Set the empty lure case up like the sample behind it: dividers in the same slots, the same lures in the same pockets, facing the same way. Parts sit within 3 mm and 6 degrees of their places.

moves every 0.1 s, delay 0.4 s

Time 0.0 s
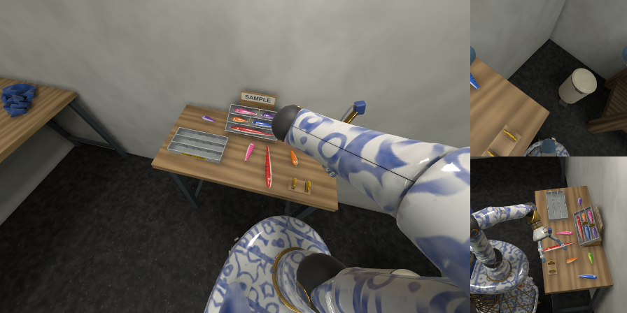C558 R582597314584553510503515401142t500418647i571541647m429541647e550530237

hold
B500502500
B500506500
B499513500
B498520501
B498526501
B498531501
B497536501
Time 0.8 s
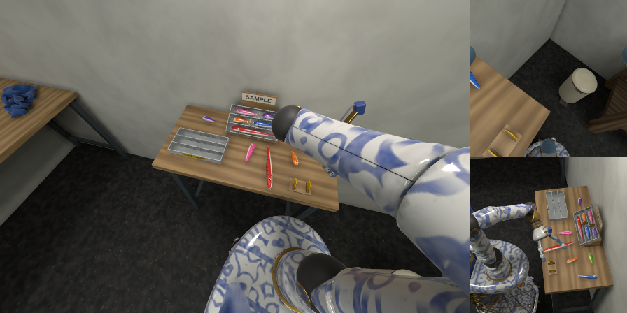C558 R582597314584553510503515401142t500418647i571541647m429541647e551530237

B497540501
B497544501
B497547501
B496549501
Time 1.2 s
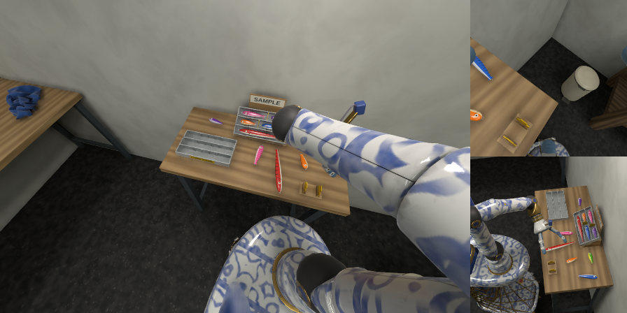C558 R582597314584553510503515401142t500418647i571541647m429541647e552530236

B496549501
B496549501
B496549501
B496547501
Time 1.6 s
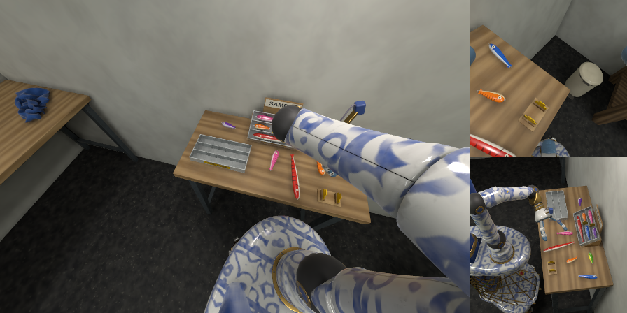C558 R582597314584553510503515401142t500418647i571541647m429541647e553530236

B497544501
B497541501
B498536501
B498531501
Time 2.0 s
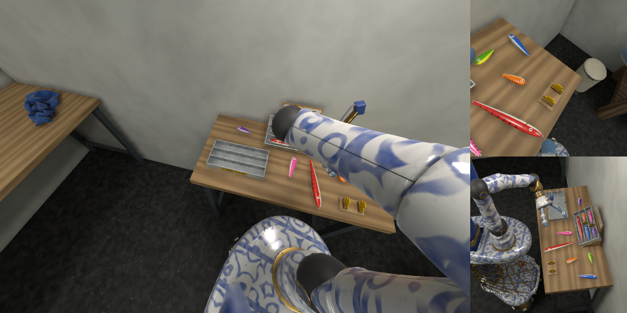C558 R582597314584553510503515401142t500418647i571541647m429541647e553530236

B498525501
B498519501
B499513500
B500507500
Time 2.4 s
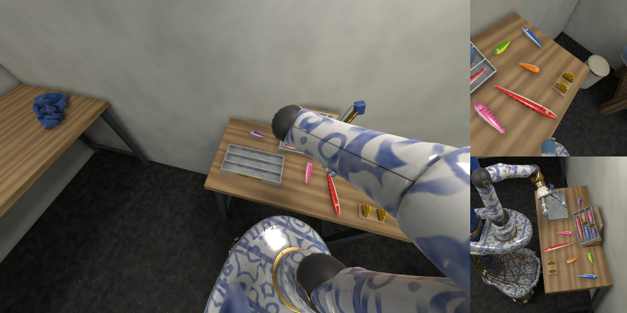C558 R582597314584553510503515401142t500418647i571541647m429541647e551530237

hold
hold
R502501499504502504500t500501500i499500500m501500500
R503503499508504508500t500507500i494497500m506497500
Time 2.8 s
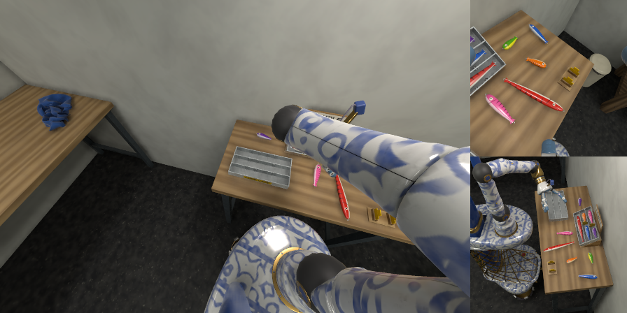C558 R582597314584553510503515401142t500418647i571541647m429541647e551530237

R504505498511506512500t500512500i490494500m510494500
R504505497513507513500t500511500i491494500m509494500
R504505497513508513500t500509499i491495499m509495499
R505506497512508513500t500506500i491495500m509495500
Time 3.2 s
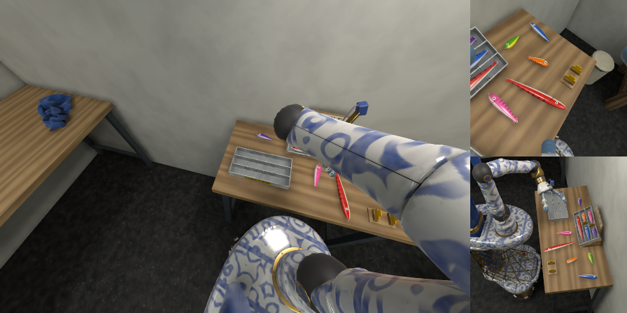C558 R582597314582556511500518402142t500419647i570541647m430541647e551530236

R505506498512508513500t500505500i491495500m510495500
R505505498512509513500t500505500i490494500m510494500
R505505497511510514500t500507500i490494500m510494500
R505506497511511514500t500508500i490494500m510494500
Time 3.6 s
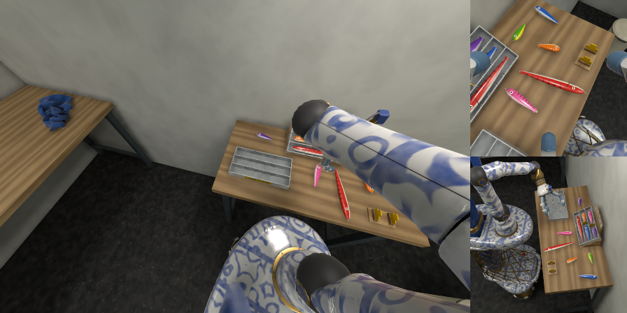C558 R583600313572568514485535407118t500433647i558533647m442533647e553531230

R505506497511511513500t500508500i490494500m510494500
R505506497510511512500t500508500i490494500m510494500
R506505497509512512500t500508500i490494500m510494500
R506506497509513512500t500508500i489494500m511494500
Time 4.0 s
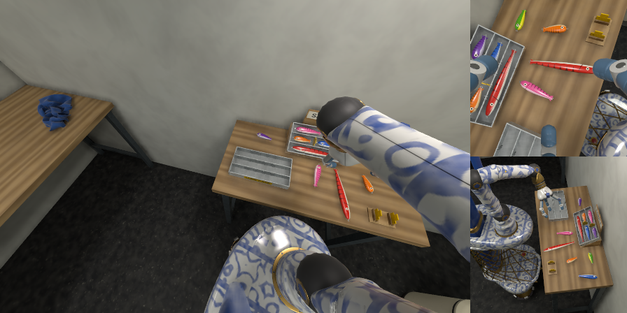C558 R585603312560578517465545418095t500440647i546527647m454527647e555532224

R506506497509513512500t500510500i489494500m511494500
R506506497509513512500t500512500i489494500m511494500
R506506497508514512500t500512500i489494500m511494500
R506506497507514511500t500512500i490494500m507496500
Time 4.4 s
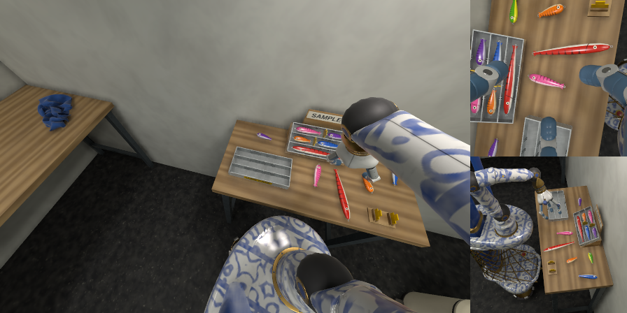C558 R587605311548585520444548432071t500450647i535520647m465520647e556533220

R506506497507515511500t500513500i495497500m505497500
R506507496507515511500t500512500i496498500m504498500
R506507496506516510500t500504500i497498499m503498499
R507506497506516510500t500505498i490494496m510494496
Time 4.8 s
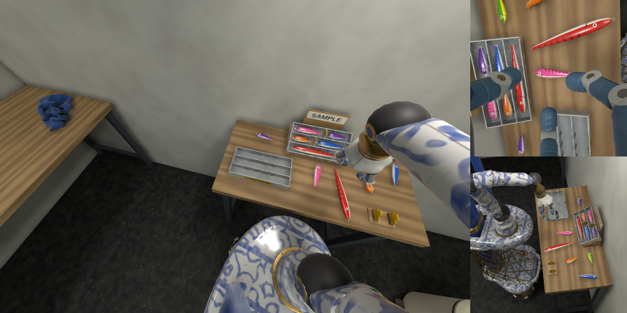C558 R589608310537590522424543452043t500464647i522513647m478513647e556533217

R507506497505517509500t500503500i500500499m501499500
R507507496505517509500t500503499i498499499m503498499
R506507496505517508500t500508497i493496496m507496496
R506507496504518508500t500502500i503502501m497502501
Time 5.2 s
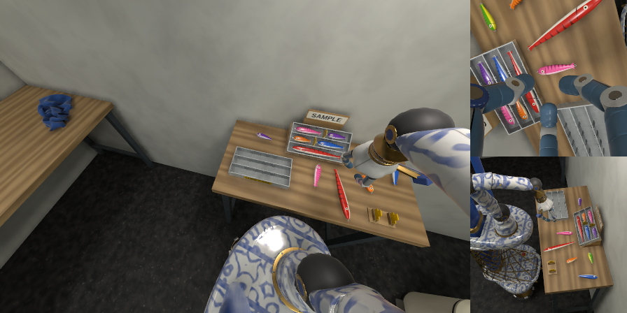C558 R592611308528593524410534474027t500475647i517510647m483510647e556534216

R507507497504518507500t500502499i498499499m502499499
R507507497504518506500t500498502i507504503m493504503
R507507496504518506500m496502502
R507507496504519506500
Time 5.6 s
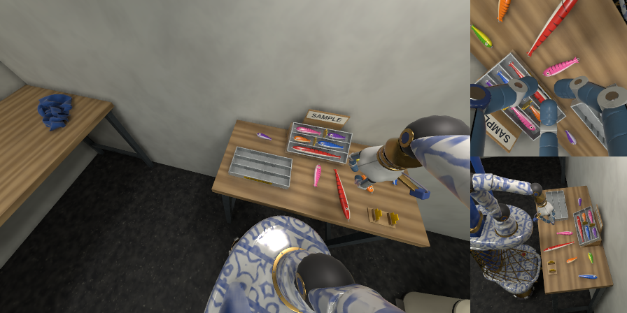C558 R594614307522594525403523500013t500481645i511506644m489506644e555533217

R507507496503519505500
R506507496503519505500
R506507496503519504500
R507507496503519504500
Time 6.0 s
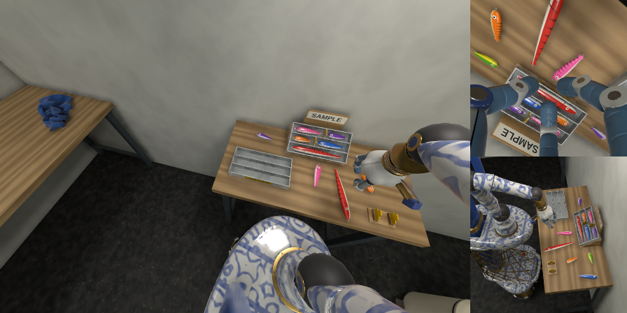C558 R597617305520595525405513527022t500480646i516509646m484509646e553533219

R507507497504519504500
R507507497504519504500
R507507496503519504500
R507507496503519504500
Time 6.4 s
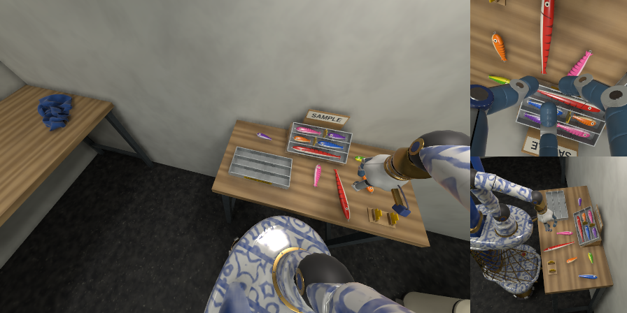C558 R600621303520595524416504553023t500480646i517510646m483510647e552532221

R507507496504519503500
R506506496504519503500
R506507496503519504500
R507507497503519504500
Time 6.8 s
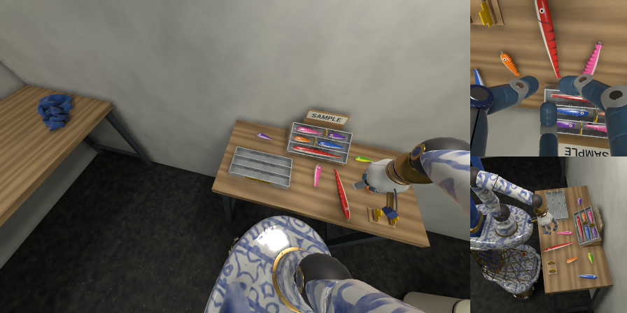C558 R603624302521595523434496575023t500480646i517510646m483510647e550531224

R508507497504519504500
R507507496504519503500
R507507496504519503500
R506507496504519503500
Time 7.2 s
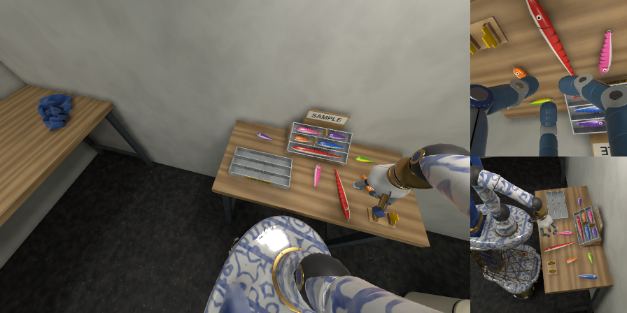C558 R606627300522595522457489590023t500480646i517510646m483510647e550531227

R507507496504519504500
R507507496504519504500
R507507496504519503500
R507507496504519502500
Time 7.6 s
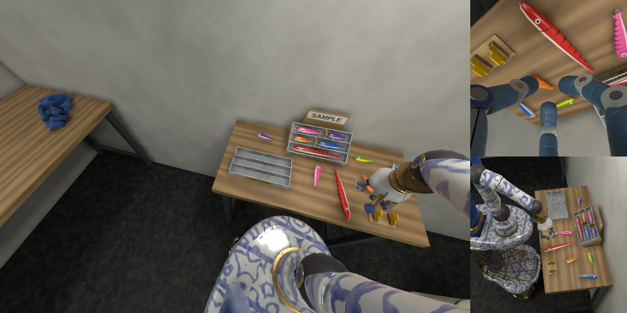C558 R609630299523595522485481597023t500480646i517510646m483510647e549530230

R507506496504519503500
R507507496505519503500
R507507496505519503500
R506507496505519503500
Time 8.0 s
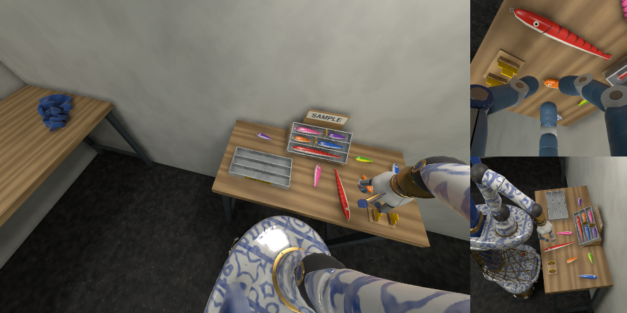C558 R612633297524595521513475596023t500480646i517510646m483510647e550530233

R506507496505519503500
R507506496505519504500
R507506496505519504500
R508507496505519504500
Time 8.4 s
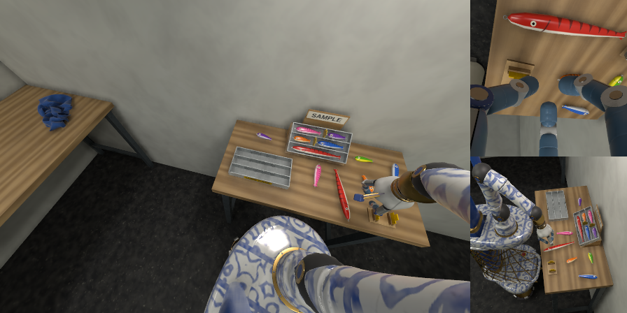C558 R615636295526594521540470587023t500480646i517510646m483510647e550530236

R507507496506518504500
R506506496505517504500
R504503497503511503500
R502501500
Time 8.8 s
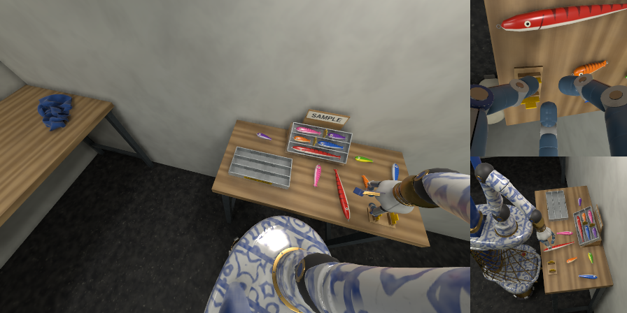C558 R617638294526594521561467572023t500480646i517510646m483510647e552530239

hold
hold
R503502498503507502500
R506505497505515505500
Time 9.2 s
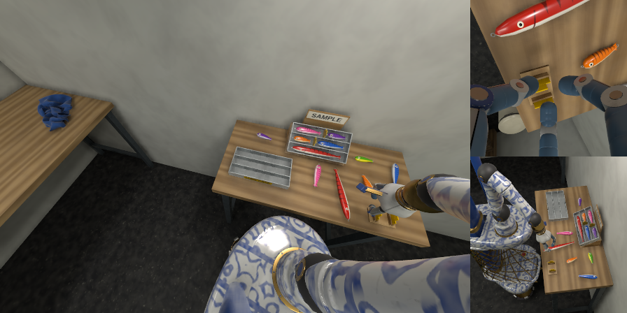C558 R620641292525594521578467553023t500480646i517510646m483510647e553530242

R507507496506518506500
R507506496505518506500
R507506496506518507500
R508506496506518508500
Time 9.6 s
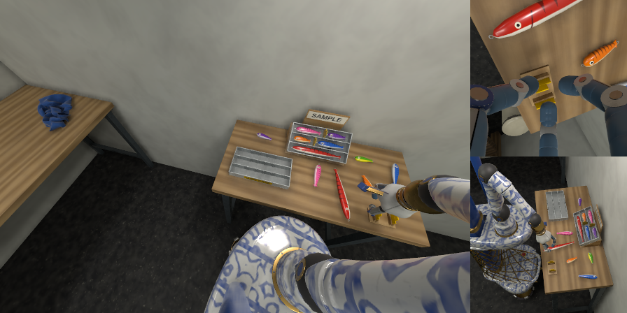C558 R621641292525594522582467547023t500480646i517510646m483510647e554530242

R508506496505517508500
R507505496505517508500
R507505496505517509500
R508505496505517509500
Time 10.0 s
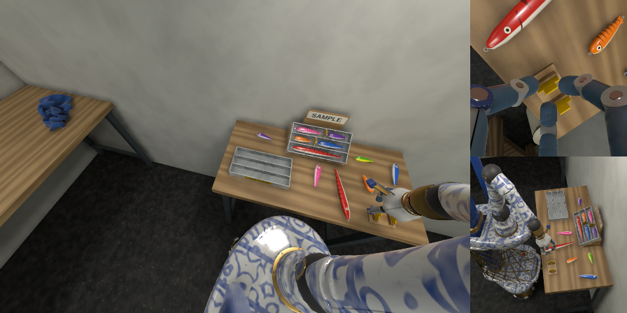C558 R624644290522595524594473521023t500480646i517510646m483510647e557530246

R508505496505516509500
R507504496504514509500
R506503497503512508500
R505502498502509506500
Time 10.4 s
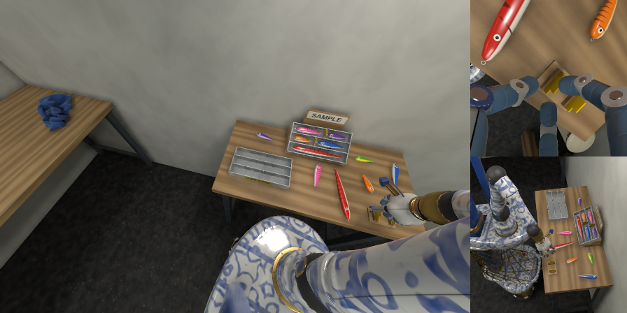C558 R627646289516595526599485495023t500480646i517510646m483510647e561531251

R503501499502505503500
hold
R499500500500500501500
hold
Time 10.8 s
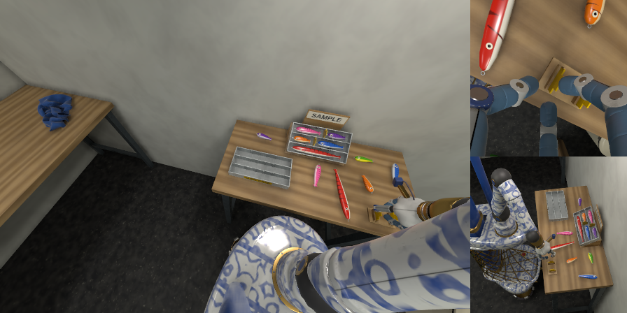C558 R629648287510595529597498475023t500480646i517510646m483510647e565533255

hold
R507508500
R513517501e518509520
R515523502
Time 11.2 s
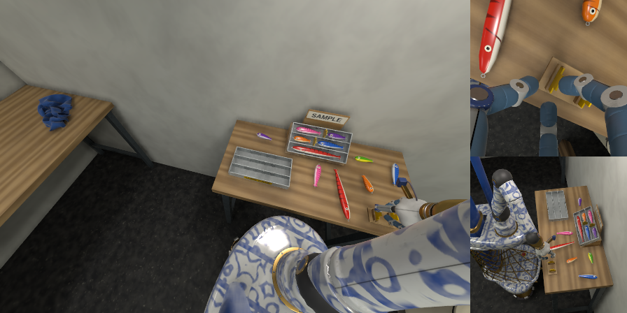C558 R630648287508595530596500473023t500480646i517510646m483510647e567533256

R511524502
R507519500
R503514500
R500507500
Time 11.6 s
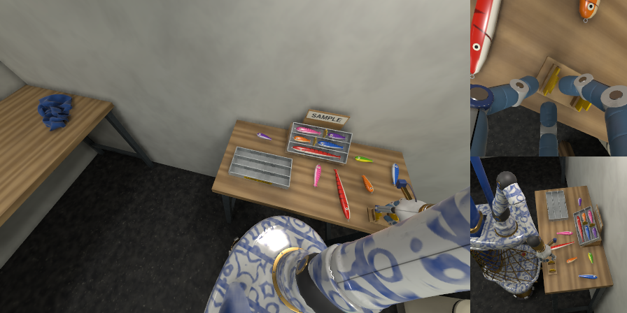C558 R633653287508595530596501473023t500480646i517510646m483510647e570535260

hold
hold
hold
hold
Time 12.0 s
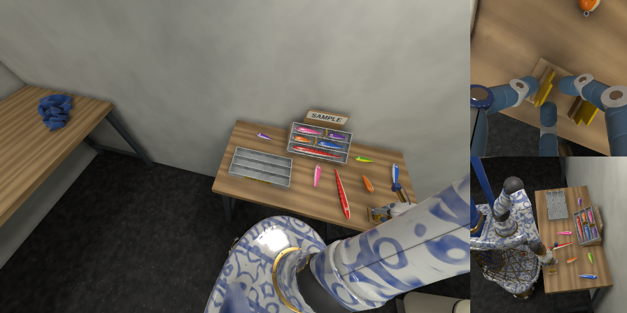C558 R635661288508595530596501473023t500480646i517510646m483510647e578539265

Rt500502500i498499500m503498500
Rt500505500i496498500m505497500
hold
Rt500505500i496498500m505497500
Rt500505500i496497500m505497500
Ri496497500m505497500
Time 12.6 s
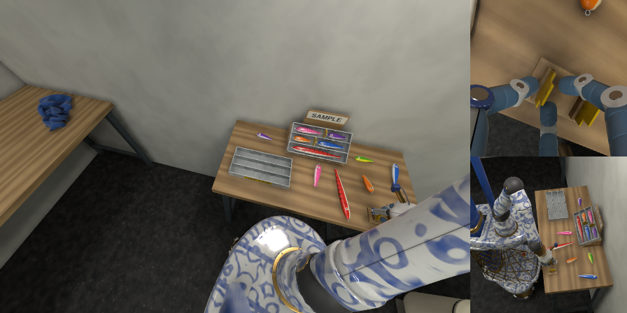C558 R635661287508595530596500473022t500481646i517510646m484509647e578539266

Rt500505500i496497500m505497499
Rt500505500i496498500m506497499
Rt500499500i496498500m501499499
Rt500499499i495497499
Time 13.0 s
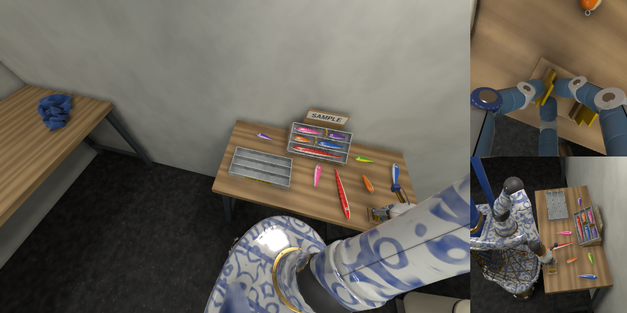C558 R635661287508595530596500473009t500488646i512507647m490506647e578539266

Rt500499499i495496499
Rt500506498i497498498m505497498
Rt500510496i492495494m511494494
Rt500514494i488493491m515491491
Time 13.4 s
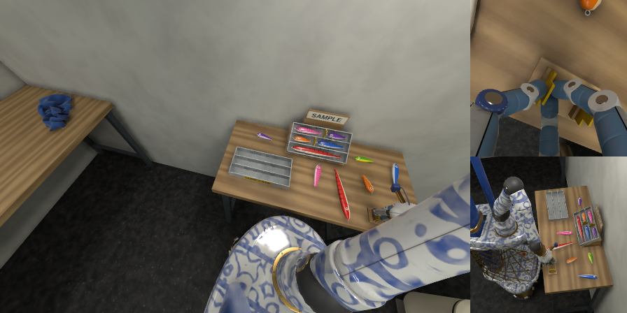C558 R635661287508595530596500473004t500489647i508505647m493505647e578539265

Rt500512494i487492491m514491491
hold
hold
R500493500
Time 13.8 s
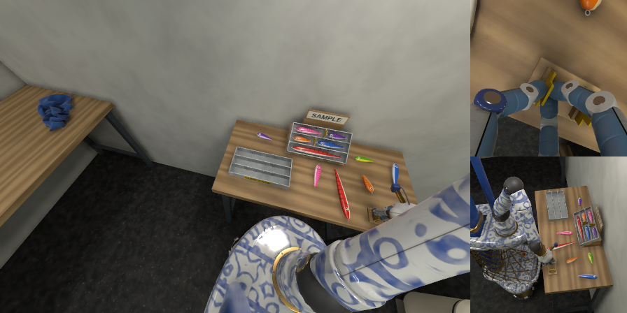C558 R635661287508595530596500473001t500490647i506504646m494504647e578539266

R501485500
R500480500
R500481500
R500489500
hold
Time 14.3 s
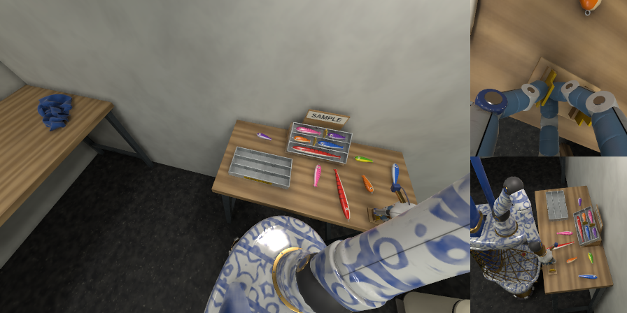C558 R635660287508595530596500473000t500491646i506504646m494504646e577539265

hold
R500500500
R498498501500500499500
R488493508498500497500
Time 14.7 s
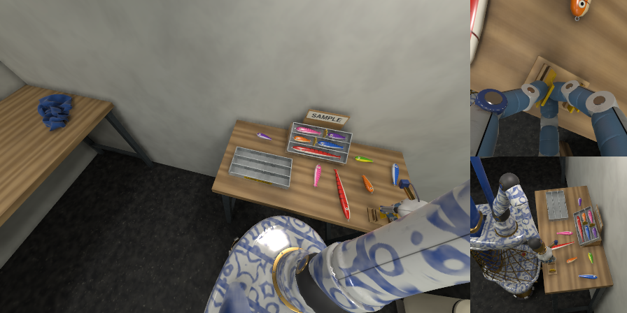C558 R636653288508595530596500473000t500491646i506504646m494504646e573536262

R476487515495501495500
R464485522495501493500
R457486526496501493500
R454490528498501495500
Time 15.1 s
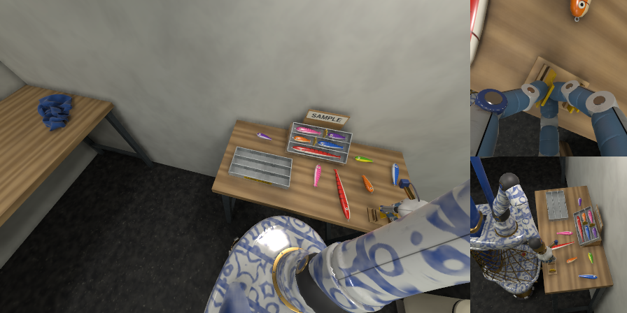C558 R635652288508595530596500473000t500491646i506504646m494504646e572536262

R454494529499501497500
R453497529501500499500
R454498528502500501500
R454499528503500503500
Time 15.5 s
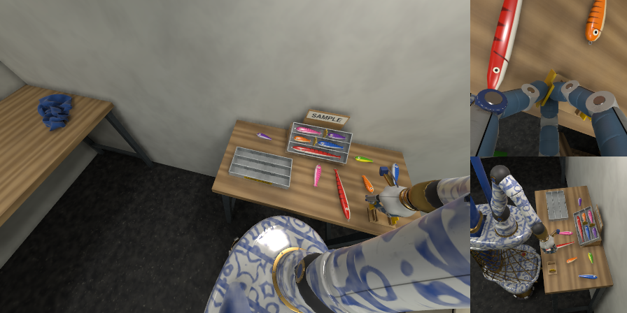C558 R622647296517596524595490472000t500491646i506504646m494504646e559531254

R454500529503499505500
R454500529504499506500
R453500529503499506500
R453500529502499506500
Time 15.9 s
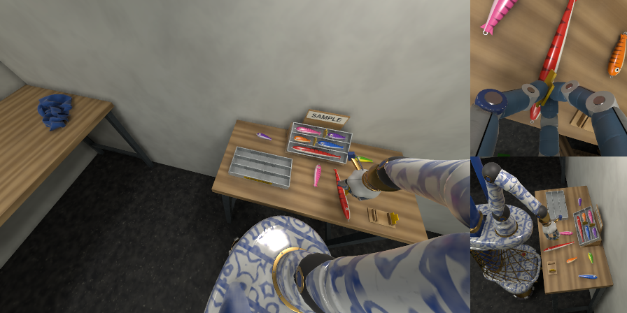C558 R603645309520595525595487472000t500491646i506504646m494504646e554530247

R454500529502499506500
R454500529501500507500
R454500530498500506500
R454501531496500505500
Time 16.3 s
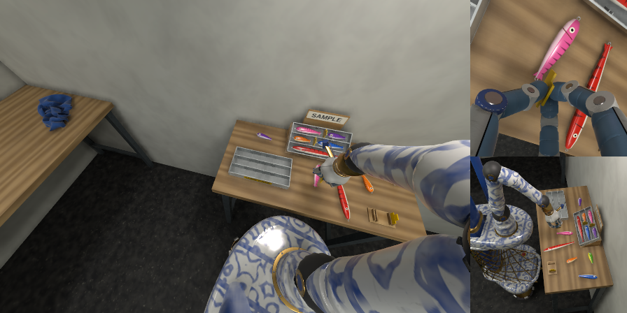C558 R583645322514595529596495473000t500491646i506504646m494504646e552530249

R454501530494499505500
R456502528492500504500
R460503526491500502500m514491491
R468504522493500501500
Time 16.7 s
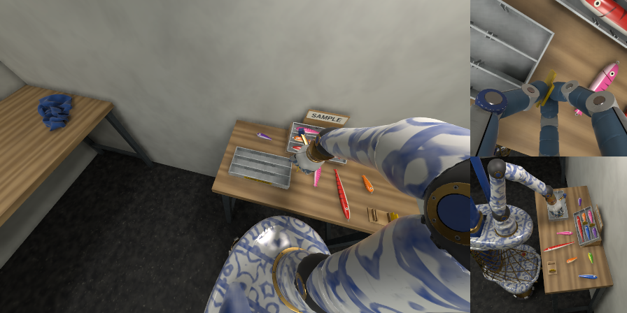C558 R563645334506595529596502474000t500491646i506504646m494504646e549531257

R477503516495500501500
R487502508497500500500
hold
hold
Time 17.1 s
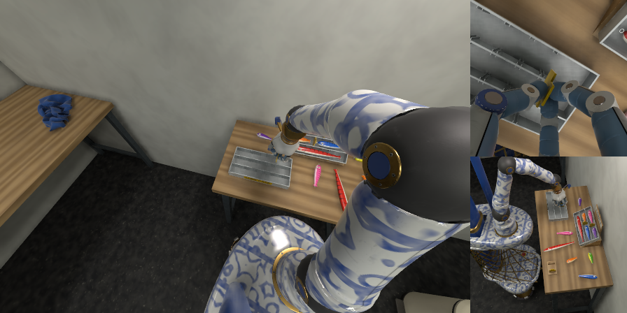C558 R545646346502598518596503474000t500491646i506504646m495504646e543535270

hold
hold
R501506503
R502513506501501500500
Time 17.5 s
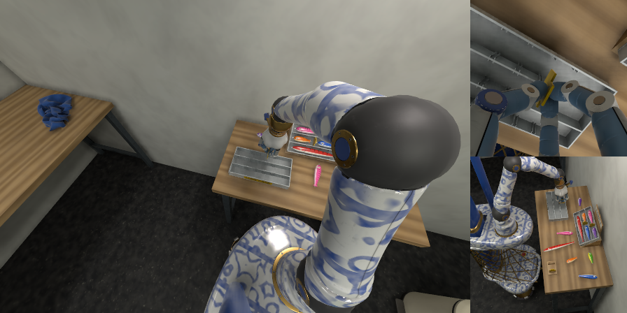C558 R538647350502599513596502474000t500491646i506504646m495504646e540538276

R502514505
R501511502
R500506500
R500502500
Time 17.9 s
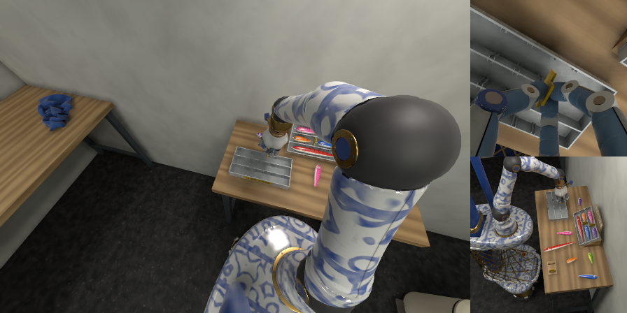C558 R538648351502599513596502473000t500491646i506504646m495504646e540538277

hold
hold
R500501500
R499502500500501500500
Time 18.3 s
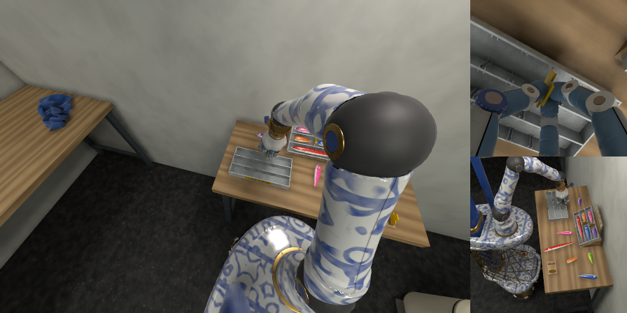C558 R539653352502599514596502473000t500491646i506504646m495504646e540540280

R499502499
R500503500
R501503500501500500500
R500502500502500499500
R500502499505500498500
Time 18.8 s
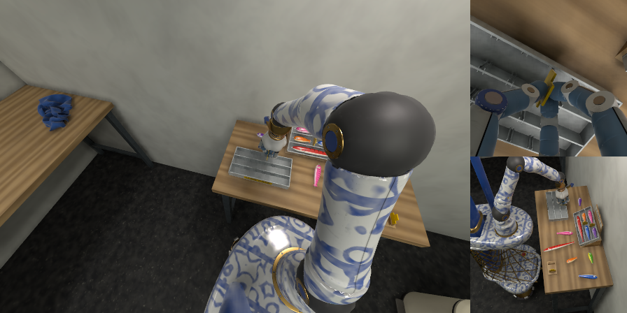C558 R539654352502599514596502472000t500491646i506504646m495504646e539540281

R499503497508500498500
R500504496510500497500
R500505496509500497500
R499506497
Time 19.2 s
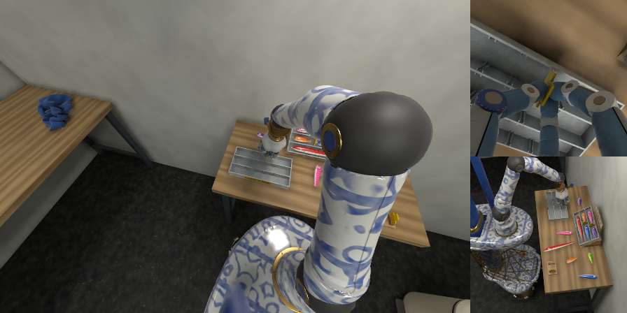C558 R539655352502599515596502472000t500491646i506504646m495504646e539540281

R499507499502500500500
R500508500
R500508500
R500506499
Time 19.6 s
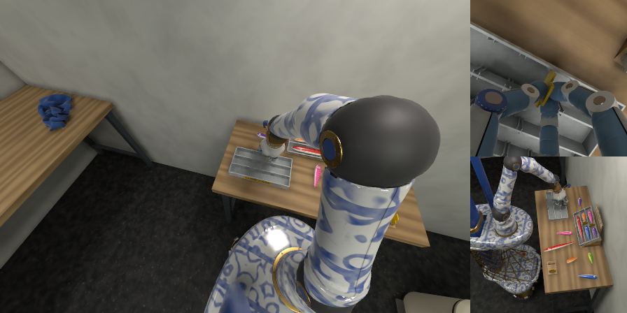C558 R539656351506596527596502472000t500491646i506504646m495504646e537538277

R501505499
hold
R500501500
hold
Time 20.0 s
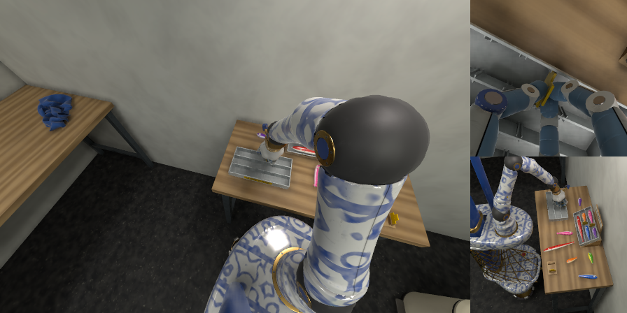C558 R538660351506595529596502472000t500491646i506504646m495504646e536539279

hold
Rt500506497i494496496m507495496
Rt500499500i499500500m501500500
Ri501500500m499500500
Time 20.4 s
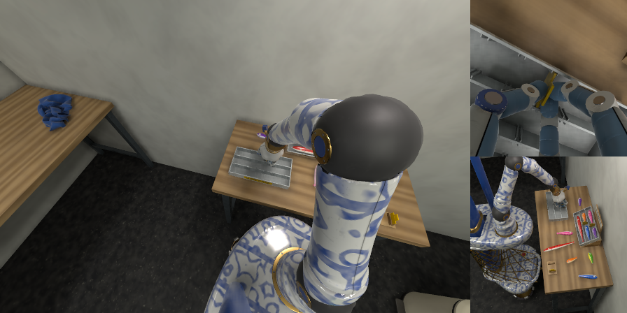C558 R538661351506595529596502472000t500490646i506504646m495504646e536540279

Rt500499500i501501500m499501500
Rt500499499i502501499m498501499
Rt500498499i502501499m497501499
hold
hold
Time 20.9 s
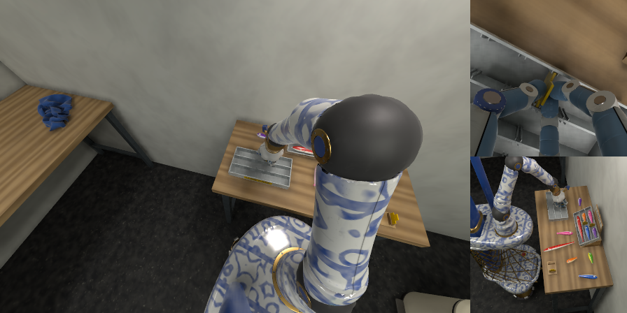C558 R538661351506595529596502472003t500489647i507505647m494505647e536540279

R500497500t500501500m497501501
R500491500
R500485500i501500500m497501501
R500482500t500500501i501500501
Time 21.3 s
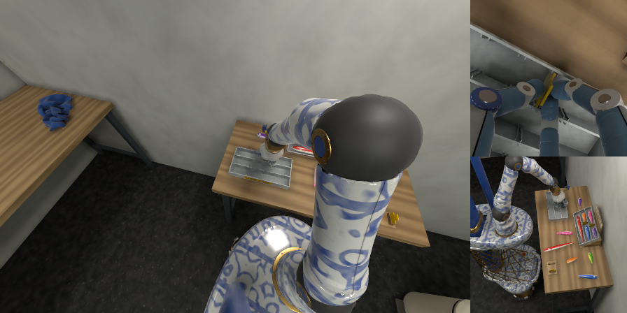C558 R538661351506595529596502472006t500487646i509506646m493506645e536540279

R500486500
R500493500
R500498501i501500500
hold
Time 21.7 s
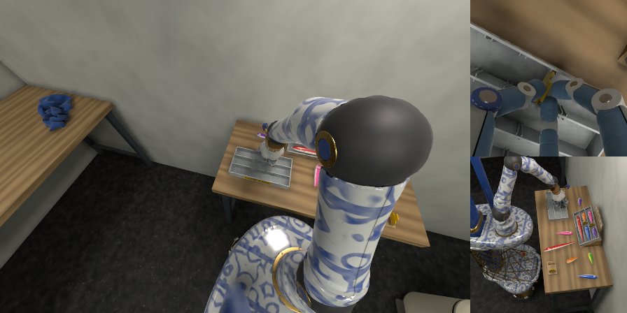C558 R538658351506595529596502472008t500488646i510506646m490506646e537538277

hold
R513496492501500501500t500495500i504503500m496502500
R527492484t500493499i506504500m494503500
R539490477502500501500
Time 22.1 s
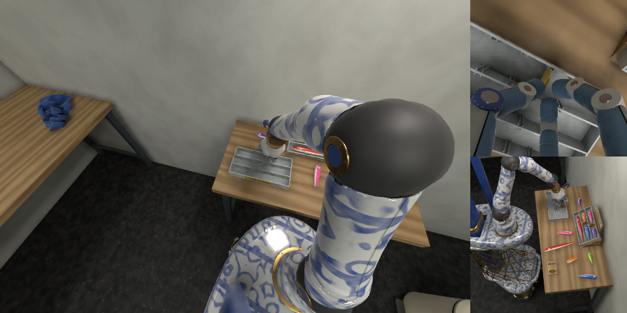C558 R538654351506595529596502472010t500487647i511506647m489507647e537537275

R544491474502500501500t500497500
R547493472501500500500
R548496471500500498500
R547498472499500496500
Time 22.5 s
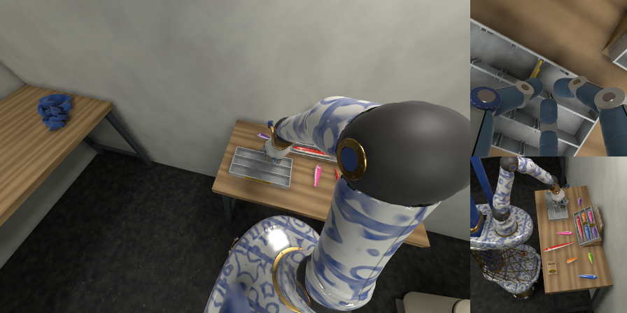C558 R544652348505595530596504472016t500483647i514508646m486508646e541535271

R546499473499501495500
R547500472498501495500
R548500472497501495500
R548500473497501494500
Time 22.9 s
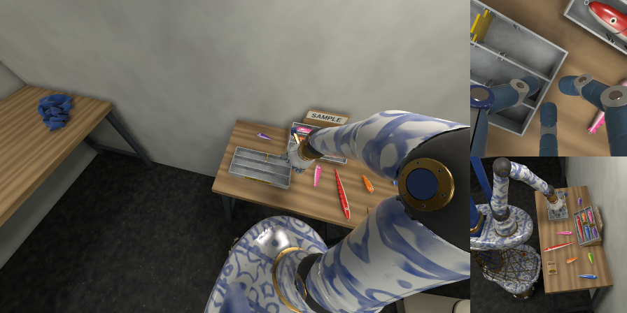C558 R563649336505594532596504472023t500480647i517510646m483510647e549532261

R548500473497502494500
R547500472497502495500
R548501472496501495500
R548501473496501495500
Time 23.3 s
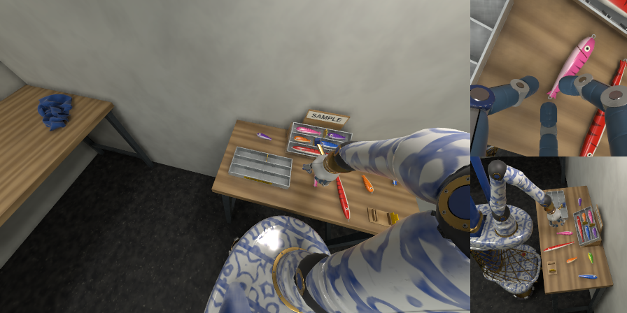C558 R583649324512595530596497472024t500480647i517510646m483510647e552531254

R548501473497501496500
R548500473
R549501472499500500500
R549501473500500503500
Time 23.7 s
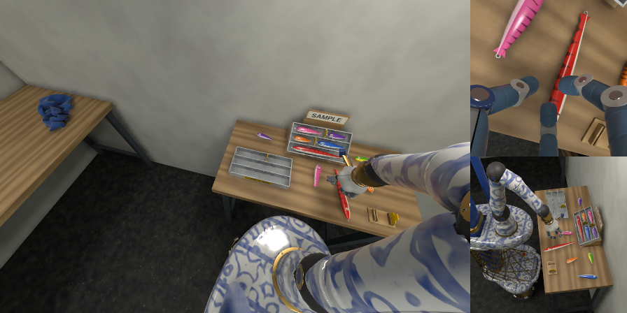C558 R603649312519595526595489470024t500480647i517510646m483510647e555531253

R549502473501499505500
R546503474503499506500
R542503476504499506500
R534503480504499505500
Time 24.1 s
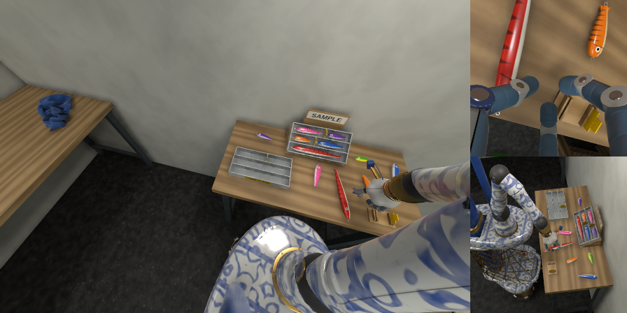C558 R623649300521595523594486470024t500480647i517510646m483510647e561532256

R525503485504499504500e524511506
R514502492e514507505
hold
hold
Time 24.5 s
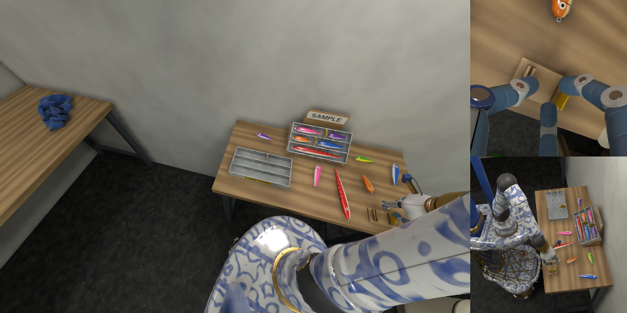C558 R642650289513596527595495470024t500480647i517510646m483510647e575536260

hold
hold
R500511499500499500500
R500521498500498500500
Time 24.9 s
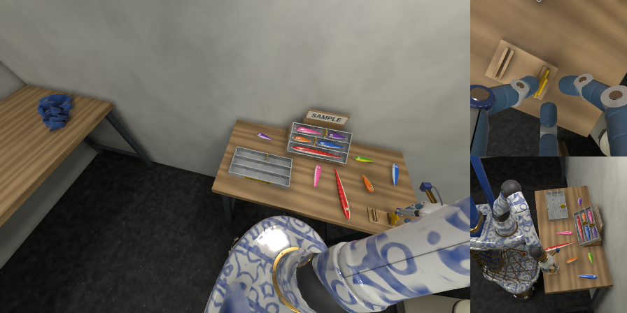C558 R649651284509595530596500471024t500480647i517510646m483510647e582539261

R501522498
R500516499
R499509500
hold
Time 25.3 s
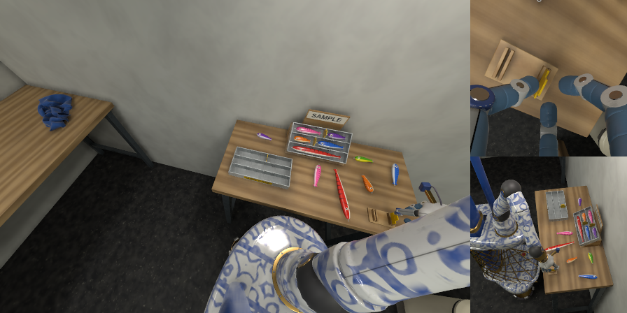C558 R649653284509595530596500472024t500480647i517510646m483510647e583539262

hold
hold
Rt500505500i496497500m504498500
hold
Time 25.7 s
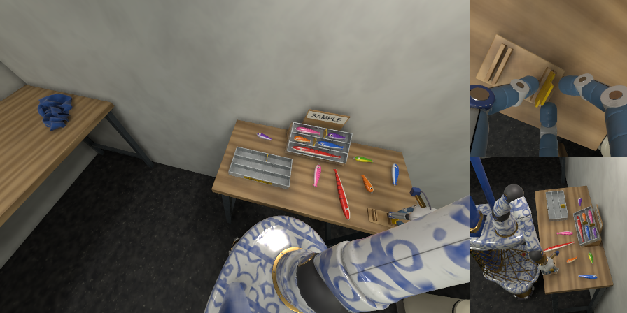C558 R649660284508595530596500473024t500480647i517510646m483510647e587542263

Rt500506500i496497500m504497500
Rt500505500i495498500m504497500
Rt500505500i496498500m504497500
Rt500505500i495498500m505498500
Rt500505500i495497500m505498500
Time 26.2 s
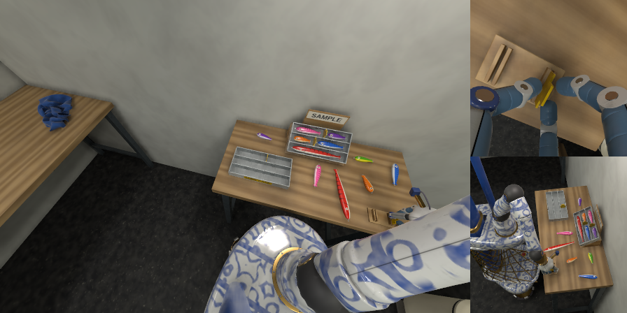C558 R649660284509595530596500473016t500485647i514508647m486508647e587542263

Rt500500499i495497500m501500500
Ri495496499
Rt500505498i497497498m504497498
Rt500510496i494495495m509494495
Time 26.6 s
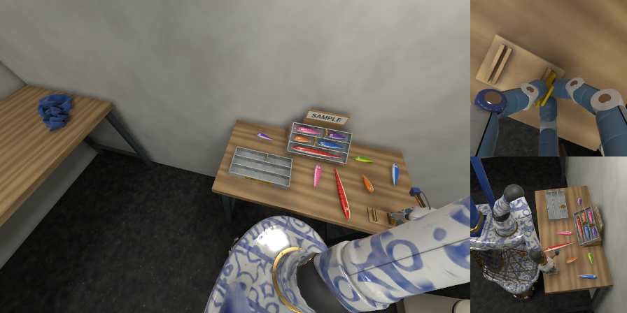C558 R649660284509595530596500473007t500490647i510506647m490506647e587542263

Rt500514494i490493492m513491492
Rt500514493i488491491m513491491
Rm512491492
Rt500512494i489491492
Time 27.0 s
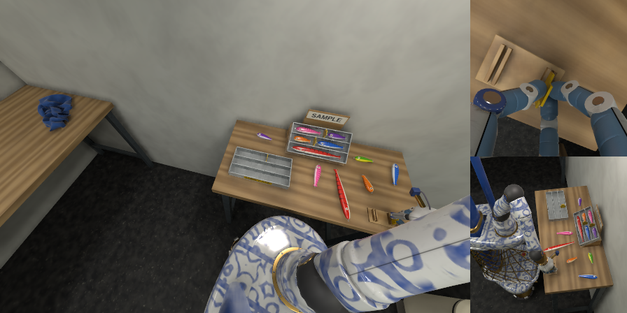C558 R649660284509595530596500473003t500490647i507505647m492506647e587542263

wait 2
R500493500
R500486500m510490493
R500481500
R500481500
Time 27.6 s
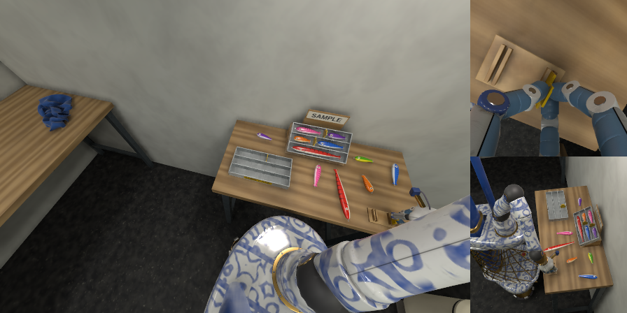C558 R649660284509595530596500473000t500492647i506505646m494505646e587542263

R500488500i490490492
R500496500
hold
hold
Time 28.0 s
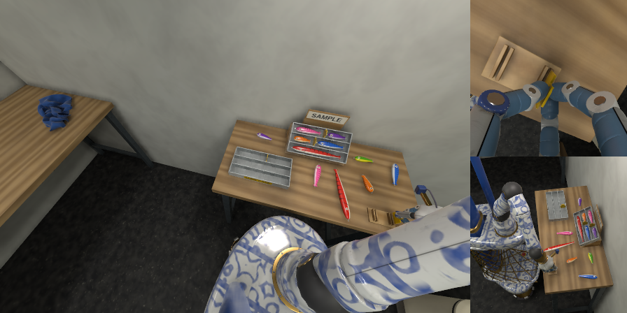C558 R649655284509595530596500473000t500492647i506505646m494505646e584540262

R487495506498500498500
R473489513495501495500
R460487519494501494500
R455489521495501493500i490490493m509489493
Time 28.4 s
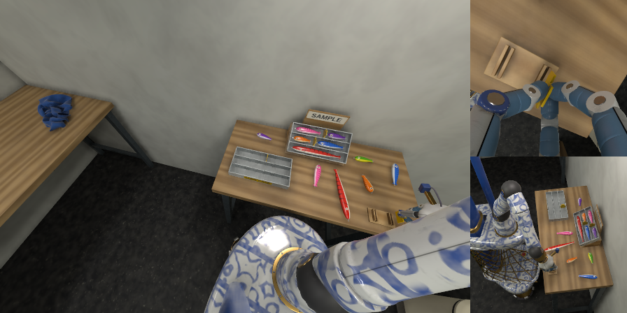C558 R649652284509595530596500473000t500491647i506505646m494505646e582539261

R452492522496501494500
R451494523498501496500
R451496523500501498500
R452498523501501499500
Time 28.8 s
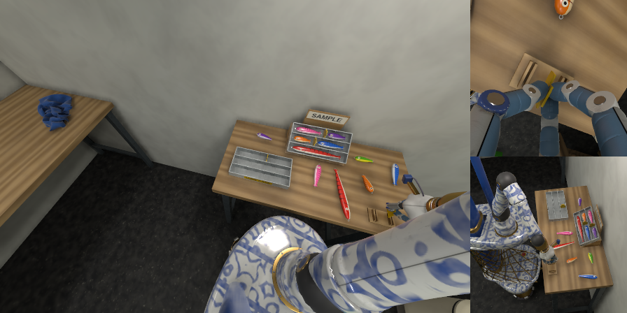C558 R637648290516596524596492472000t500491647i506505646m494505646e571535259

R452499523502500501500
R452499523502500503500
R452499522503500504500t500513493i491490493
R452500522503499505500
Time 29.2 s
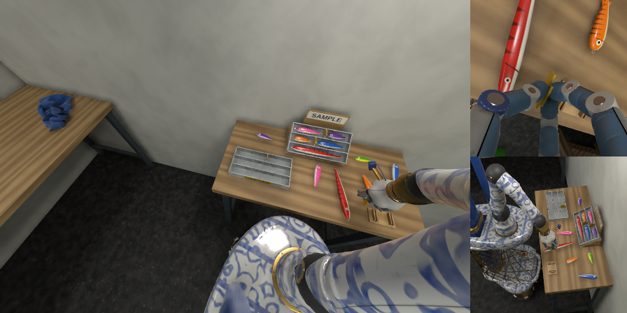C558 R619646299522595522595485471000t500491647i506504646m494504646e557531251

R452500522503499506500
R452500523503500506500
R451500523502500507500
R452500523502499507500
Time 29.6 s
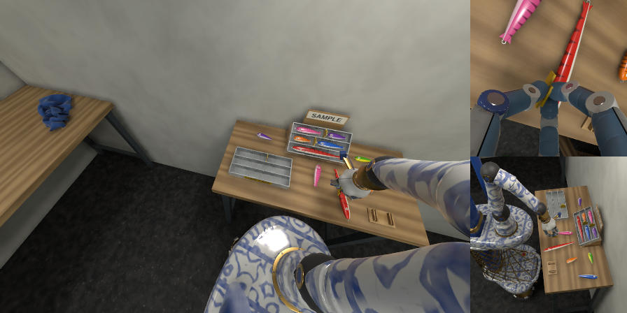C558 R596646310519595526595489471000t500491647i506504646m494504646e553530246

R452500524501499507500
R452500524500500507500
R451500524498500506500i492490493m508489493
R452500524497500505500
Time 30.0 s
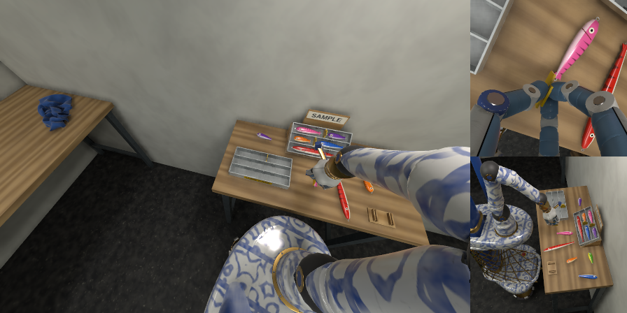C558 R576646320511595529596497472000t500491647i506504646m494504646e551530246

R452501524496500505500
R452502524495500504500
R455503523494500502500
R459503521493500501500
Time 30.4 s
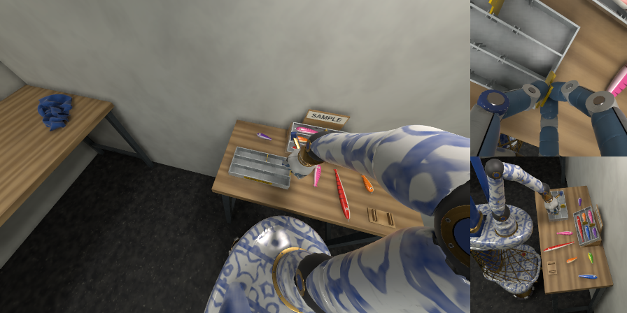C558 R558646329504596529596504473000t500491647i506504646m494504646e549530252

R467503517494500500500
R475503513496500500500
R486502506t500514493i493490494
hold
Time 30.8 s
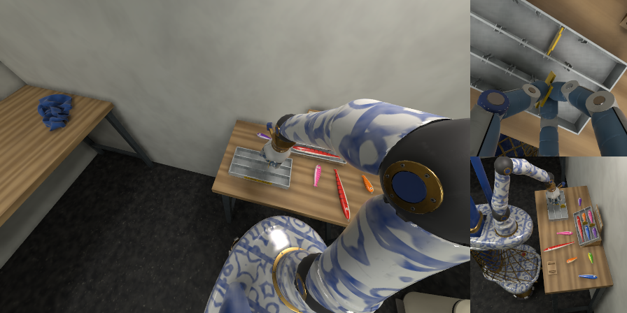C558 R536647340500598520596505472000t500491647i506504646m494504646e546533264

hold
Rt500514492m507489493
hold
R501505500500499501500
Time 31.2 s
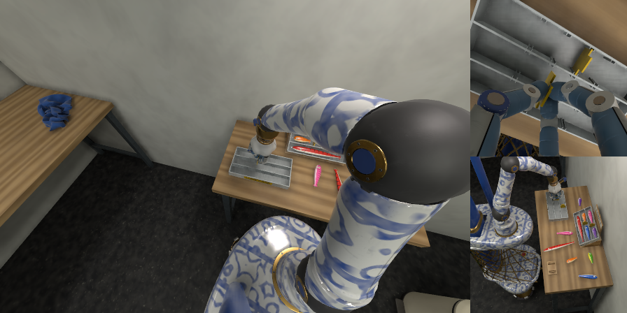C558 R527648344501599515596504472000t500491647i506504646m494504646e542536273

R502510501500499502500
R502511501
R501509500501500501500
hold
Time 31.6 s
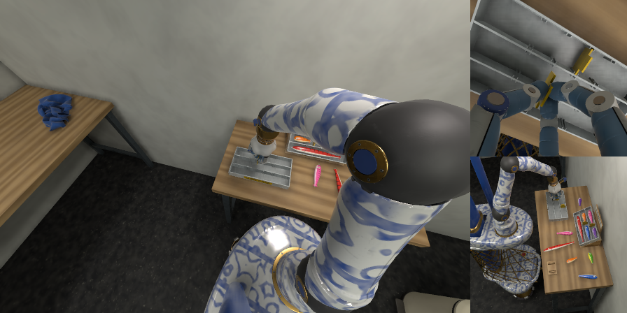C558 R527648344500599516596504472000t500491647i506504646m494504646e542536273

hold
hold
R499501500498501500500
R499502501496501500500
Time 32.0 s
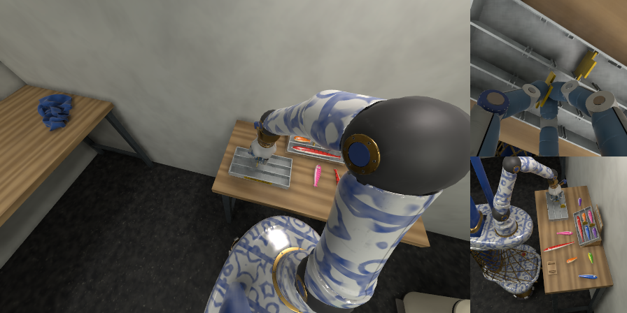C558 R527653344498599516596506473000t500491647i506504646m494504646e542537275

R499502501
R500503500i494490494m506489494
R500503500
R500503500502500500500
R500502499505500499500
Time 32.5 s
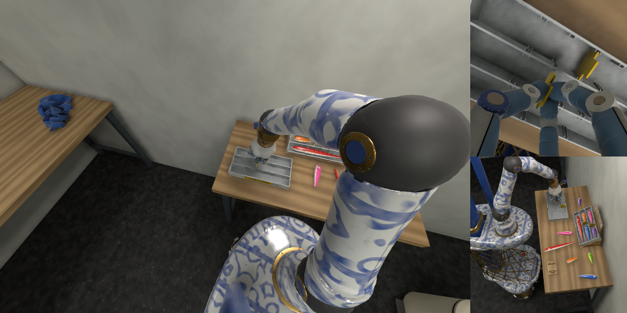C558 R527653344498599514596506472000t500491647i506504646m494504646e542538276

R500503496508501497500
R500504496510501497500
R499505496509500497500
R499505497506500498500
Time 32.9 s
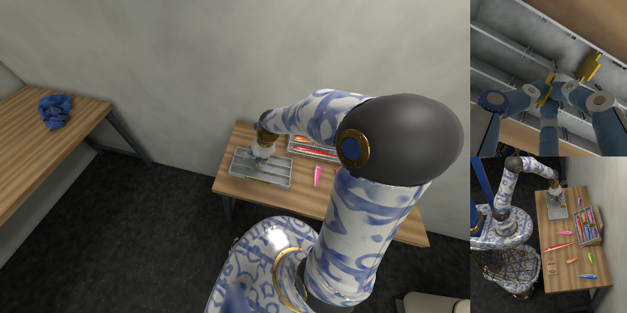C558 R527654345498599514596506472000t500491647i506504646m494504646e542538277

R499506499
R500507500500500500500
R501508500
R500507500
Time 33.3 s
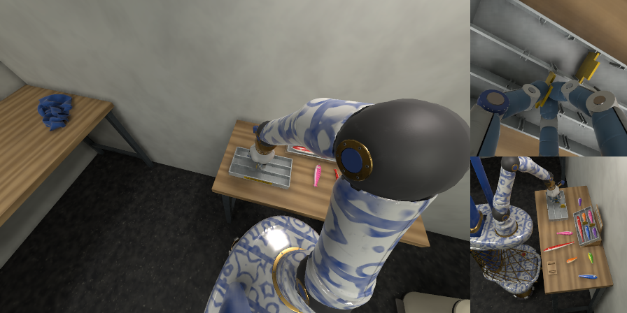C558 R527656344502597526596505472000t500491647i506504646m494504646e539536273

R500505500
R500503500
hold
hold
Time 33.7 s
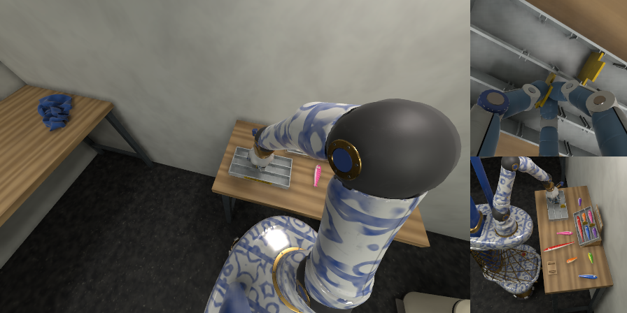C558 R527659343503596527596505472000t500491647i506504646m494504646e538537275

hold
Rt500508496i497495497m503494497
Rt500501500i499500500m501500500
Rt500499500i501500500m499500500
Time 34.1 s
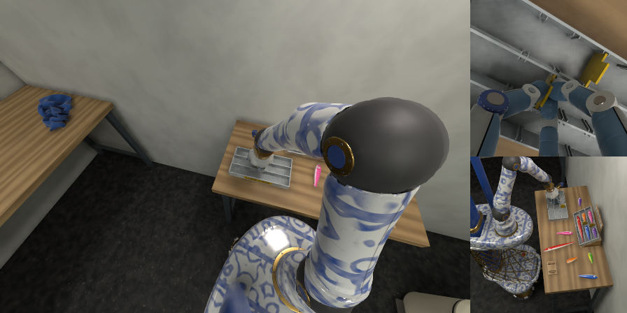C558 R527660343503596527596505472000t500491647i506504646m494504646e537538276

Rt500498500i502500500m498500500
Rt500498499i502500499m498500499
Rt500498499i503501499m497501499
Ri503501500m497501500
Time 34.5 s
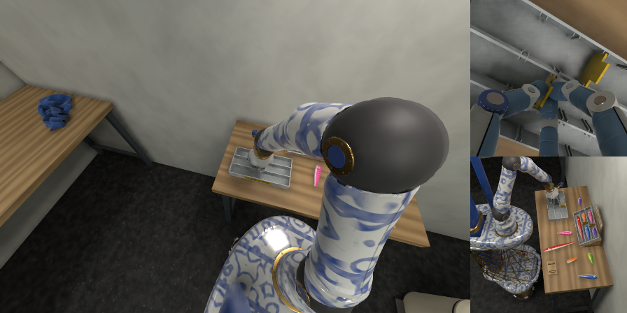C558 R527660343503596527596505472001t500490647i507505646m493505646e537538276

Rt500499500i502501500
R500496499t500499500m499500501
R500490500i501500501
R500486500
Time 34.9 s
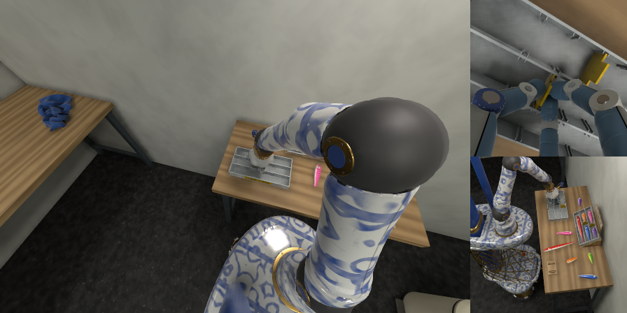C558 R527660343503596527596505472006t500488647i508505646m492506646e537538276

R500483500m499500500
R500486500t500501500
hold
hold
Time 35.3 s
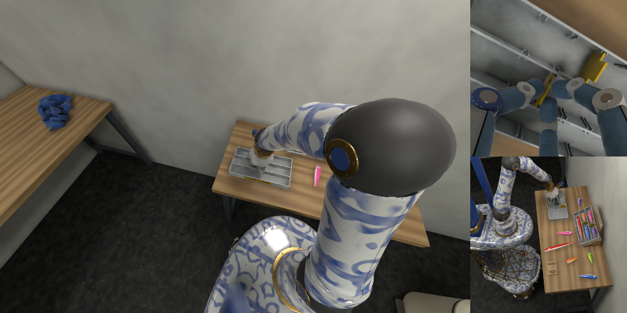C558 R527659343503596527596505472010t500486647i511506646m489506646e538537274

R500500500
hold
R508498497500499501500t500494500i505503500m495503500
R523496494500498502500t500489500i510506500m491506500
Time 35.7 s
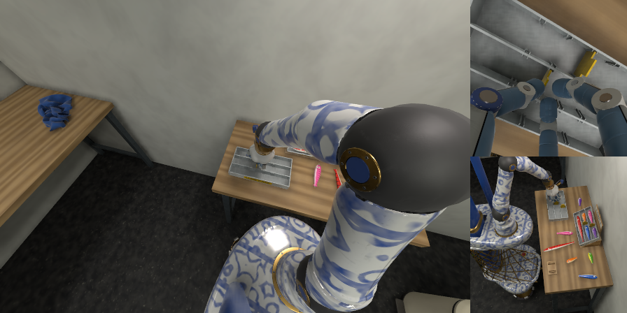C558 R527653343503596527596505472010t500487647i511506647m489506646e539535271

R538495489501497502500t500484500i514508500m486508500
R548496486502497501500t500487500i512507500m488507500
R553497484503497499500
R554498484503497496500
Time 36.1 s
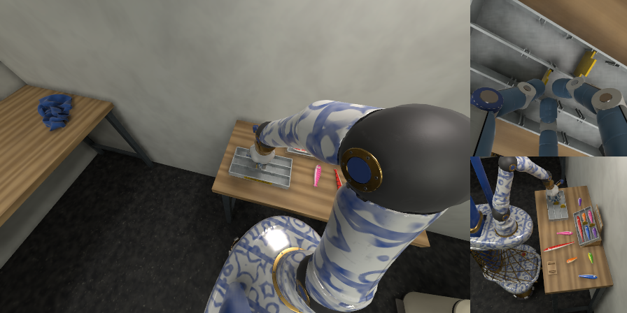C558 R527653343502596527596505472010t500487647i511506647m488507646e540535270

R554499484502497494500
R554500484501497493500
R554500485499497492500
R554500485498497492500
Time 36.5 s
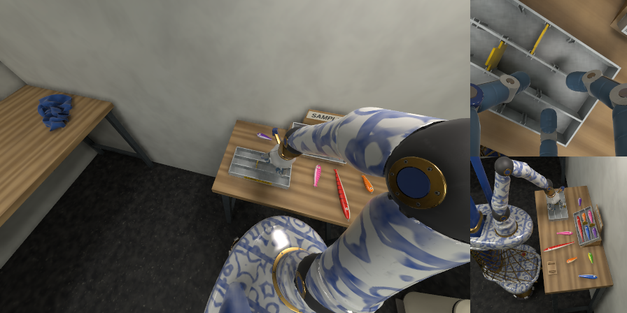C558 R543652338499596530597508476041t500471647i524514647m476514646e548533263

R554500485497497494500
R555500485495497495500
R554502486491497498500
R554504486488496502500
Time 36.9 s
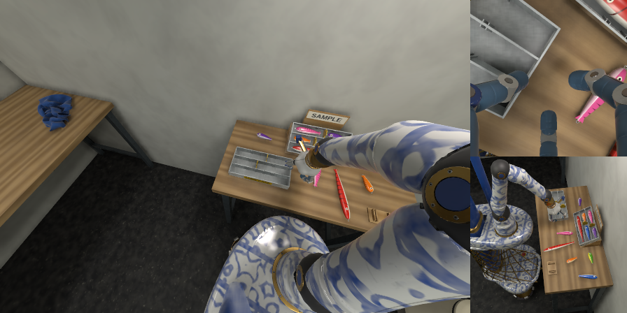C558 R566651331506594532598501481046t500469647i527515647m473516646e552531258

R551507487486496506500
R545509489486497508500
R535510492487498508500
R525510494490498507500
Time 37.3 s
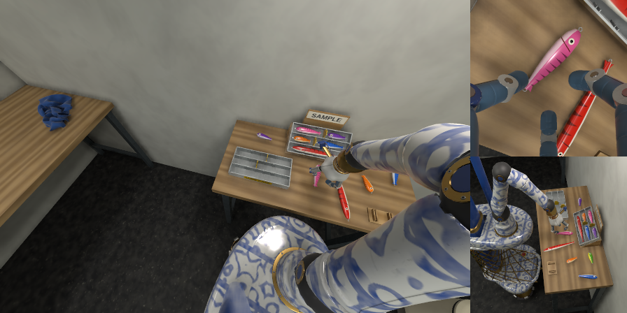C558 R592652324511596525599492486046t500469647i527515647m473516646e557532260

R515507497494499505500
R506503499497499502500
hold
hold
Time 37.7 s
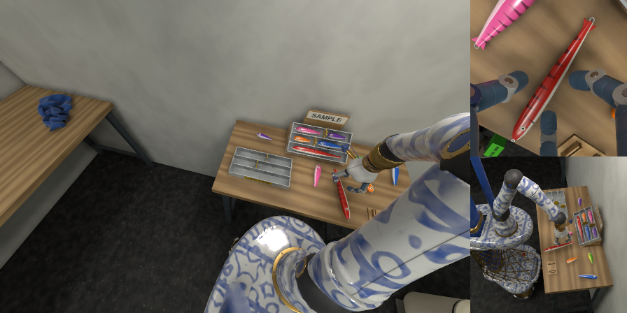C558 R611655318500600506600501492046t500469647i527515647m473516646e570538271

hold
hold
hold
hold
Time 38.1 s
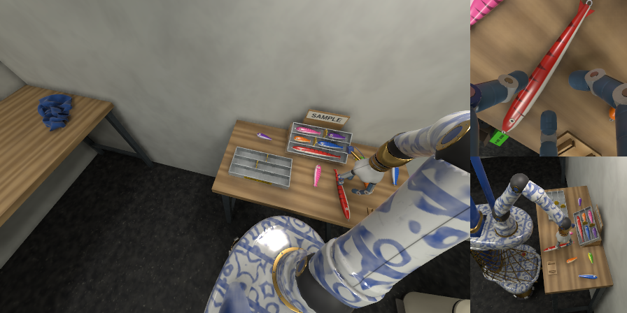C558 R614657317495600500600505493046t500469647i527515647m473516646e574541275

hold
Ri493496501m507496501
hold
Ri492496500m508495500
Ri492496499
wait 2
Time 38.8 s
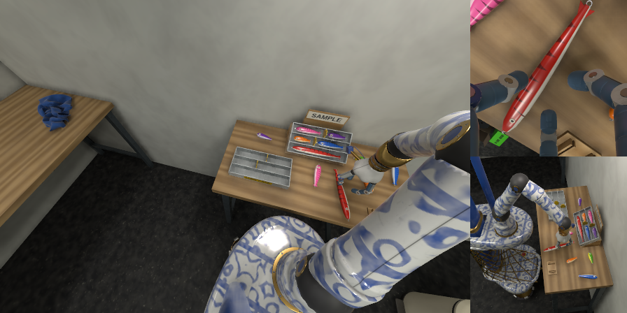C558 R614657317496600500600504493042t500469647i524514647m476514647e574541275

hold
hold
hold
R500512501
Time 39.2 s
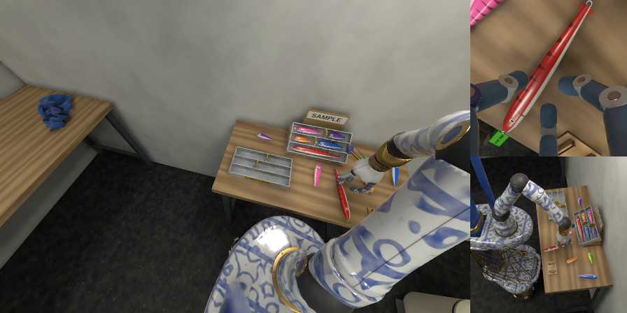C558 R614657317496600500600504493031t500469647i516509647m482510647e574541275

R500524501
R500526501
R500520500
R500510499
hold
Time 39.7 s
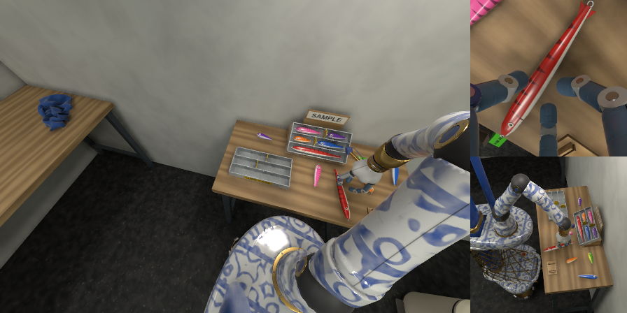C558 R614661317496600500600504493030t500469647i515509647m482510647e575541276

R500501500
hold
hold
R500500501
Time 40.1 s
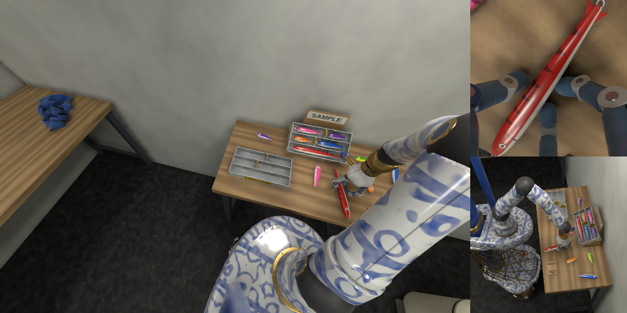C558 R614667317496600500600504493030t500469647i515508646m482510646e578545280

hold
R500500501
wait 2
Rt500503501
hold
Rt500503501
Rt500503501
Rt500504500
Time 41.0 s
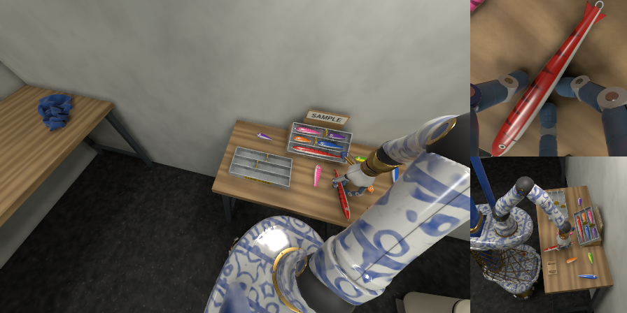C558 R614667318496600500600504493029t500469647i514509646m482510646e578545280

Rt500505500
Rt500505499
Rt500505500
Rt500505500
R500500500t500506499
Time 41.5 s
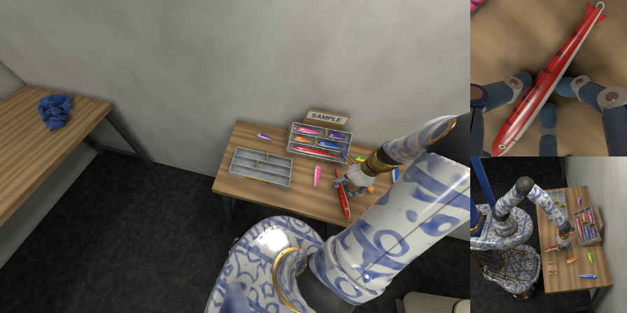C558 R614667318496600500600504493027t500474648i514509646m482510646e578545280

Rt500508498i500499500
Rt500510497
hold
hold
hold
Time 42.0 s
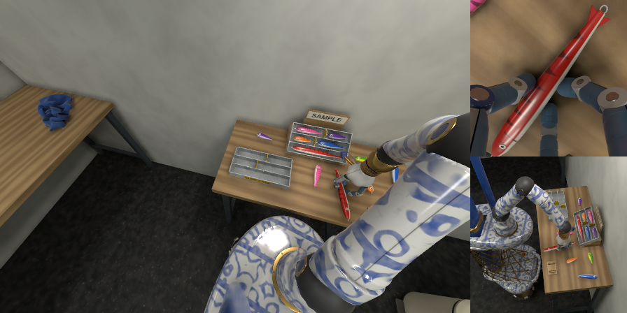C558 R614667318496600500600504493025t500477649i514510647m482511647e578545280

Rt500509496i500498500m500498500
Rt500510496m500499500
R500499500
R500492500t500510495i500498500
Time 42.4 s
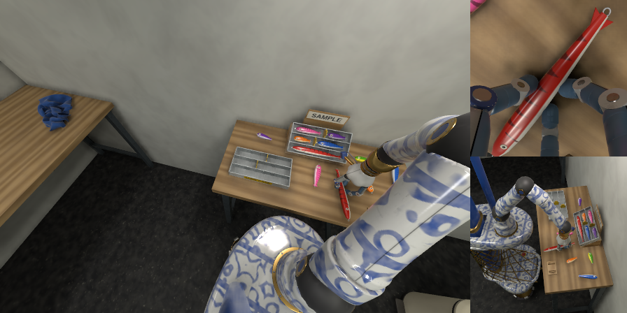C558 R614667318496600500600504493025t500479649i514512647m482513647e578545280

R500483500t500510496i500498500m500498500
R500477500t500510496i500498500m501498500
R500476500
R500484500
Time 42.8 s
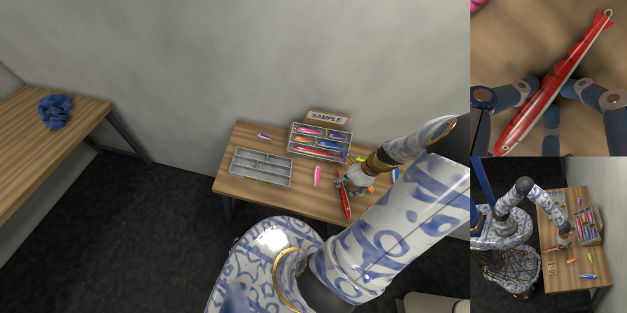C558 R614667318496600500600504493025t500481648i514513647m482514647e578545279

R500493500
hold
hold
R499498500501495499500
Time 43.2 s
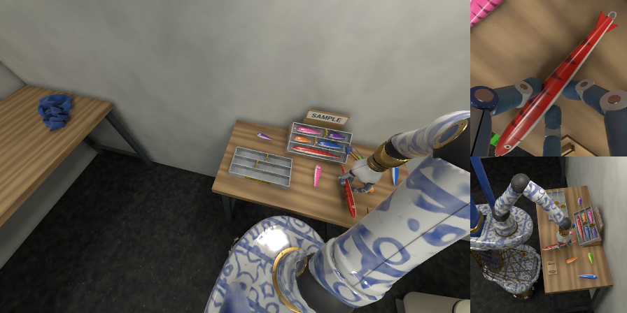C558 R614658318496600500600504493026t500484647i514516648m481517648e574541276

R497496500502489497500
R496493500503484495500
R495493499504482495500
R496493500504481495500
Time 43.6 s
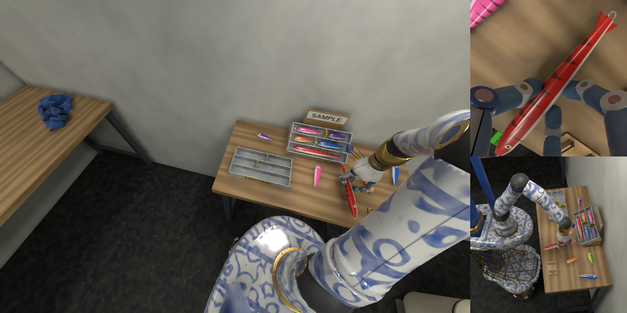C558 R614657318496600500600504494026t500484647i514516648m481517648e574541275

R496493500503481495500
R494493500502481494500
R494493499502482494500
R494493500503481495500
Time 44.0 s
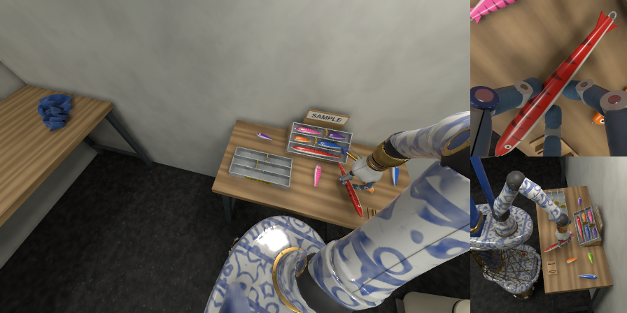C558 R613655318502600505599497517026t500484647i514516648m481517648e571538271

R494494500502481495500
R493495500502481495500
R492495500502481495500
R493495500501481494500
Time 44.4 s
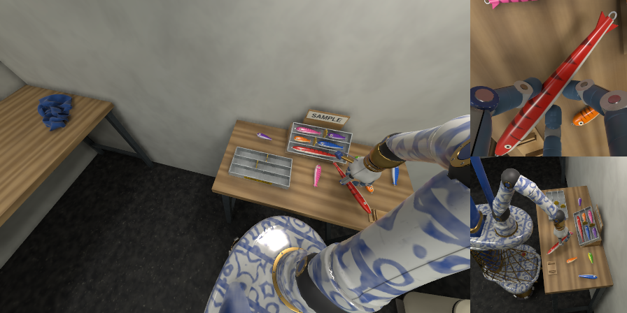C558 R611652318508599510590488543026t500484647i514516648m481517648e567536266

R493496500501481494500
R492496500501482495500
R492496500501482495500
R492496500500481495500
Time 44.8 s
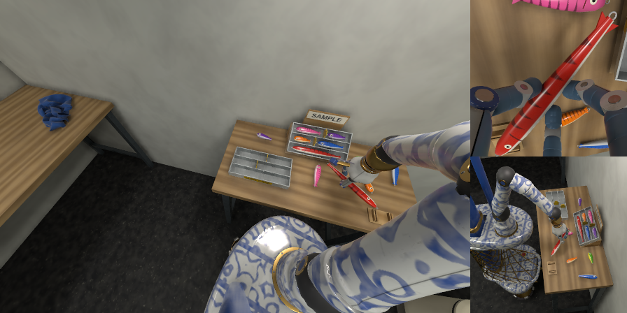C558 R608650318513598516573480566026t500484647i514516648m481517648e564534261

R491497500500481495500
R492497500500481494500
R492498500500481494500
R492498501499481495500
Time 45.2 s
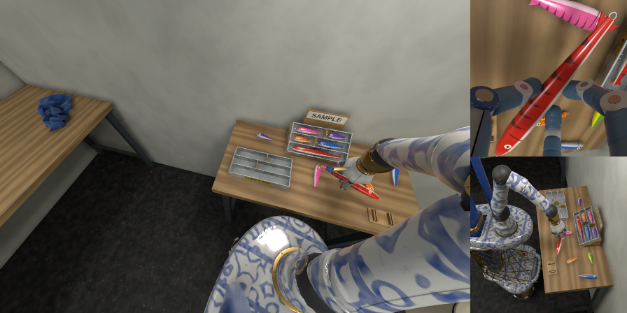C558 R605648319516597521551474582026t500484647i514516648m481517648e561532258

R491498500499481495500
R491498500499481495500
R491498500498481495500
R492498500497481495500
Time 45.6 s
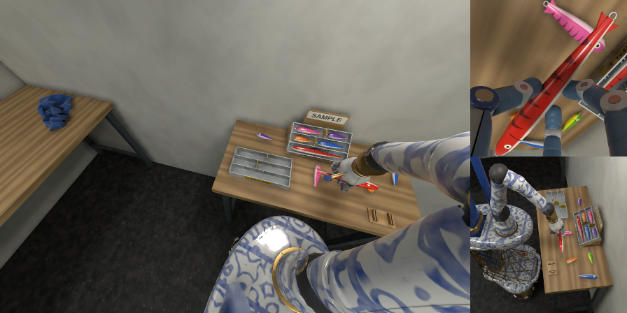C558 R601647319518595525523471593026t500484647i514516648m481517648e558531255

R492498501497481495500
R491499501498481496500
R491499501498481496500
R492499500497481495500
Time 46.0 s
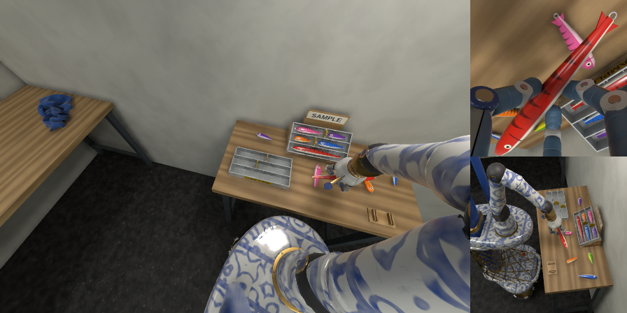C558 R597646319517595527494474596026t500484647i514516648m481517648e556531252

R491499500497481495500
R491499500497481495500
R492499500497481496500
R492499501498481496500
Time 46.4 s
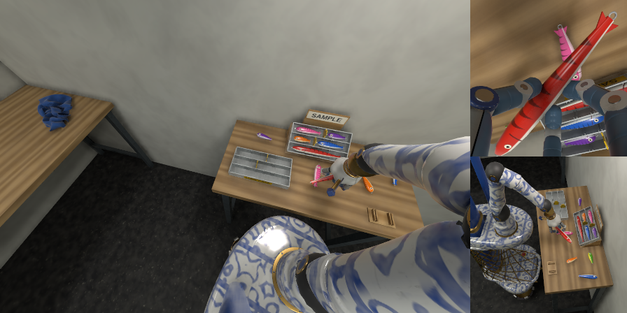C558 R594646320516595528466478592026t500484647i514516648m481517648e555530251

R492500501498481495500
R491500501498481495500
R491499501498481495500
R491499500498481495500
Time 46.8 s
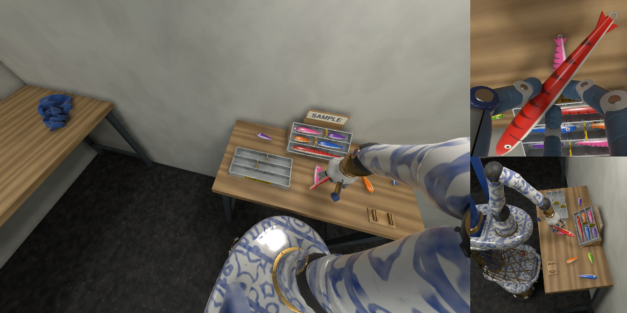C558 R591646320515595528444485581026t500484647i514516648m481517648e553530250

R491500500497481495500
R491500500497481496500
R492500501497481496500
R492499501498482495500
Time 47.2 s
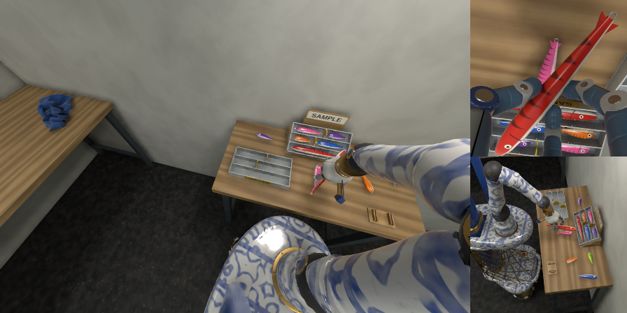C558 R587646320514595529423492563026t500484647i514516648m481517648e552530249

R491499501497481495500
R491500501497481496500
R492500501496482496500
R492500501496482495500
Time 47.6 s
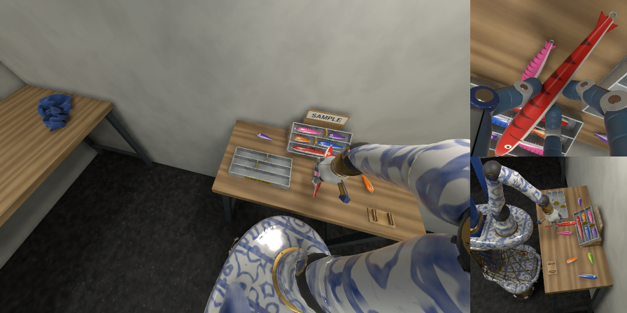C558 R583646320512595529407501536026t500484647i514516648m481517648e551530249

R491500501495481495500
R491500501495481496500
R492500501494482496500
R492499501494482496500
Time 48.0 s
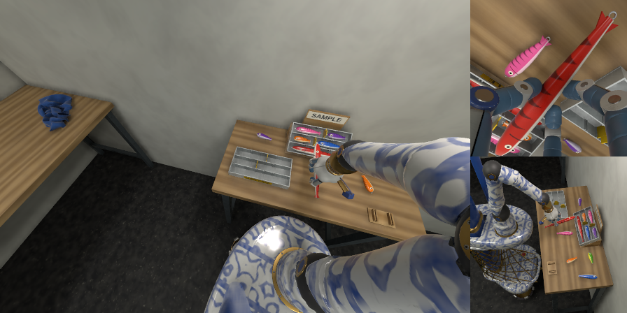C558 R579646321512596527401509509026t500484647i514516648m481517648e551530249

R492499501494482497500
R492500500494482497500
R492500501493482497500
R492500501493482497500
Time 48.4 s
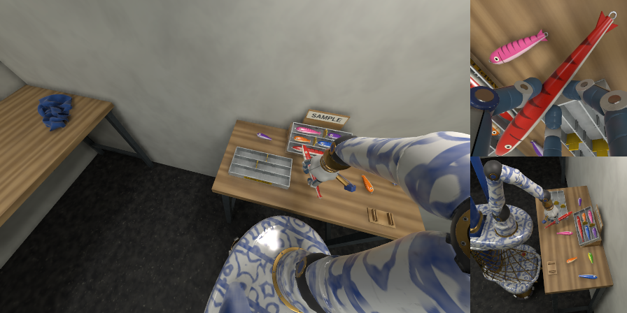C558 R575646321511597522403516481026t500484647i514516648m481517648e551530250

R492500501493482497500
R492500501492482497500
R492501501492482497500
R492501502492482497500
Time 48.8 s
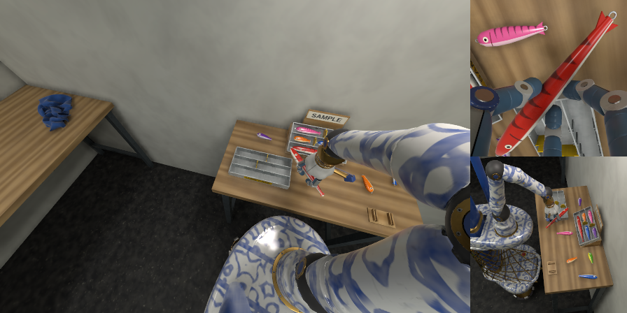C558 R572646321511598515412517455026t500484647i514516648m481517648e552530252

R491500501491482498500
R492500501491483498500
R493501501491484498500
R495500501495490499500
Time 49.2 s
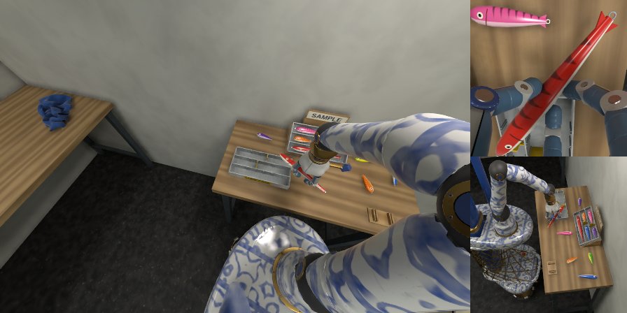C558 R569646321513599507428514432026t500484647i514516648m481517648e553531256

R498500500498496500500
hold
hold
R497500501496494499500
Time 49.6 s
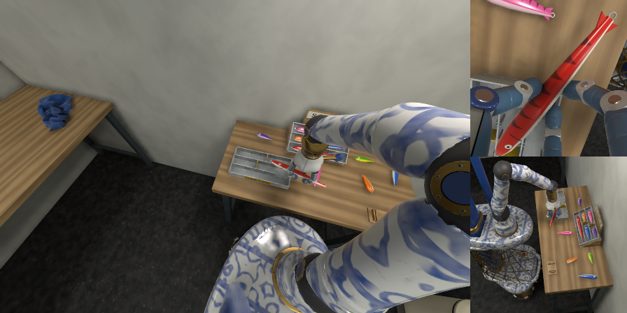C558 R565647322516599497447506415026t500484647i514516648m481517648e554532261

R494501501492487499500
R492502502490484499500
R493502501491485499500
R494501500493487500500
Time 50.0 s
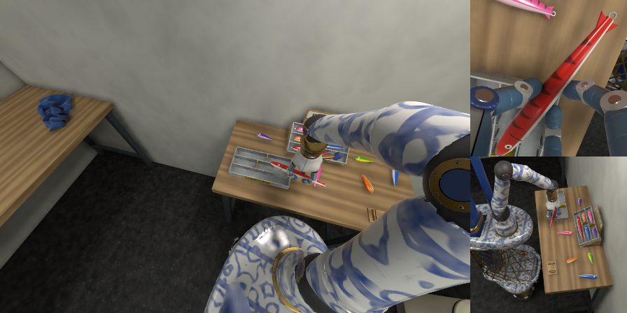C558 R565647322515599497448505414026t500484647i514516648m481517648e554532262

R495500501494490500500
hold
hold
R500500499500500500500
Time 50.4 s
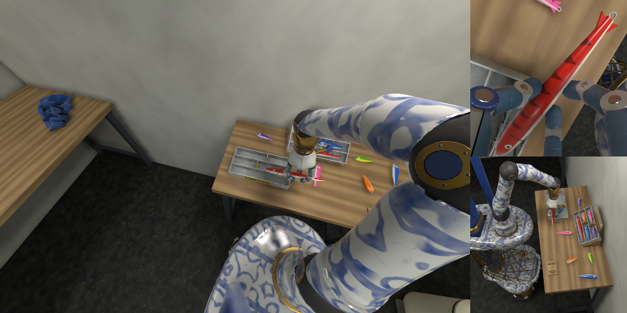C558 R562647322519597487469494405026t500484647i514516648m481517648e556534267

hold
R500501500
R501508499499500500500
R501516499
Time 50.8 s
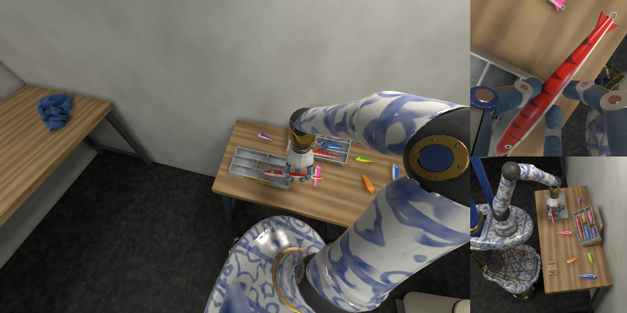C558 R561647322520597484475490404026t500484647i514516648m481517648e556535270

R501521499
R501520499
R500516499
R500511500
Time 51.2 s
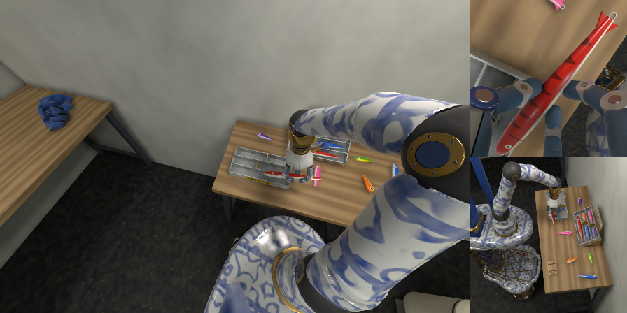C558 R561650322521596483475489404026t500484647i514516648m481517648e557536271

R500505500
hold
hold
hold
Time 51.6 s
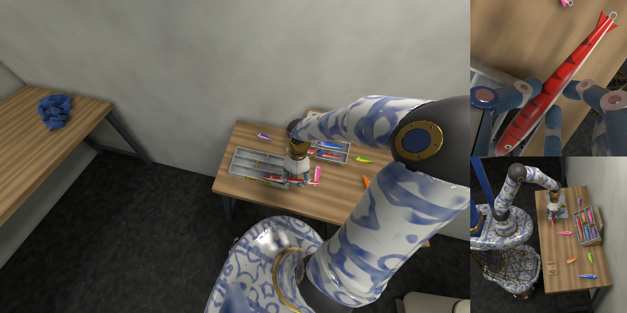C558 R562658322521596483475488404026t500484647i514516648m481517648e558538277

Rt500497499m501496499
Ri500497500m501497500
Rt500497499i500498500m500498500
Rt500497499
Rt500497499
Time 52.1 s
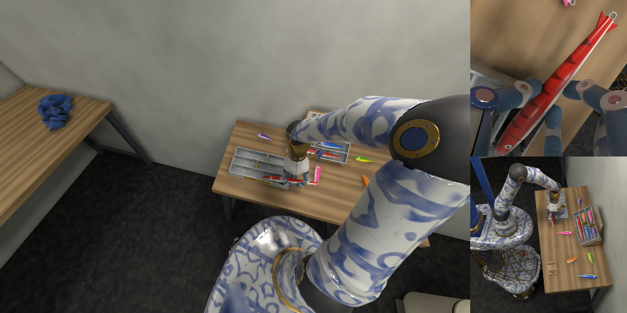C558 R562659322521596483475489404026t500484647i514516648m481517648e559539278

R500500500t500497499
Rt500496500
Rt500494501m500501500
Rt500493501
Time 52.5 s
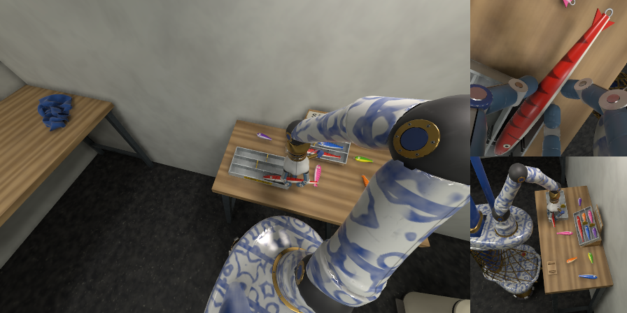C558 R562659322521596483475489404027t500479646i514514648m482515648e559539278

Rt500493501
Rt500494500
Rt500495500
hold
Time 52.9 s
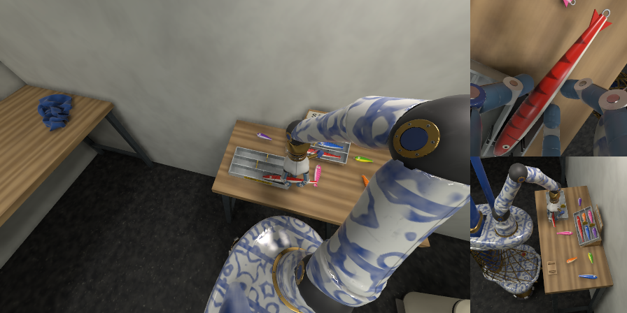C558 R562659322520596483475489404031t500474646i514514648m481515648e559539278

R500500498
R501499496
R507497494502499499500
R516496493505498497500
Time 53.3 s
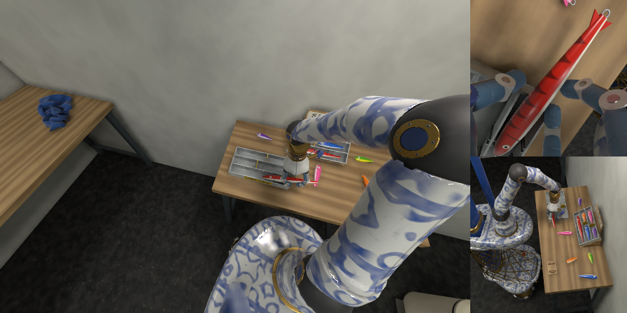C558 R562659322520596483475489404036t500467646i514514648m482516648e559539278

R523495492508498496500
R526494491510498497500
R522495492508498497500
R516496494505498498500
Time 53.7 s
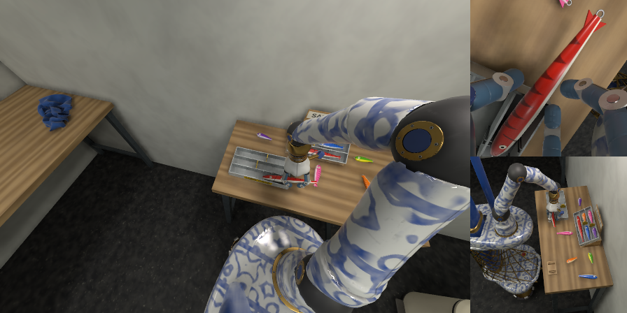C558 R563658320521597484476490403037t500465646i514514648m482516648e558538276

R508498498503499498500
R503499499501500499500
hold
hold
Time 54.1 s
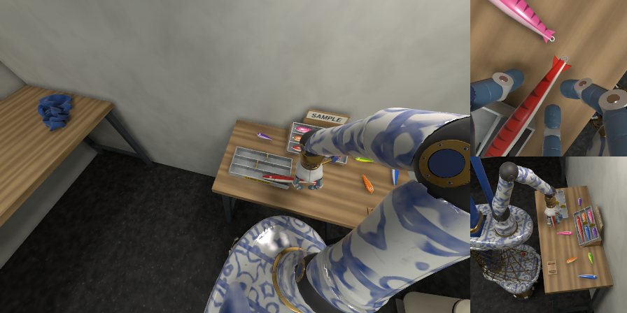C558 R572656317526597497479503402037t500465646i514514648m482516648e557534267

Rt500504501i499494500m502494499
Rt500503502m501494500
hold
Rt500505500i497496499m503497500
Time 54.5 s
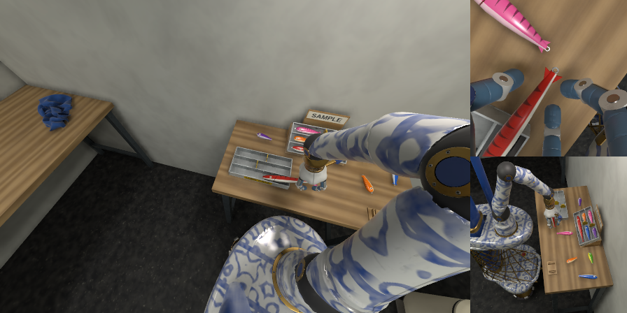C558 R575656316527596499479505402037t500465646i514514648m482516648e556533264

Rt500507499i497497499m504497499
Rt500507499m504497499
Rt500506500m504498499
Rt500506499
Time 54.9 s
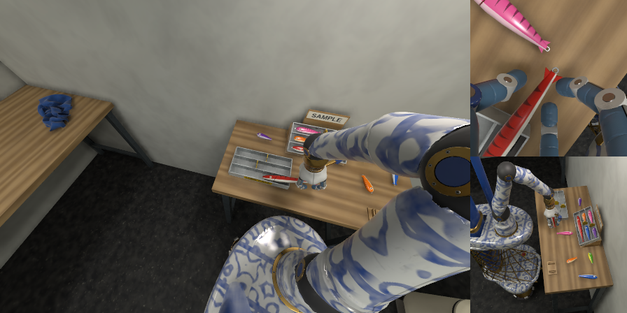C558 R575656316527596499479505402030t500467648i513509648m482511648e556533265

hold
hold
hold
R501499501
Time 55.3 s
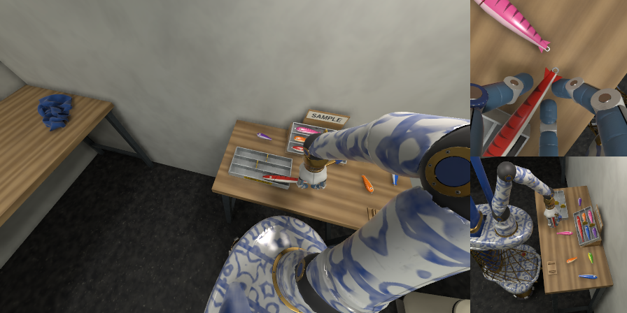C558 R575656316527596499479505402019t500475647i511506647m486508647e556533265

R502498501499499499500
R502498501
hold
hold
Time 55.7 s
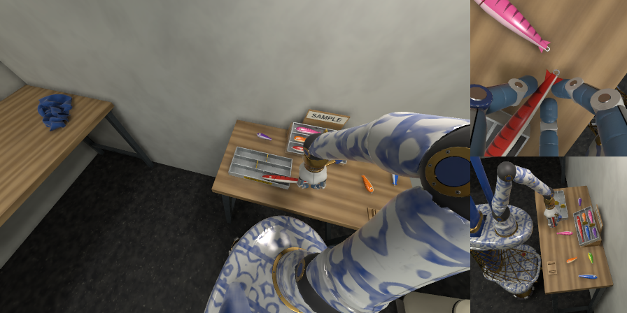C558 R575656316527596499479505402015t500479646i511506647m488507647e556533265

hold
Rt500503501
hold
Rt500503501
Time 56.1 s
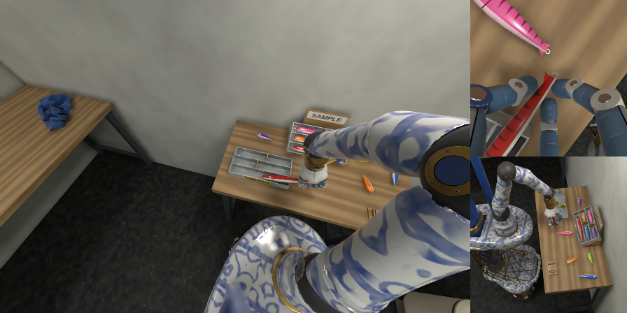C558 R575655317528596499480504402015t500479646i511506647m488507647e556533265

Rt500503501
Rt500503501
Rt500504501i499500500
Rt500504500
Rt500506499i499499500m500499500
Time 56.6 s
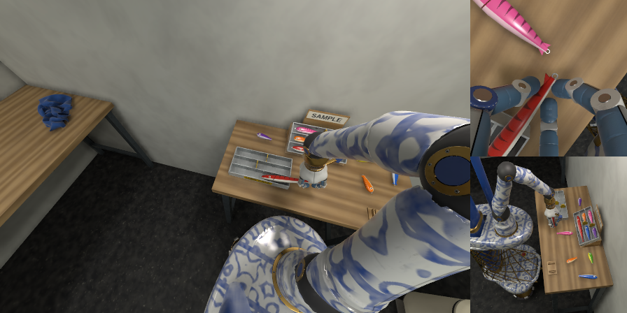C558 R575655317528596499480504402014t500482648i510506647m488507647e556533265

Rt500509497i499497499
Rt500511495i500496498m501497499
Ri501495498m501496498
Rt500510495i500495498m501495498
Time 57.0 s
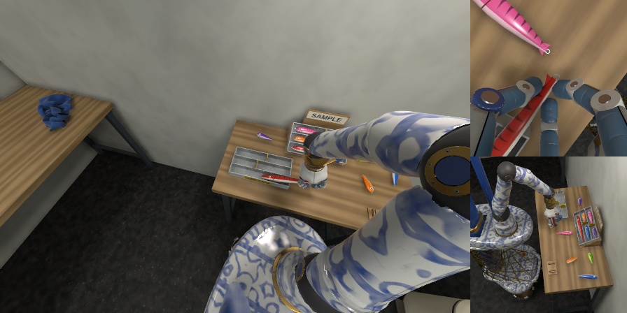C558 R575655317528596499480504402012t500484649i510507647m488508647e556533265

hold
R500499500500500499500
R498498500
R496499501
R494502501500500501500
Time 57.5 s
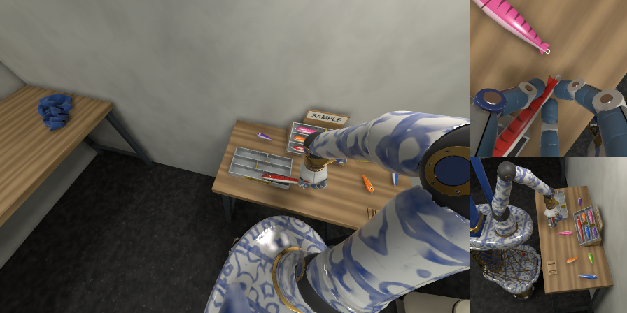C558 R575655317528596499480504402011t500487648i510508646m488508647e556533265

R490505503501500503500
R484507504501500505500
R479507506501500505500
R476506507501500504500
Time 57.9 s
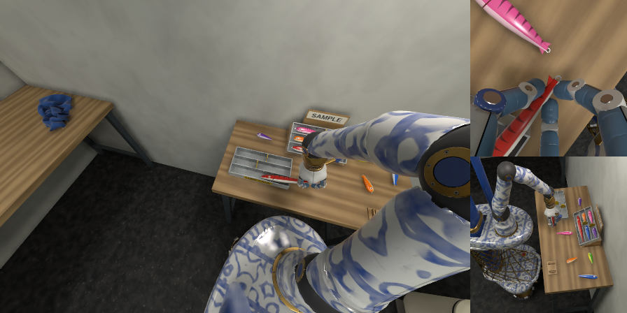C558 R575655317529596499480505402011t500487648i510508646m488508647e556533265

R476504506
R477502506501500501500
R479501506501500502500
R483501505
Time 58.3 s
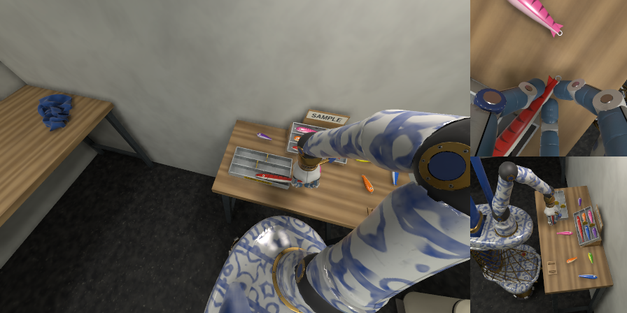C558 R569657318525597500480505402011t500487648i510508646m488508647e556534267

R487502503500500502500
R491502502
R495501501
hold
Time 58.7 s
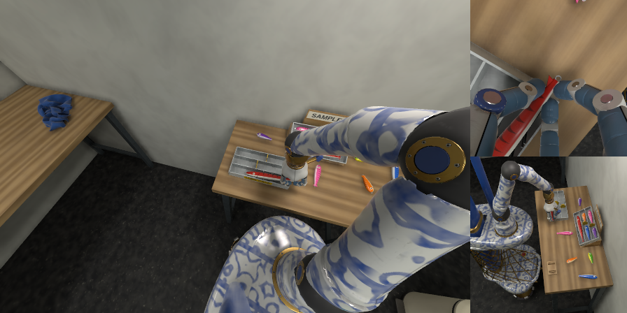C558 R559659322521598501480505402011t500487648i510508646m488508647e555535270

R500500500
hold
R500500500501500501500
R497502501501499502500
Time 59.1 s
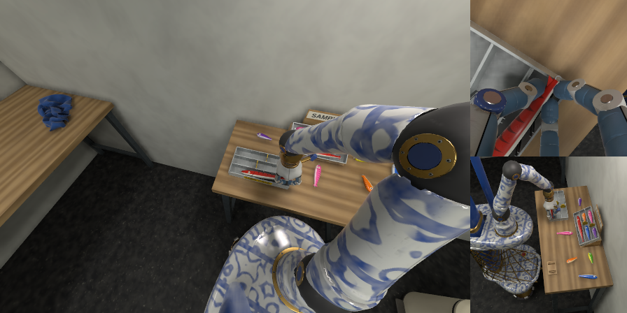C558 R554659323520598501480505402011t500487648i510508646m488508647e555535272

R494504502501499502500
R491504504500499502500
R490502504
R490500503
R492500502
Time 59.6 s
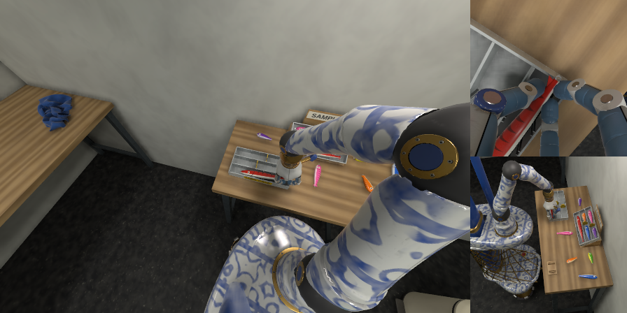C558 R554660323518598502480506402011t500487648i510508646m488508647e555535272

R495500501
R498500501501500501500
R499500500
hold
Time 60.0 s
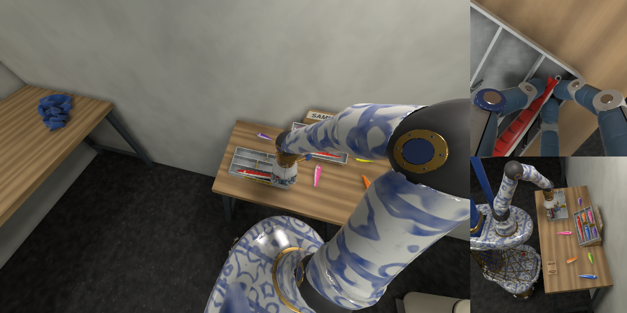C558 R550661324517599502481505402011t500487648i510508646m488508647e554536274

hold
hold
Rt500505498i500497499m500497499
Rt500499500i499500500m501500500
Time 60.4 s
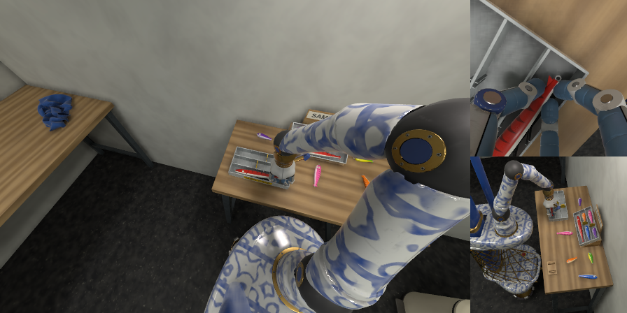C558 R548661325516599503481506402011t500487648i510508646m488508647e554536274

Ri501500500m499500500
Rt500499500i502501500m498501500
Rt500498500i503501500m497501500
Rt500498499i504501500m497501500
Rt500498499m497501500
Rt500498499i501500500
R500497500i499500500m499500500
R500492500t500499500
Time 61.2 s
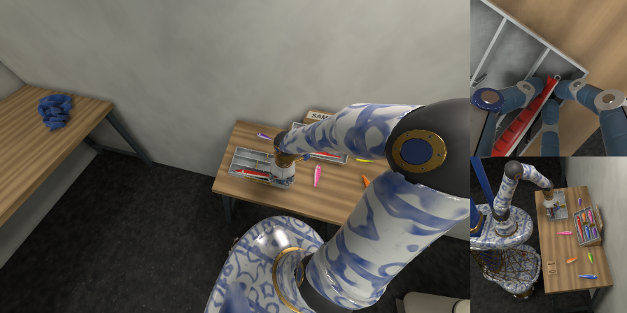C558 R548661325516599503481506402015t500485649i511509646m487510647e554536274

R500487500i500499500
R500485500m501498500
R501487500t500501499m502498500
hold
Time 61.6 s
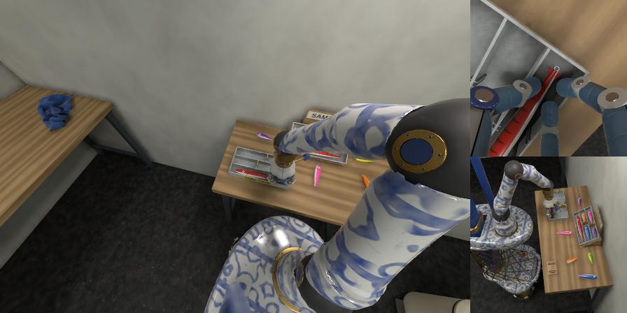C558 R548661325516599503481506402019t500482647i514510646m484510646e554536273

Rm501499500
Rt500501500
Ri501499500
hold
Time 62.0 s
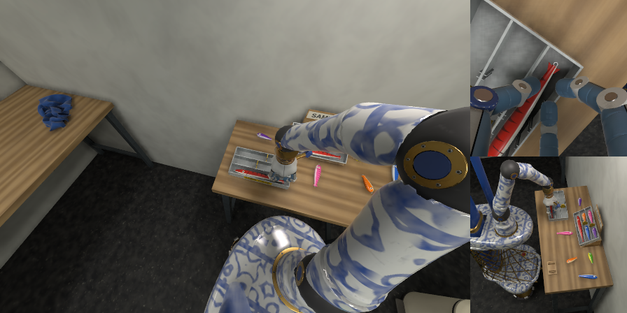C558 R548655325516599503481506402018t500482647i513509646m485509646e553534269

hold
R503498500503504502500t500496500i504502500m496502500
R507497499506508504500t500490500i508505500m492505500
R511497498509512505500t500490500i508505500m491505500
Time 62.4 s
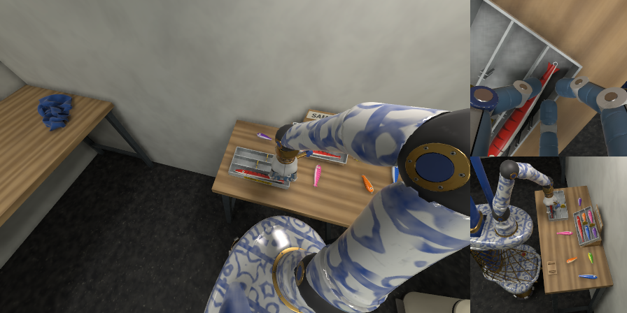C558 R548655325516599503481506402017t500484647i514509646m486508646e553534269

R512497499511514506500
R512497500511515507500
R513498499510515506500
R514499499510516506500
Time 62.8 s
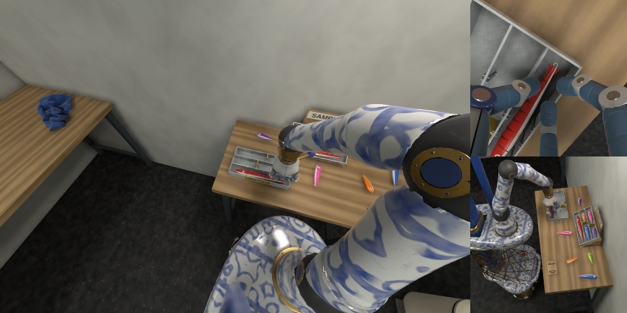C558 R549654325514599505477508403020t500482647i516509646m485509646e553533266

R514499499509516506500
R515499499508517506500
R515499499506517505500
R515499499504518504500
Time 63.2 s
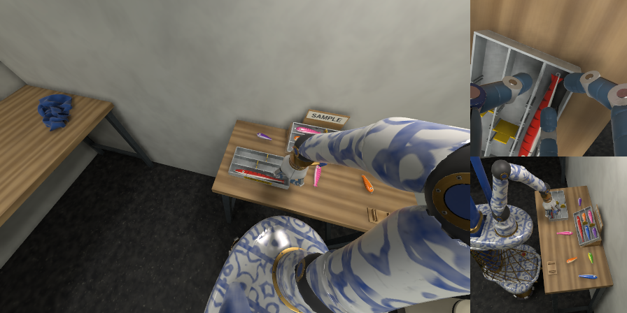C558 R555653325507598519454520413037t500473647i523513646m477513646e552531258

R515499500503519504500
R516500500502519505500
R516500500501519505500
R516500500501519504500
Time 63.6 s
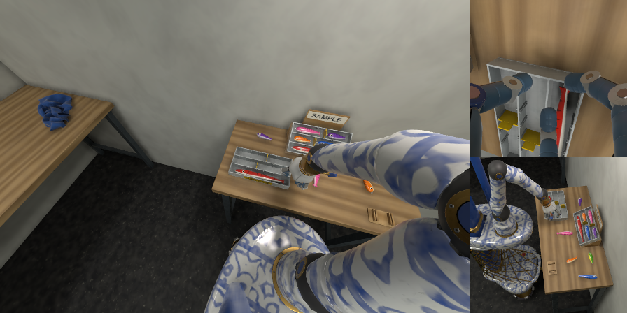C558 R561653325505595529433525430037t500473647i523513646m477513646e552531254

R516500500501519503500
R516500500500519504500
R515500500499519504500
R515501500497519504500
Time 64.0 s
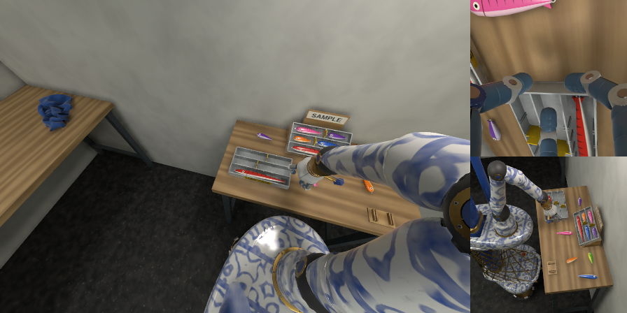C558 R568653325507595531415521452037t500473647i523513646m477513646e553531254

R515502500496518504500
R515502501494518504500
R514502501493517504500
R513503501492517504500
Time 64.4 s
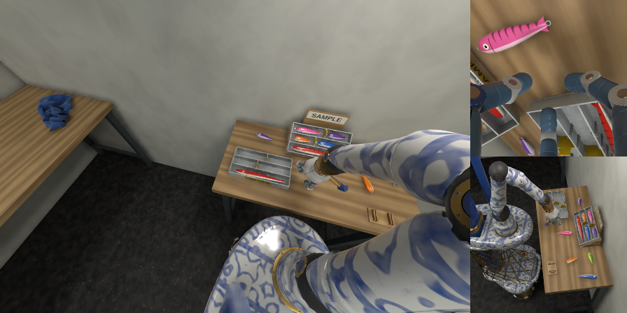C558 R574653324509595529404516478037t500473647i523513646m477513646e555531256

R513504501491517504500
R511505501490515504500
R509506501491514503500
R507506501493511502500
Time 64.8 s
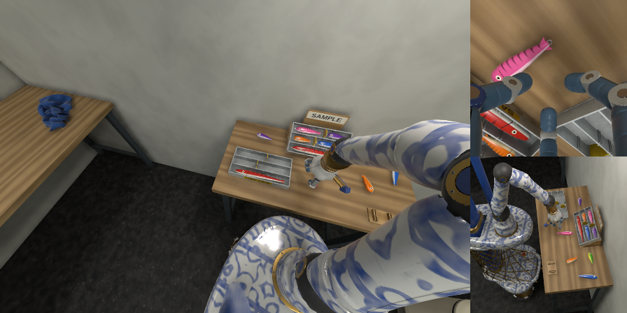C558 R580654324509598519400509503037t500473647i523513646m477513646e558532260

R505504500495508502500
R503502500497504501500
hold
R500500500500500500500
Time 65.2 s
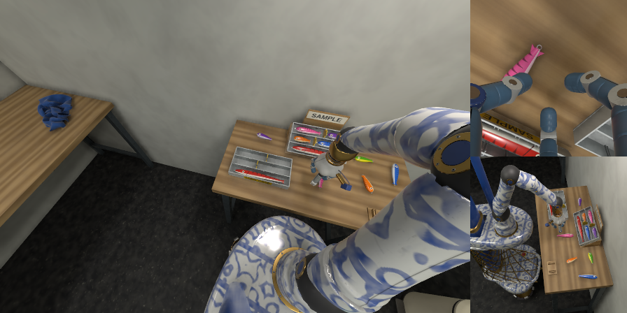C558 R585656324506600506403505522037t500473647i523513646m477513646e563535268

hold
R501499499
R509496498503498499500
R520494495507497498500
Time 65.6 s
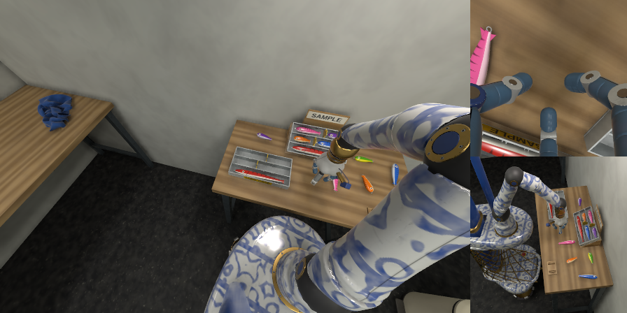C558 R587657324504600499405505531037t500473647i523513646m477513646e565537271

R533495492507495497500
R540497491504494497500
R540500492499494499500
R536502493495495501500
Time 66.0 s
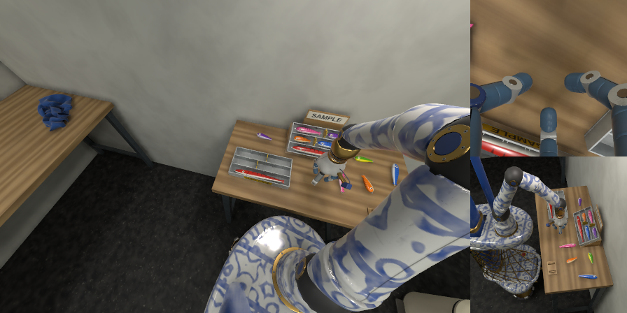C558 R587657324504600499405504531037t500473647i523513646m477513646e565536270

R528504495494496502500
R519505497495497502500
R509504498497498501500
hold
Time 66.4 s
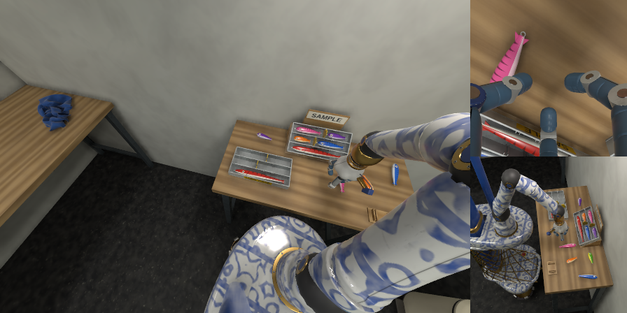C558 R603656320507600506403506523037t500473647i523513646m477513646e569536267

R500499500500500500500
R500499500
hold
Ri494496501m507496500
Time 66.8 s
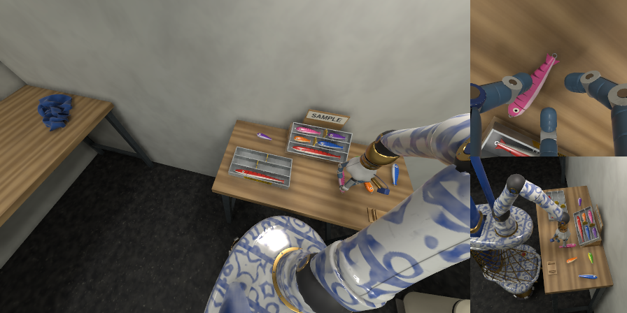C558 R612657318504600499402504518037t500473647i523513646m477513646e575539270

Rm506496501
Ri494497501m507496501
Ri492496500m506497500
Ri492496499
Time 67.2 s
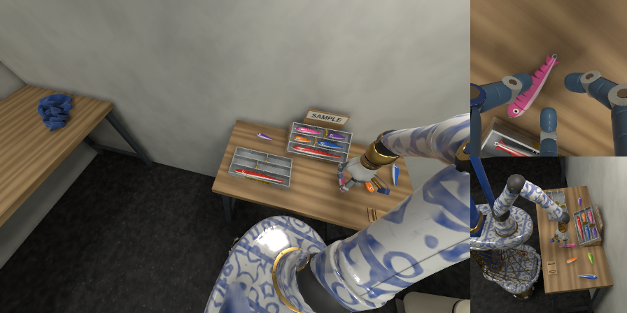C558 R612657318504600499402504518037t500473647i523513646m477513646e575539270

hold
hold
hold
hold
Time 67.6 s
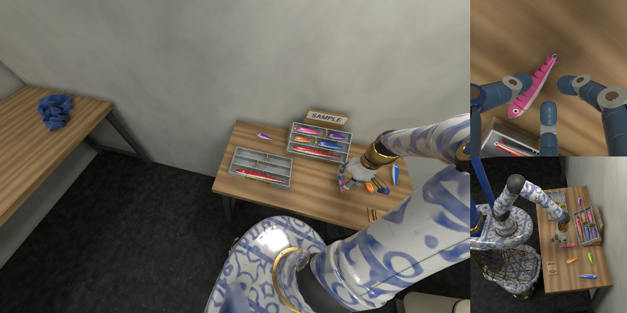C558 R612657318504600499402504518027t500473647i516509648m484509647e575539270

hold
R501512500
R501524499500499500500
R501526499
R500519499
R499510500
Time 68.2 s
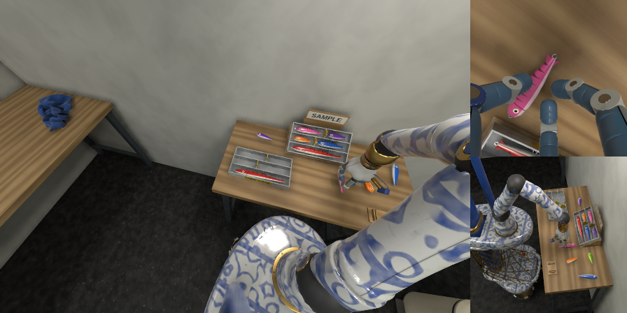C558 R612657318504600499402504518020t500473647i510506647m486508647e575539270

hold
hold
Rm499500500
Rt500503501
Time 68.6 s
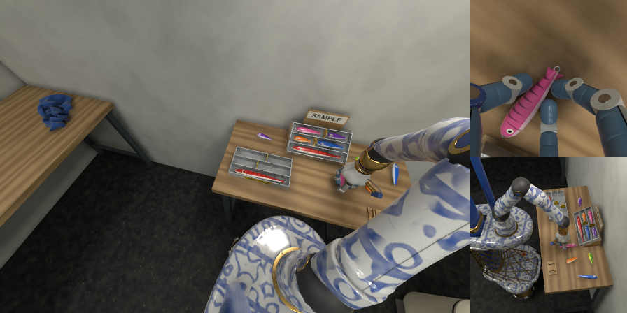C558 R612666318504600499402504517020t500473647i510506647m486508647e579543274

Rm499500501
Rt500503501m499500501
Rt500503501i501500500
Rt500504500
Rt500505500
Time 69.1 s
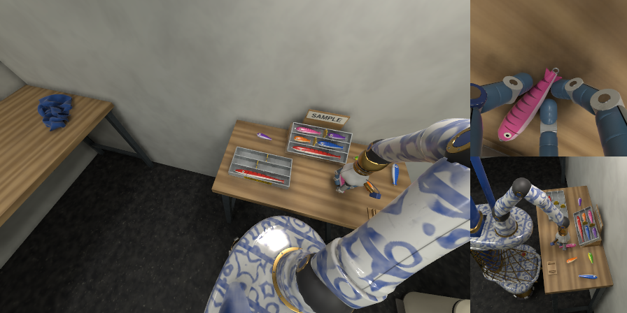C558 R612667318504600499402504517019t500475647i510506646m487508646e580543275

Rt500505499
Rt500505499
Rt500506499i499499500m499500500
Rt500506499
Rt500507498i499497500m499499499
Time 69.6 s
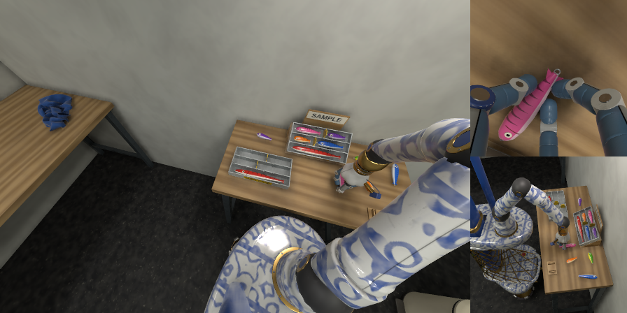C558 R612667318504600499402504517017t500479648i510506647m487508647e579543275

Rt500509497i499496500
hold
R500499500
R500492500i500499499m502497500
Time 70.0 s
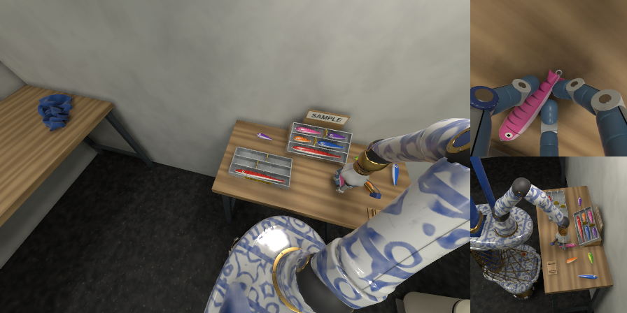C558 R612667318504600499402504517016t500481649i510507647m486509647e579543275

R500483500t500510495m501496500
R500477500t500510495m500495500
R500477500t500510495m501494499
R500485500t500510495m502493498
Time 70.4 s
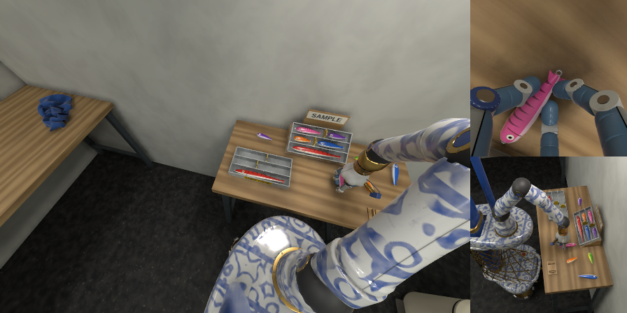C558 R612667318504600499402504517016t500482648i510507648m486510647e579543275

Ri501497500m503493498
hold
hold
hold
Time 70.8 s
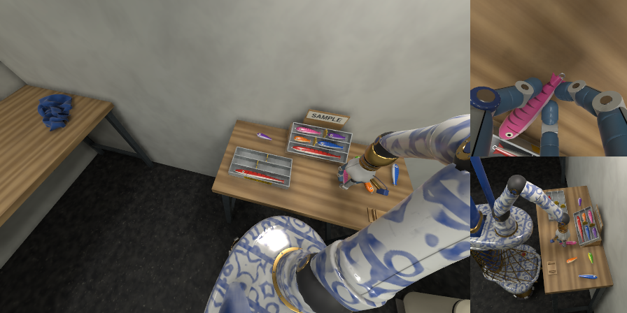C558 R612659318504600499402504517016t500484647i509510647m485510648e576540271

R494493502502495498500
R487487504504491495500
R479483506506487493500
R475483509508485493500
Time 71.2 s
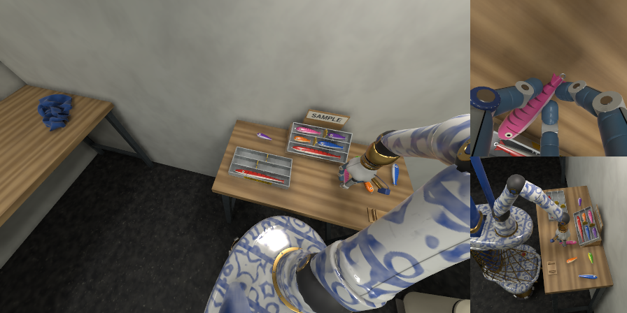C558 R612657318504600499402504517016t500485647i509511647m485510648e575539270

R473485510509483494500
R470488511508483495500
R468491512508483496500
R468494513508483497500
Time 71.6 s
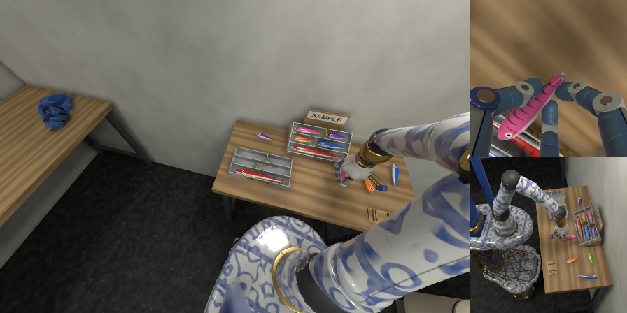C558 R606652321511599507401511504016t500485647i509511647m485510648e570536266

R467496513507482498500
R465497513505481499500
R464499514503481499500
R463500515501481498500
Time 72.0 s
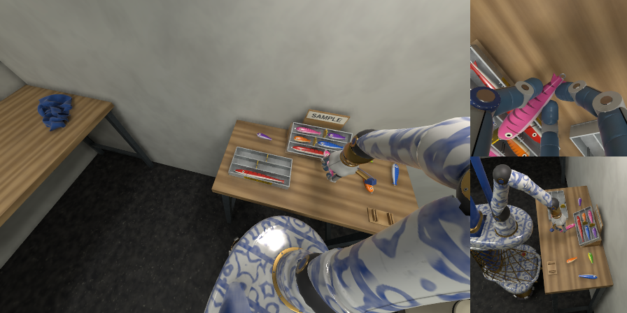C558 R595648325515597520403518484016t500485647i509511647m485510648e560532258

R463500515500481498500
R463500516500481498500
R463500515500481498500
R463500516499481498500
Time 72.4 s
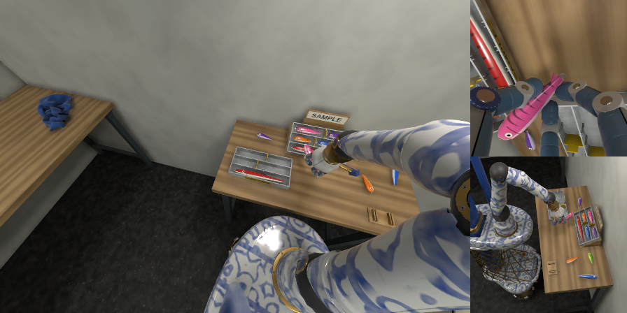C558 R578646332511594531413524457016t500485647i509511647m485510648e556531256

R464500515497482497500
R465500515495482496500
R468500514492484494500
R470500513490485493500
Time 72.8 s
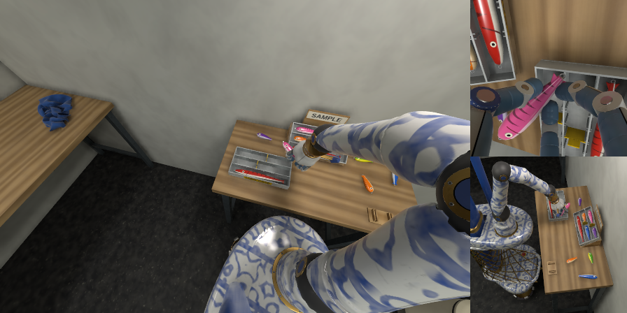C558 R562646339506594533429527435016t500485647i509511647m485510648e555532259

R472500513489487493500
R474500512488488492500
R476501511487489492500
R477501510486490492500
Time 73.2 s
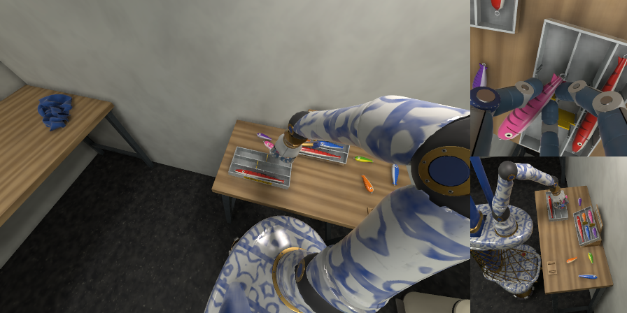C558 R548647345505597525450524417016t500485647i509511647m485510648e555534267

R479502510486490491500
R479502509486490491500
R481503509486492492500
R483503508487493492500
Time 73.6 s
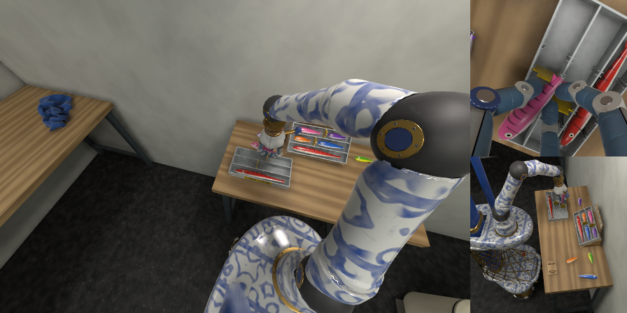C558 R539647349512599510465514407016t500485647i509511647m485510648e554539280

R486503506489494494500
R490502504492496495500
R495501502496498497500
R499500501499499499500
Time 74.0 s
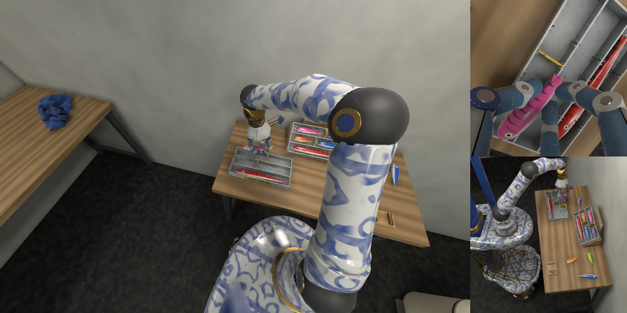C558 R529648353526596490480495402016t500485647i509511647m485510648e550549295

hold
hold
R500508500499500500500
R500517500498501500500
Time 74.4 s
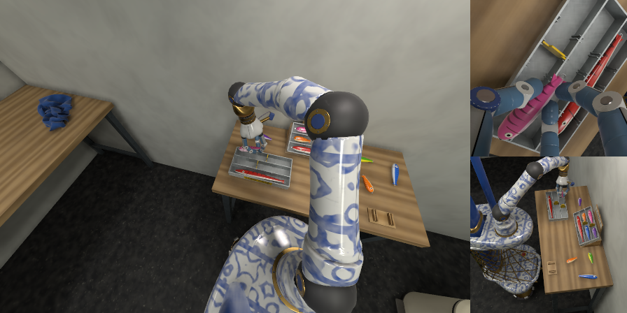C558 R526649354533593482484486402016t500485647i509511647m485510648e545557303

R500521500
R500520500
R500516499
R500511500
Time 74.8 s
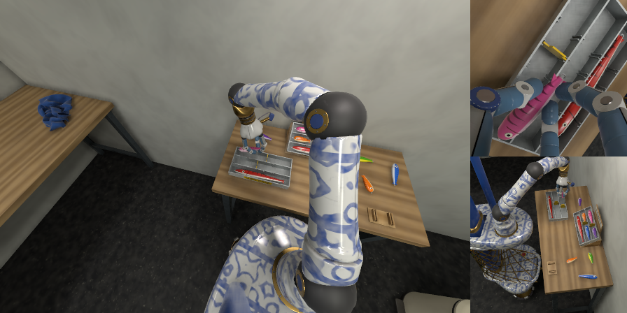C558 R526651355533593481484486402016t500485647i509511647m485510648e544557304

hold
hold
hold
R500500500t500501500i500498500m501496499
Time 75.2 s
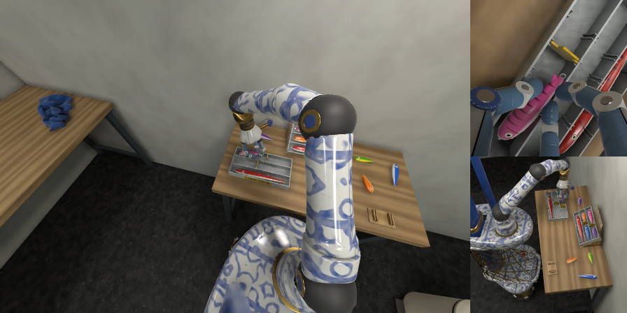C558 R526658354533592480484485403016t500485647i509511647m485510648e544561307

Rt500501500i500500501m501500500
Rt500499500i501501500m499501500
Rt500499499i502501500m498501500
Rt500498499i503501499m497501499
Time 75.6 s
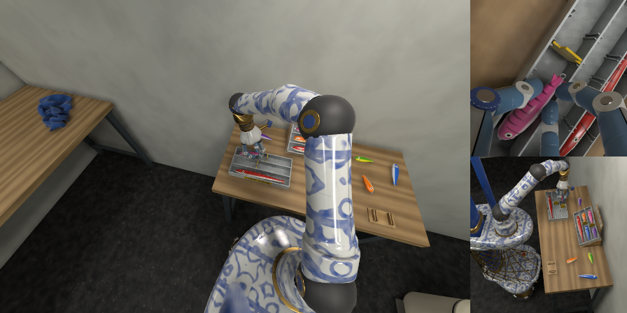C558 R526659355533592480484485403016t500485647i509511647m485510648e544562307

Rt500498500i503501500m497501500
Rt500497500i503501500m497501500
Rt500499500i505501500m499500500
R500497500i504500500m500499500
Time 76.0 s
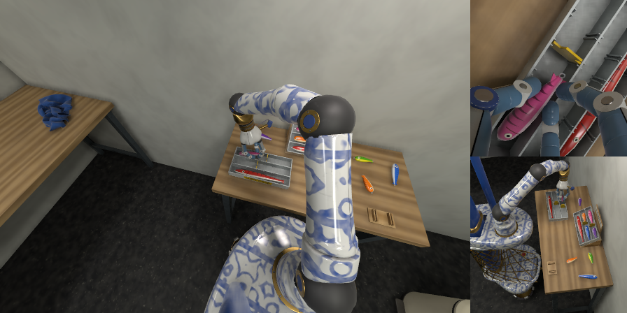C558 R526659355533592480484485403019t500482647i510512647m484512648e544562307

R500492500
R500487500i502499500
R500484500i501498500m501499499
R501487500m501499499
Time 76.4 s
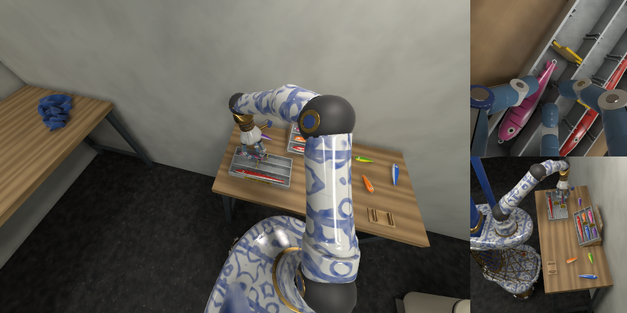C558 R526659355533592480484485403024t500480647i514513647m482512648e544562307

R501493500
Ri500499500m500499500
Rm500499500
hold
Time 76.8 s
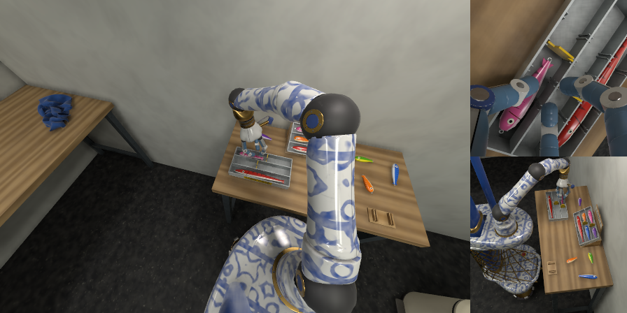C558 R526654355532593480484485402024t500480647i517511647m483511647e544560306

hold
R508498498504502502500t500498500i502501500m498501500
R516495496508505505500t500493500i506503500m494504500
R523493494512507507500
R527493493514508507500
R530493492515509507500m498501500
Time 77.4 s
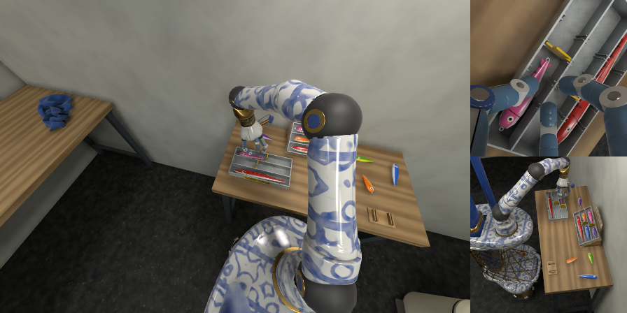C558 R526653355532592480484485403023t500480647i517510647m483510647e544559305

R531493492515510508500
R532495492514511508500
R534496492513511507500
R535497492513511506500
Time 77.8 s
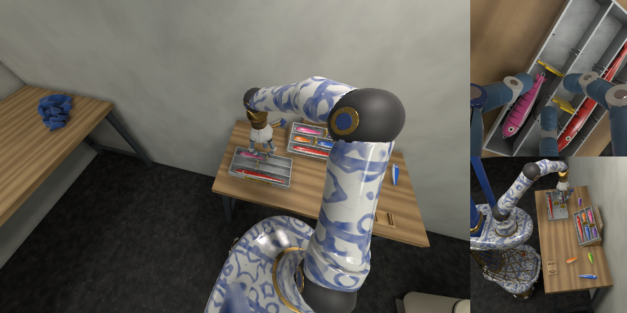C558 R535651353523597493476499403036t500474647i522513647m478513647e552549295

R537497492513512506500
R540498491512513506500
R542499490511514505500
R545500490509516504500
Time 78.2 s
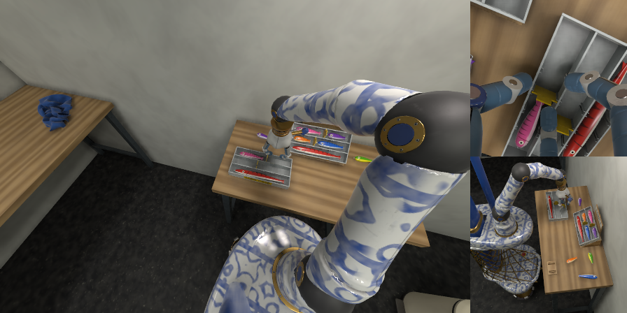C558 R548649350513599511461515409037t500473647i523513647m477513647e558540280

R548500490508517504500
R551500490505518503500
R551500489503518501500
R551500490502518501500
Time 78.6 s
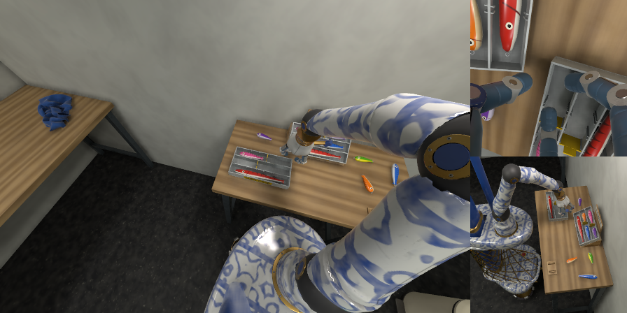C558 R562648347508597525445525420037t500473647i523513647m477513647e560535268

R552500490501518501500
R553500489501519501500
R552499489501519501500
R551499490501519501500
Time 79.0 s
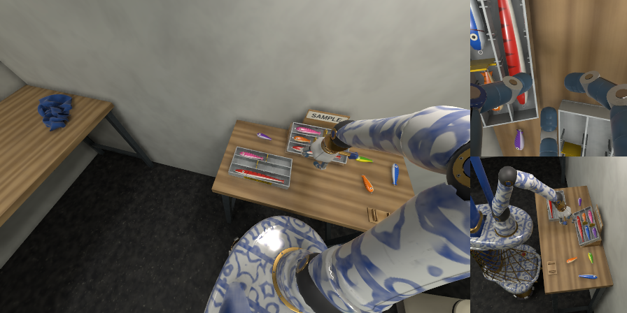C558 R585648342512594532424529442037t500473647i523513647m477513647e564534264

R552500490501519501500e512506507
R552500490499519501500
R550500491498518502500
R550501491496518503500
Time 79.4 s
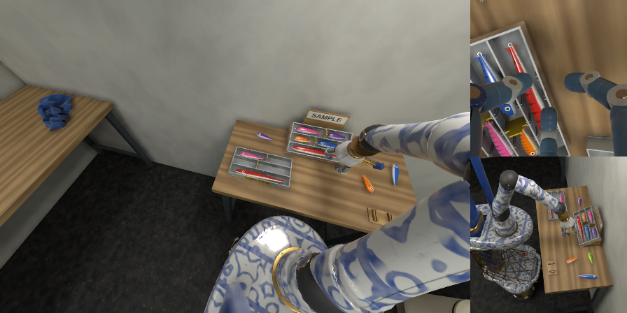C558 R608648337518594530411528465037t500473647i523513647m477513647e570536264

R550502491496518504500
R548503491495517505500
R546505492495516506500
R544508492494516507500
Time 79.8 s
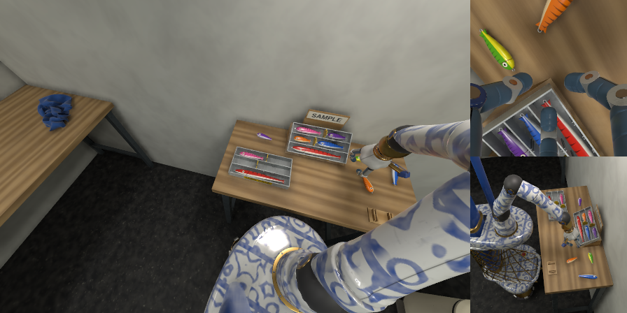C558 R630648333522595524404525490037t500473647i523513647m477513647e577539267

R543511493494516507500
R539513493495515507500
R534514494496513507500
R527513495497511506500
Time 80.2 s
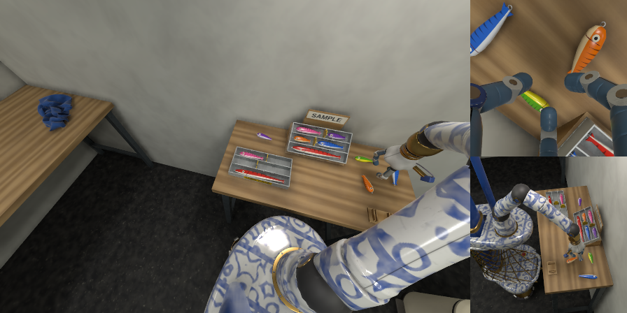C558 R650649328519598512402517513037t500473647i523513647m477513647e588547272

R519510497497508505500
R510505498
hold
hold
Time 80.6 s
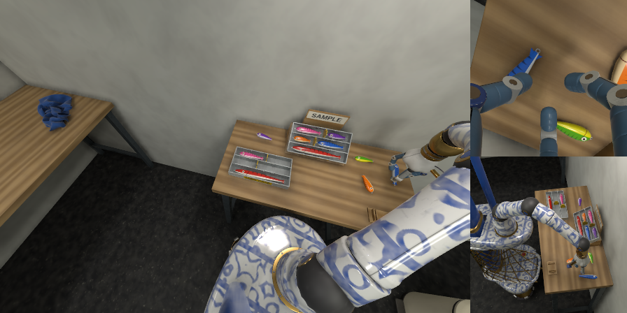C558 R666655325509600501406508533037t500473647i523513647m477513647e602560278

hold
Ri492495500m508495500
Ri494496501m507496500
Ri494496501m508496500
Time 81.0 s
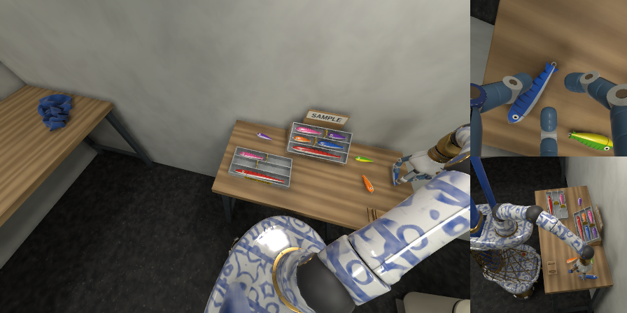C558 R671658324504600498408504539037t500473647i523513647m477513647e607567280

Ri492495499m505497500
hold
hold
hold
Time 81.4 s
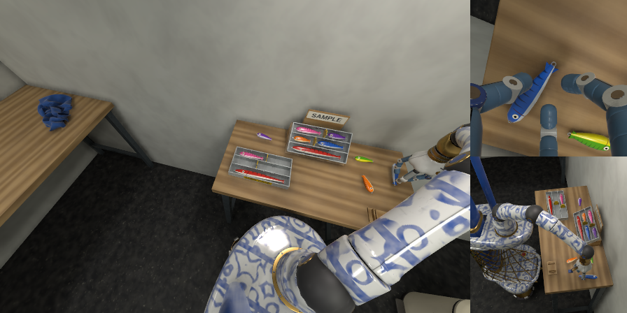C558 R671657324504600498408505539030t500473647i518510648m482511647e607567280

hold
hold
R500511504500497500500
R501522507500495500500
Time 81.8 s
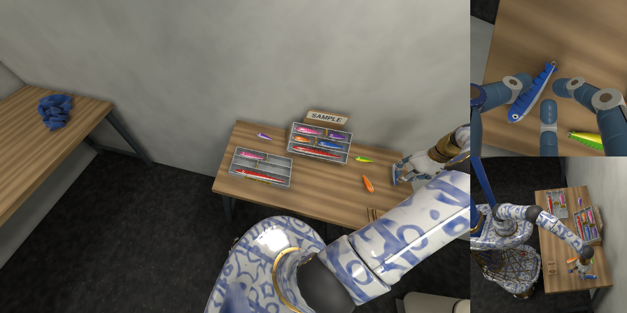C558 R671657324504600498408505539021t500473647i511506647m487508647e607567280

R501524506500496500500
R500518503
R500509501
hold
hold
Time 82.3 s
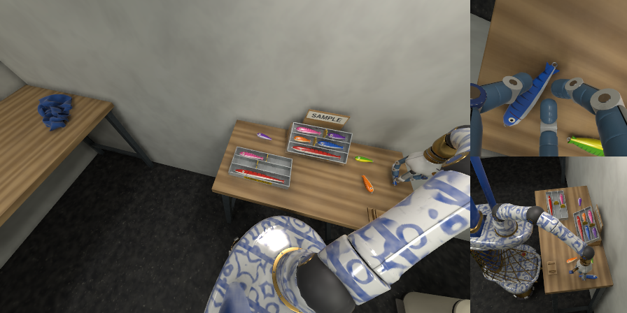C558 R671662325504600498407505536020t500473647i510506647m487508647e608570281

Rm499500499
Rt500503501
hold
Rt500503501
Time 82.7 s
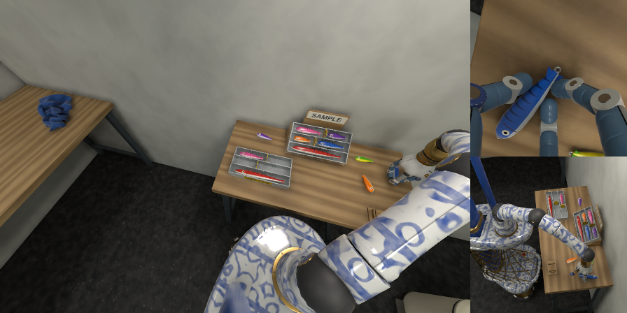C558 R671667326504600498406505534020t500473647i510506647m487508647e609572282

Rt500505500m500500501
Rt500506499
Rt500506499
Rt500507499
Rt500507498m501499499
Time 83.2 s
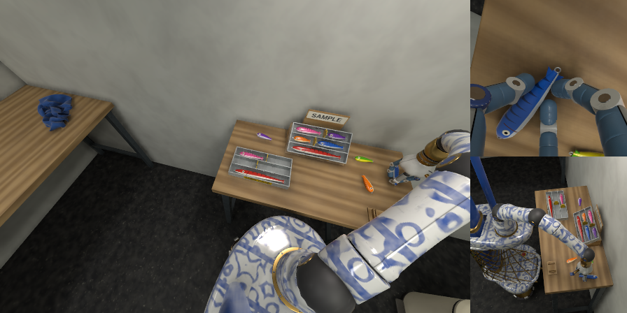C558 R671667326504600498406505535019t500476648i510506647m486508646e609572282

Rt500508497i499498499m502497498
Rt500510496i499496499m502496498
Rt500510495i499494498m502494498
Rt500510495m502493498
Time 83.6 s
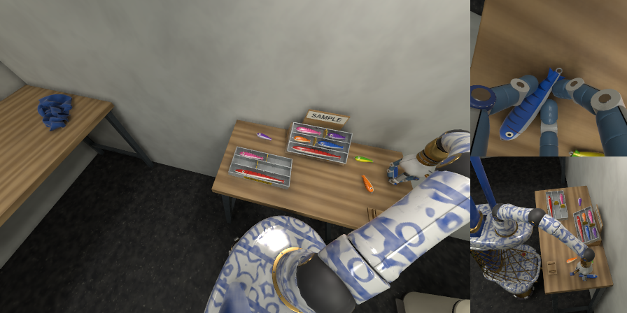C558 R671667326504600498406505535017t500480648i510507647m486509647e609572282

hold
R500498500
R500491500
R500482500
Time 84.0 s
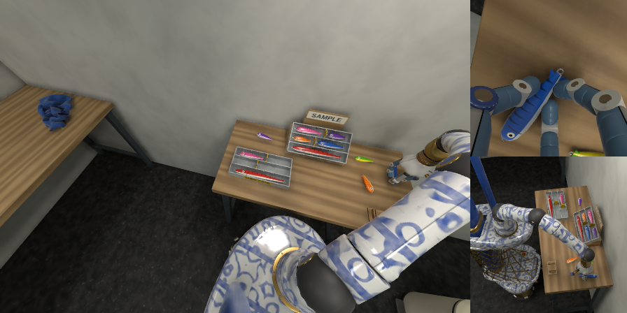C558 R671667326504600498406505535015t500482648i510508647m487509647e609572282

R500477500
R500477500
R500484500
hold
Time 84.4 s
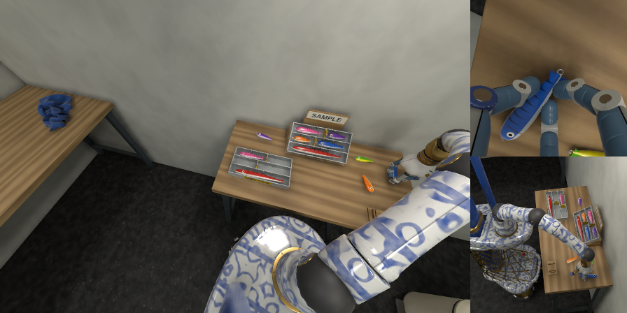C558 R671666326504600498406505535015t500482647i510507647m486509647e609572282

hold
hold
hold
R492494500502496497500
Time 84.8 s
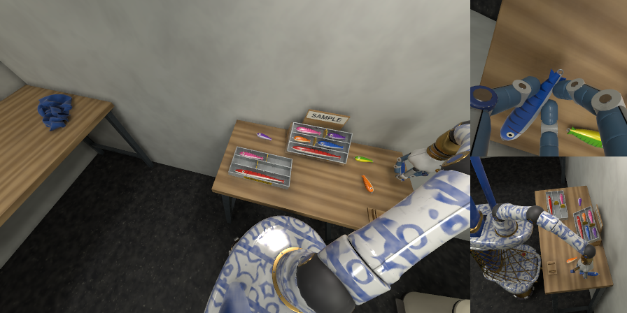C558 R671657326505600498406505535015t500482647i510507647m486509647e607568281

R483488501504491494500
R473482500505488491500
R468482501505486490500
R464484502505485491500
R462486502505484491500
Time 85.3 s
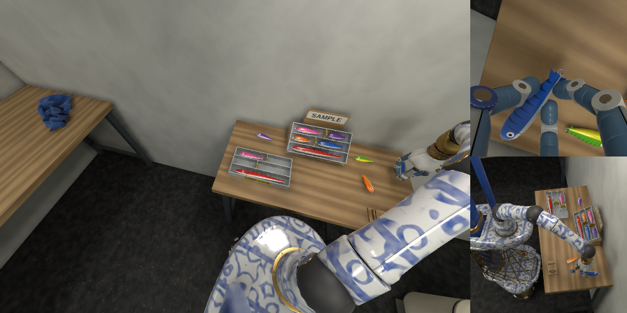C558 R670656326506600499406506533015t500482647i510507647m486509647e605566280

R459489501505484492500
R456492502504483494500
R455495502503482495500
R454497502503482496500
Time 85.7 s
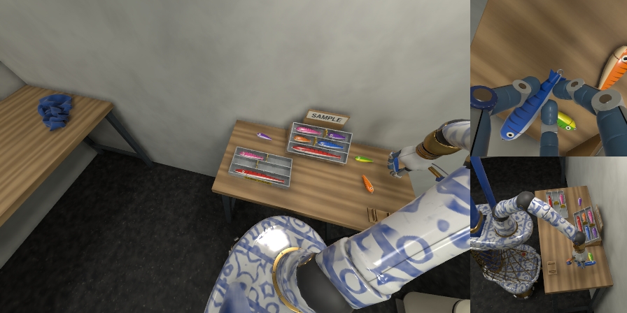C558 R660650327517598508403516517015t500482647i510507647m486509647e593550273

R453498502502482497500
R452500502500481498500
R452500503498481499500
R452500503497481499500
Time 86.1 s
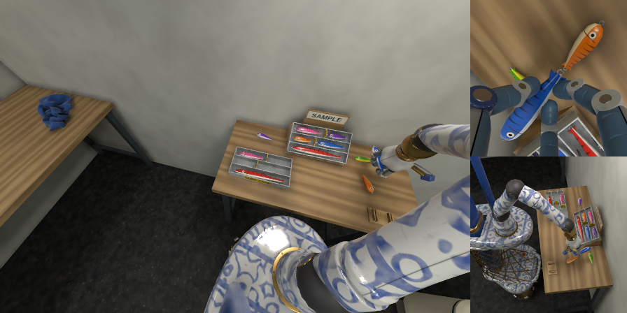C558 R643646328525595519404526495015t500482647i510507647m486509647e580540266

R451500504497481499500
R452500503498481499500
R452500503498482499500
R452500503497482499500
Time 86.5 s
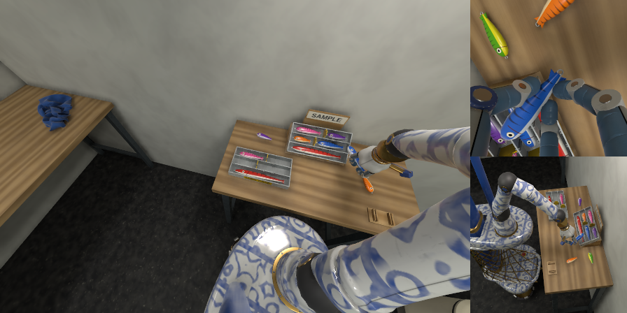C558 R620645330523593528411532467015t500482647i510507647m486509647e571535261

R453500504495482498500
R455499504493483497500
R457500503491484496500
R459500504490485495500
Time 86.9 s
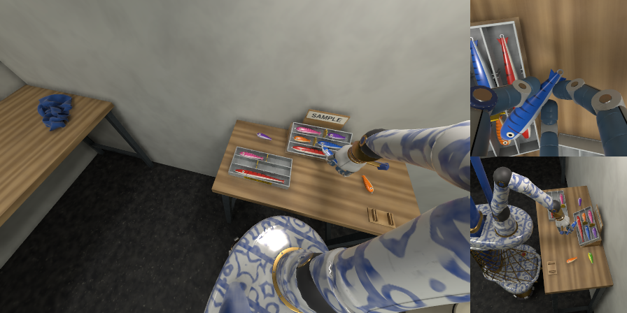C558 R599645332518594530425532443015t500482647i510507647m486509647e563533258

R462500504488486493500
R465501504488488492500
R467501503487489492500
R468501503487490492500
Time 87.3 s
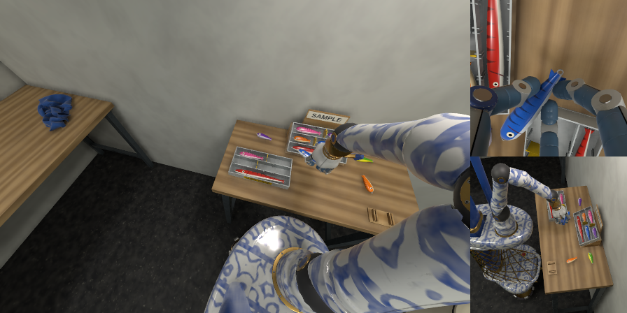C558 R580645333516596525443529423015t500482647i510507647m486509647e558532258

R469502504486490491500
R471503503487491490500
R474503503487492490500
R477502502488493491500
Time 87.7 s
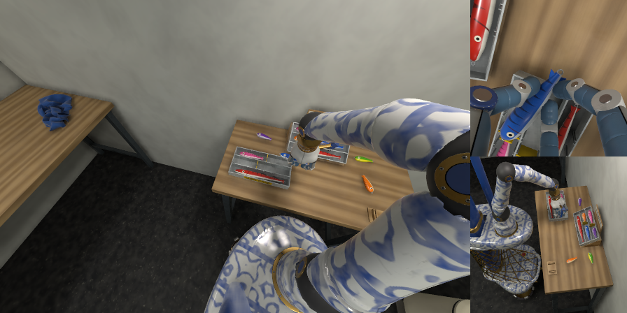C558 R565646334523597511461520410015t500482647i510507647m486509647e557533265

R482502502490494493500
R486502501493496495500
R493501500496498497500
hold
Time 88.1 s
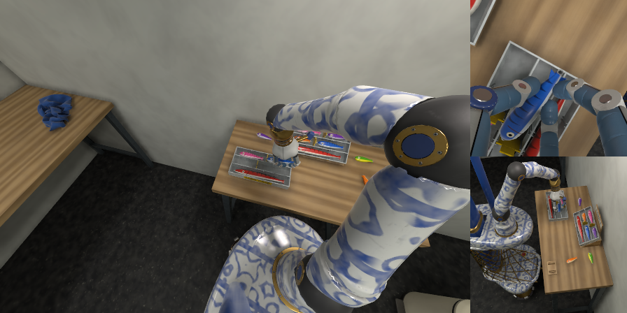C558 R554646335534594498474508404015t500482647i510507647m486509647e556539278

R500500500
R500500500
R500501500
R500508500
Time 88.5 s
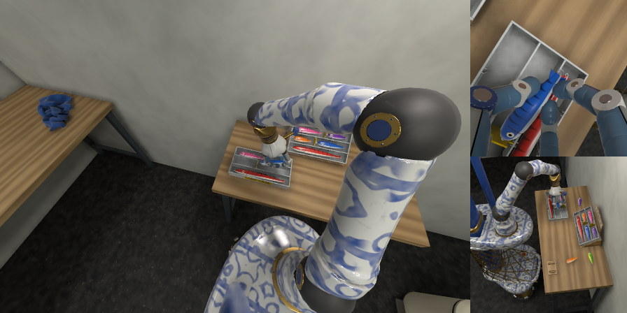C558 R547647336544589488481497402015t500482647i510507647m486509647e553543287

R500516500501500499500
R500520501
R500520500
R500516500
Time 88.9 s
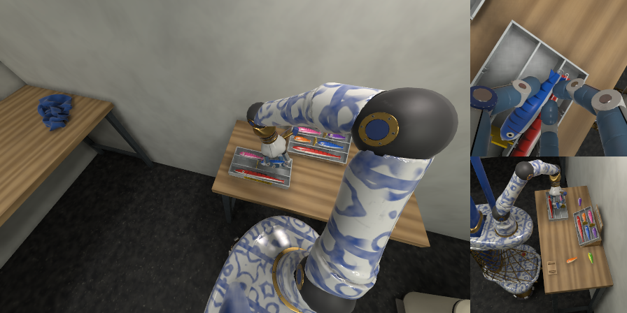C558 R547648336544589488481496402015t500482647i510507647m486509647e553543287

R500511500
hold
R500501500
hold
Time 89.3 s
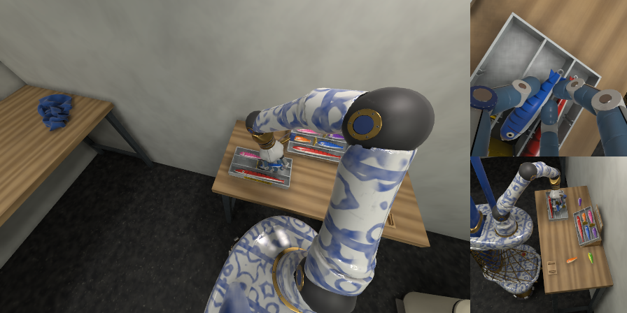C558 R547656336545589489481497402015t500482647i510507647m486509647e553546292

hold
Rt500505498i500497499m501497499
Rt500499500i499500500m501500500
Ri501500500m499500500
Rt500499500i502501500m498501500
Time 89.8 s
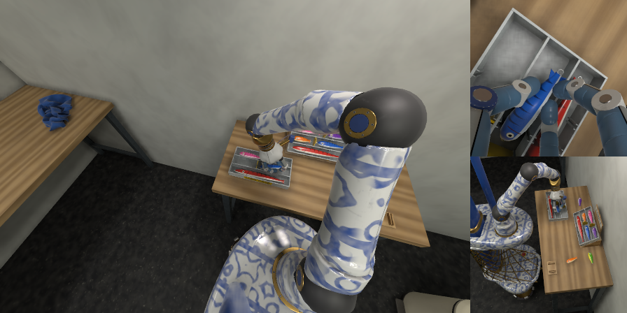C558 R547658336545589489481497402015t500482647i510507647m486509647e553548293

Rt500499500i503501500m497501500
Rt500498500i503501500m497501500
Rt500497499i503501500m497501500
Rt500499499i505502500
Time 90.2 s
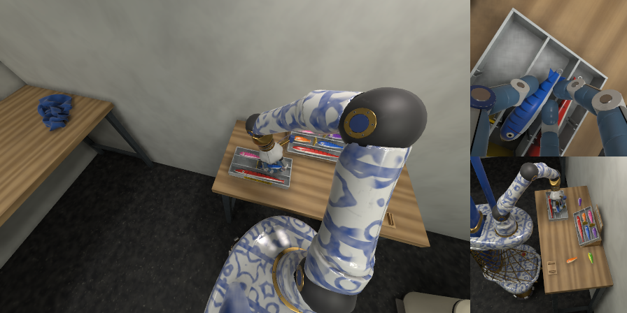C558 R547658336544589489481497402017t500480648i510508647m486510647e553548293

Rt500501499m499500500
Rt500502500
R500497500i502500500m500499500
R500492500t500501500
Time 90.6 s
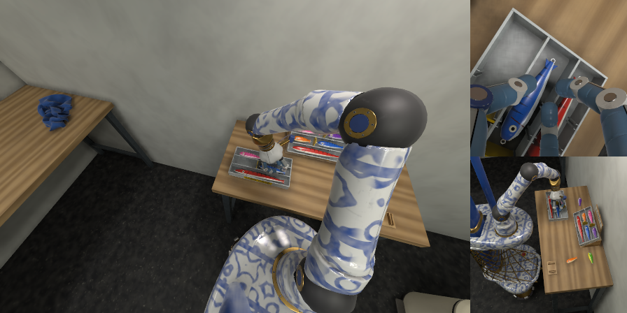C558 R547658336544589489481497402023t500477647i513509647m483511647e553548293

R500487500
R500484499
R500487499
hold
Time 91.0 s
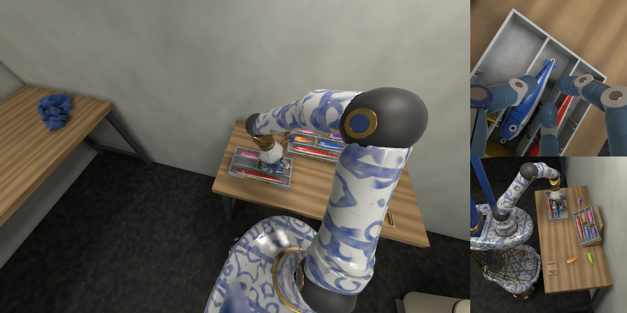C558 R547658336545589489481497402025t500479647i517511647m482511647e553547293

hold
hold
R506499499504502503500t500495500i505503500m495503500
R513497499508504507500t500494500
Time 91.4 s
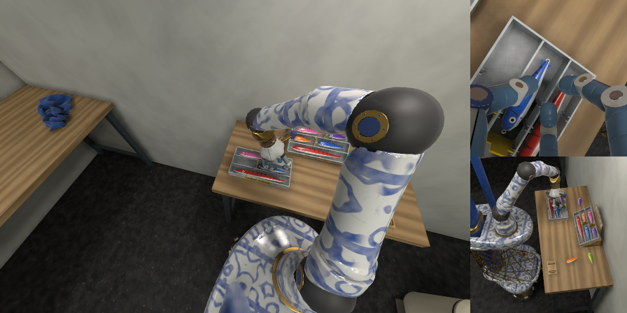C558 R547652336544589489481498402025t500479647i518510647m482510647e553545290

R518496497511505510500
R521497497513506511500
R523497497514508511500
R524497497514509512500
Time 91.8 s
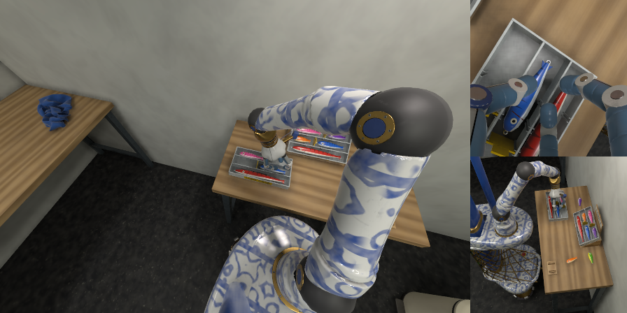C558 R548652336542590492479501402029t500477647i519511647m481511647e554544288

R525498497514509511500
R527498497513509510500
R529499496513511510500
R531499496512512510500
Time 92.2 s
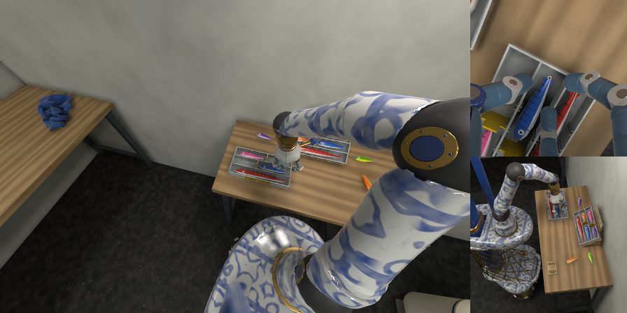C558 R557651335527596506469515406036t500474647i522513647m478513647e557537275

R535499496511514508500
R538499497509516506500
R541500496507517504500
R543500496504518503500
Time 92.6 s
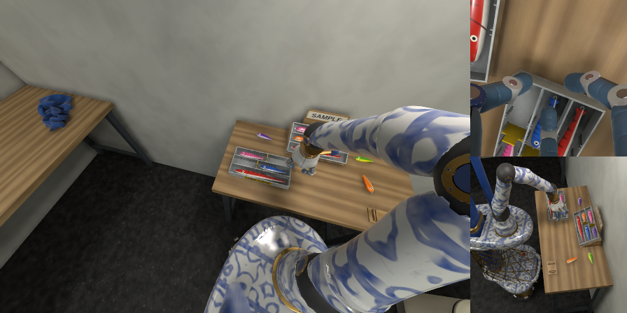C558 R568650334514596522452526416037t500473647i522513647m477513647e559533263

R543500497502519502500
R544500497502520502500
R544500496502520502500
R544500496501520502500
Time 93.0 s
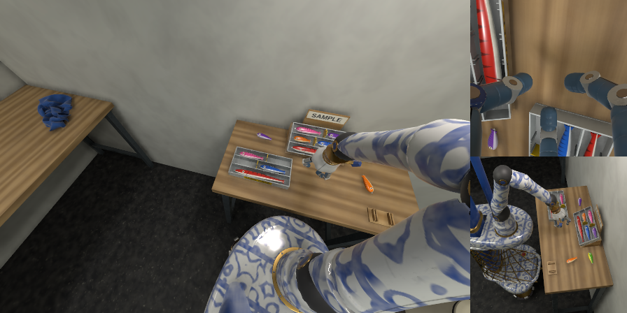C558 R582650333512595530435531431037t500473647i523513647m477513647e561532259

R543500497499519502500
R542501497497519502500
R540502497495518503500
R538504498494517504500e519512518
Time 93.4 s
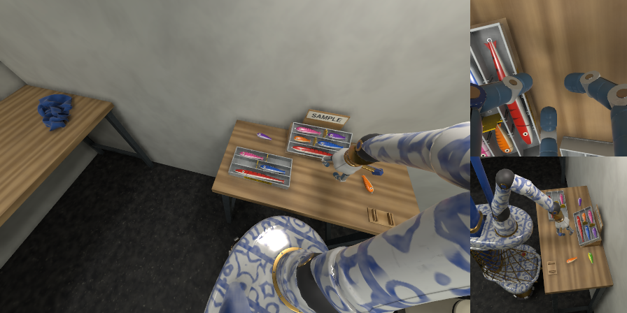C558 R603650331517594529415529456037t500473647i523513647m477513647e567534260

R537506499493517506500
R535508499492516507500
R531510498492515508500
R527512499493513508500
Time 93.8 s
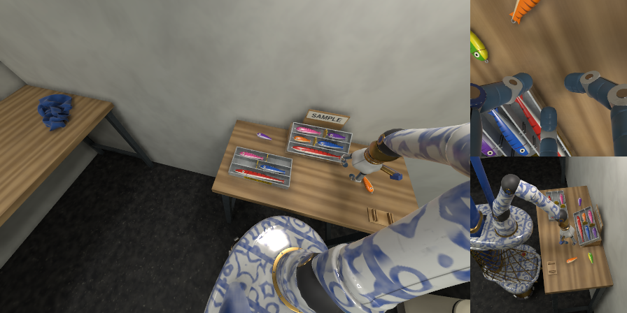C558 R621651329519596519405523479037t500473647i523513647m477513647e575537264

R520511499495510507500
R514508500496507505500
R507504500498504503500
hold
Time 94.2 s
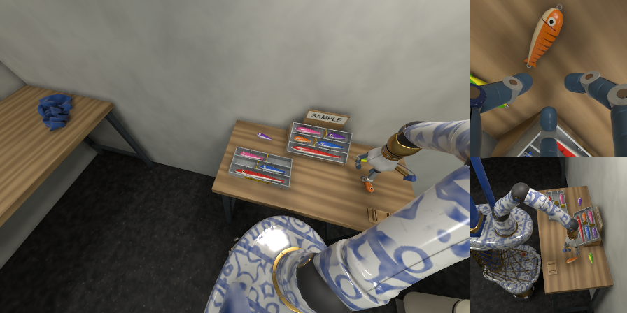C558 R635655328511599505401511499037t500473647i523513647m477513647e585545272

hold
R500499499
hold
hold
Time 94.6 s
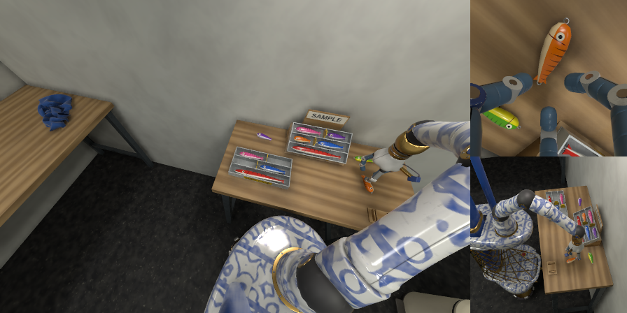C558 R639658327504600499400504508037t500473647i523513647m477513647e593551276

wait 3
Ri493496501m506496501
hold
Ri492496500m506496501
Ri495497499m507496500
Rm508496499
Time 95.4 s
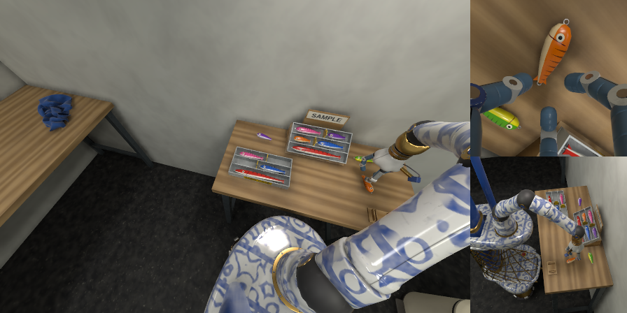C558 R640658327504600500400504508036t500473647i522513647m478513647e593551276

Rm508496499
hold
hold
hold
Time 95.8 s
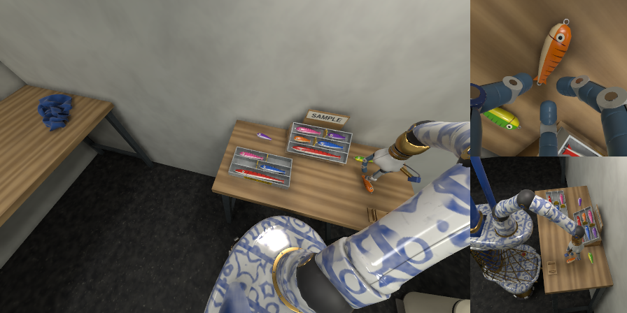C558 R640658327504600500400504508026t500473647i515509647m484509648e593551276

R501512500500501500500
R501523500500502500500
R501524501500502500500
R500518500
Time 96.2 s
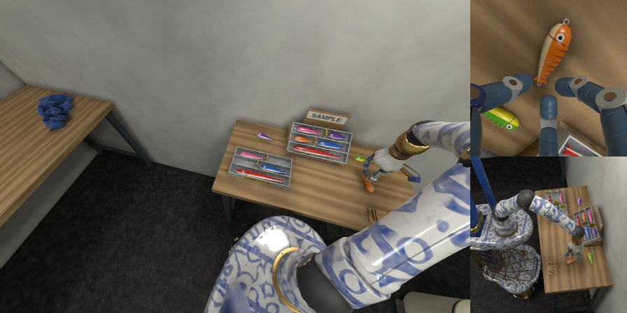C558 R640658327504600500400504508019t500474647i514508647m491505647e593551276

R499510500
hold
Rm499500500
Ri499499500m498500500
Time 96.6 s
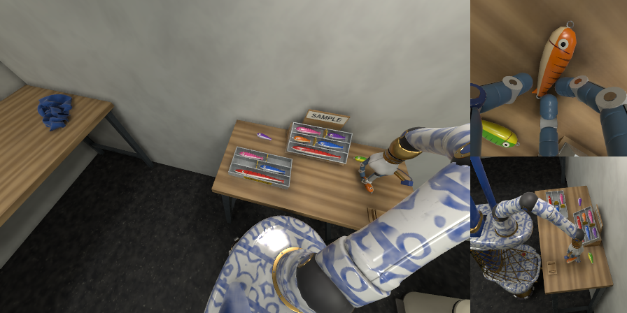C558 R640665327504600499401504510019t500474647i514508647m492505647e595554278

Ri498499500m497501500
Rm498500500
Rt500503501i499500500m500501500
Ri500501500m501500500
Rt500503501i502502500
Rt500503501
Rt500504500i501501500
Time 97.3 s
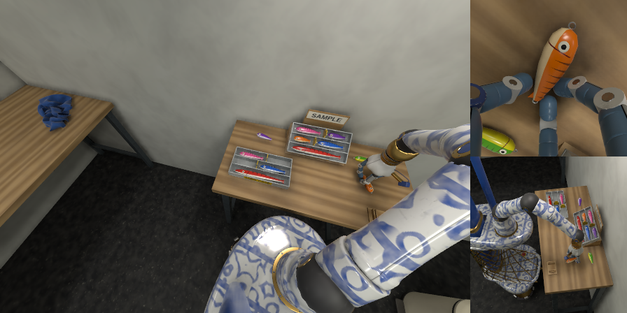C558 R640667328504600499401504510019t500474647i513507647m490505647e596555279

Rt500504500
Rt500504500i500499500
Rt500504500
Rt500504500m501499500
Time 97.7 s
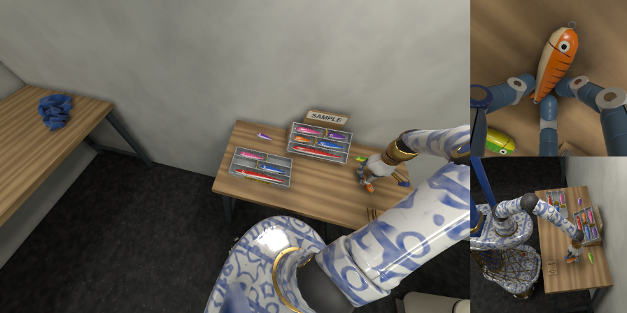C558 R640667328504600499401504510017t500477648i513508647m491505647e596555279

Rt500506499i499498500m501498500
Rt500508498i498497500m501497500
Rt500510496i498496499m501496499
Rt500511496i498495499
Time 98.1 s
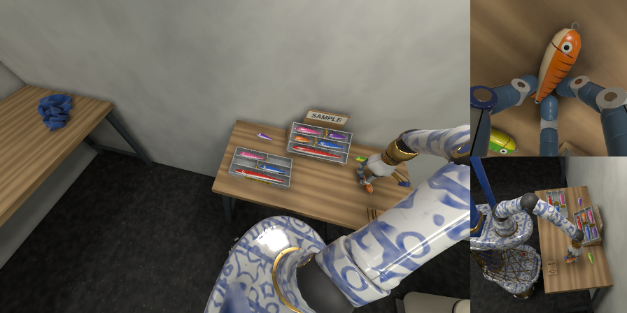C558 R640667328504600500401504510015t500480649i514509647m491506647e596555279

Rt500511495i498495498m501495498
Ri498494498m500495498
hold
hold
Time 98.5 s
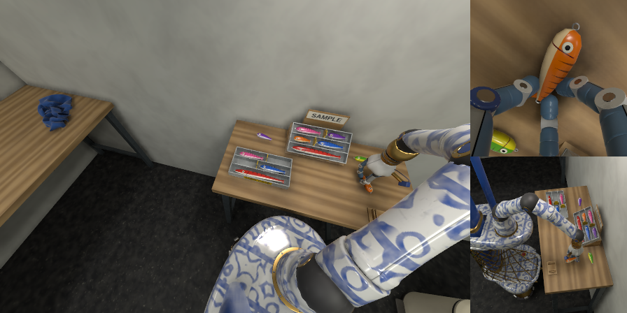C558 R640667328504600499401504510014t500482649i514509647m491506647e596555279

hold
R500491500
R500482500
R500476500
R500477500
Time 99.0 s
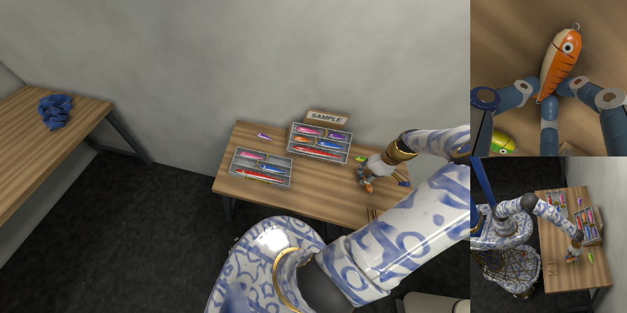C558 R640667328504600499401504510013t500483648i514508647m491506647e596555279

R501485500
R501494500
hold
hold
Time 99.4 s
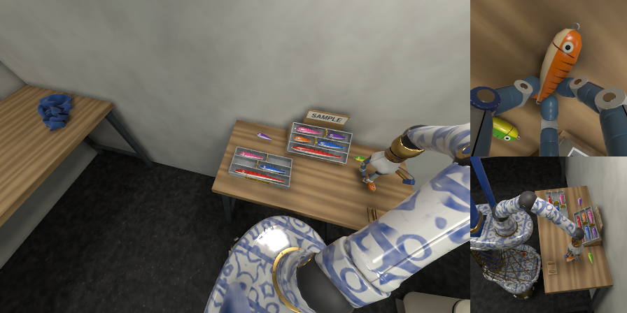C558 R640662327504600499401504510013t500483648i514509647m491506647e594552277

R492494500502504497500
R483488502504509494500
R473483503507512492500
R469482504508514493500
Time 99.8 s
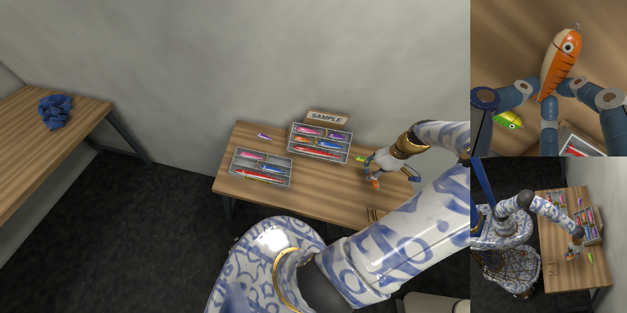C558 R640657328504600500401504510013t500483648i514509647m491506647e593551276

R466484504509515495500
R464487504510516497500
R463490504511516499500
R462492504511515501500
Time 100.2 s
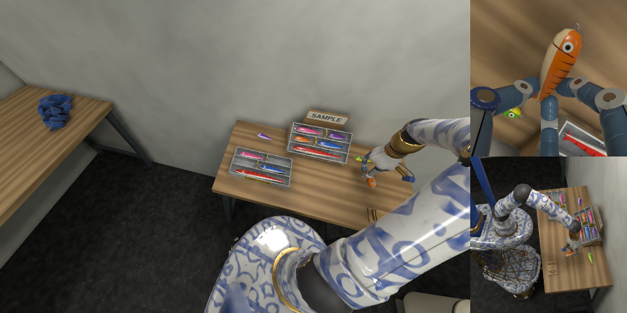C558 R634653329512599505403510521013t500483648i514509647m491506647e585545273

R461495505511515504500
R461497505510515506500
R461498505509515507500
R460499506508516508500
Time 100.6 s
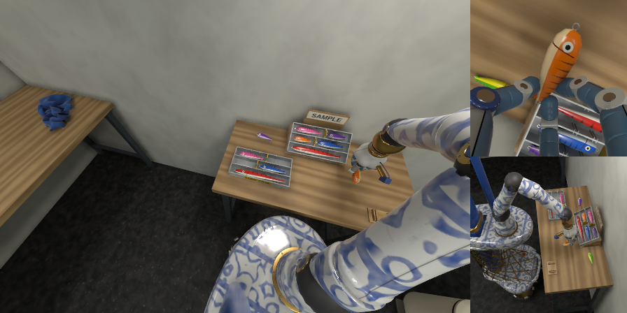C558 R619647331519597516411511544013t500483648i514509647m491506647e571537267

R459500506507516509500
R459500506505516509500
R457500506504516510500
R457500507503516510500
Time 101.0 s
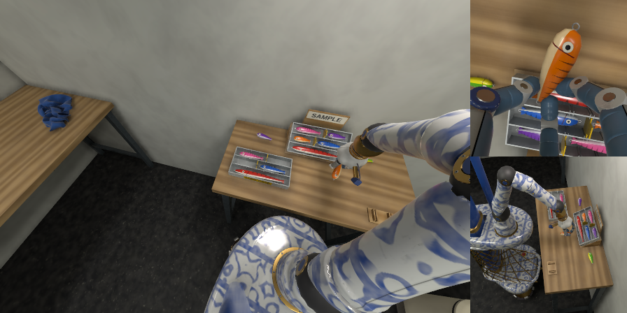C558 R602645333518595527423497563013t500483648i514509647m491506647e562533262

R458500507503516510500
R458500506502516510500
R457499506501517510500
R457499507501517510500
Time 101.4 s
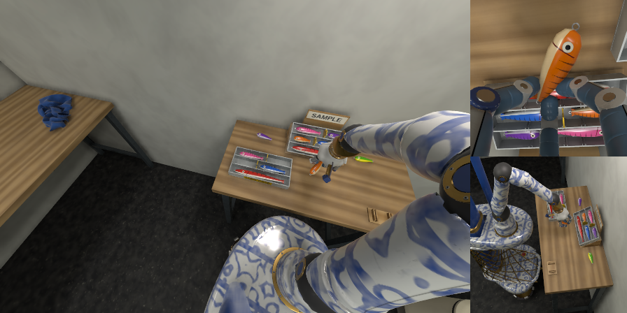C558 R587645336514594531439483577013t500483648i514509647m491506647e557532260

R457500507499518508500
R457500507496518505500
R458500507493517501500
R460500507492517498500
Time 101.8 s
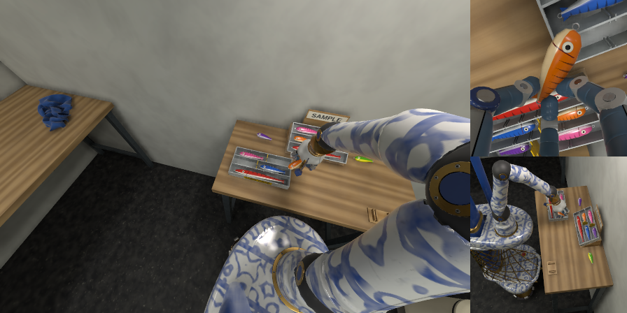C558 R566645339507594532465472589013t500483648i514509647m491506647e553532260

R464500507492517495500
R467501506491516493500
R469501506491514491500
R470501506492513489500
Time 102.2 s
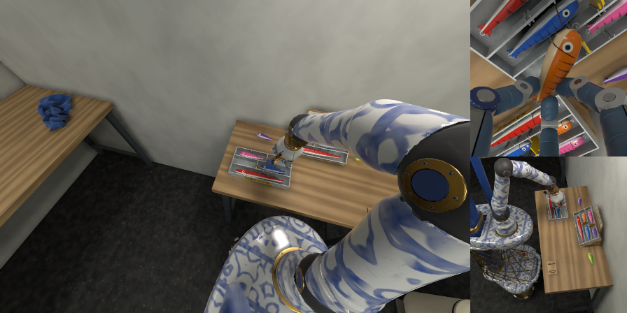C558 R548645342508596526491475596013t500483648i514509647m491506647e549533264

R472502505492513488500
R474502505492512487500
R476502505493511486500
R477503504493510485500
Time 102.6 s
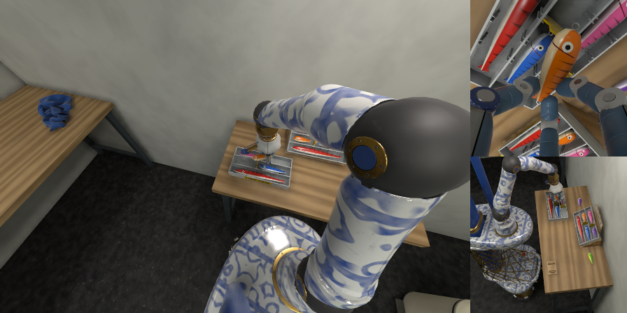C558 R534646345521597510512487599013t500483648i514509647m491506647e541537276

R479503504494509485500
R481503504495508486500
R484503503496507488500
R488503502497505491500
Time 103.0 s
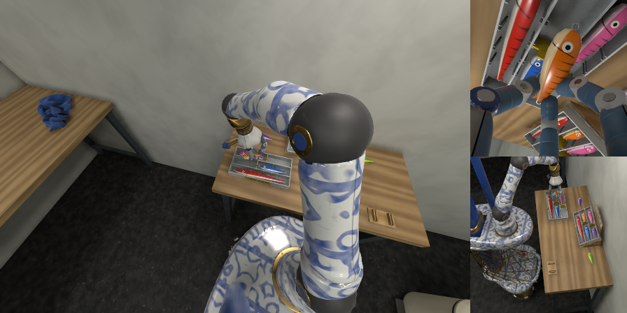C558 R523646346539592494527495596013t500483648i514509647m491506647e530547289

hold
R499500500
R501499499500500499500
hold
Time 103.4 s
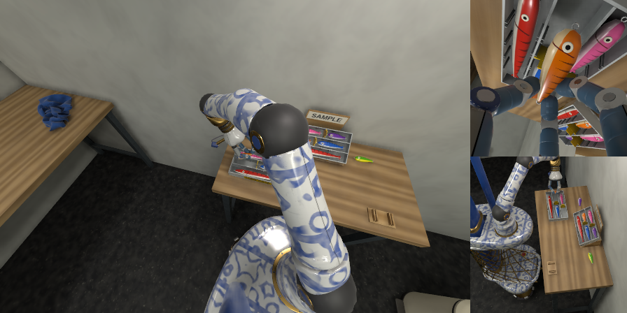C558 R516647348555581481538496592013t500483648i514509647m491506647e518559298

hold
R500513500
R499525501501500500500
R499527501
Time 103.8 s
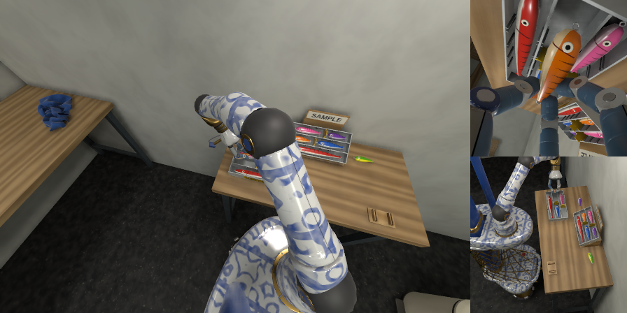C558 R514647348558578479540495591013t500483648i514509647m491506647e516562300

R500520500
R500510499
hold
R500500500
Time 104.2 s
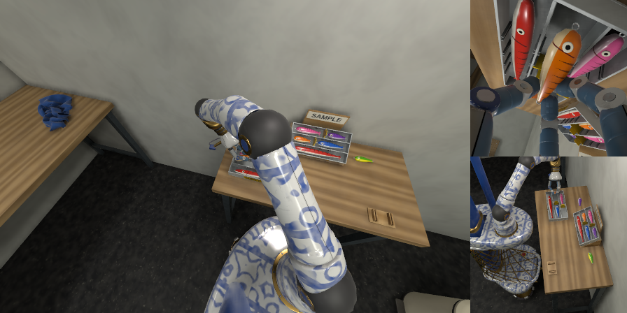C558 R514653348559578479540494591013t500483648i514509647m491506647e515565301

hold
hold
hold
Rt500505498i499497499m500499500
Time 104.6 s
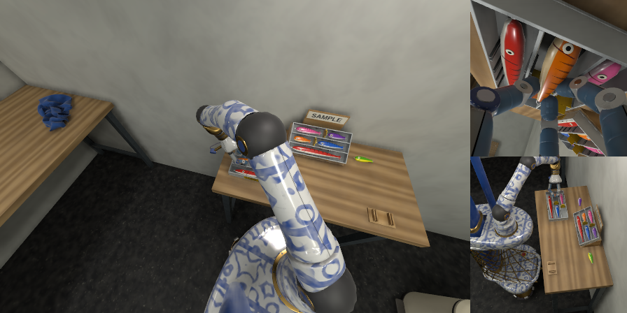C558 R514658348559578479540494591013t500483648i513509647m491506647e514567302

Rt500499500i499500500m501500500
Ri501500500m499500500
Rt500498500i502500500m498500500
Rt500498500i503501500m497501500
Rt500498500i504501500m497501500
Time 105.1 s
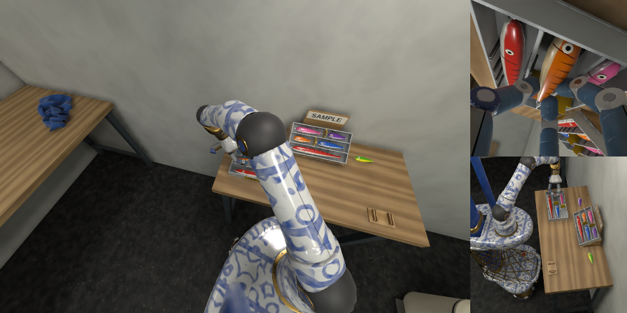C558 R514658348559578479540494591014t500483648i513509647m491506647e514567302

Rt500497500i504502500m497502500
Rt500499499m497501500
Rt500501499i501500500m496502500
hold
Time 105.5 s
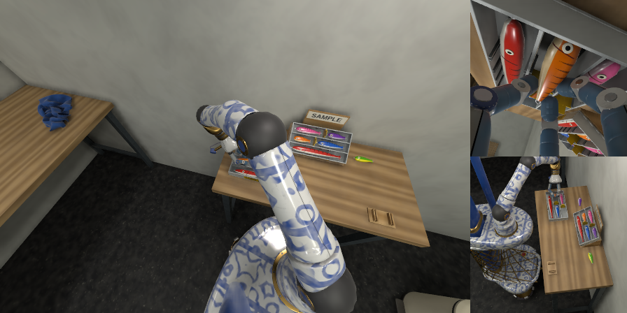C558 R514658348559578479540494591017t500480649i514510647m490507647e514567302

R500497500i500499500
R500492500
R500487500i499499500
R500484500t500501499
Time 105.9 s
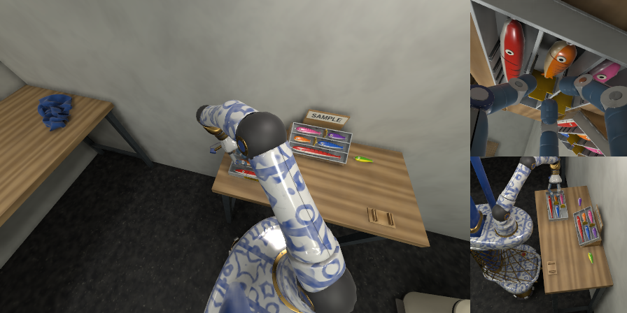C558 R514658348559578479540494591023t500478648i517511647m486509647e514567302

R500487500t500502499
Rm500499500
hold
hold
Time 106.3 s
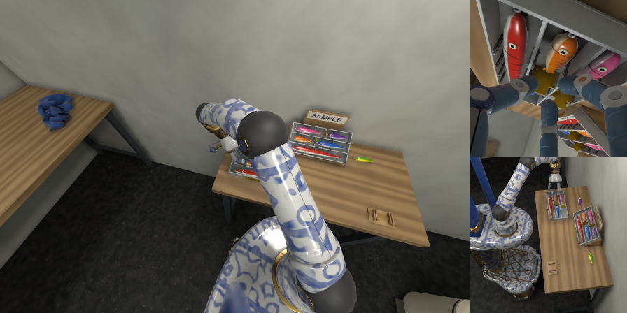C558 R514655348559578479540494591024t500479648i517510647m484510647e514566301

hold
R501498499504501504500t500503500i497498500m503498500
R502498499509502508500t500503499i496498498m504498498
R503496498512503511500t500509496i488493494m512493494
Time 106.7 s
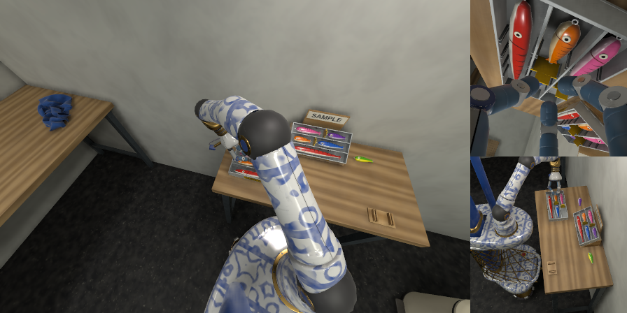C558 R514652348559578479540494591022t500481647i516510647m484509647e515564301

R503497498513503513500t500501499i498499499m502499499
R503497498514504514500t500506498i493496497m507496497
R503497498514505515500t500497502i504502503m495503503
R503497498513505514500t500501500i499499500m501499500
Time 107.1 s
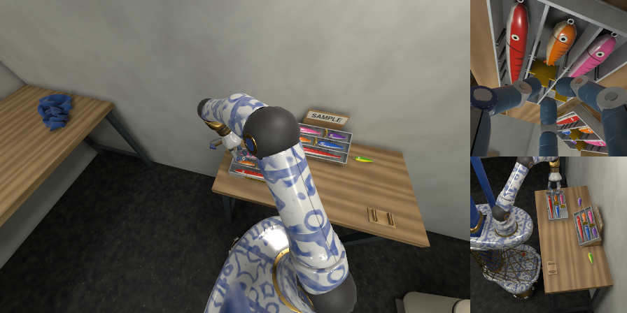C558 R514652348552584485542490590015t500484646i514508646m487507646e517560298

R503498498512505514500t500505497i493496496m507496496
R504498498512505515500t500499502i503502502m497502502
R505498498512506515500
R505498498511507515500t500496503m494504503
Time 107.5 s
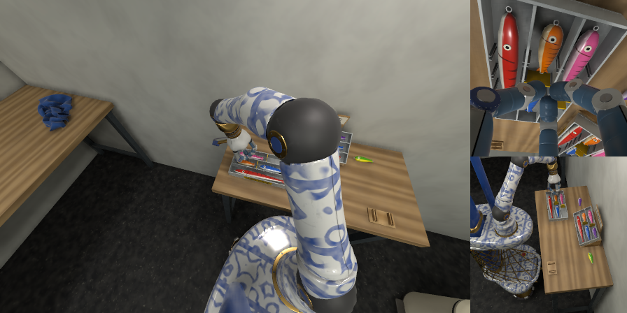C558 R515651348534594500550481584007t500487645i509505645m491505645e525549289

R504499498511507515500
R504499497510508515500
R505499497509510514500
R505499498507512514500
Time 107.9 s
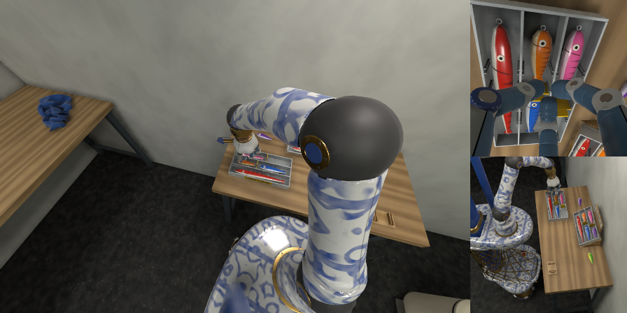C558 R516650347515598515561479576010t500486647i511507646m489506646e532541280

R506500497505513513500
R507499497503515510500
R506499497500518508500
R506500497498519506500
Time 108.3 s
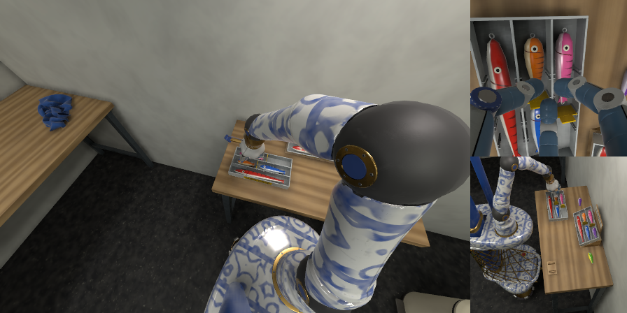C558 R517650347497596529575483564013t500486647i513507647m487507646e539536273

R507500497498519506500
R507500497498518505500
R506500497497518503500
R506501498496519501500
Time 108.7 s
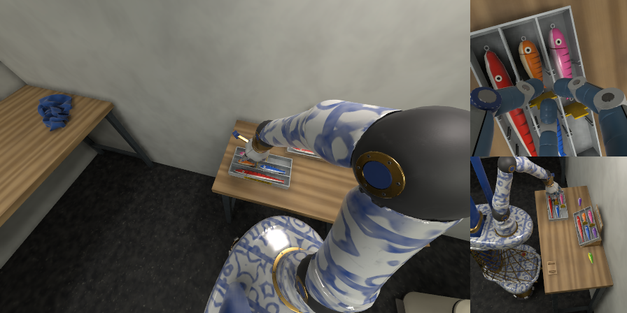C558 R519650346491594533588492548013t500486647i513507647m487507647e542535269

R505501498496519499500
R505501498497519498500
R505502498498519497500
R505503498499518498500
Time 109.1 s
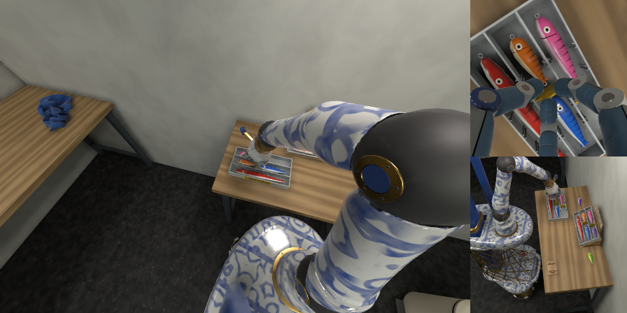C558 R522650345494595532598500519013t500486647i513507647m487507647e541534268

R504503498501517499500
R503503499502514500500
R502502499502510501500
hold
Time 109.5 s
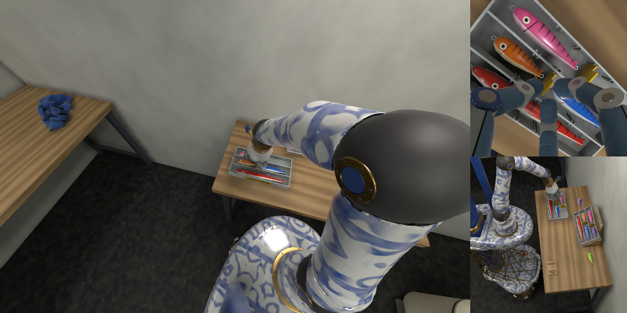C558 R524651344503596529600499495013t500486647i513507647m487507647e537535268

R501500499
R500500499500500500500
R500500500
hold
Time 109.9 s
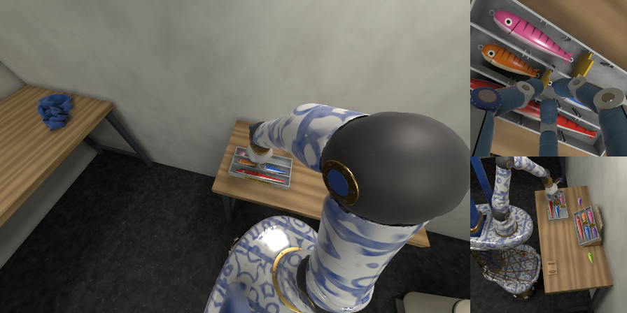C558 R526652343508595529596500473013t500486647i513507647m487507647e534535268

hold
R501510500
R502520500500501500500
R501521500
R501515499
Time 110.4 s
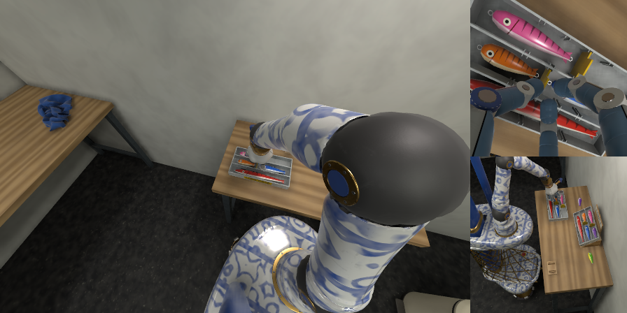C558 R526652343508595529596500473013t500486647i513507647m487507647e534535268

R501507499
hold
R500500500
hold
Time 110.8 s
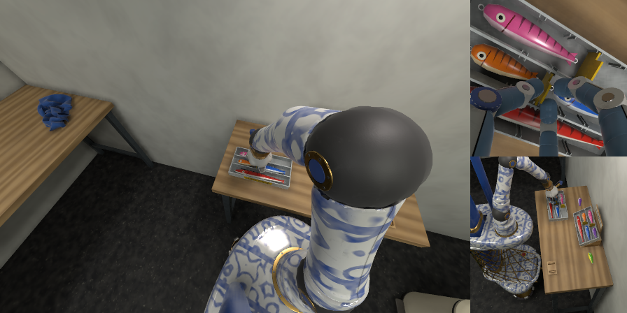C558 R526659343509595529596500472013t500486647i513507647m487507647e531537272

Rt500503500i497498500m502499500
Rt500506500i495497500m504498500
hold
Rt500506500i495497500m504497500
Rt500500499i495496499m504497500
Rt500504497i496497497m503498498
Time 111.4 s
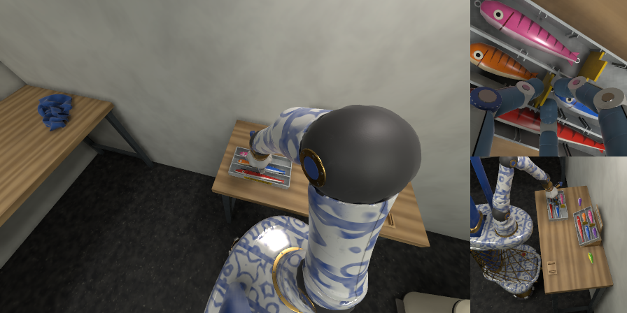C558 R527660343508595529596500472012t500486647i512507647m488507646e531538273

Rt500508495i492494494m507495495
Rt500513494i489492492m511493492
Rt500513494i489492492m511492492
Ri488492491m511493492
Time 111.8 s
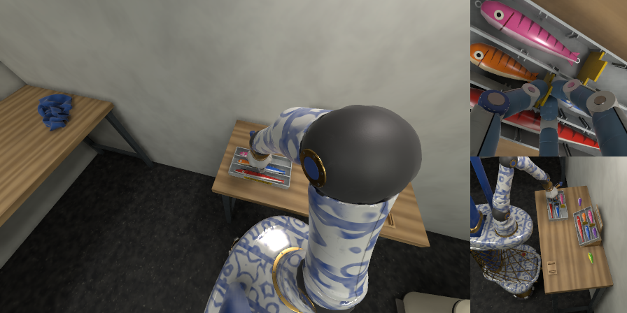C558 R527660343508595529596500472004t500490648i508505648m491506647e531538273

hold
Ri488492492
hold
hold
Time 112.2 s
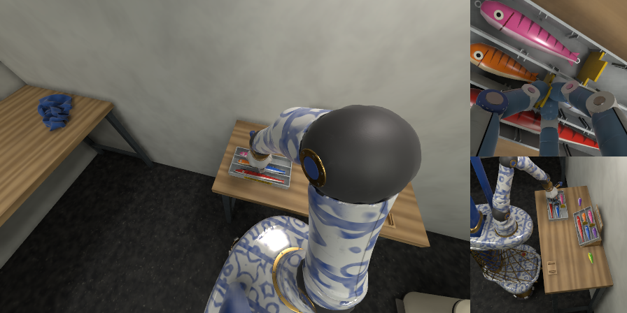C558 R527660343508595529596500472000t500491647i506505646m493505645e531538273

R500498500
R500497500
R500495500
R500493500
R500491500
R500491500
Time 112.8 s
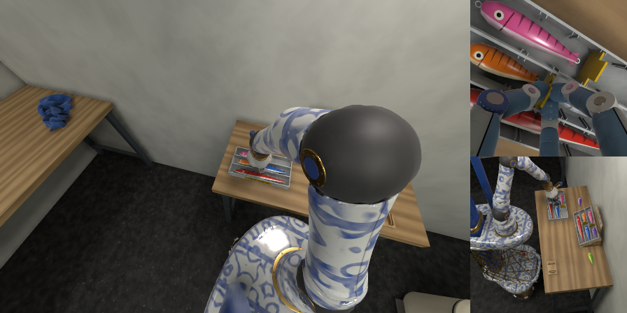C558 R526660343508595529596500472000t500491647i505505646m494505645e531538273

R500490500
R500491500
R500492500
R500493500
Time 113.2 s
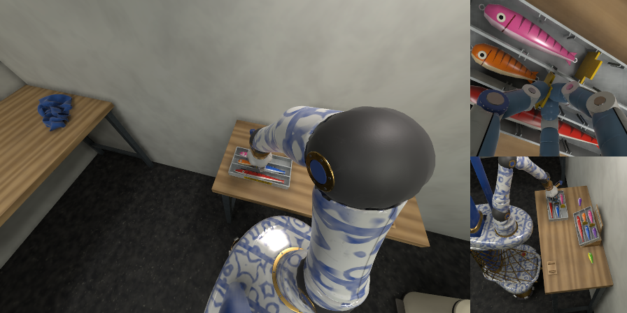C558 R526657343508595529596500472000t500492647i505505646m494505645e532537272

R500495500
hold
hold
hold
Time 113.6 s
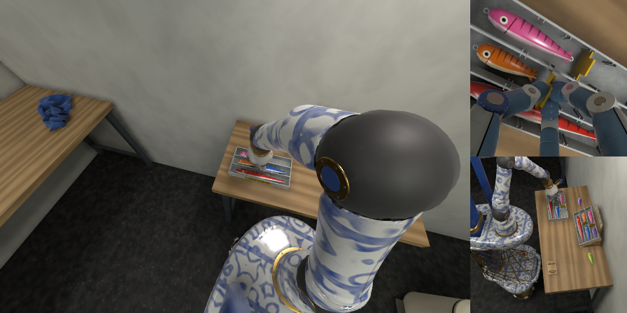C558 R526654343508595529596500472000t500492647i505505646m494505645e533536269

R500500501497500502500
R499499503493500504500
R499499504490499505500
R498499504490499506500
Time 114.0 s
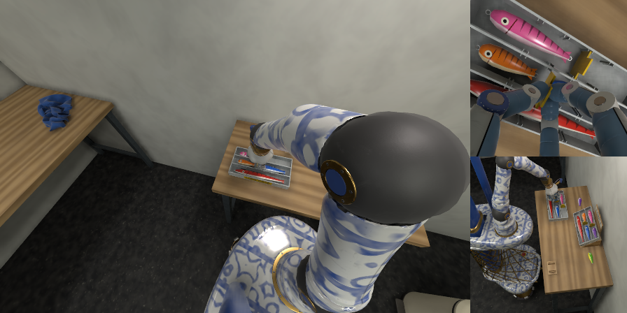C558 R526652343508595529596500472000t500492647i505505646m494505645e534535268

R497500504493500505500
R497500504496500503500
hold
R500500501499500501500
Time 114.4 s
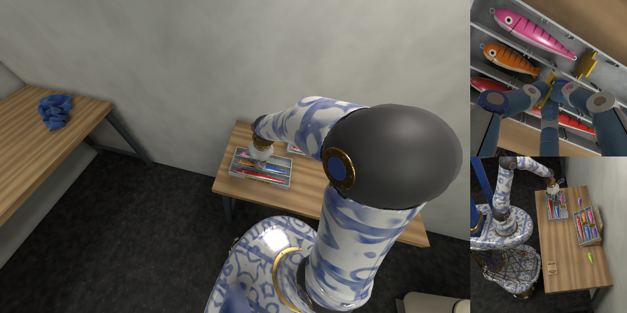C558 R526652344503598519596502473000t500492647i505505646m494505645e535536272

hold
hold
R500500500
R500501500501499499500
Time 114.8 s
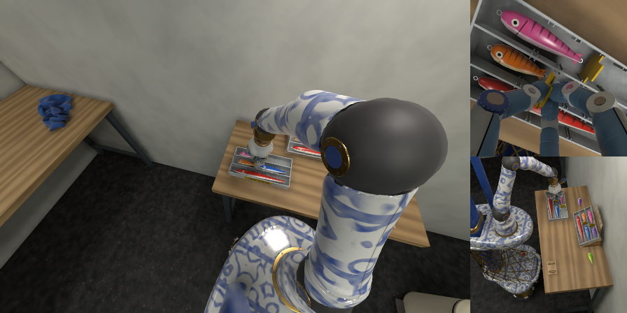C558 R525652345499599514596504473000t500492647i505505646m494505645e537538275

R501503500
R501503500
R501503501
R500502501501500499500
R499502499505500498500
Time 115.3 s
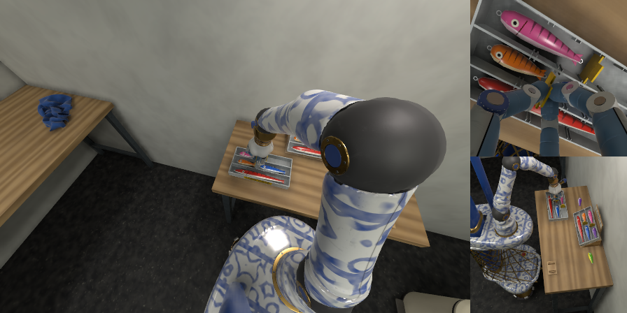C558 R525653345499599514596504473000t500492647i505505646m494505645e537538276

R499503496508500498500
R500504495510500497500
R500505496509500497500
R499505497506500498500
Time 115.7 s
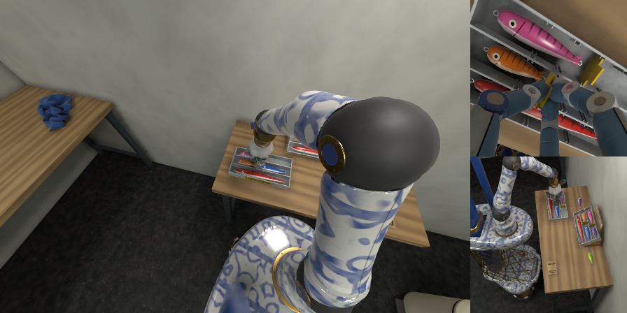C558 R525654345500599515596504474000t500492647i505505646m494505645e536538276

R499505499
R500506500
R500506500
R500505500
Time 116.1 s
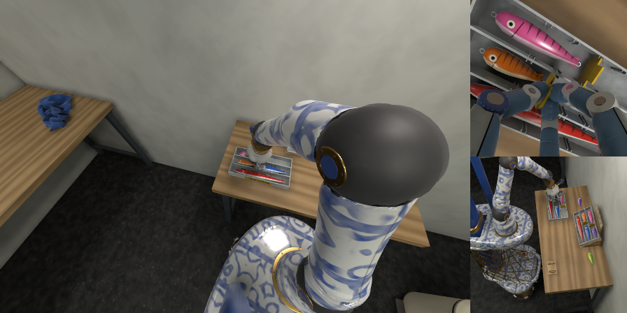C558 R525656344504596527597503474000t500492647i505505646m494505645e534537272

R500503500
R500502500
hold
hold
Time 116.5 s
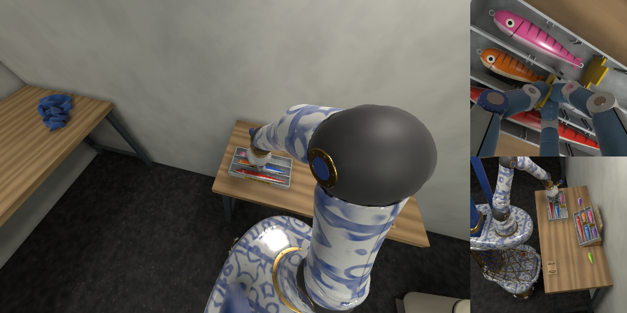C558 R525658344504596529597503474000t500492647i505505646m494505645e532537273

hold
R500499500500499501500
R499499500500498501500
R499500500500496500500
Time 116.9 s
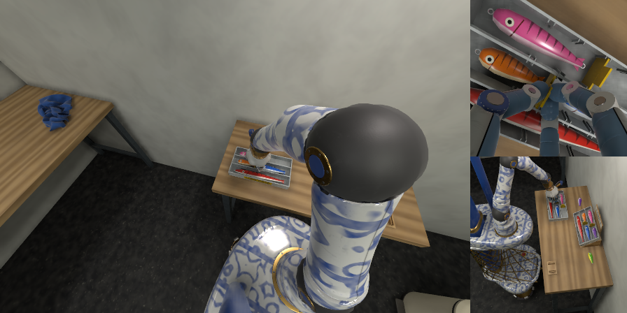C558 R525659344505596529597503474000t500492647i505505646m494505645e532538274

R499500501500494500500
R499500501500495500500
R499500501500497500500
R498500500
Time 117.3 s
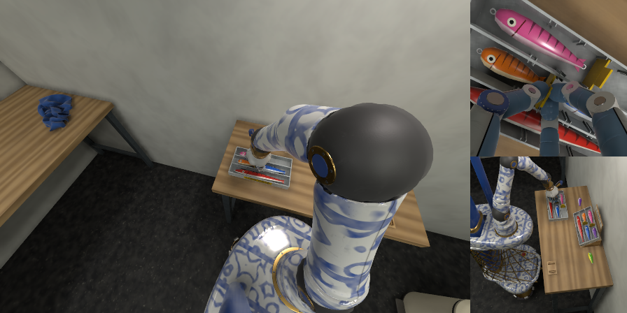C558 R524659344503596529597504476000t500492647i505505646m494505645e533538274

hold
R499499500
R499500501
R499500501
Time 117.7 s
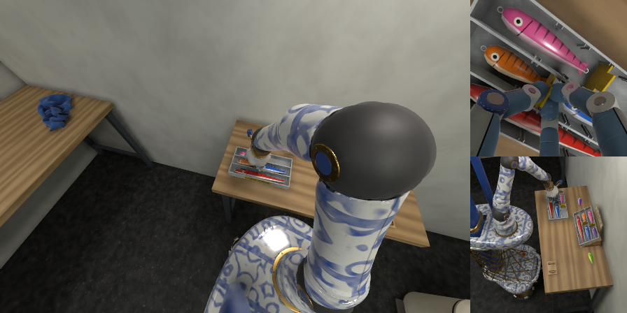C558 R524659344502596529598504482000t500492647i505505646m494505645e534538274

R499500500
hold
hold
hold
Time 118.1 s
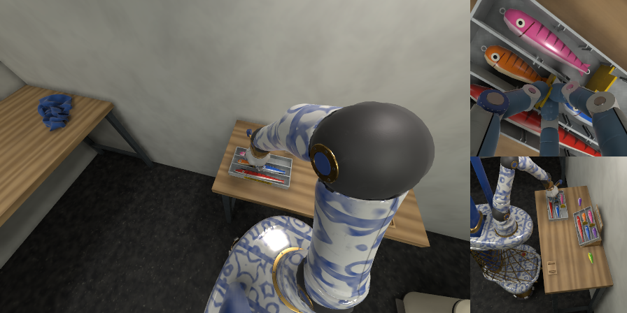C558 R523659345502596529598504482000t500492647i505505646m494505645e533538274

R500500500500497500500
R499499500500494500500
R499499500500494500500
R500500500500495500500
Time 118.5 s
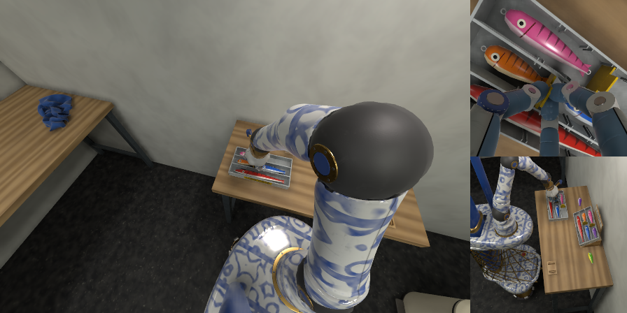C558 R523659344502596529598504482000t500492647i505505646m494505645e533538274

hold
R500500500
hold
hold
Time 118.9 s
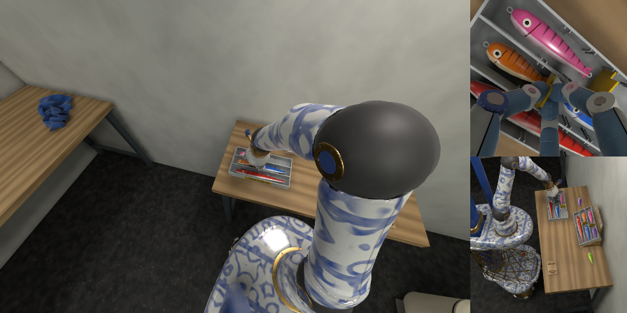C558 R523659345500596529599503488000t500492647i505505646m494505645e534538274

hold
R501500499500501500500
R501500499500504500500
R502499499500507500500
R502498500500508500500
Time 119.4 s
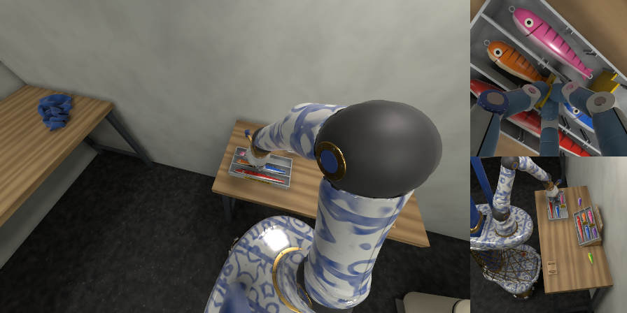C558 R523659345500596529599503491000t500492647i505505646m494505645e535538275

R502496500500507500500
R501495499500505500500
R501493499500503500500
R501491500
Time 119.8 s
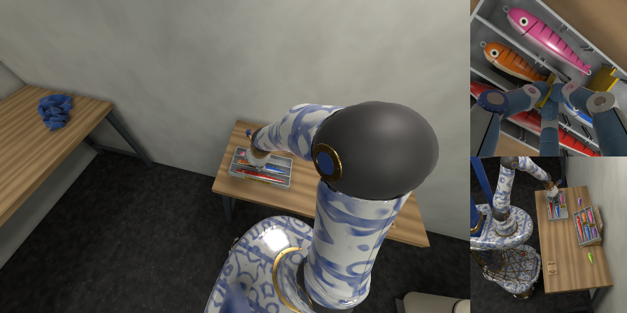C558 R523659344501596529599504484000t500492647i505505646m494505645e534538274

R500490500
R500491500
R501492500500501500500
R502493500499502500500
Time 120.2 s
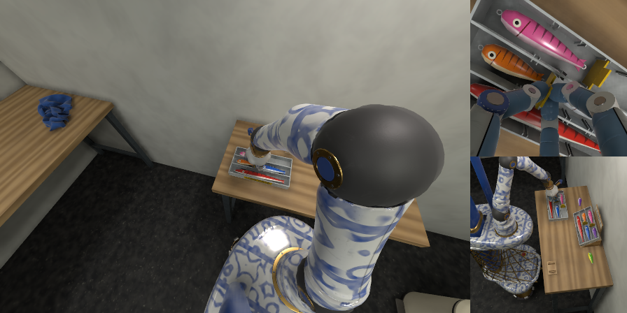C558 R524657344503596529597504478000t500492647i505505646m494505645e533537272

R505495500495502501500
R508498501491502503500
R507500503490501503500
R503500504491501503500
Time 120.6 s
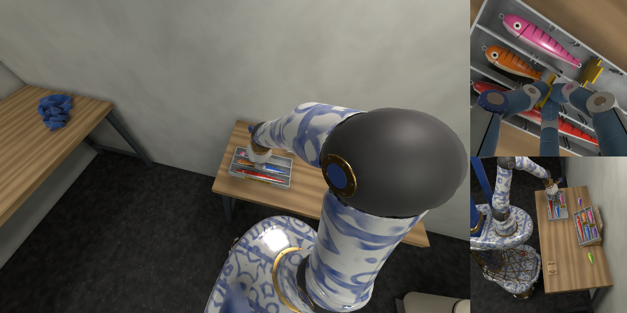C558 R524653344503596529597504477000t500492647i505505646m494505645e535536270

R500500502494500502500
hold
hold
hold
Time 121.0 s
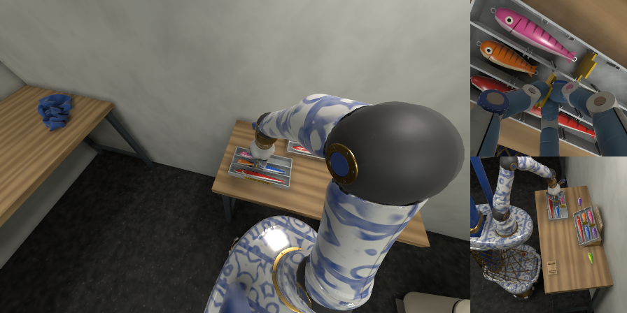C558 R526652344501598518596504474000t500492647i505505646m494505645e537537273

R501501500501500501500
R501502500501500502500
R501503500501500502500
R500503500
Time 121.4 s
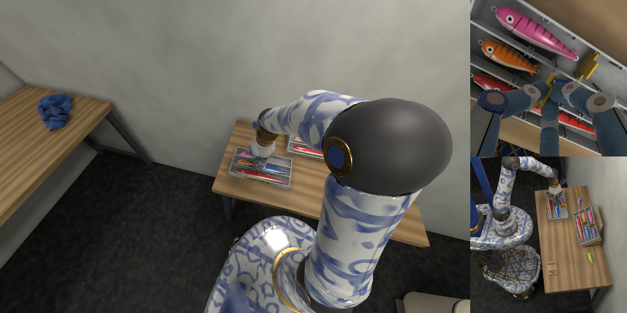C558 R527652345499599514596504474000t500492647i505505646m494505645e537537275

R500503500
R500502501501500500500
R500502499505500499500
R500503497509500497500
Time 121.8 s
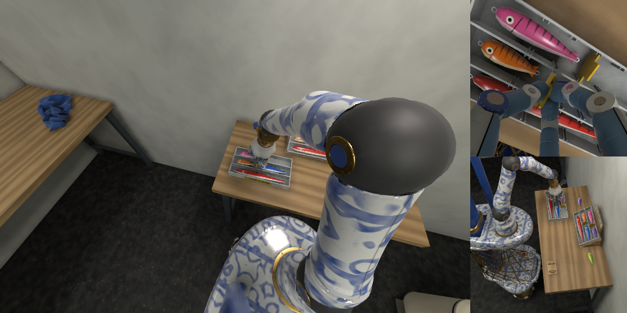C558 R527653345497599515596507474000t500492647i505505646m494505645e538537275

R500504495510500497500
R499505496509500498500
R499506497
R500506498502500499500
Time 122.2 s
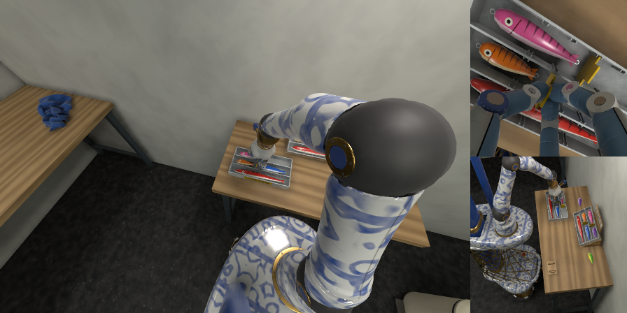C558 R527654344498598520596507474000t500492647i505505646m494505645e538537275

R500507499
R500508500
R500507500
R500504500
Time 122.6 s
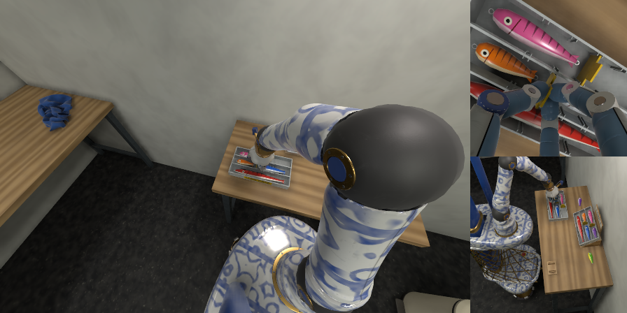C558 R526657343501596529597507475000t500492647i505505646m494505645e536536272

R500502500
hold
hold
hold
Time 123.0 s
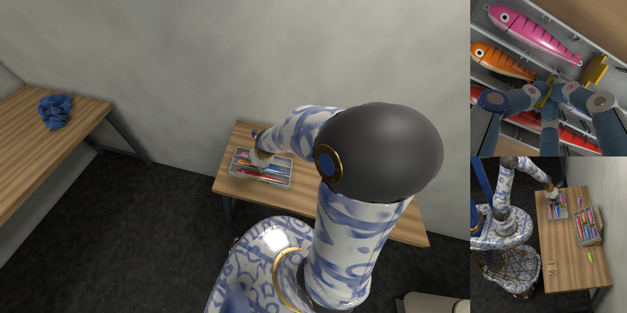C558 R526660343501595530597506475000t500492647i505505646m494505645e534537273

Rt500506497i494496496m505496497
Rt500501500i499500500m501500500
Rt500499500i501500500m499500500
Rt500498500i501500500m499500500
Rt500498499i502501499m498501499
Rm499500499
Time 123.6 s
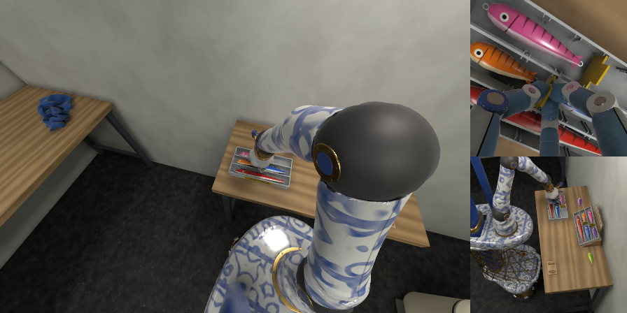C558 R526660343501595530597506475001t500491647i505505646m493505645e534537274

Rm500500499
Rt500499500
R500496500
R500490500
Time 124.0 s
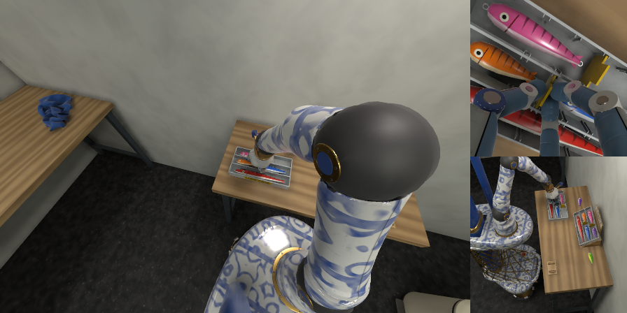C558 R526660343501595530597506475005t500489647i507506646m492507645e534537274

R500485500
R500483500i501500501m499500501
R500487500i502500501m498500501
R500493500i503500501
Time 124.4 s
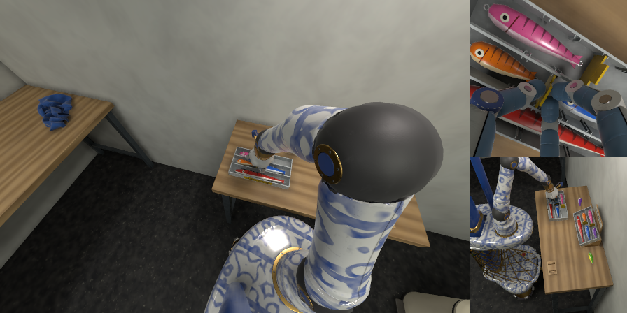C558 R526659343501595530597506475007t500488647i508507645m492507645e534537273

Rt500499500m498500501
hold
hold
R503495506500495500500t500494500i505502500m494503501
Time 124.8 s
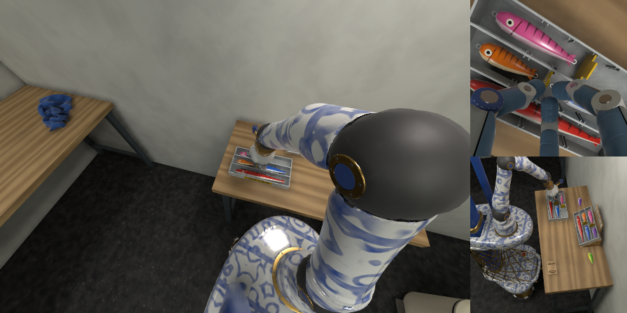C558 R526653343501595530597507475008t500488647i509507646m491506645e536535269

R506491512500489500500t500489500i510505500m490506500
R509490518501484499500t500488500i511506500m489506500
R511492521502482498500
R511494524503481497500
R512496525505481495500
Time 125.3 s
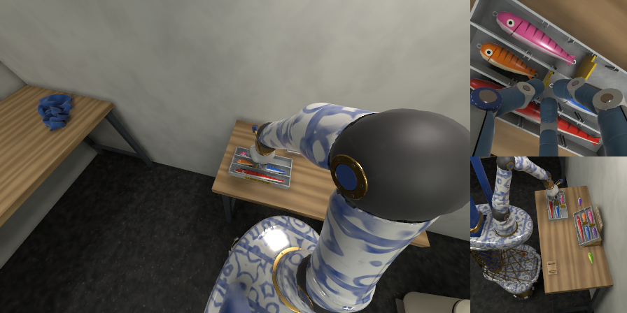C558 R526653344501595530597506476010t500486647i511507647m489507646e537535269

R511497524505482494500
R511498524504482494500
R511500524503482493500
R512500525503482492500
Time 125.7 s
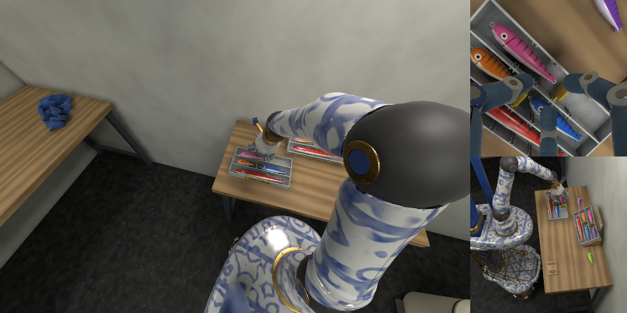C558 R531649353496595531600503502035t500474647i522513646m478513646e541536273

R512500525502482492500
R511502524501482493500
R511504524499482493500
R510504523496483493500
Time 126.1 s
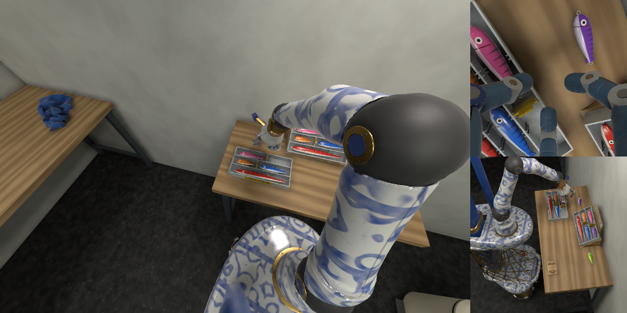C558 R536648363496594535596493529037t500474647i523513647m477513646e544538278

R510505521492484494500
R509507520489485495500
R508509517487486497500
R506510515486487498500
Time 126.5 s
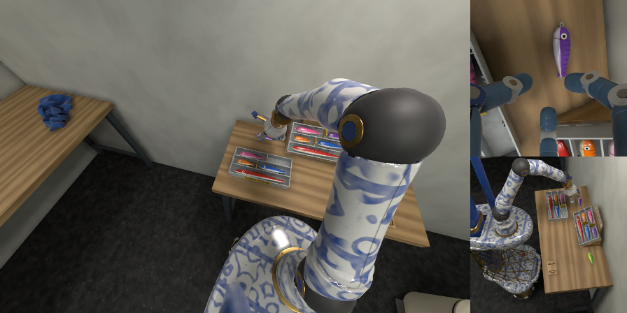C558 R541649373498594535583483553037t500474647i523513647m477513646e547542286

R505511512486488499500
R504511510487490500500
R503510507489492500500
R501507504492494500500
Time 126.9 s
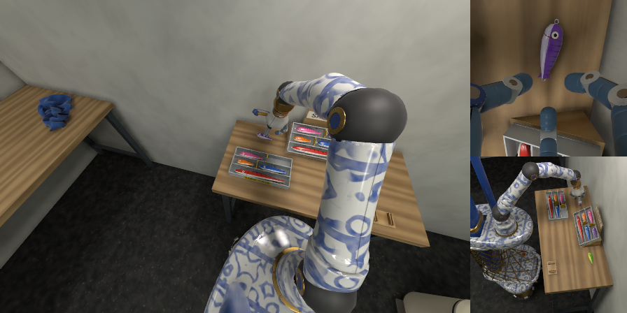C558 R545652381499598520568486572037t500474647i523513647m477513646e551551298

R500504502496497500500
hold
R500500500500500500500
R500499500
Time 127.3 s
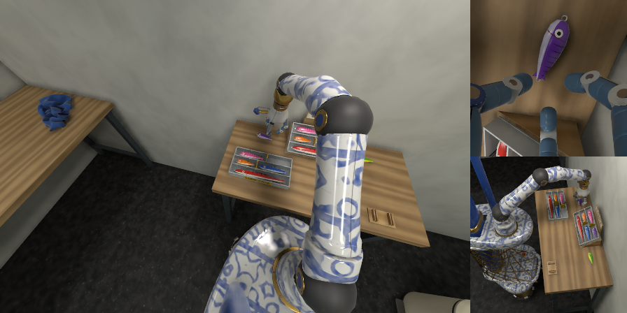C558 R546657385498600500556501583037t500474647i523513647m477513646e553564309

hold
Ri493496501m507496501
Rm506496501
Ri493496500m506496501
Ri495497499m507496500
Rm508496499
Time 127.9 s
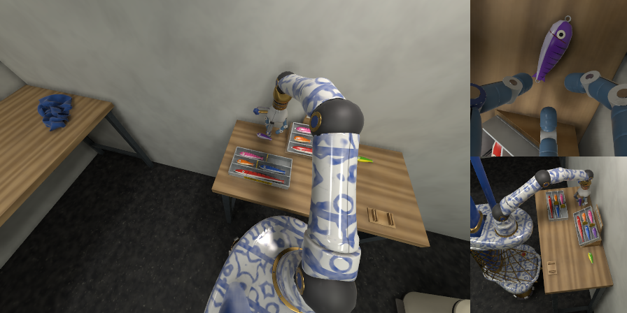C558 R547658385498600496554504584037t500474647i523513647m477513646e553567311

Rm507496499
hold
hold
hold
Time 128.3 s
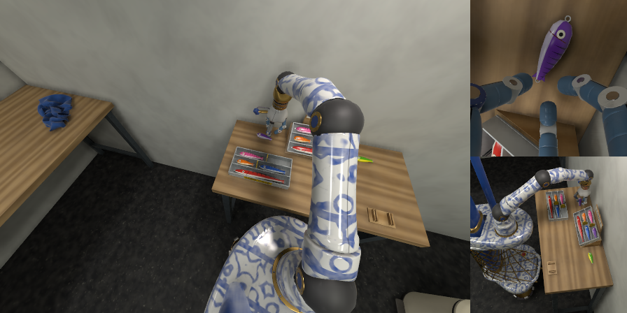C558 R547658385498600496554504584026t500474647i516509647m484509648e553567311

Rm501500500
hold
hold
R499511499500502500500
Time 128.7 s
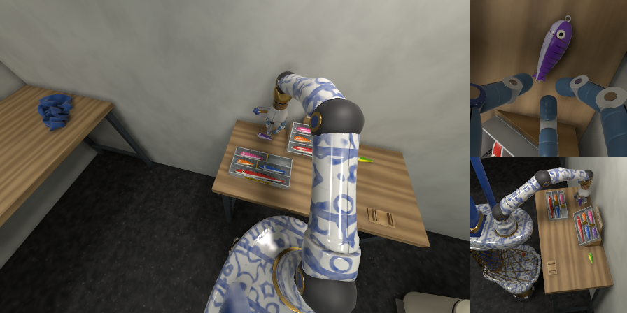C558 R547658385498600496554504584020t500474647i514508647m491505647e553567311

R498522498500504500500
R498524498500504500500
R499518498
R500509499
R500503500
hold
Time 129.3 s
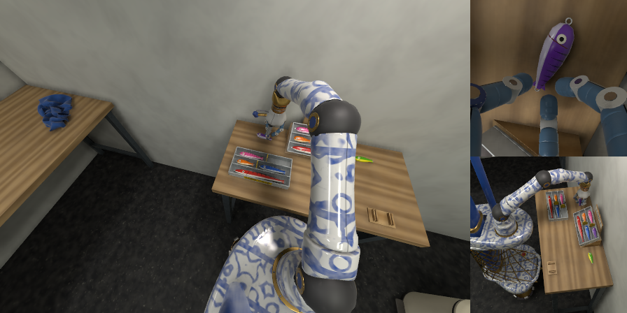C558 R546663385498600496557504582019t500474647i514508647m492505647e553569312

hold
Rt500503501i499499500
hold
Rt500503501m500499500
Rt500503501
Rt500504501
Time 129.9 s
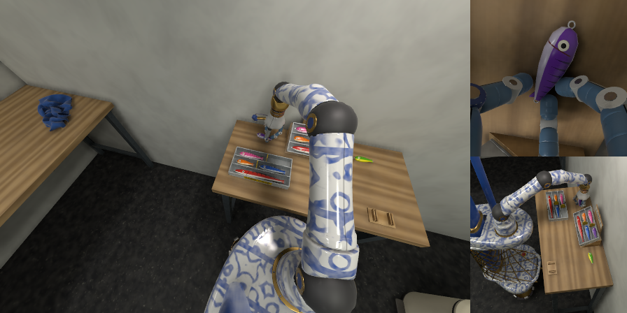C558 R546667385498600497557504582019t500474647i514508647m492505647e552570313

Rt500505500
Rt500506499
Rt500507498m500500499
Rt500508497i501500500
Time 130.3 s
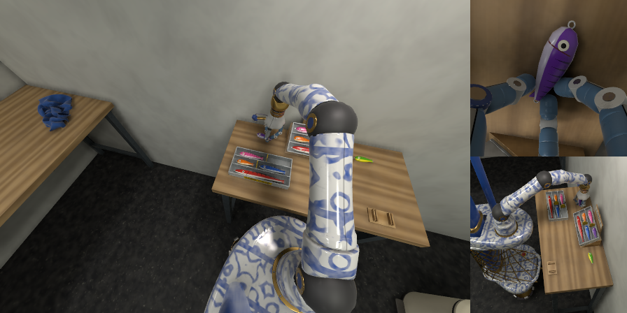C558 R546667385498600497557504582016t500477648i513507647m492505647e552570313

Rt500509496m499499499
Rt500510496i501499500m499497500
Ri501497500m499495500
R500498500
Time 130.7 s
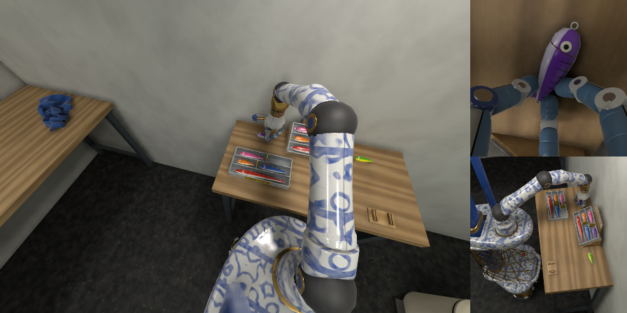C558 R546667385498600497557504582014t500481648i513508647m492506647e552570313

R500491500
R500482500
R500476500
R501476500
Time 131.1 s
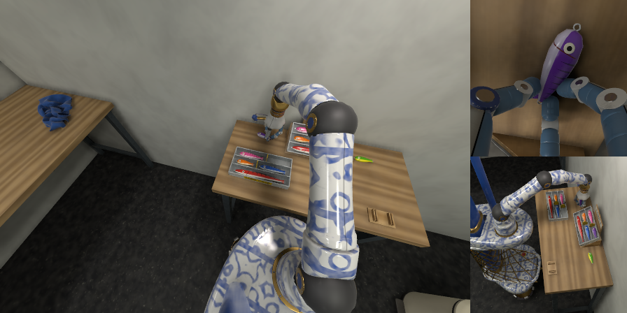C558 R546667385498600497557504582014t500483647i513510647m491507647e552570313

R500485500
hold
R500500500
hold
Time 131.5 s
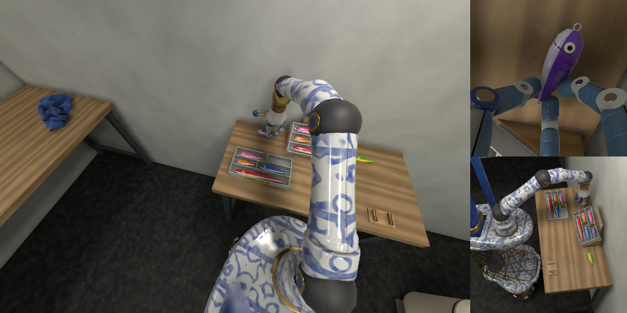C558 R546659385498600497557504582014t500484647i514510647m491507647e552568312

R500498499
R500494497504499498500
R500488494509498495500
R501481489513497494500e497465470
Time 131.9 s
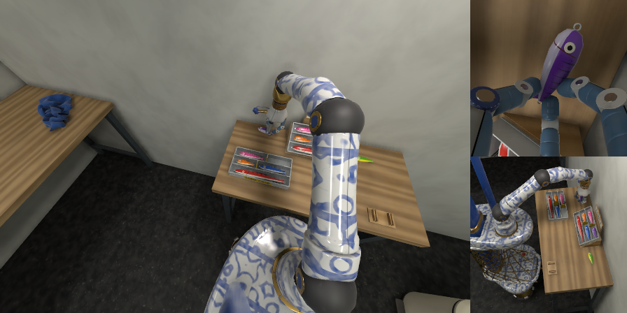C558 R546657385498600497557504582014t500484647i514510647m491507647e552566311

R503478482515496494500
R505479470514495495500
R506482460509494495500
R507489455502494492500
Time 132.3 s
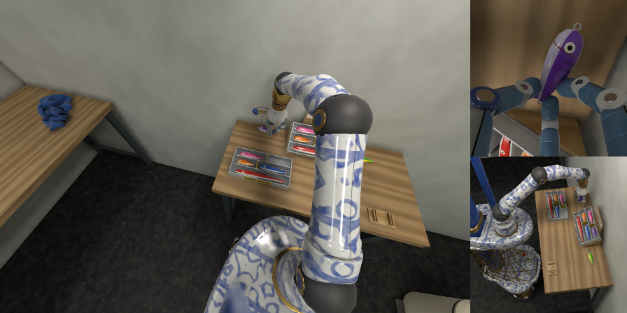C558 R546654383502600505556495583014t500484647i514510647m492507647e551561307

R507496456495495489500
R505500465490497488500
R504501476487499486500
R503502483487500485500
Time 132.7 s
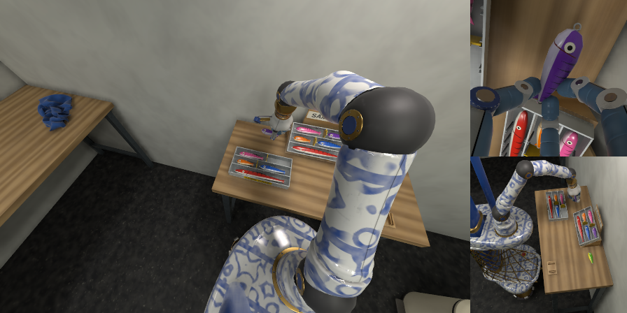C558 R548646371509597522548476584014t500484647i514510647m492507647e550545290

R501502486487501485500
R501502488487501485500
R501502490488501485500
R500502491489501485500
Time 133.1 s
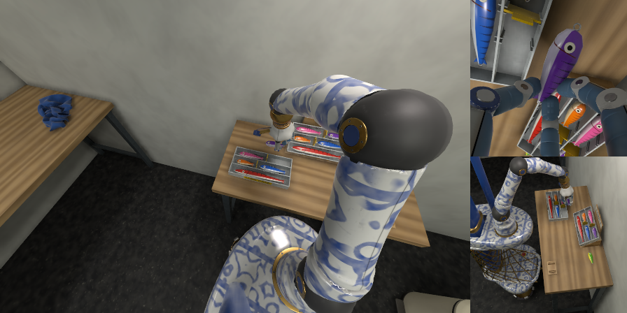C558 R551645357525596510541480589014t500484647i514510647m492507647e545540283

R500503492490500486500
R500503494492500489500
R501502495495500492500
R501501497497500496500
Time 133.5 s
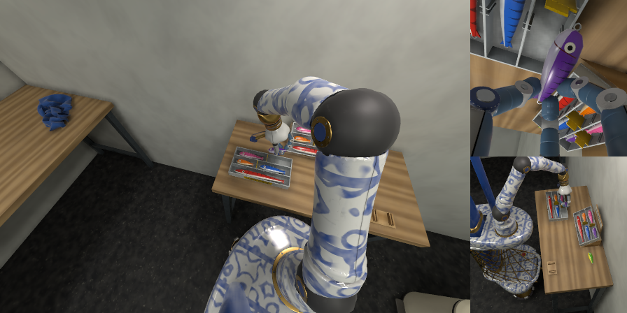C558 R552646352543590496539486591014t500484647i514510647m492507647e540545288

hold
hold
hold
R500509499500500499500
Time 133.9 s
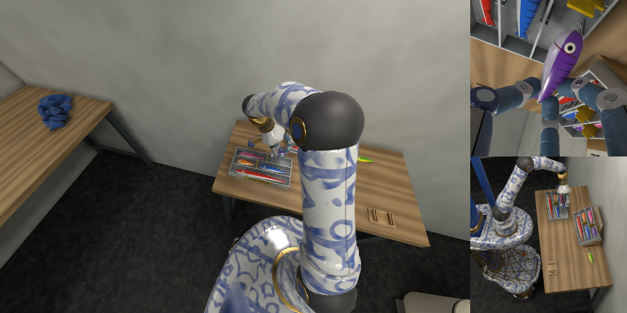C558 R552647349557581485537491592014t500484647i514510647m492507647e534549294

R500517499
R500521500500500499500
R501520500
R501516499
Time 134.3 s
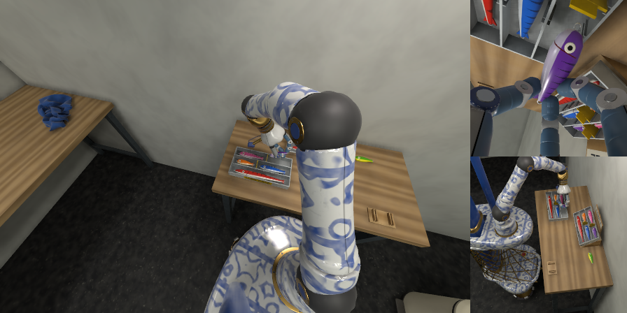C558 R552647349557580485537491592014t500484647i514510647m492507647e534550294

R500511500500500500500
R500506500
R500502500
hold
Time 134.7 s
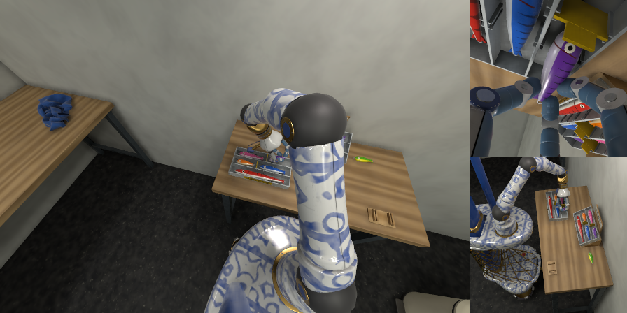C558 R552656348559579484537491593014t500484647i514510647m492507647e532554298

hold
Rt500502500i500499500m500499500
Rt500499500i500499500m501500500
Ri501500500m499500500
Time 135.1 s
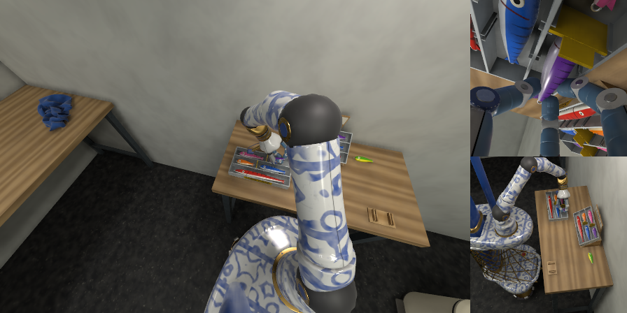C558 R552658348559579484537491593014t500484647i514510647m491507647e532555299

Rt500499499i502501500m498501500
Rt500498499i503501500m497501500
Rt500498500i504502500m496501500
Rt500497500m496502500
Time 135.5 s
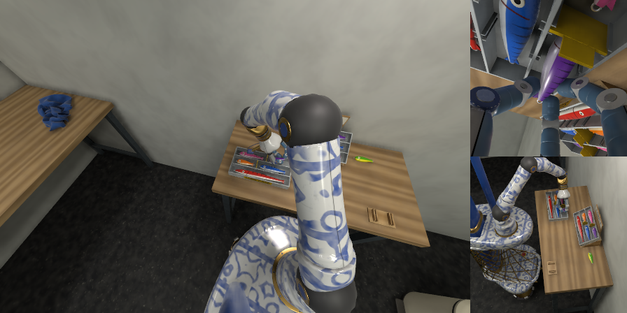C558 R552658348559579484537491593015t500482648i514510647m492508647e532555299

Rt500500499i501499500m494502500
hold
Rt500501500
R500497500
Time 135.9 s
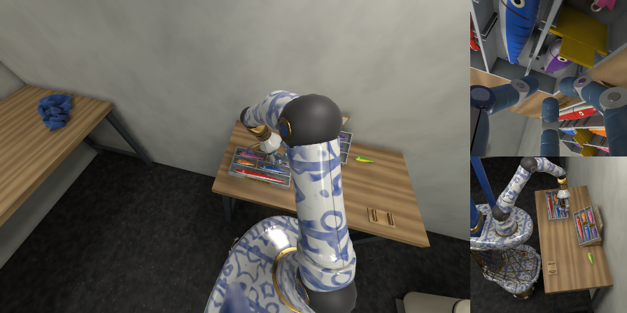C558 R552658348559579484537491593020t500480647i517512647m489509647e532555299

R500491500
R500483500t500501500m500499500
R500477500i499499499
R500476500
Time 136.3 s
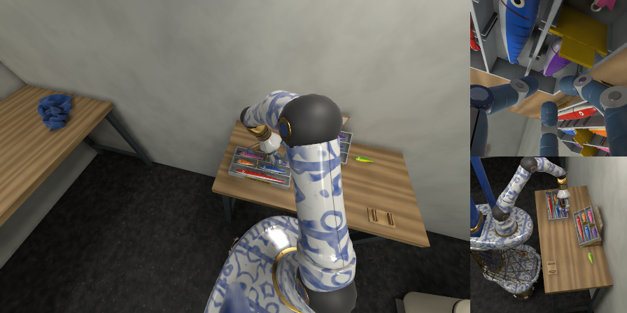C558 R552658348559579484537491593024t500480647i517511647m484510647e532555299

R500479500
R500485500
hold
hold
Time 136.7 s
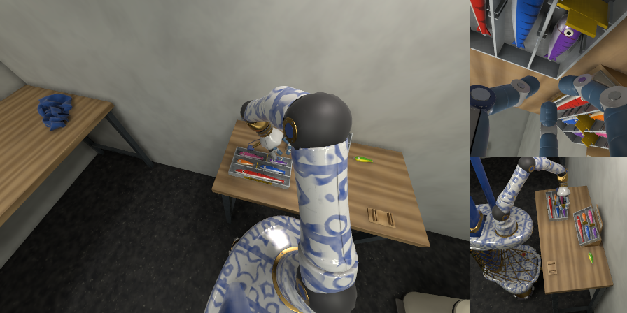C558 R552651348559580485537491593023t500481647i517510647m483510647e533552297

hold
hold
R501496499503499504500t500498499i502501500m498501499
R501493499507499509500t500492499i507504500m493504499
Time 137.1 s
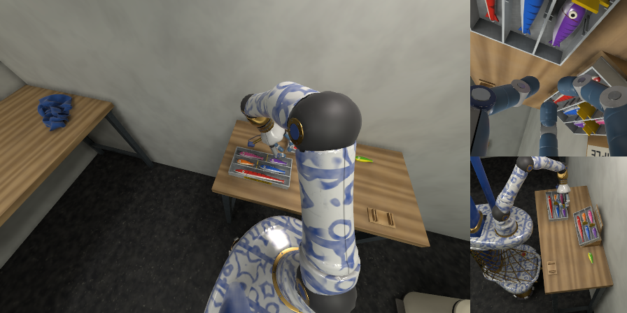C558 R552646348559580485537491593022t500481647i516510646m483510647e534550294

R501489498510498513500t500487500i512506501m489507500
R501488498511498515500t500483500i515508500m485509500
R502486497512497516500t500482500i516509500m484509500
R502485497513497516500t500482500i516510500m483509500
R501482497513498515500t500482500i517510500m483509500
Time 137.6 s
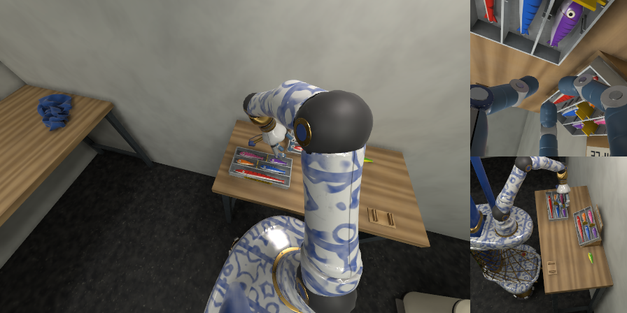C558 R552644348554583489537489592026t500479646i518511646m482511646e536547290

R501477496512498515500t500482500i517510500m483510500
R502467491511498515500t500482500i517510500m484510500
R502459484510498514500t500482500i516509500m484510500
R500467471508498511500t500485500i516509499m484509499
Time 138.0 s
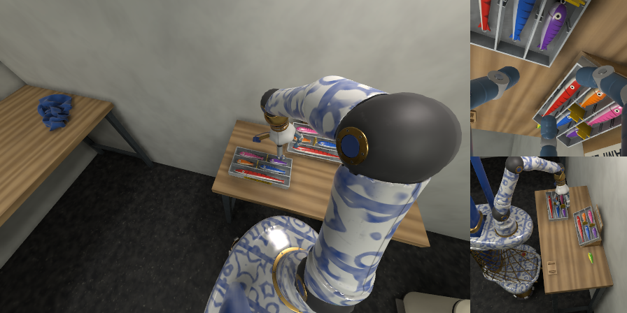C558 R552639348534594507536480591067t500457646i536520647m464521647e543537276

R499483463505498508500t500485500i515509499m485509499
R500497467504499507500t500491501
R501504478504499507500
R501505489502500505500t500495499
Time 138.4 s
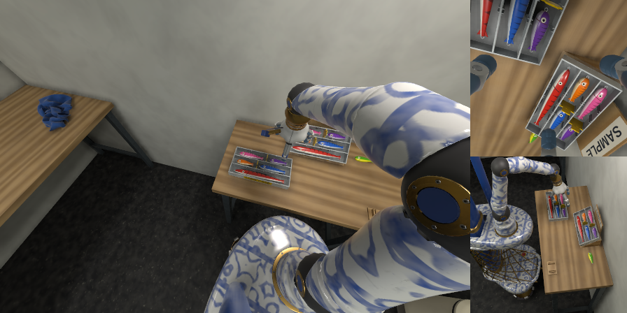C558 R552626344514596524538473588114t500435647i556532647m444532647e548531256

Rt500497499
R499500500500500500500t500499499
hold
R500500500
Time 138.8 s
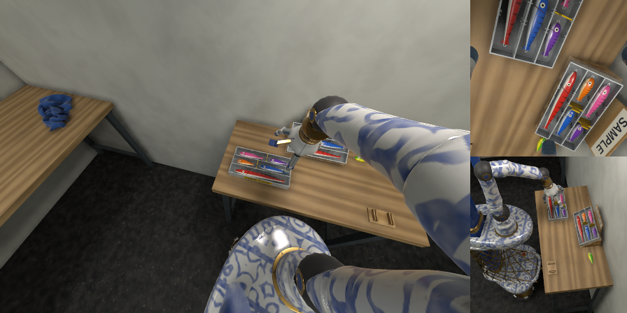C558 R552623332503595532539469587142t500420648i571541646m429541646e548530238

hold
hold
hold
hold
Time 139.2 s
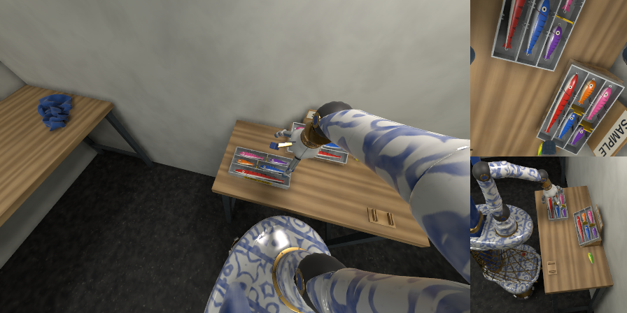C558 R552623331501594533540469587142t500418647i571541646m429541646e548530237

hold
hold
hold
hold
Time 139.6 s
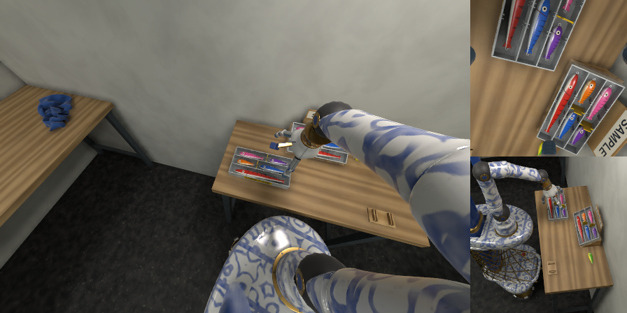C558 R552623331501595533540470587142t500418646i571541646m429541646e548530237

hold
hold
hold
hold
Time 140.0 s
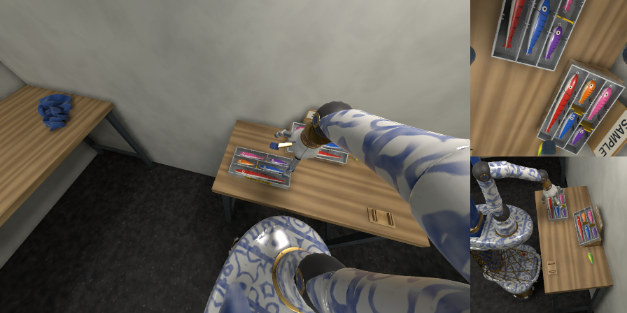C558 R552623331501595533540470587142t500418646i571541646m429541646e548530237

done
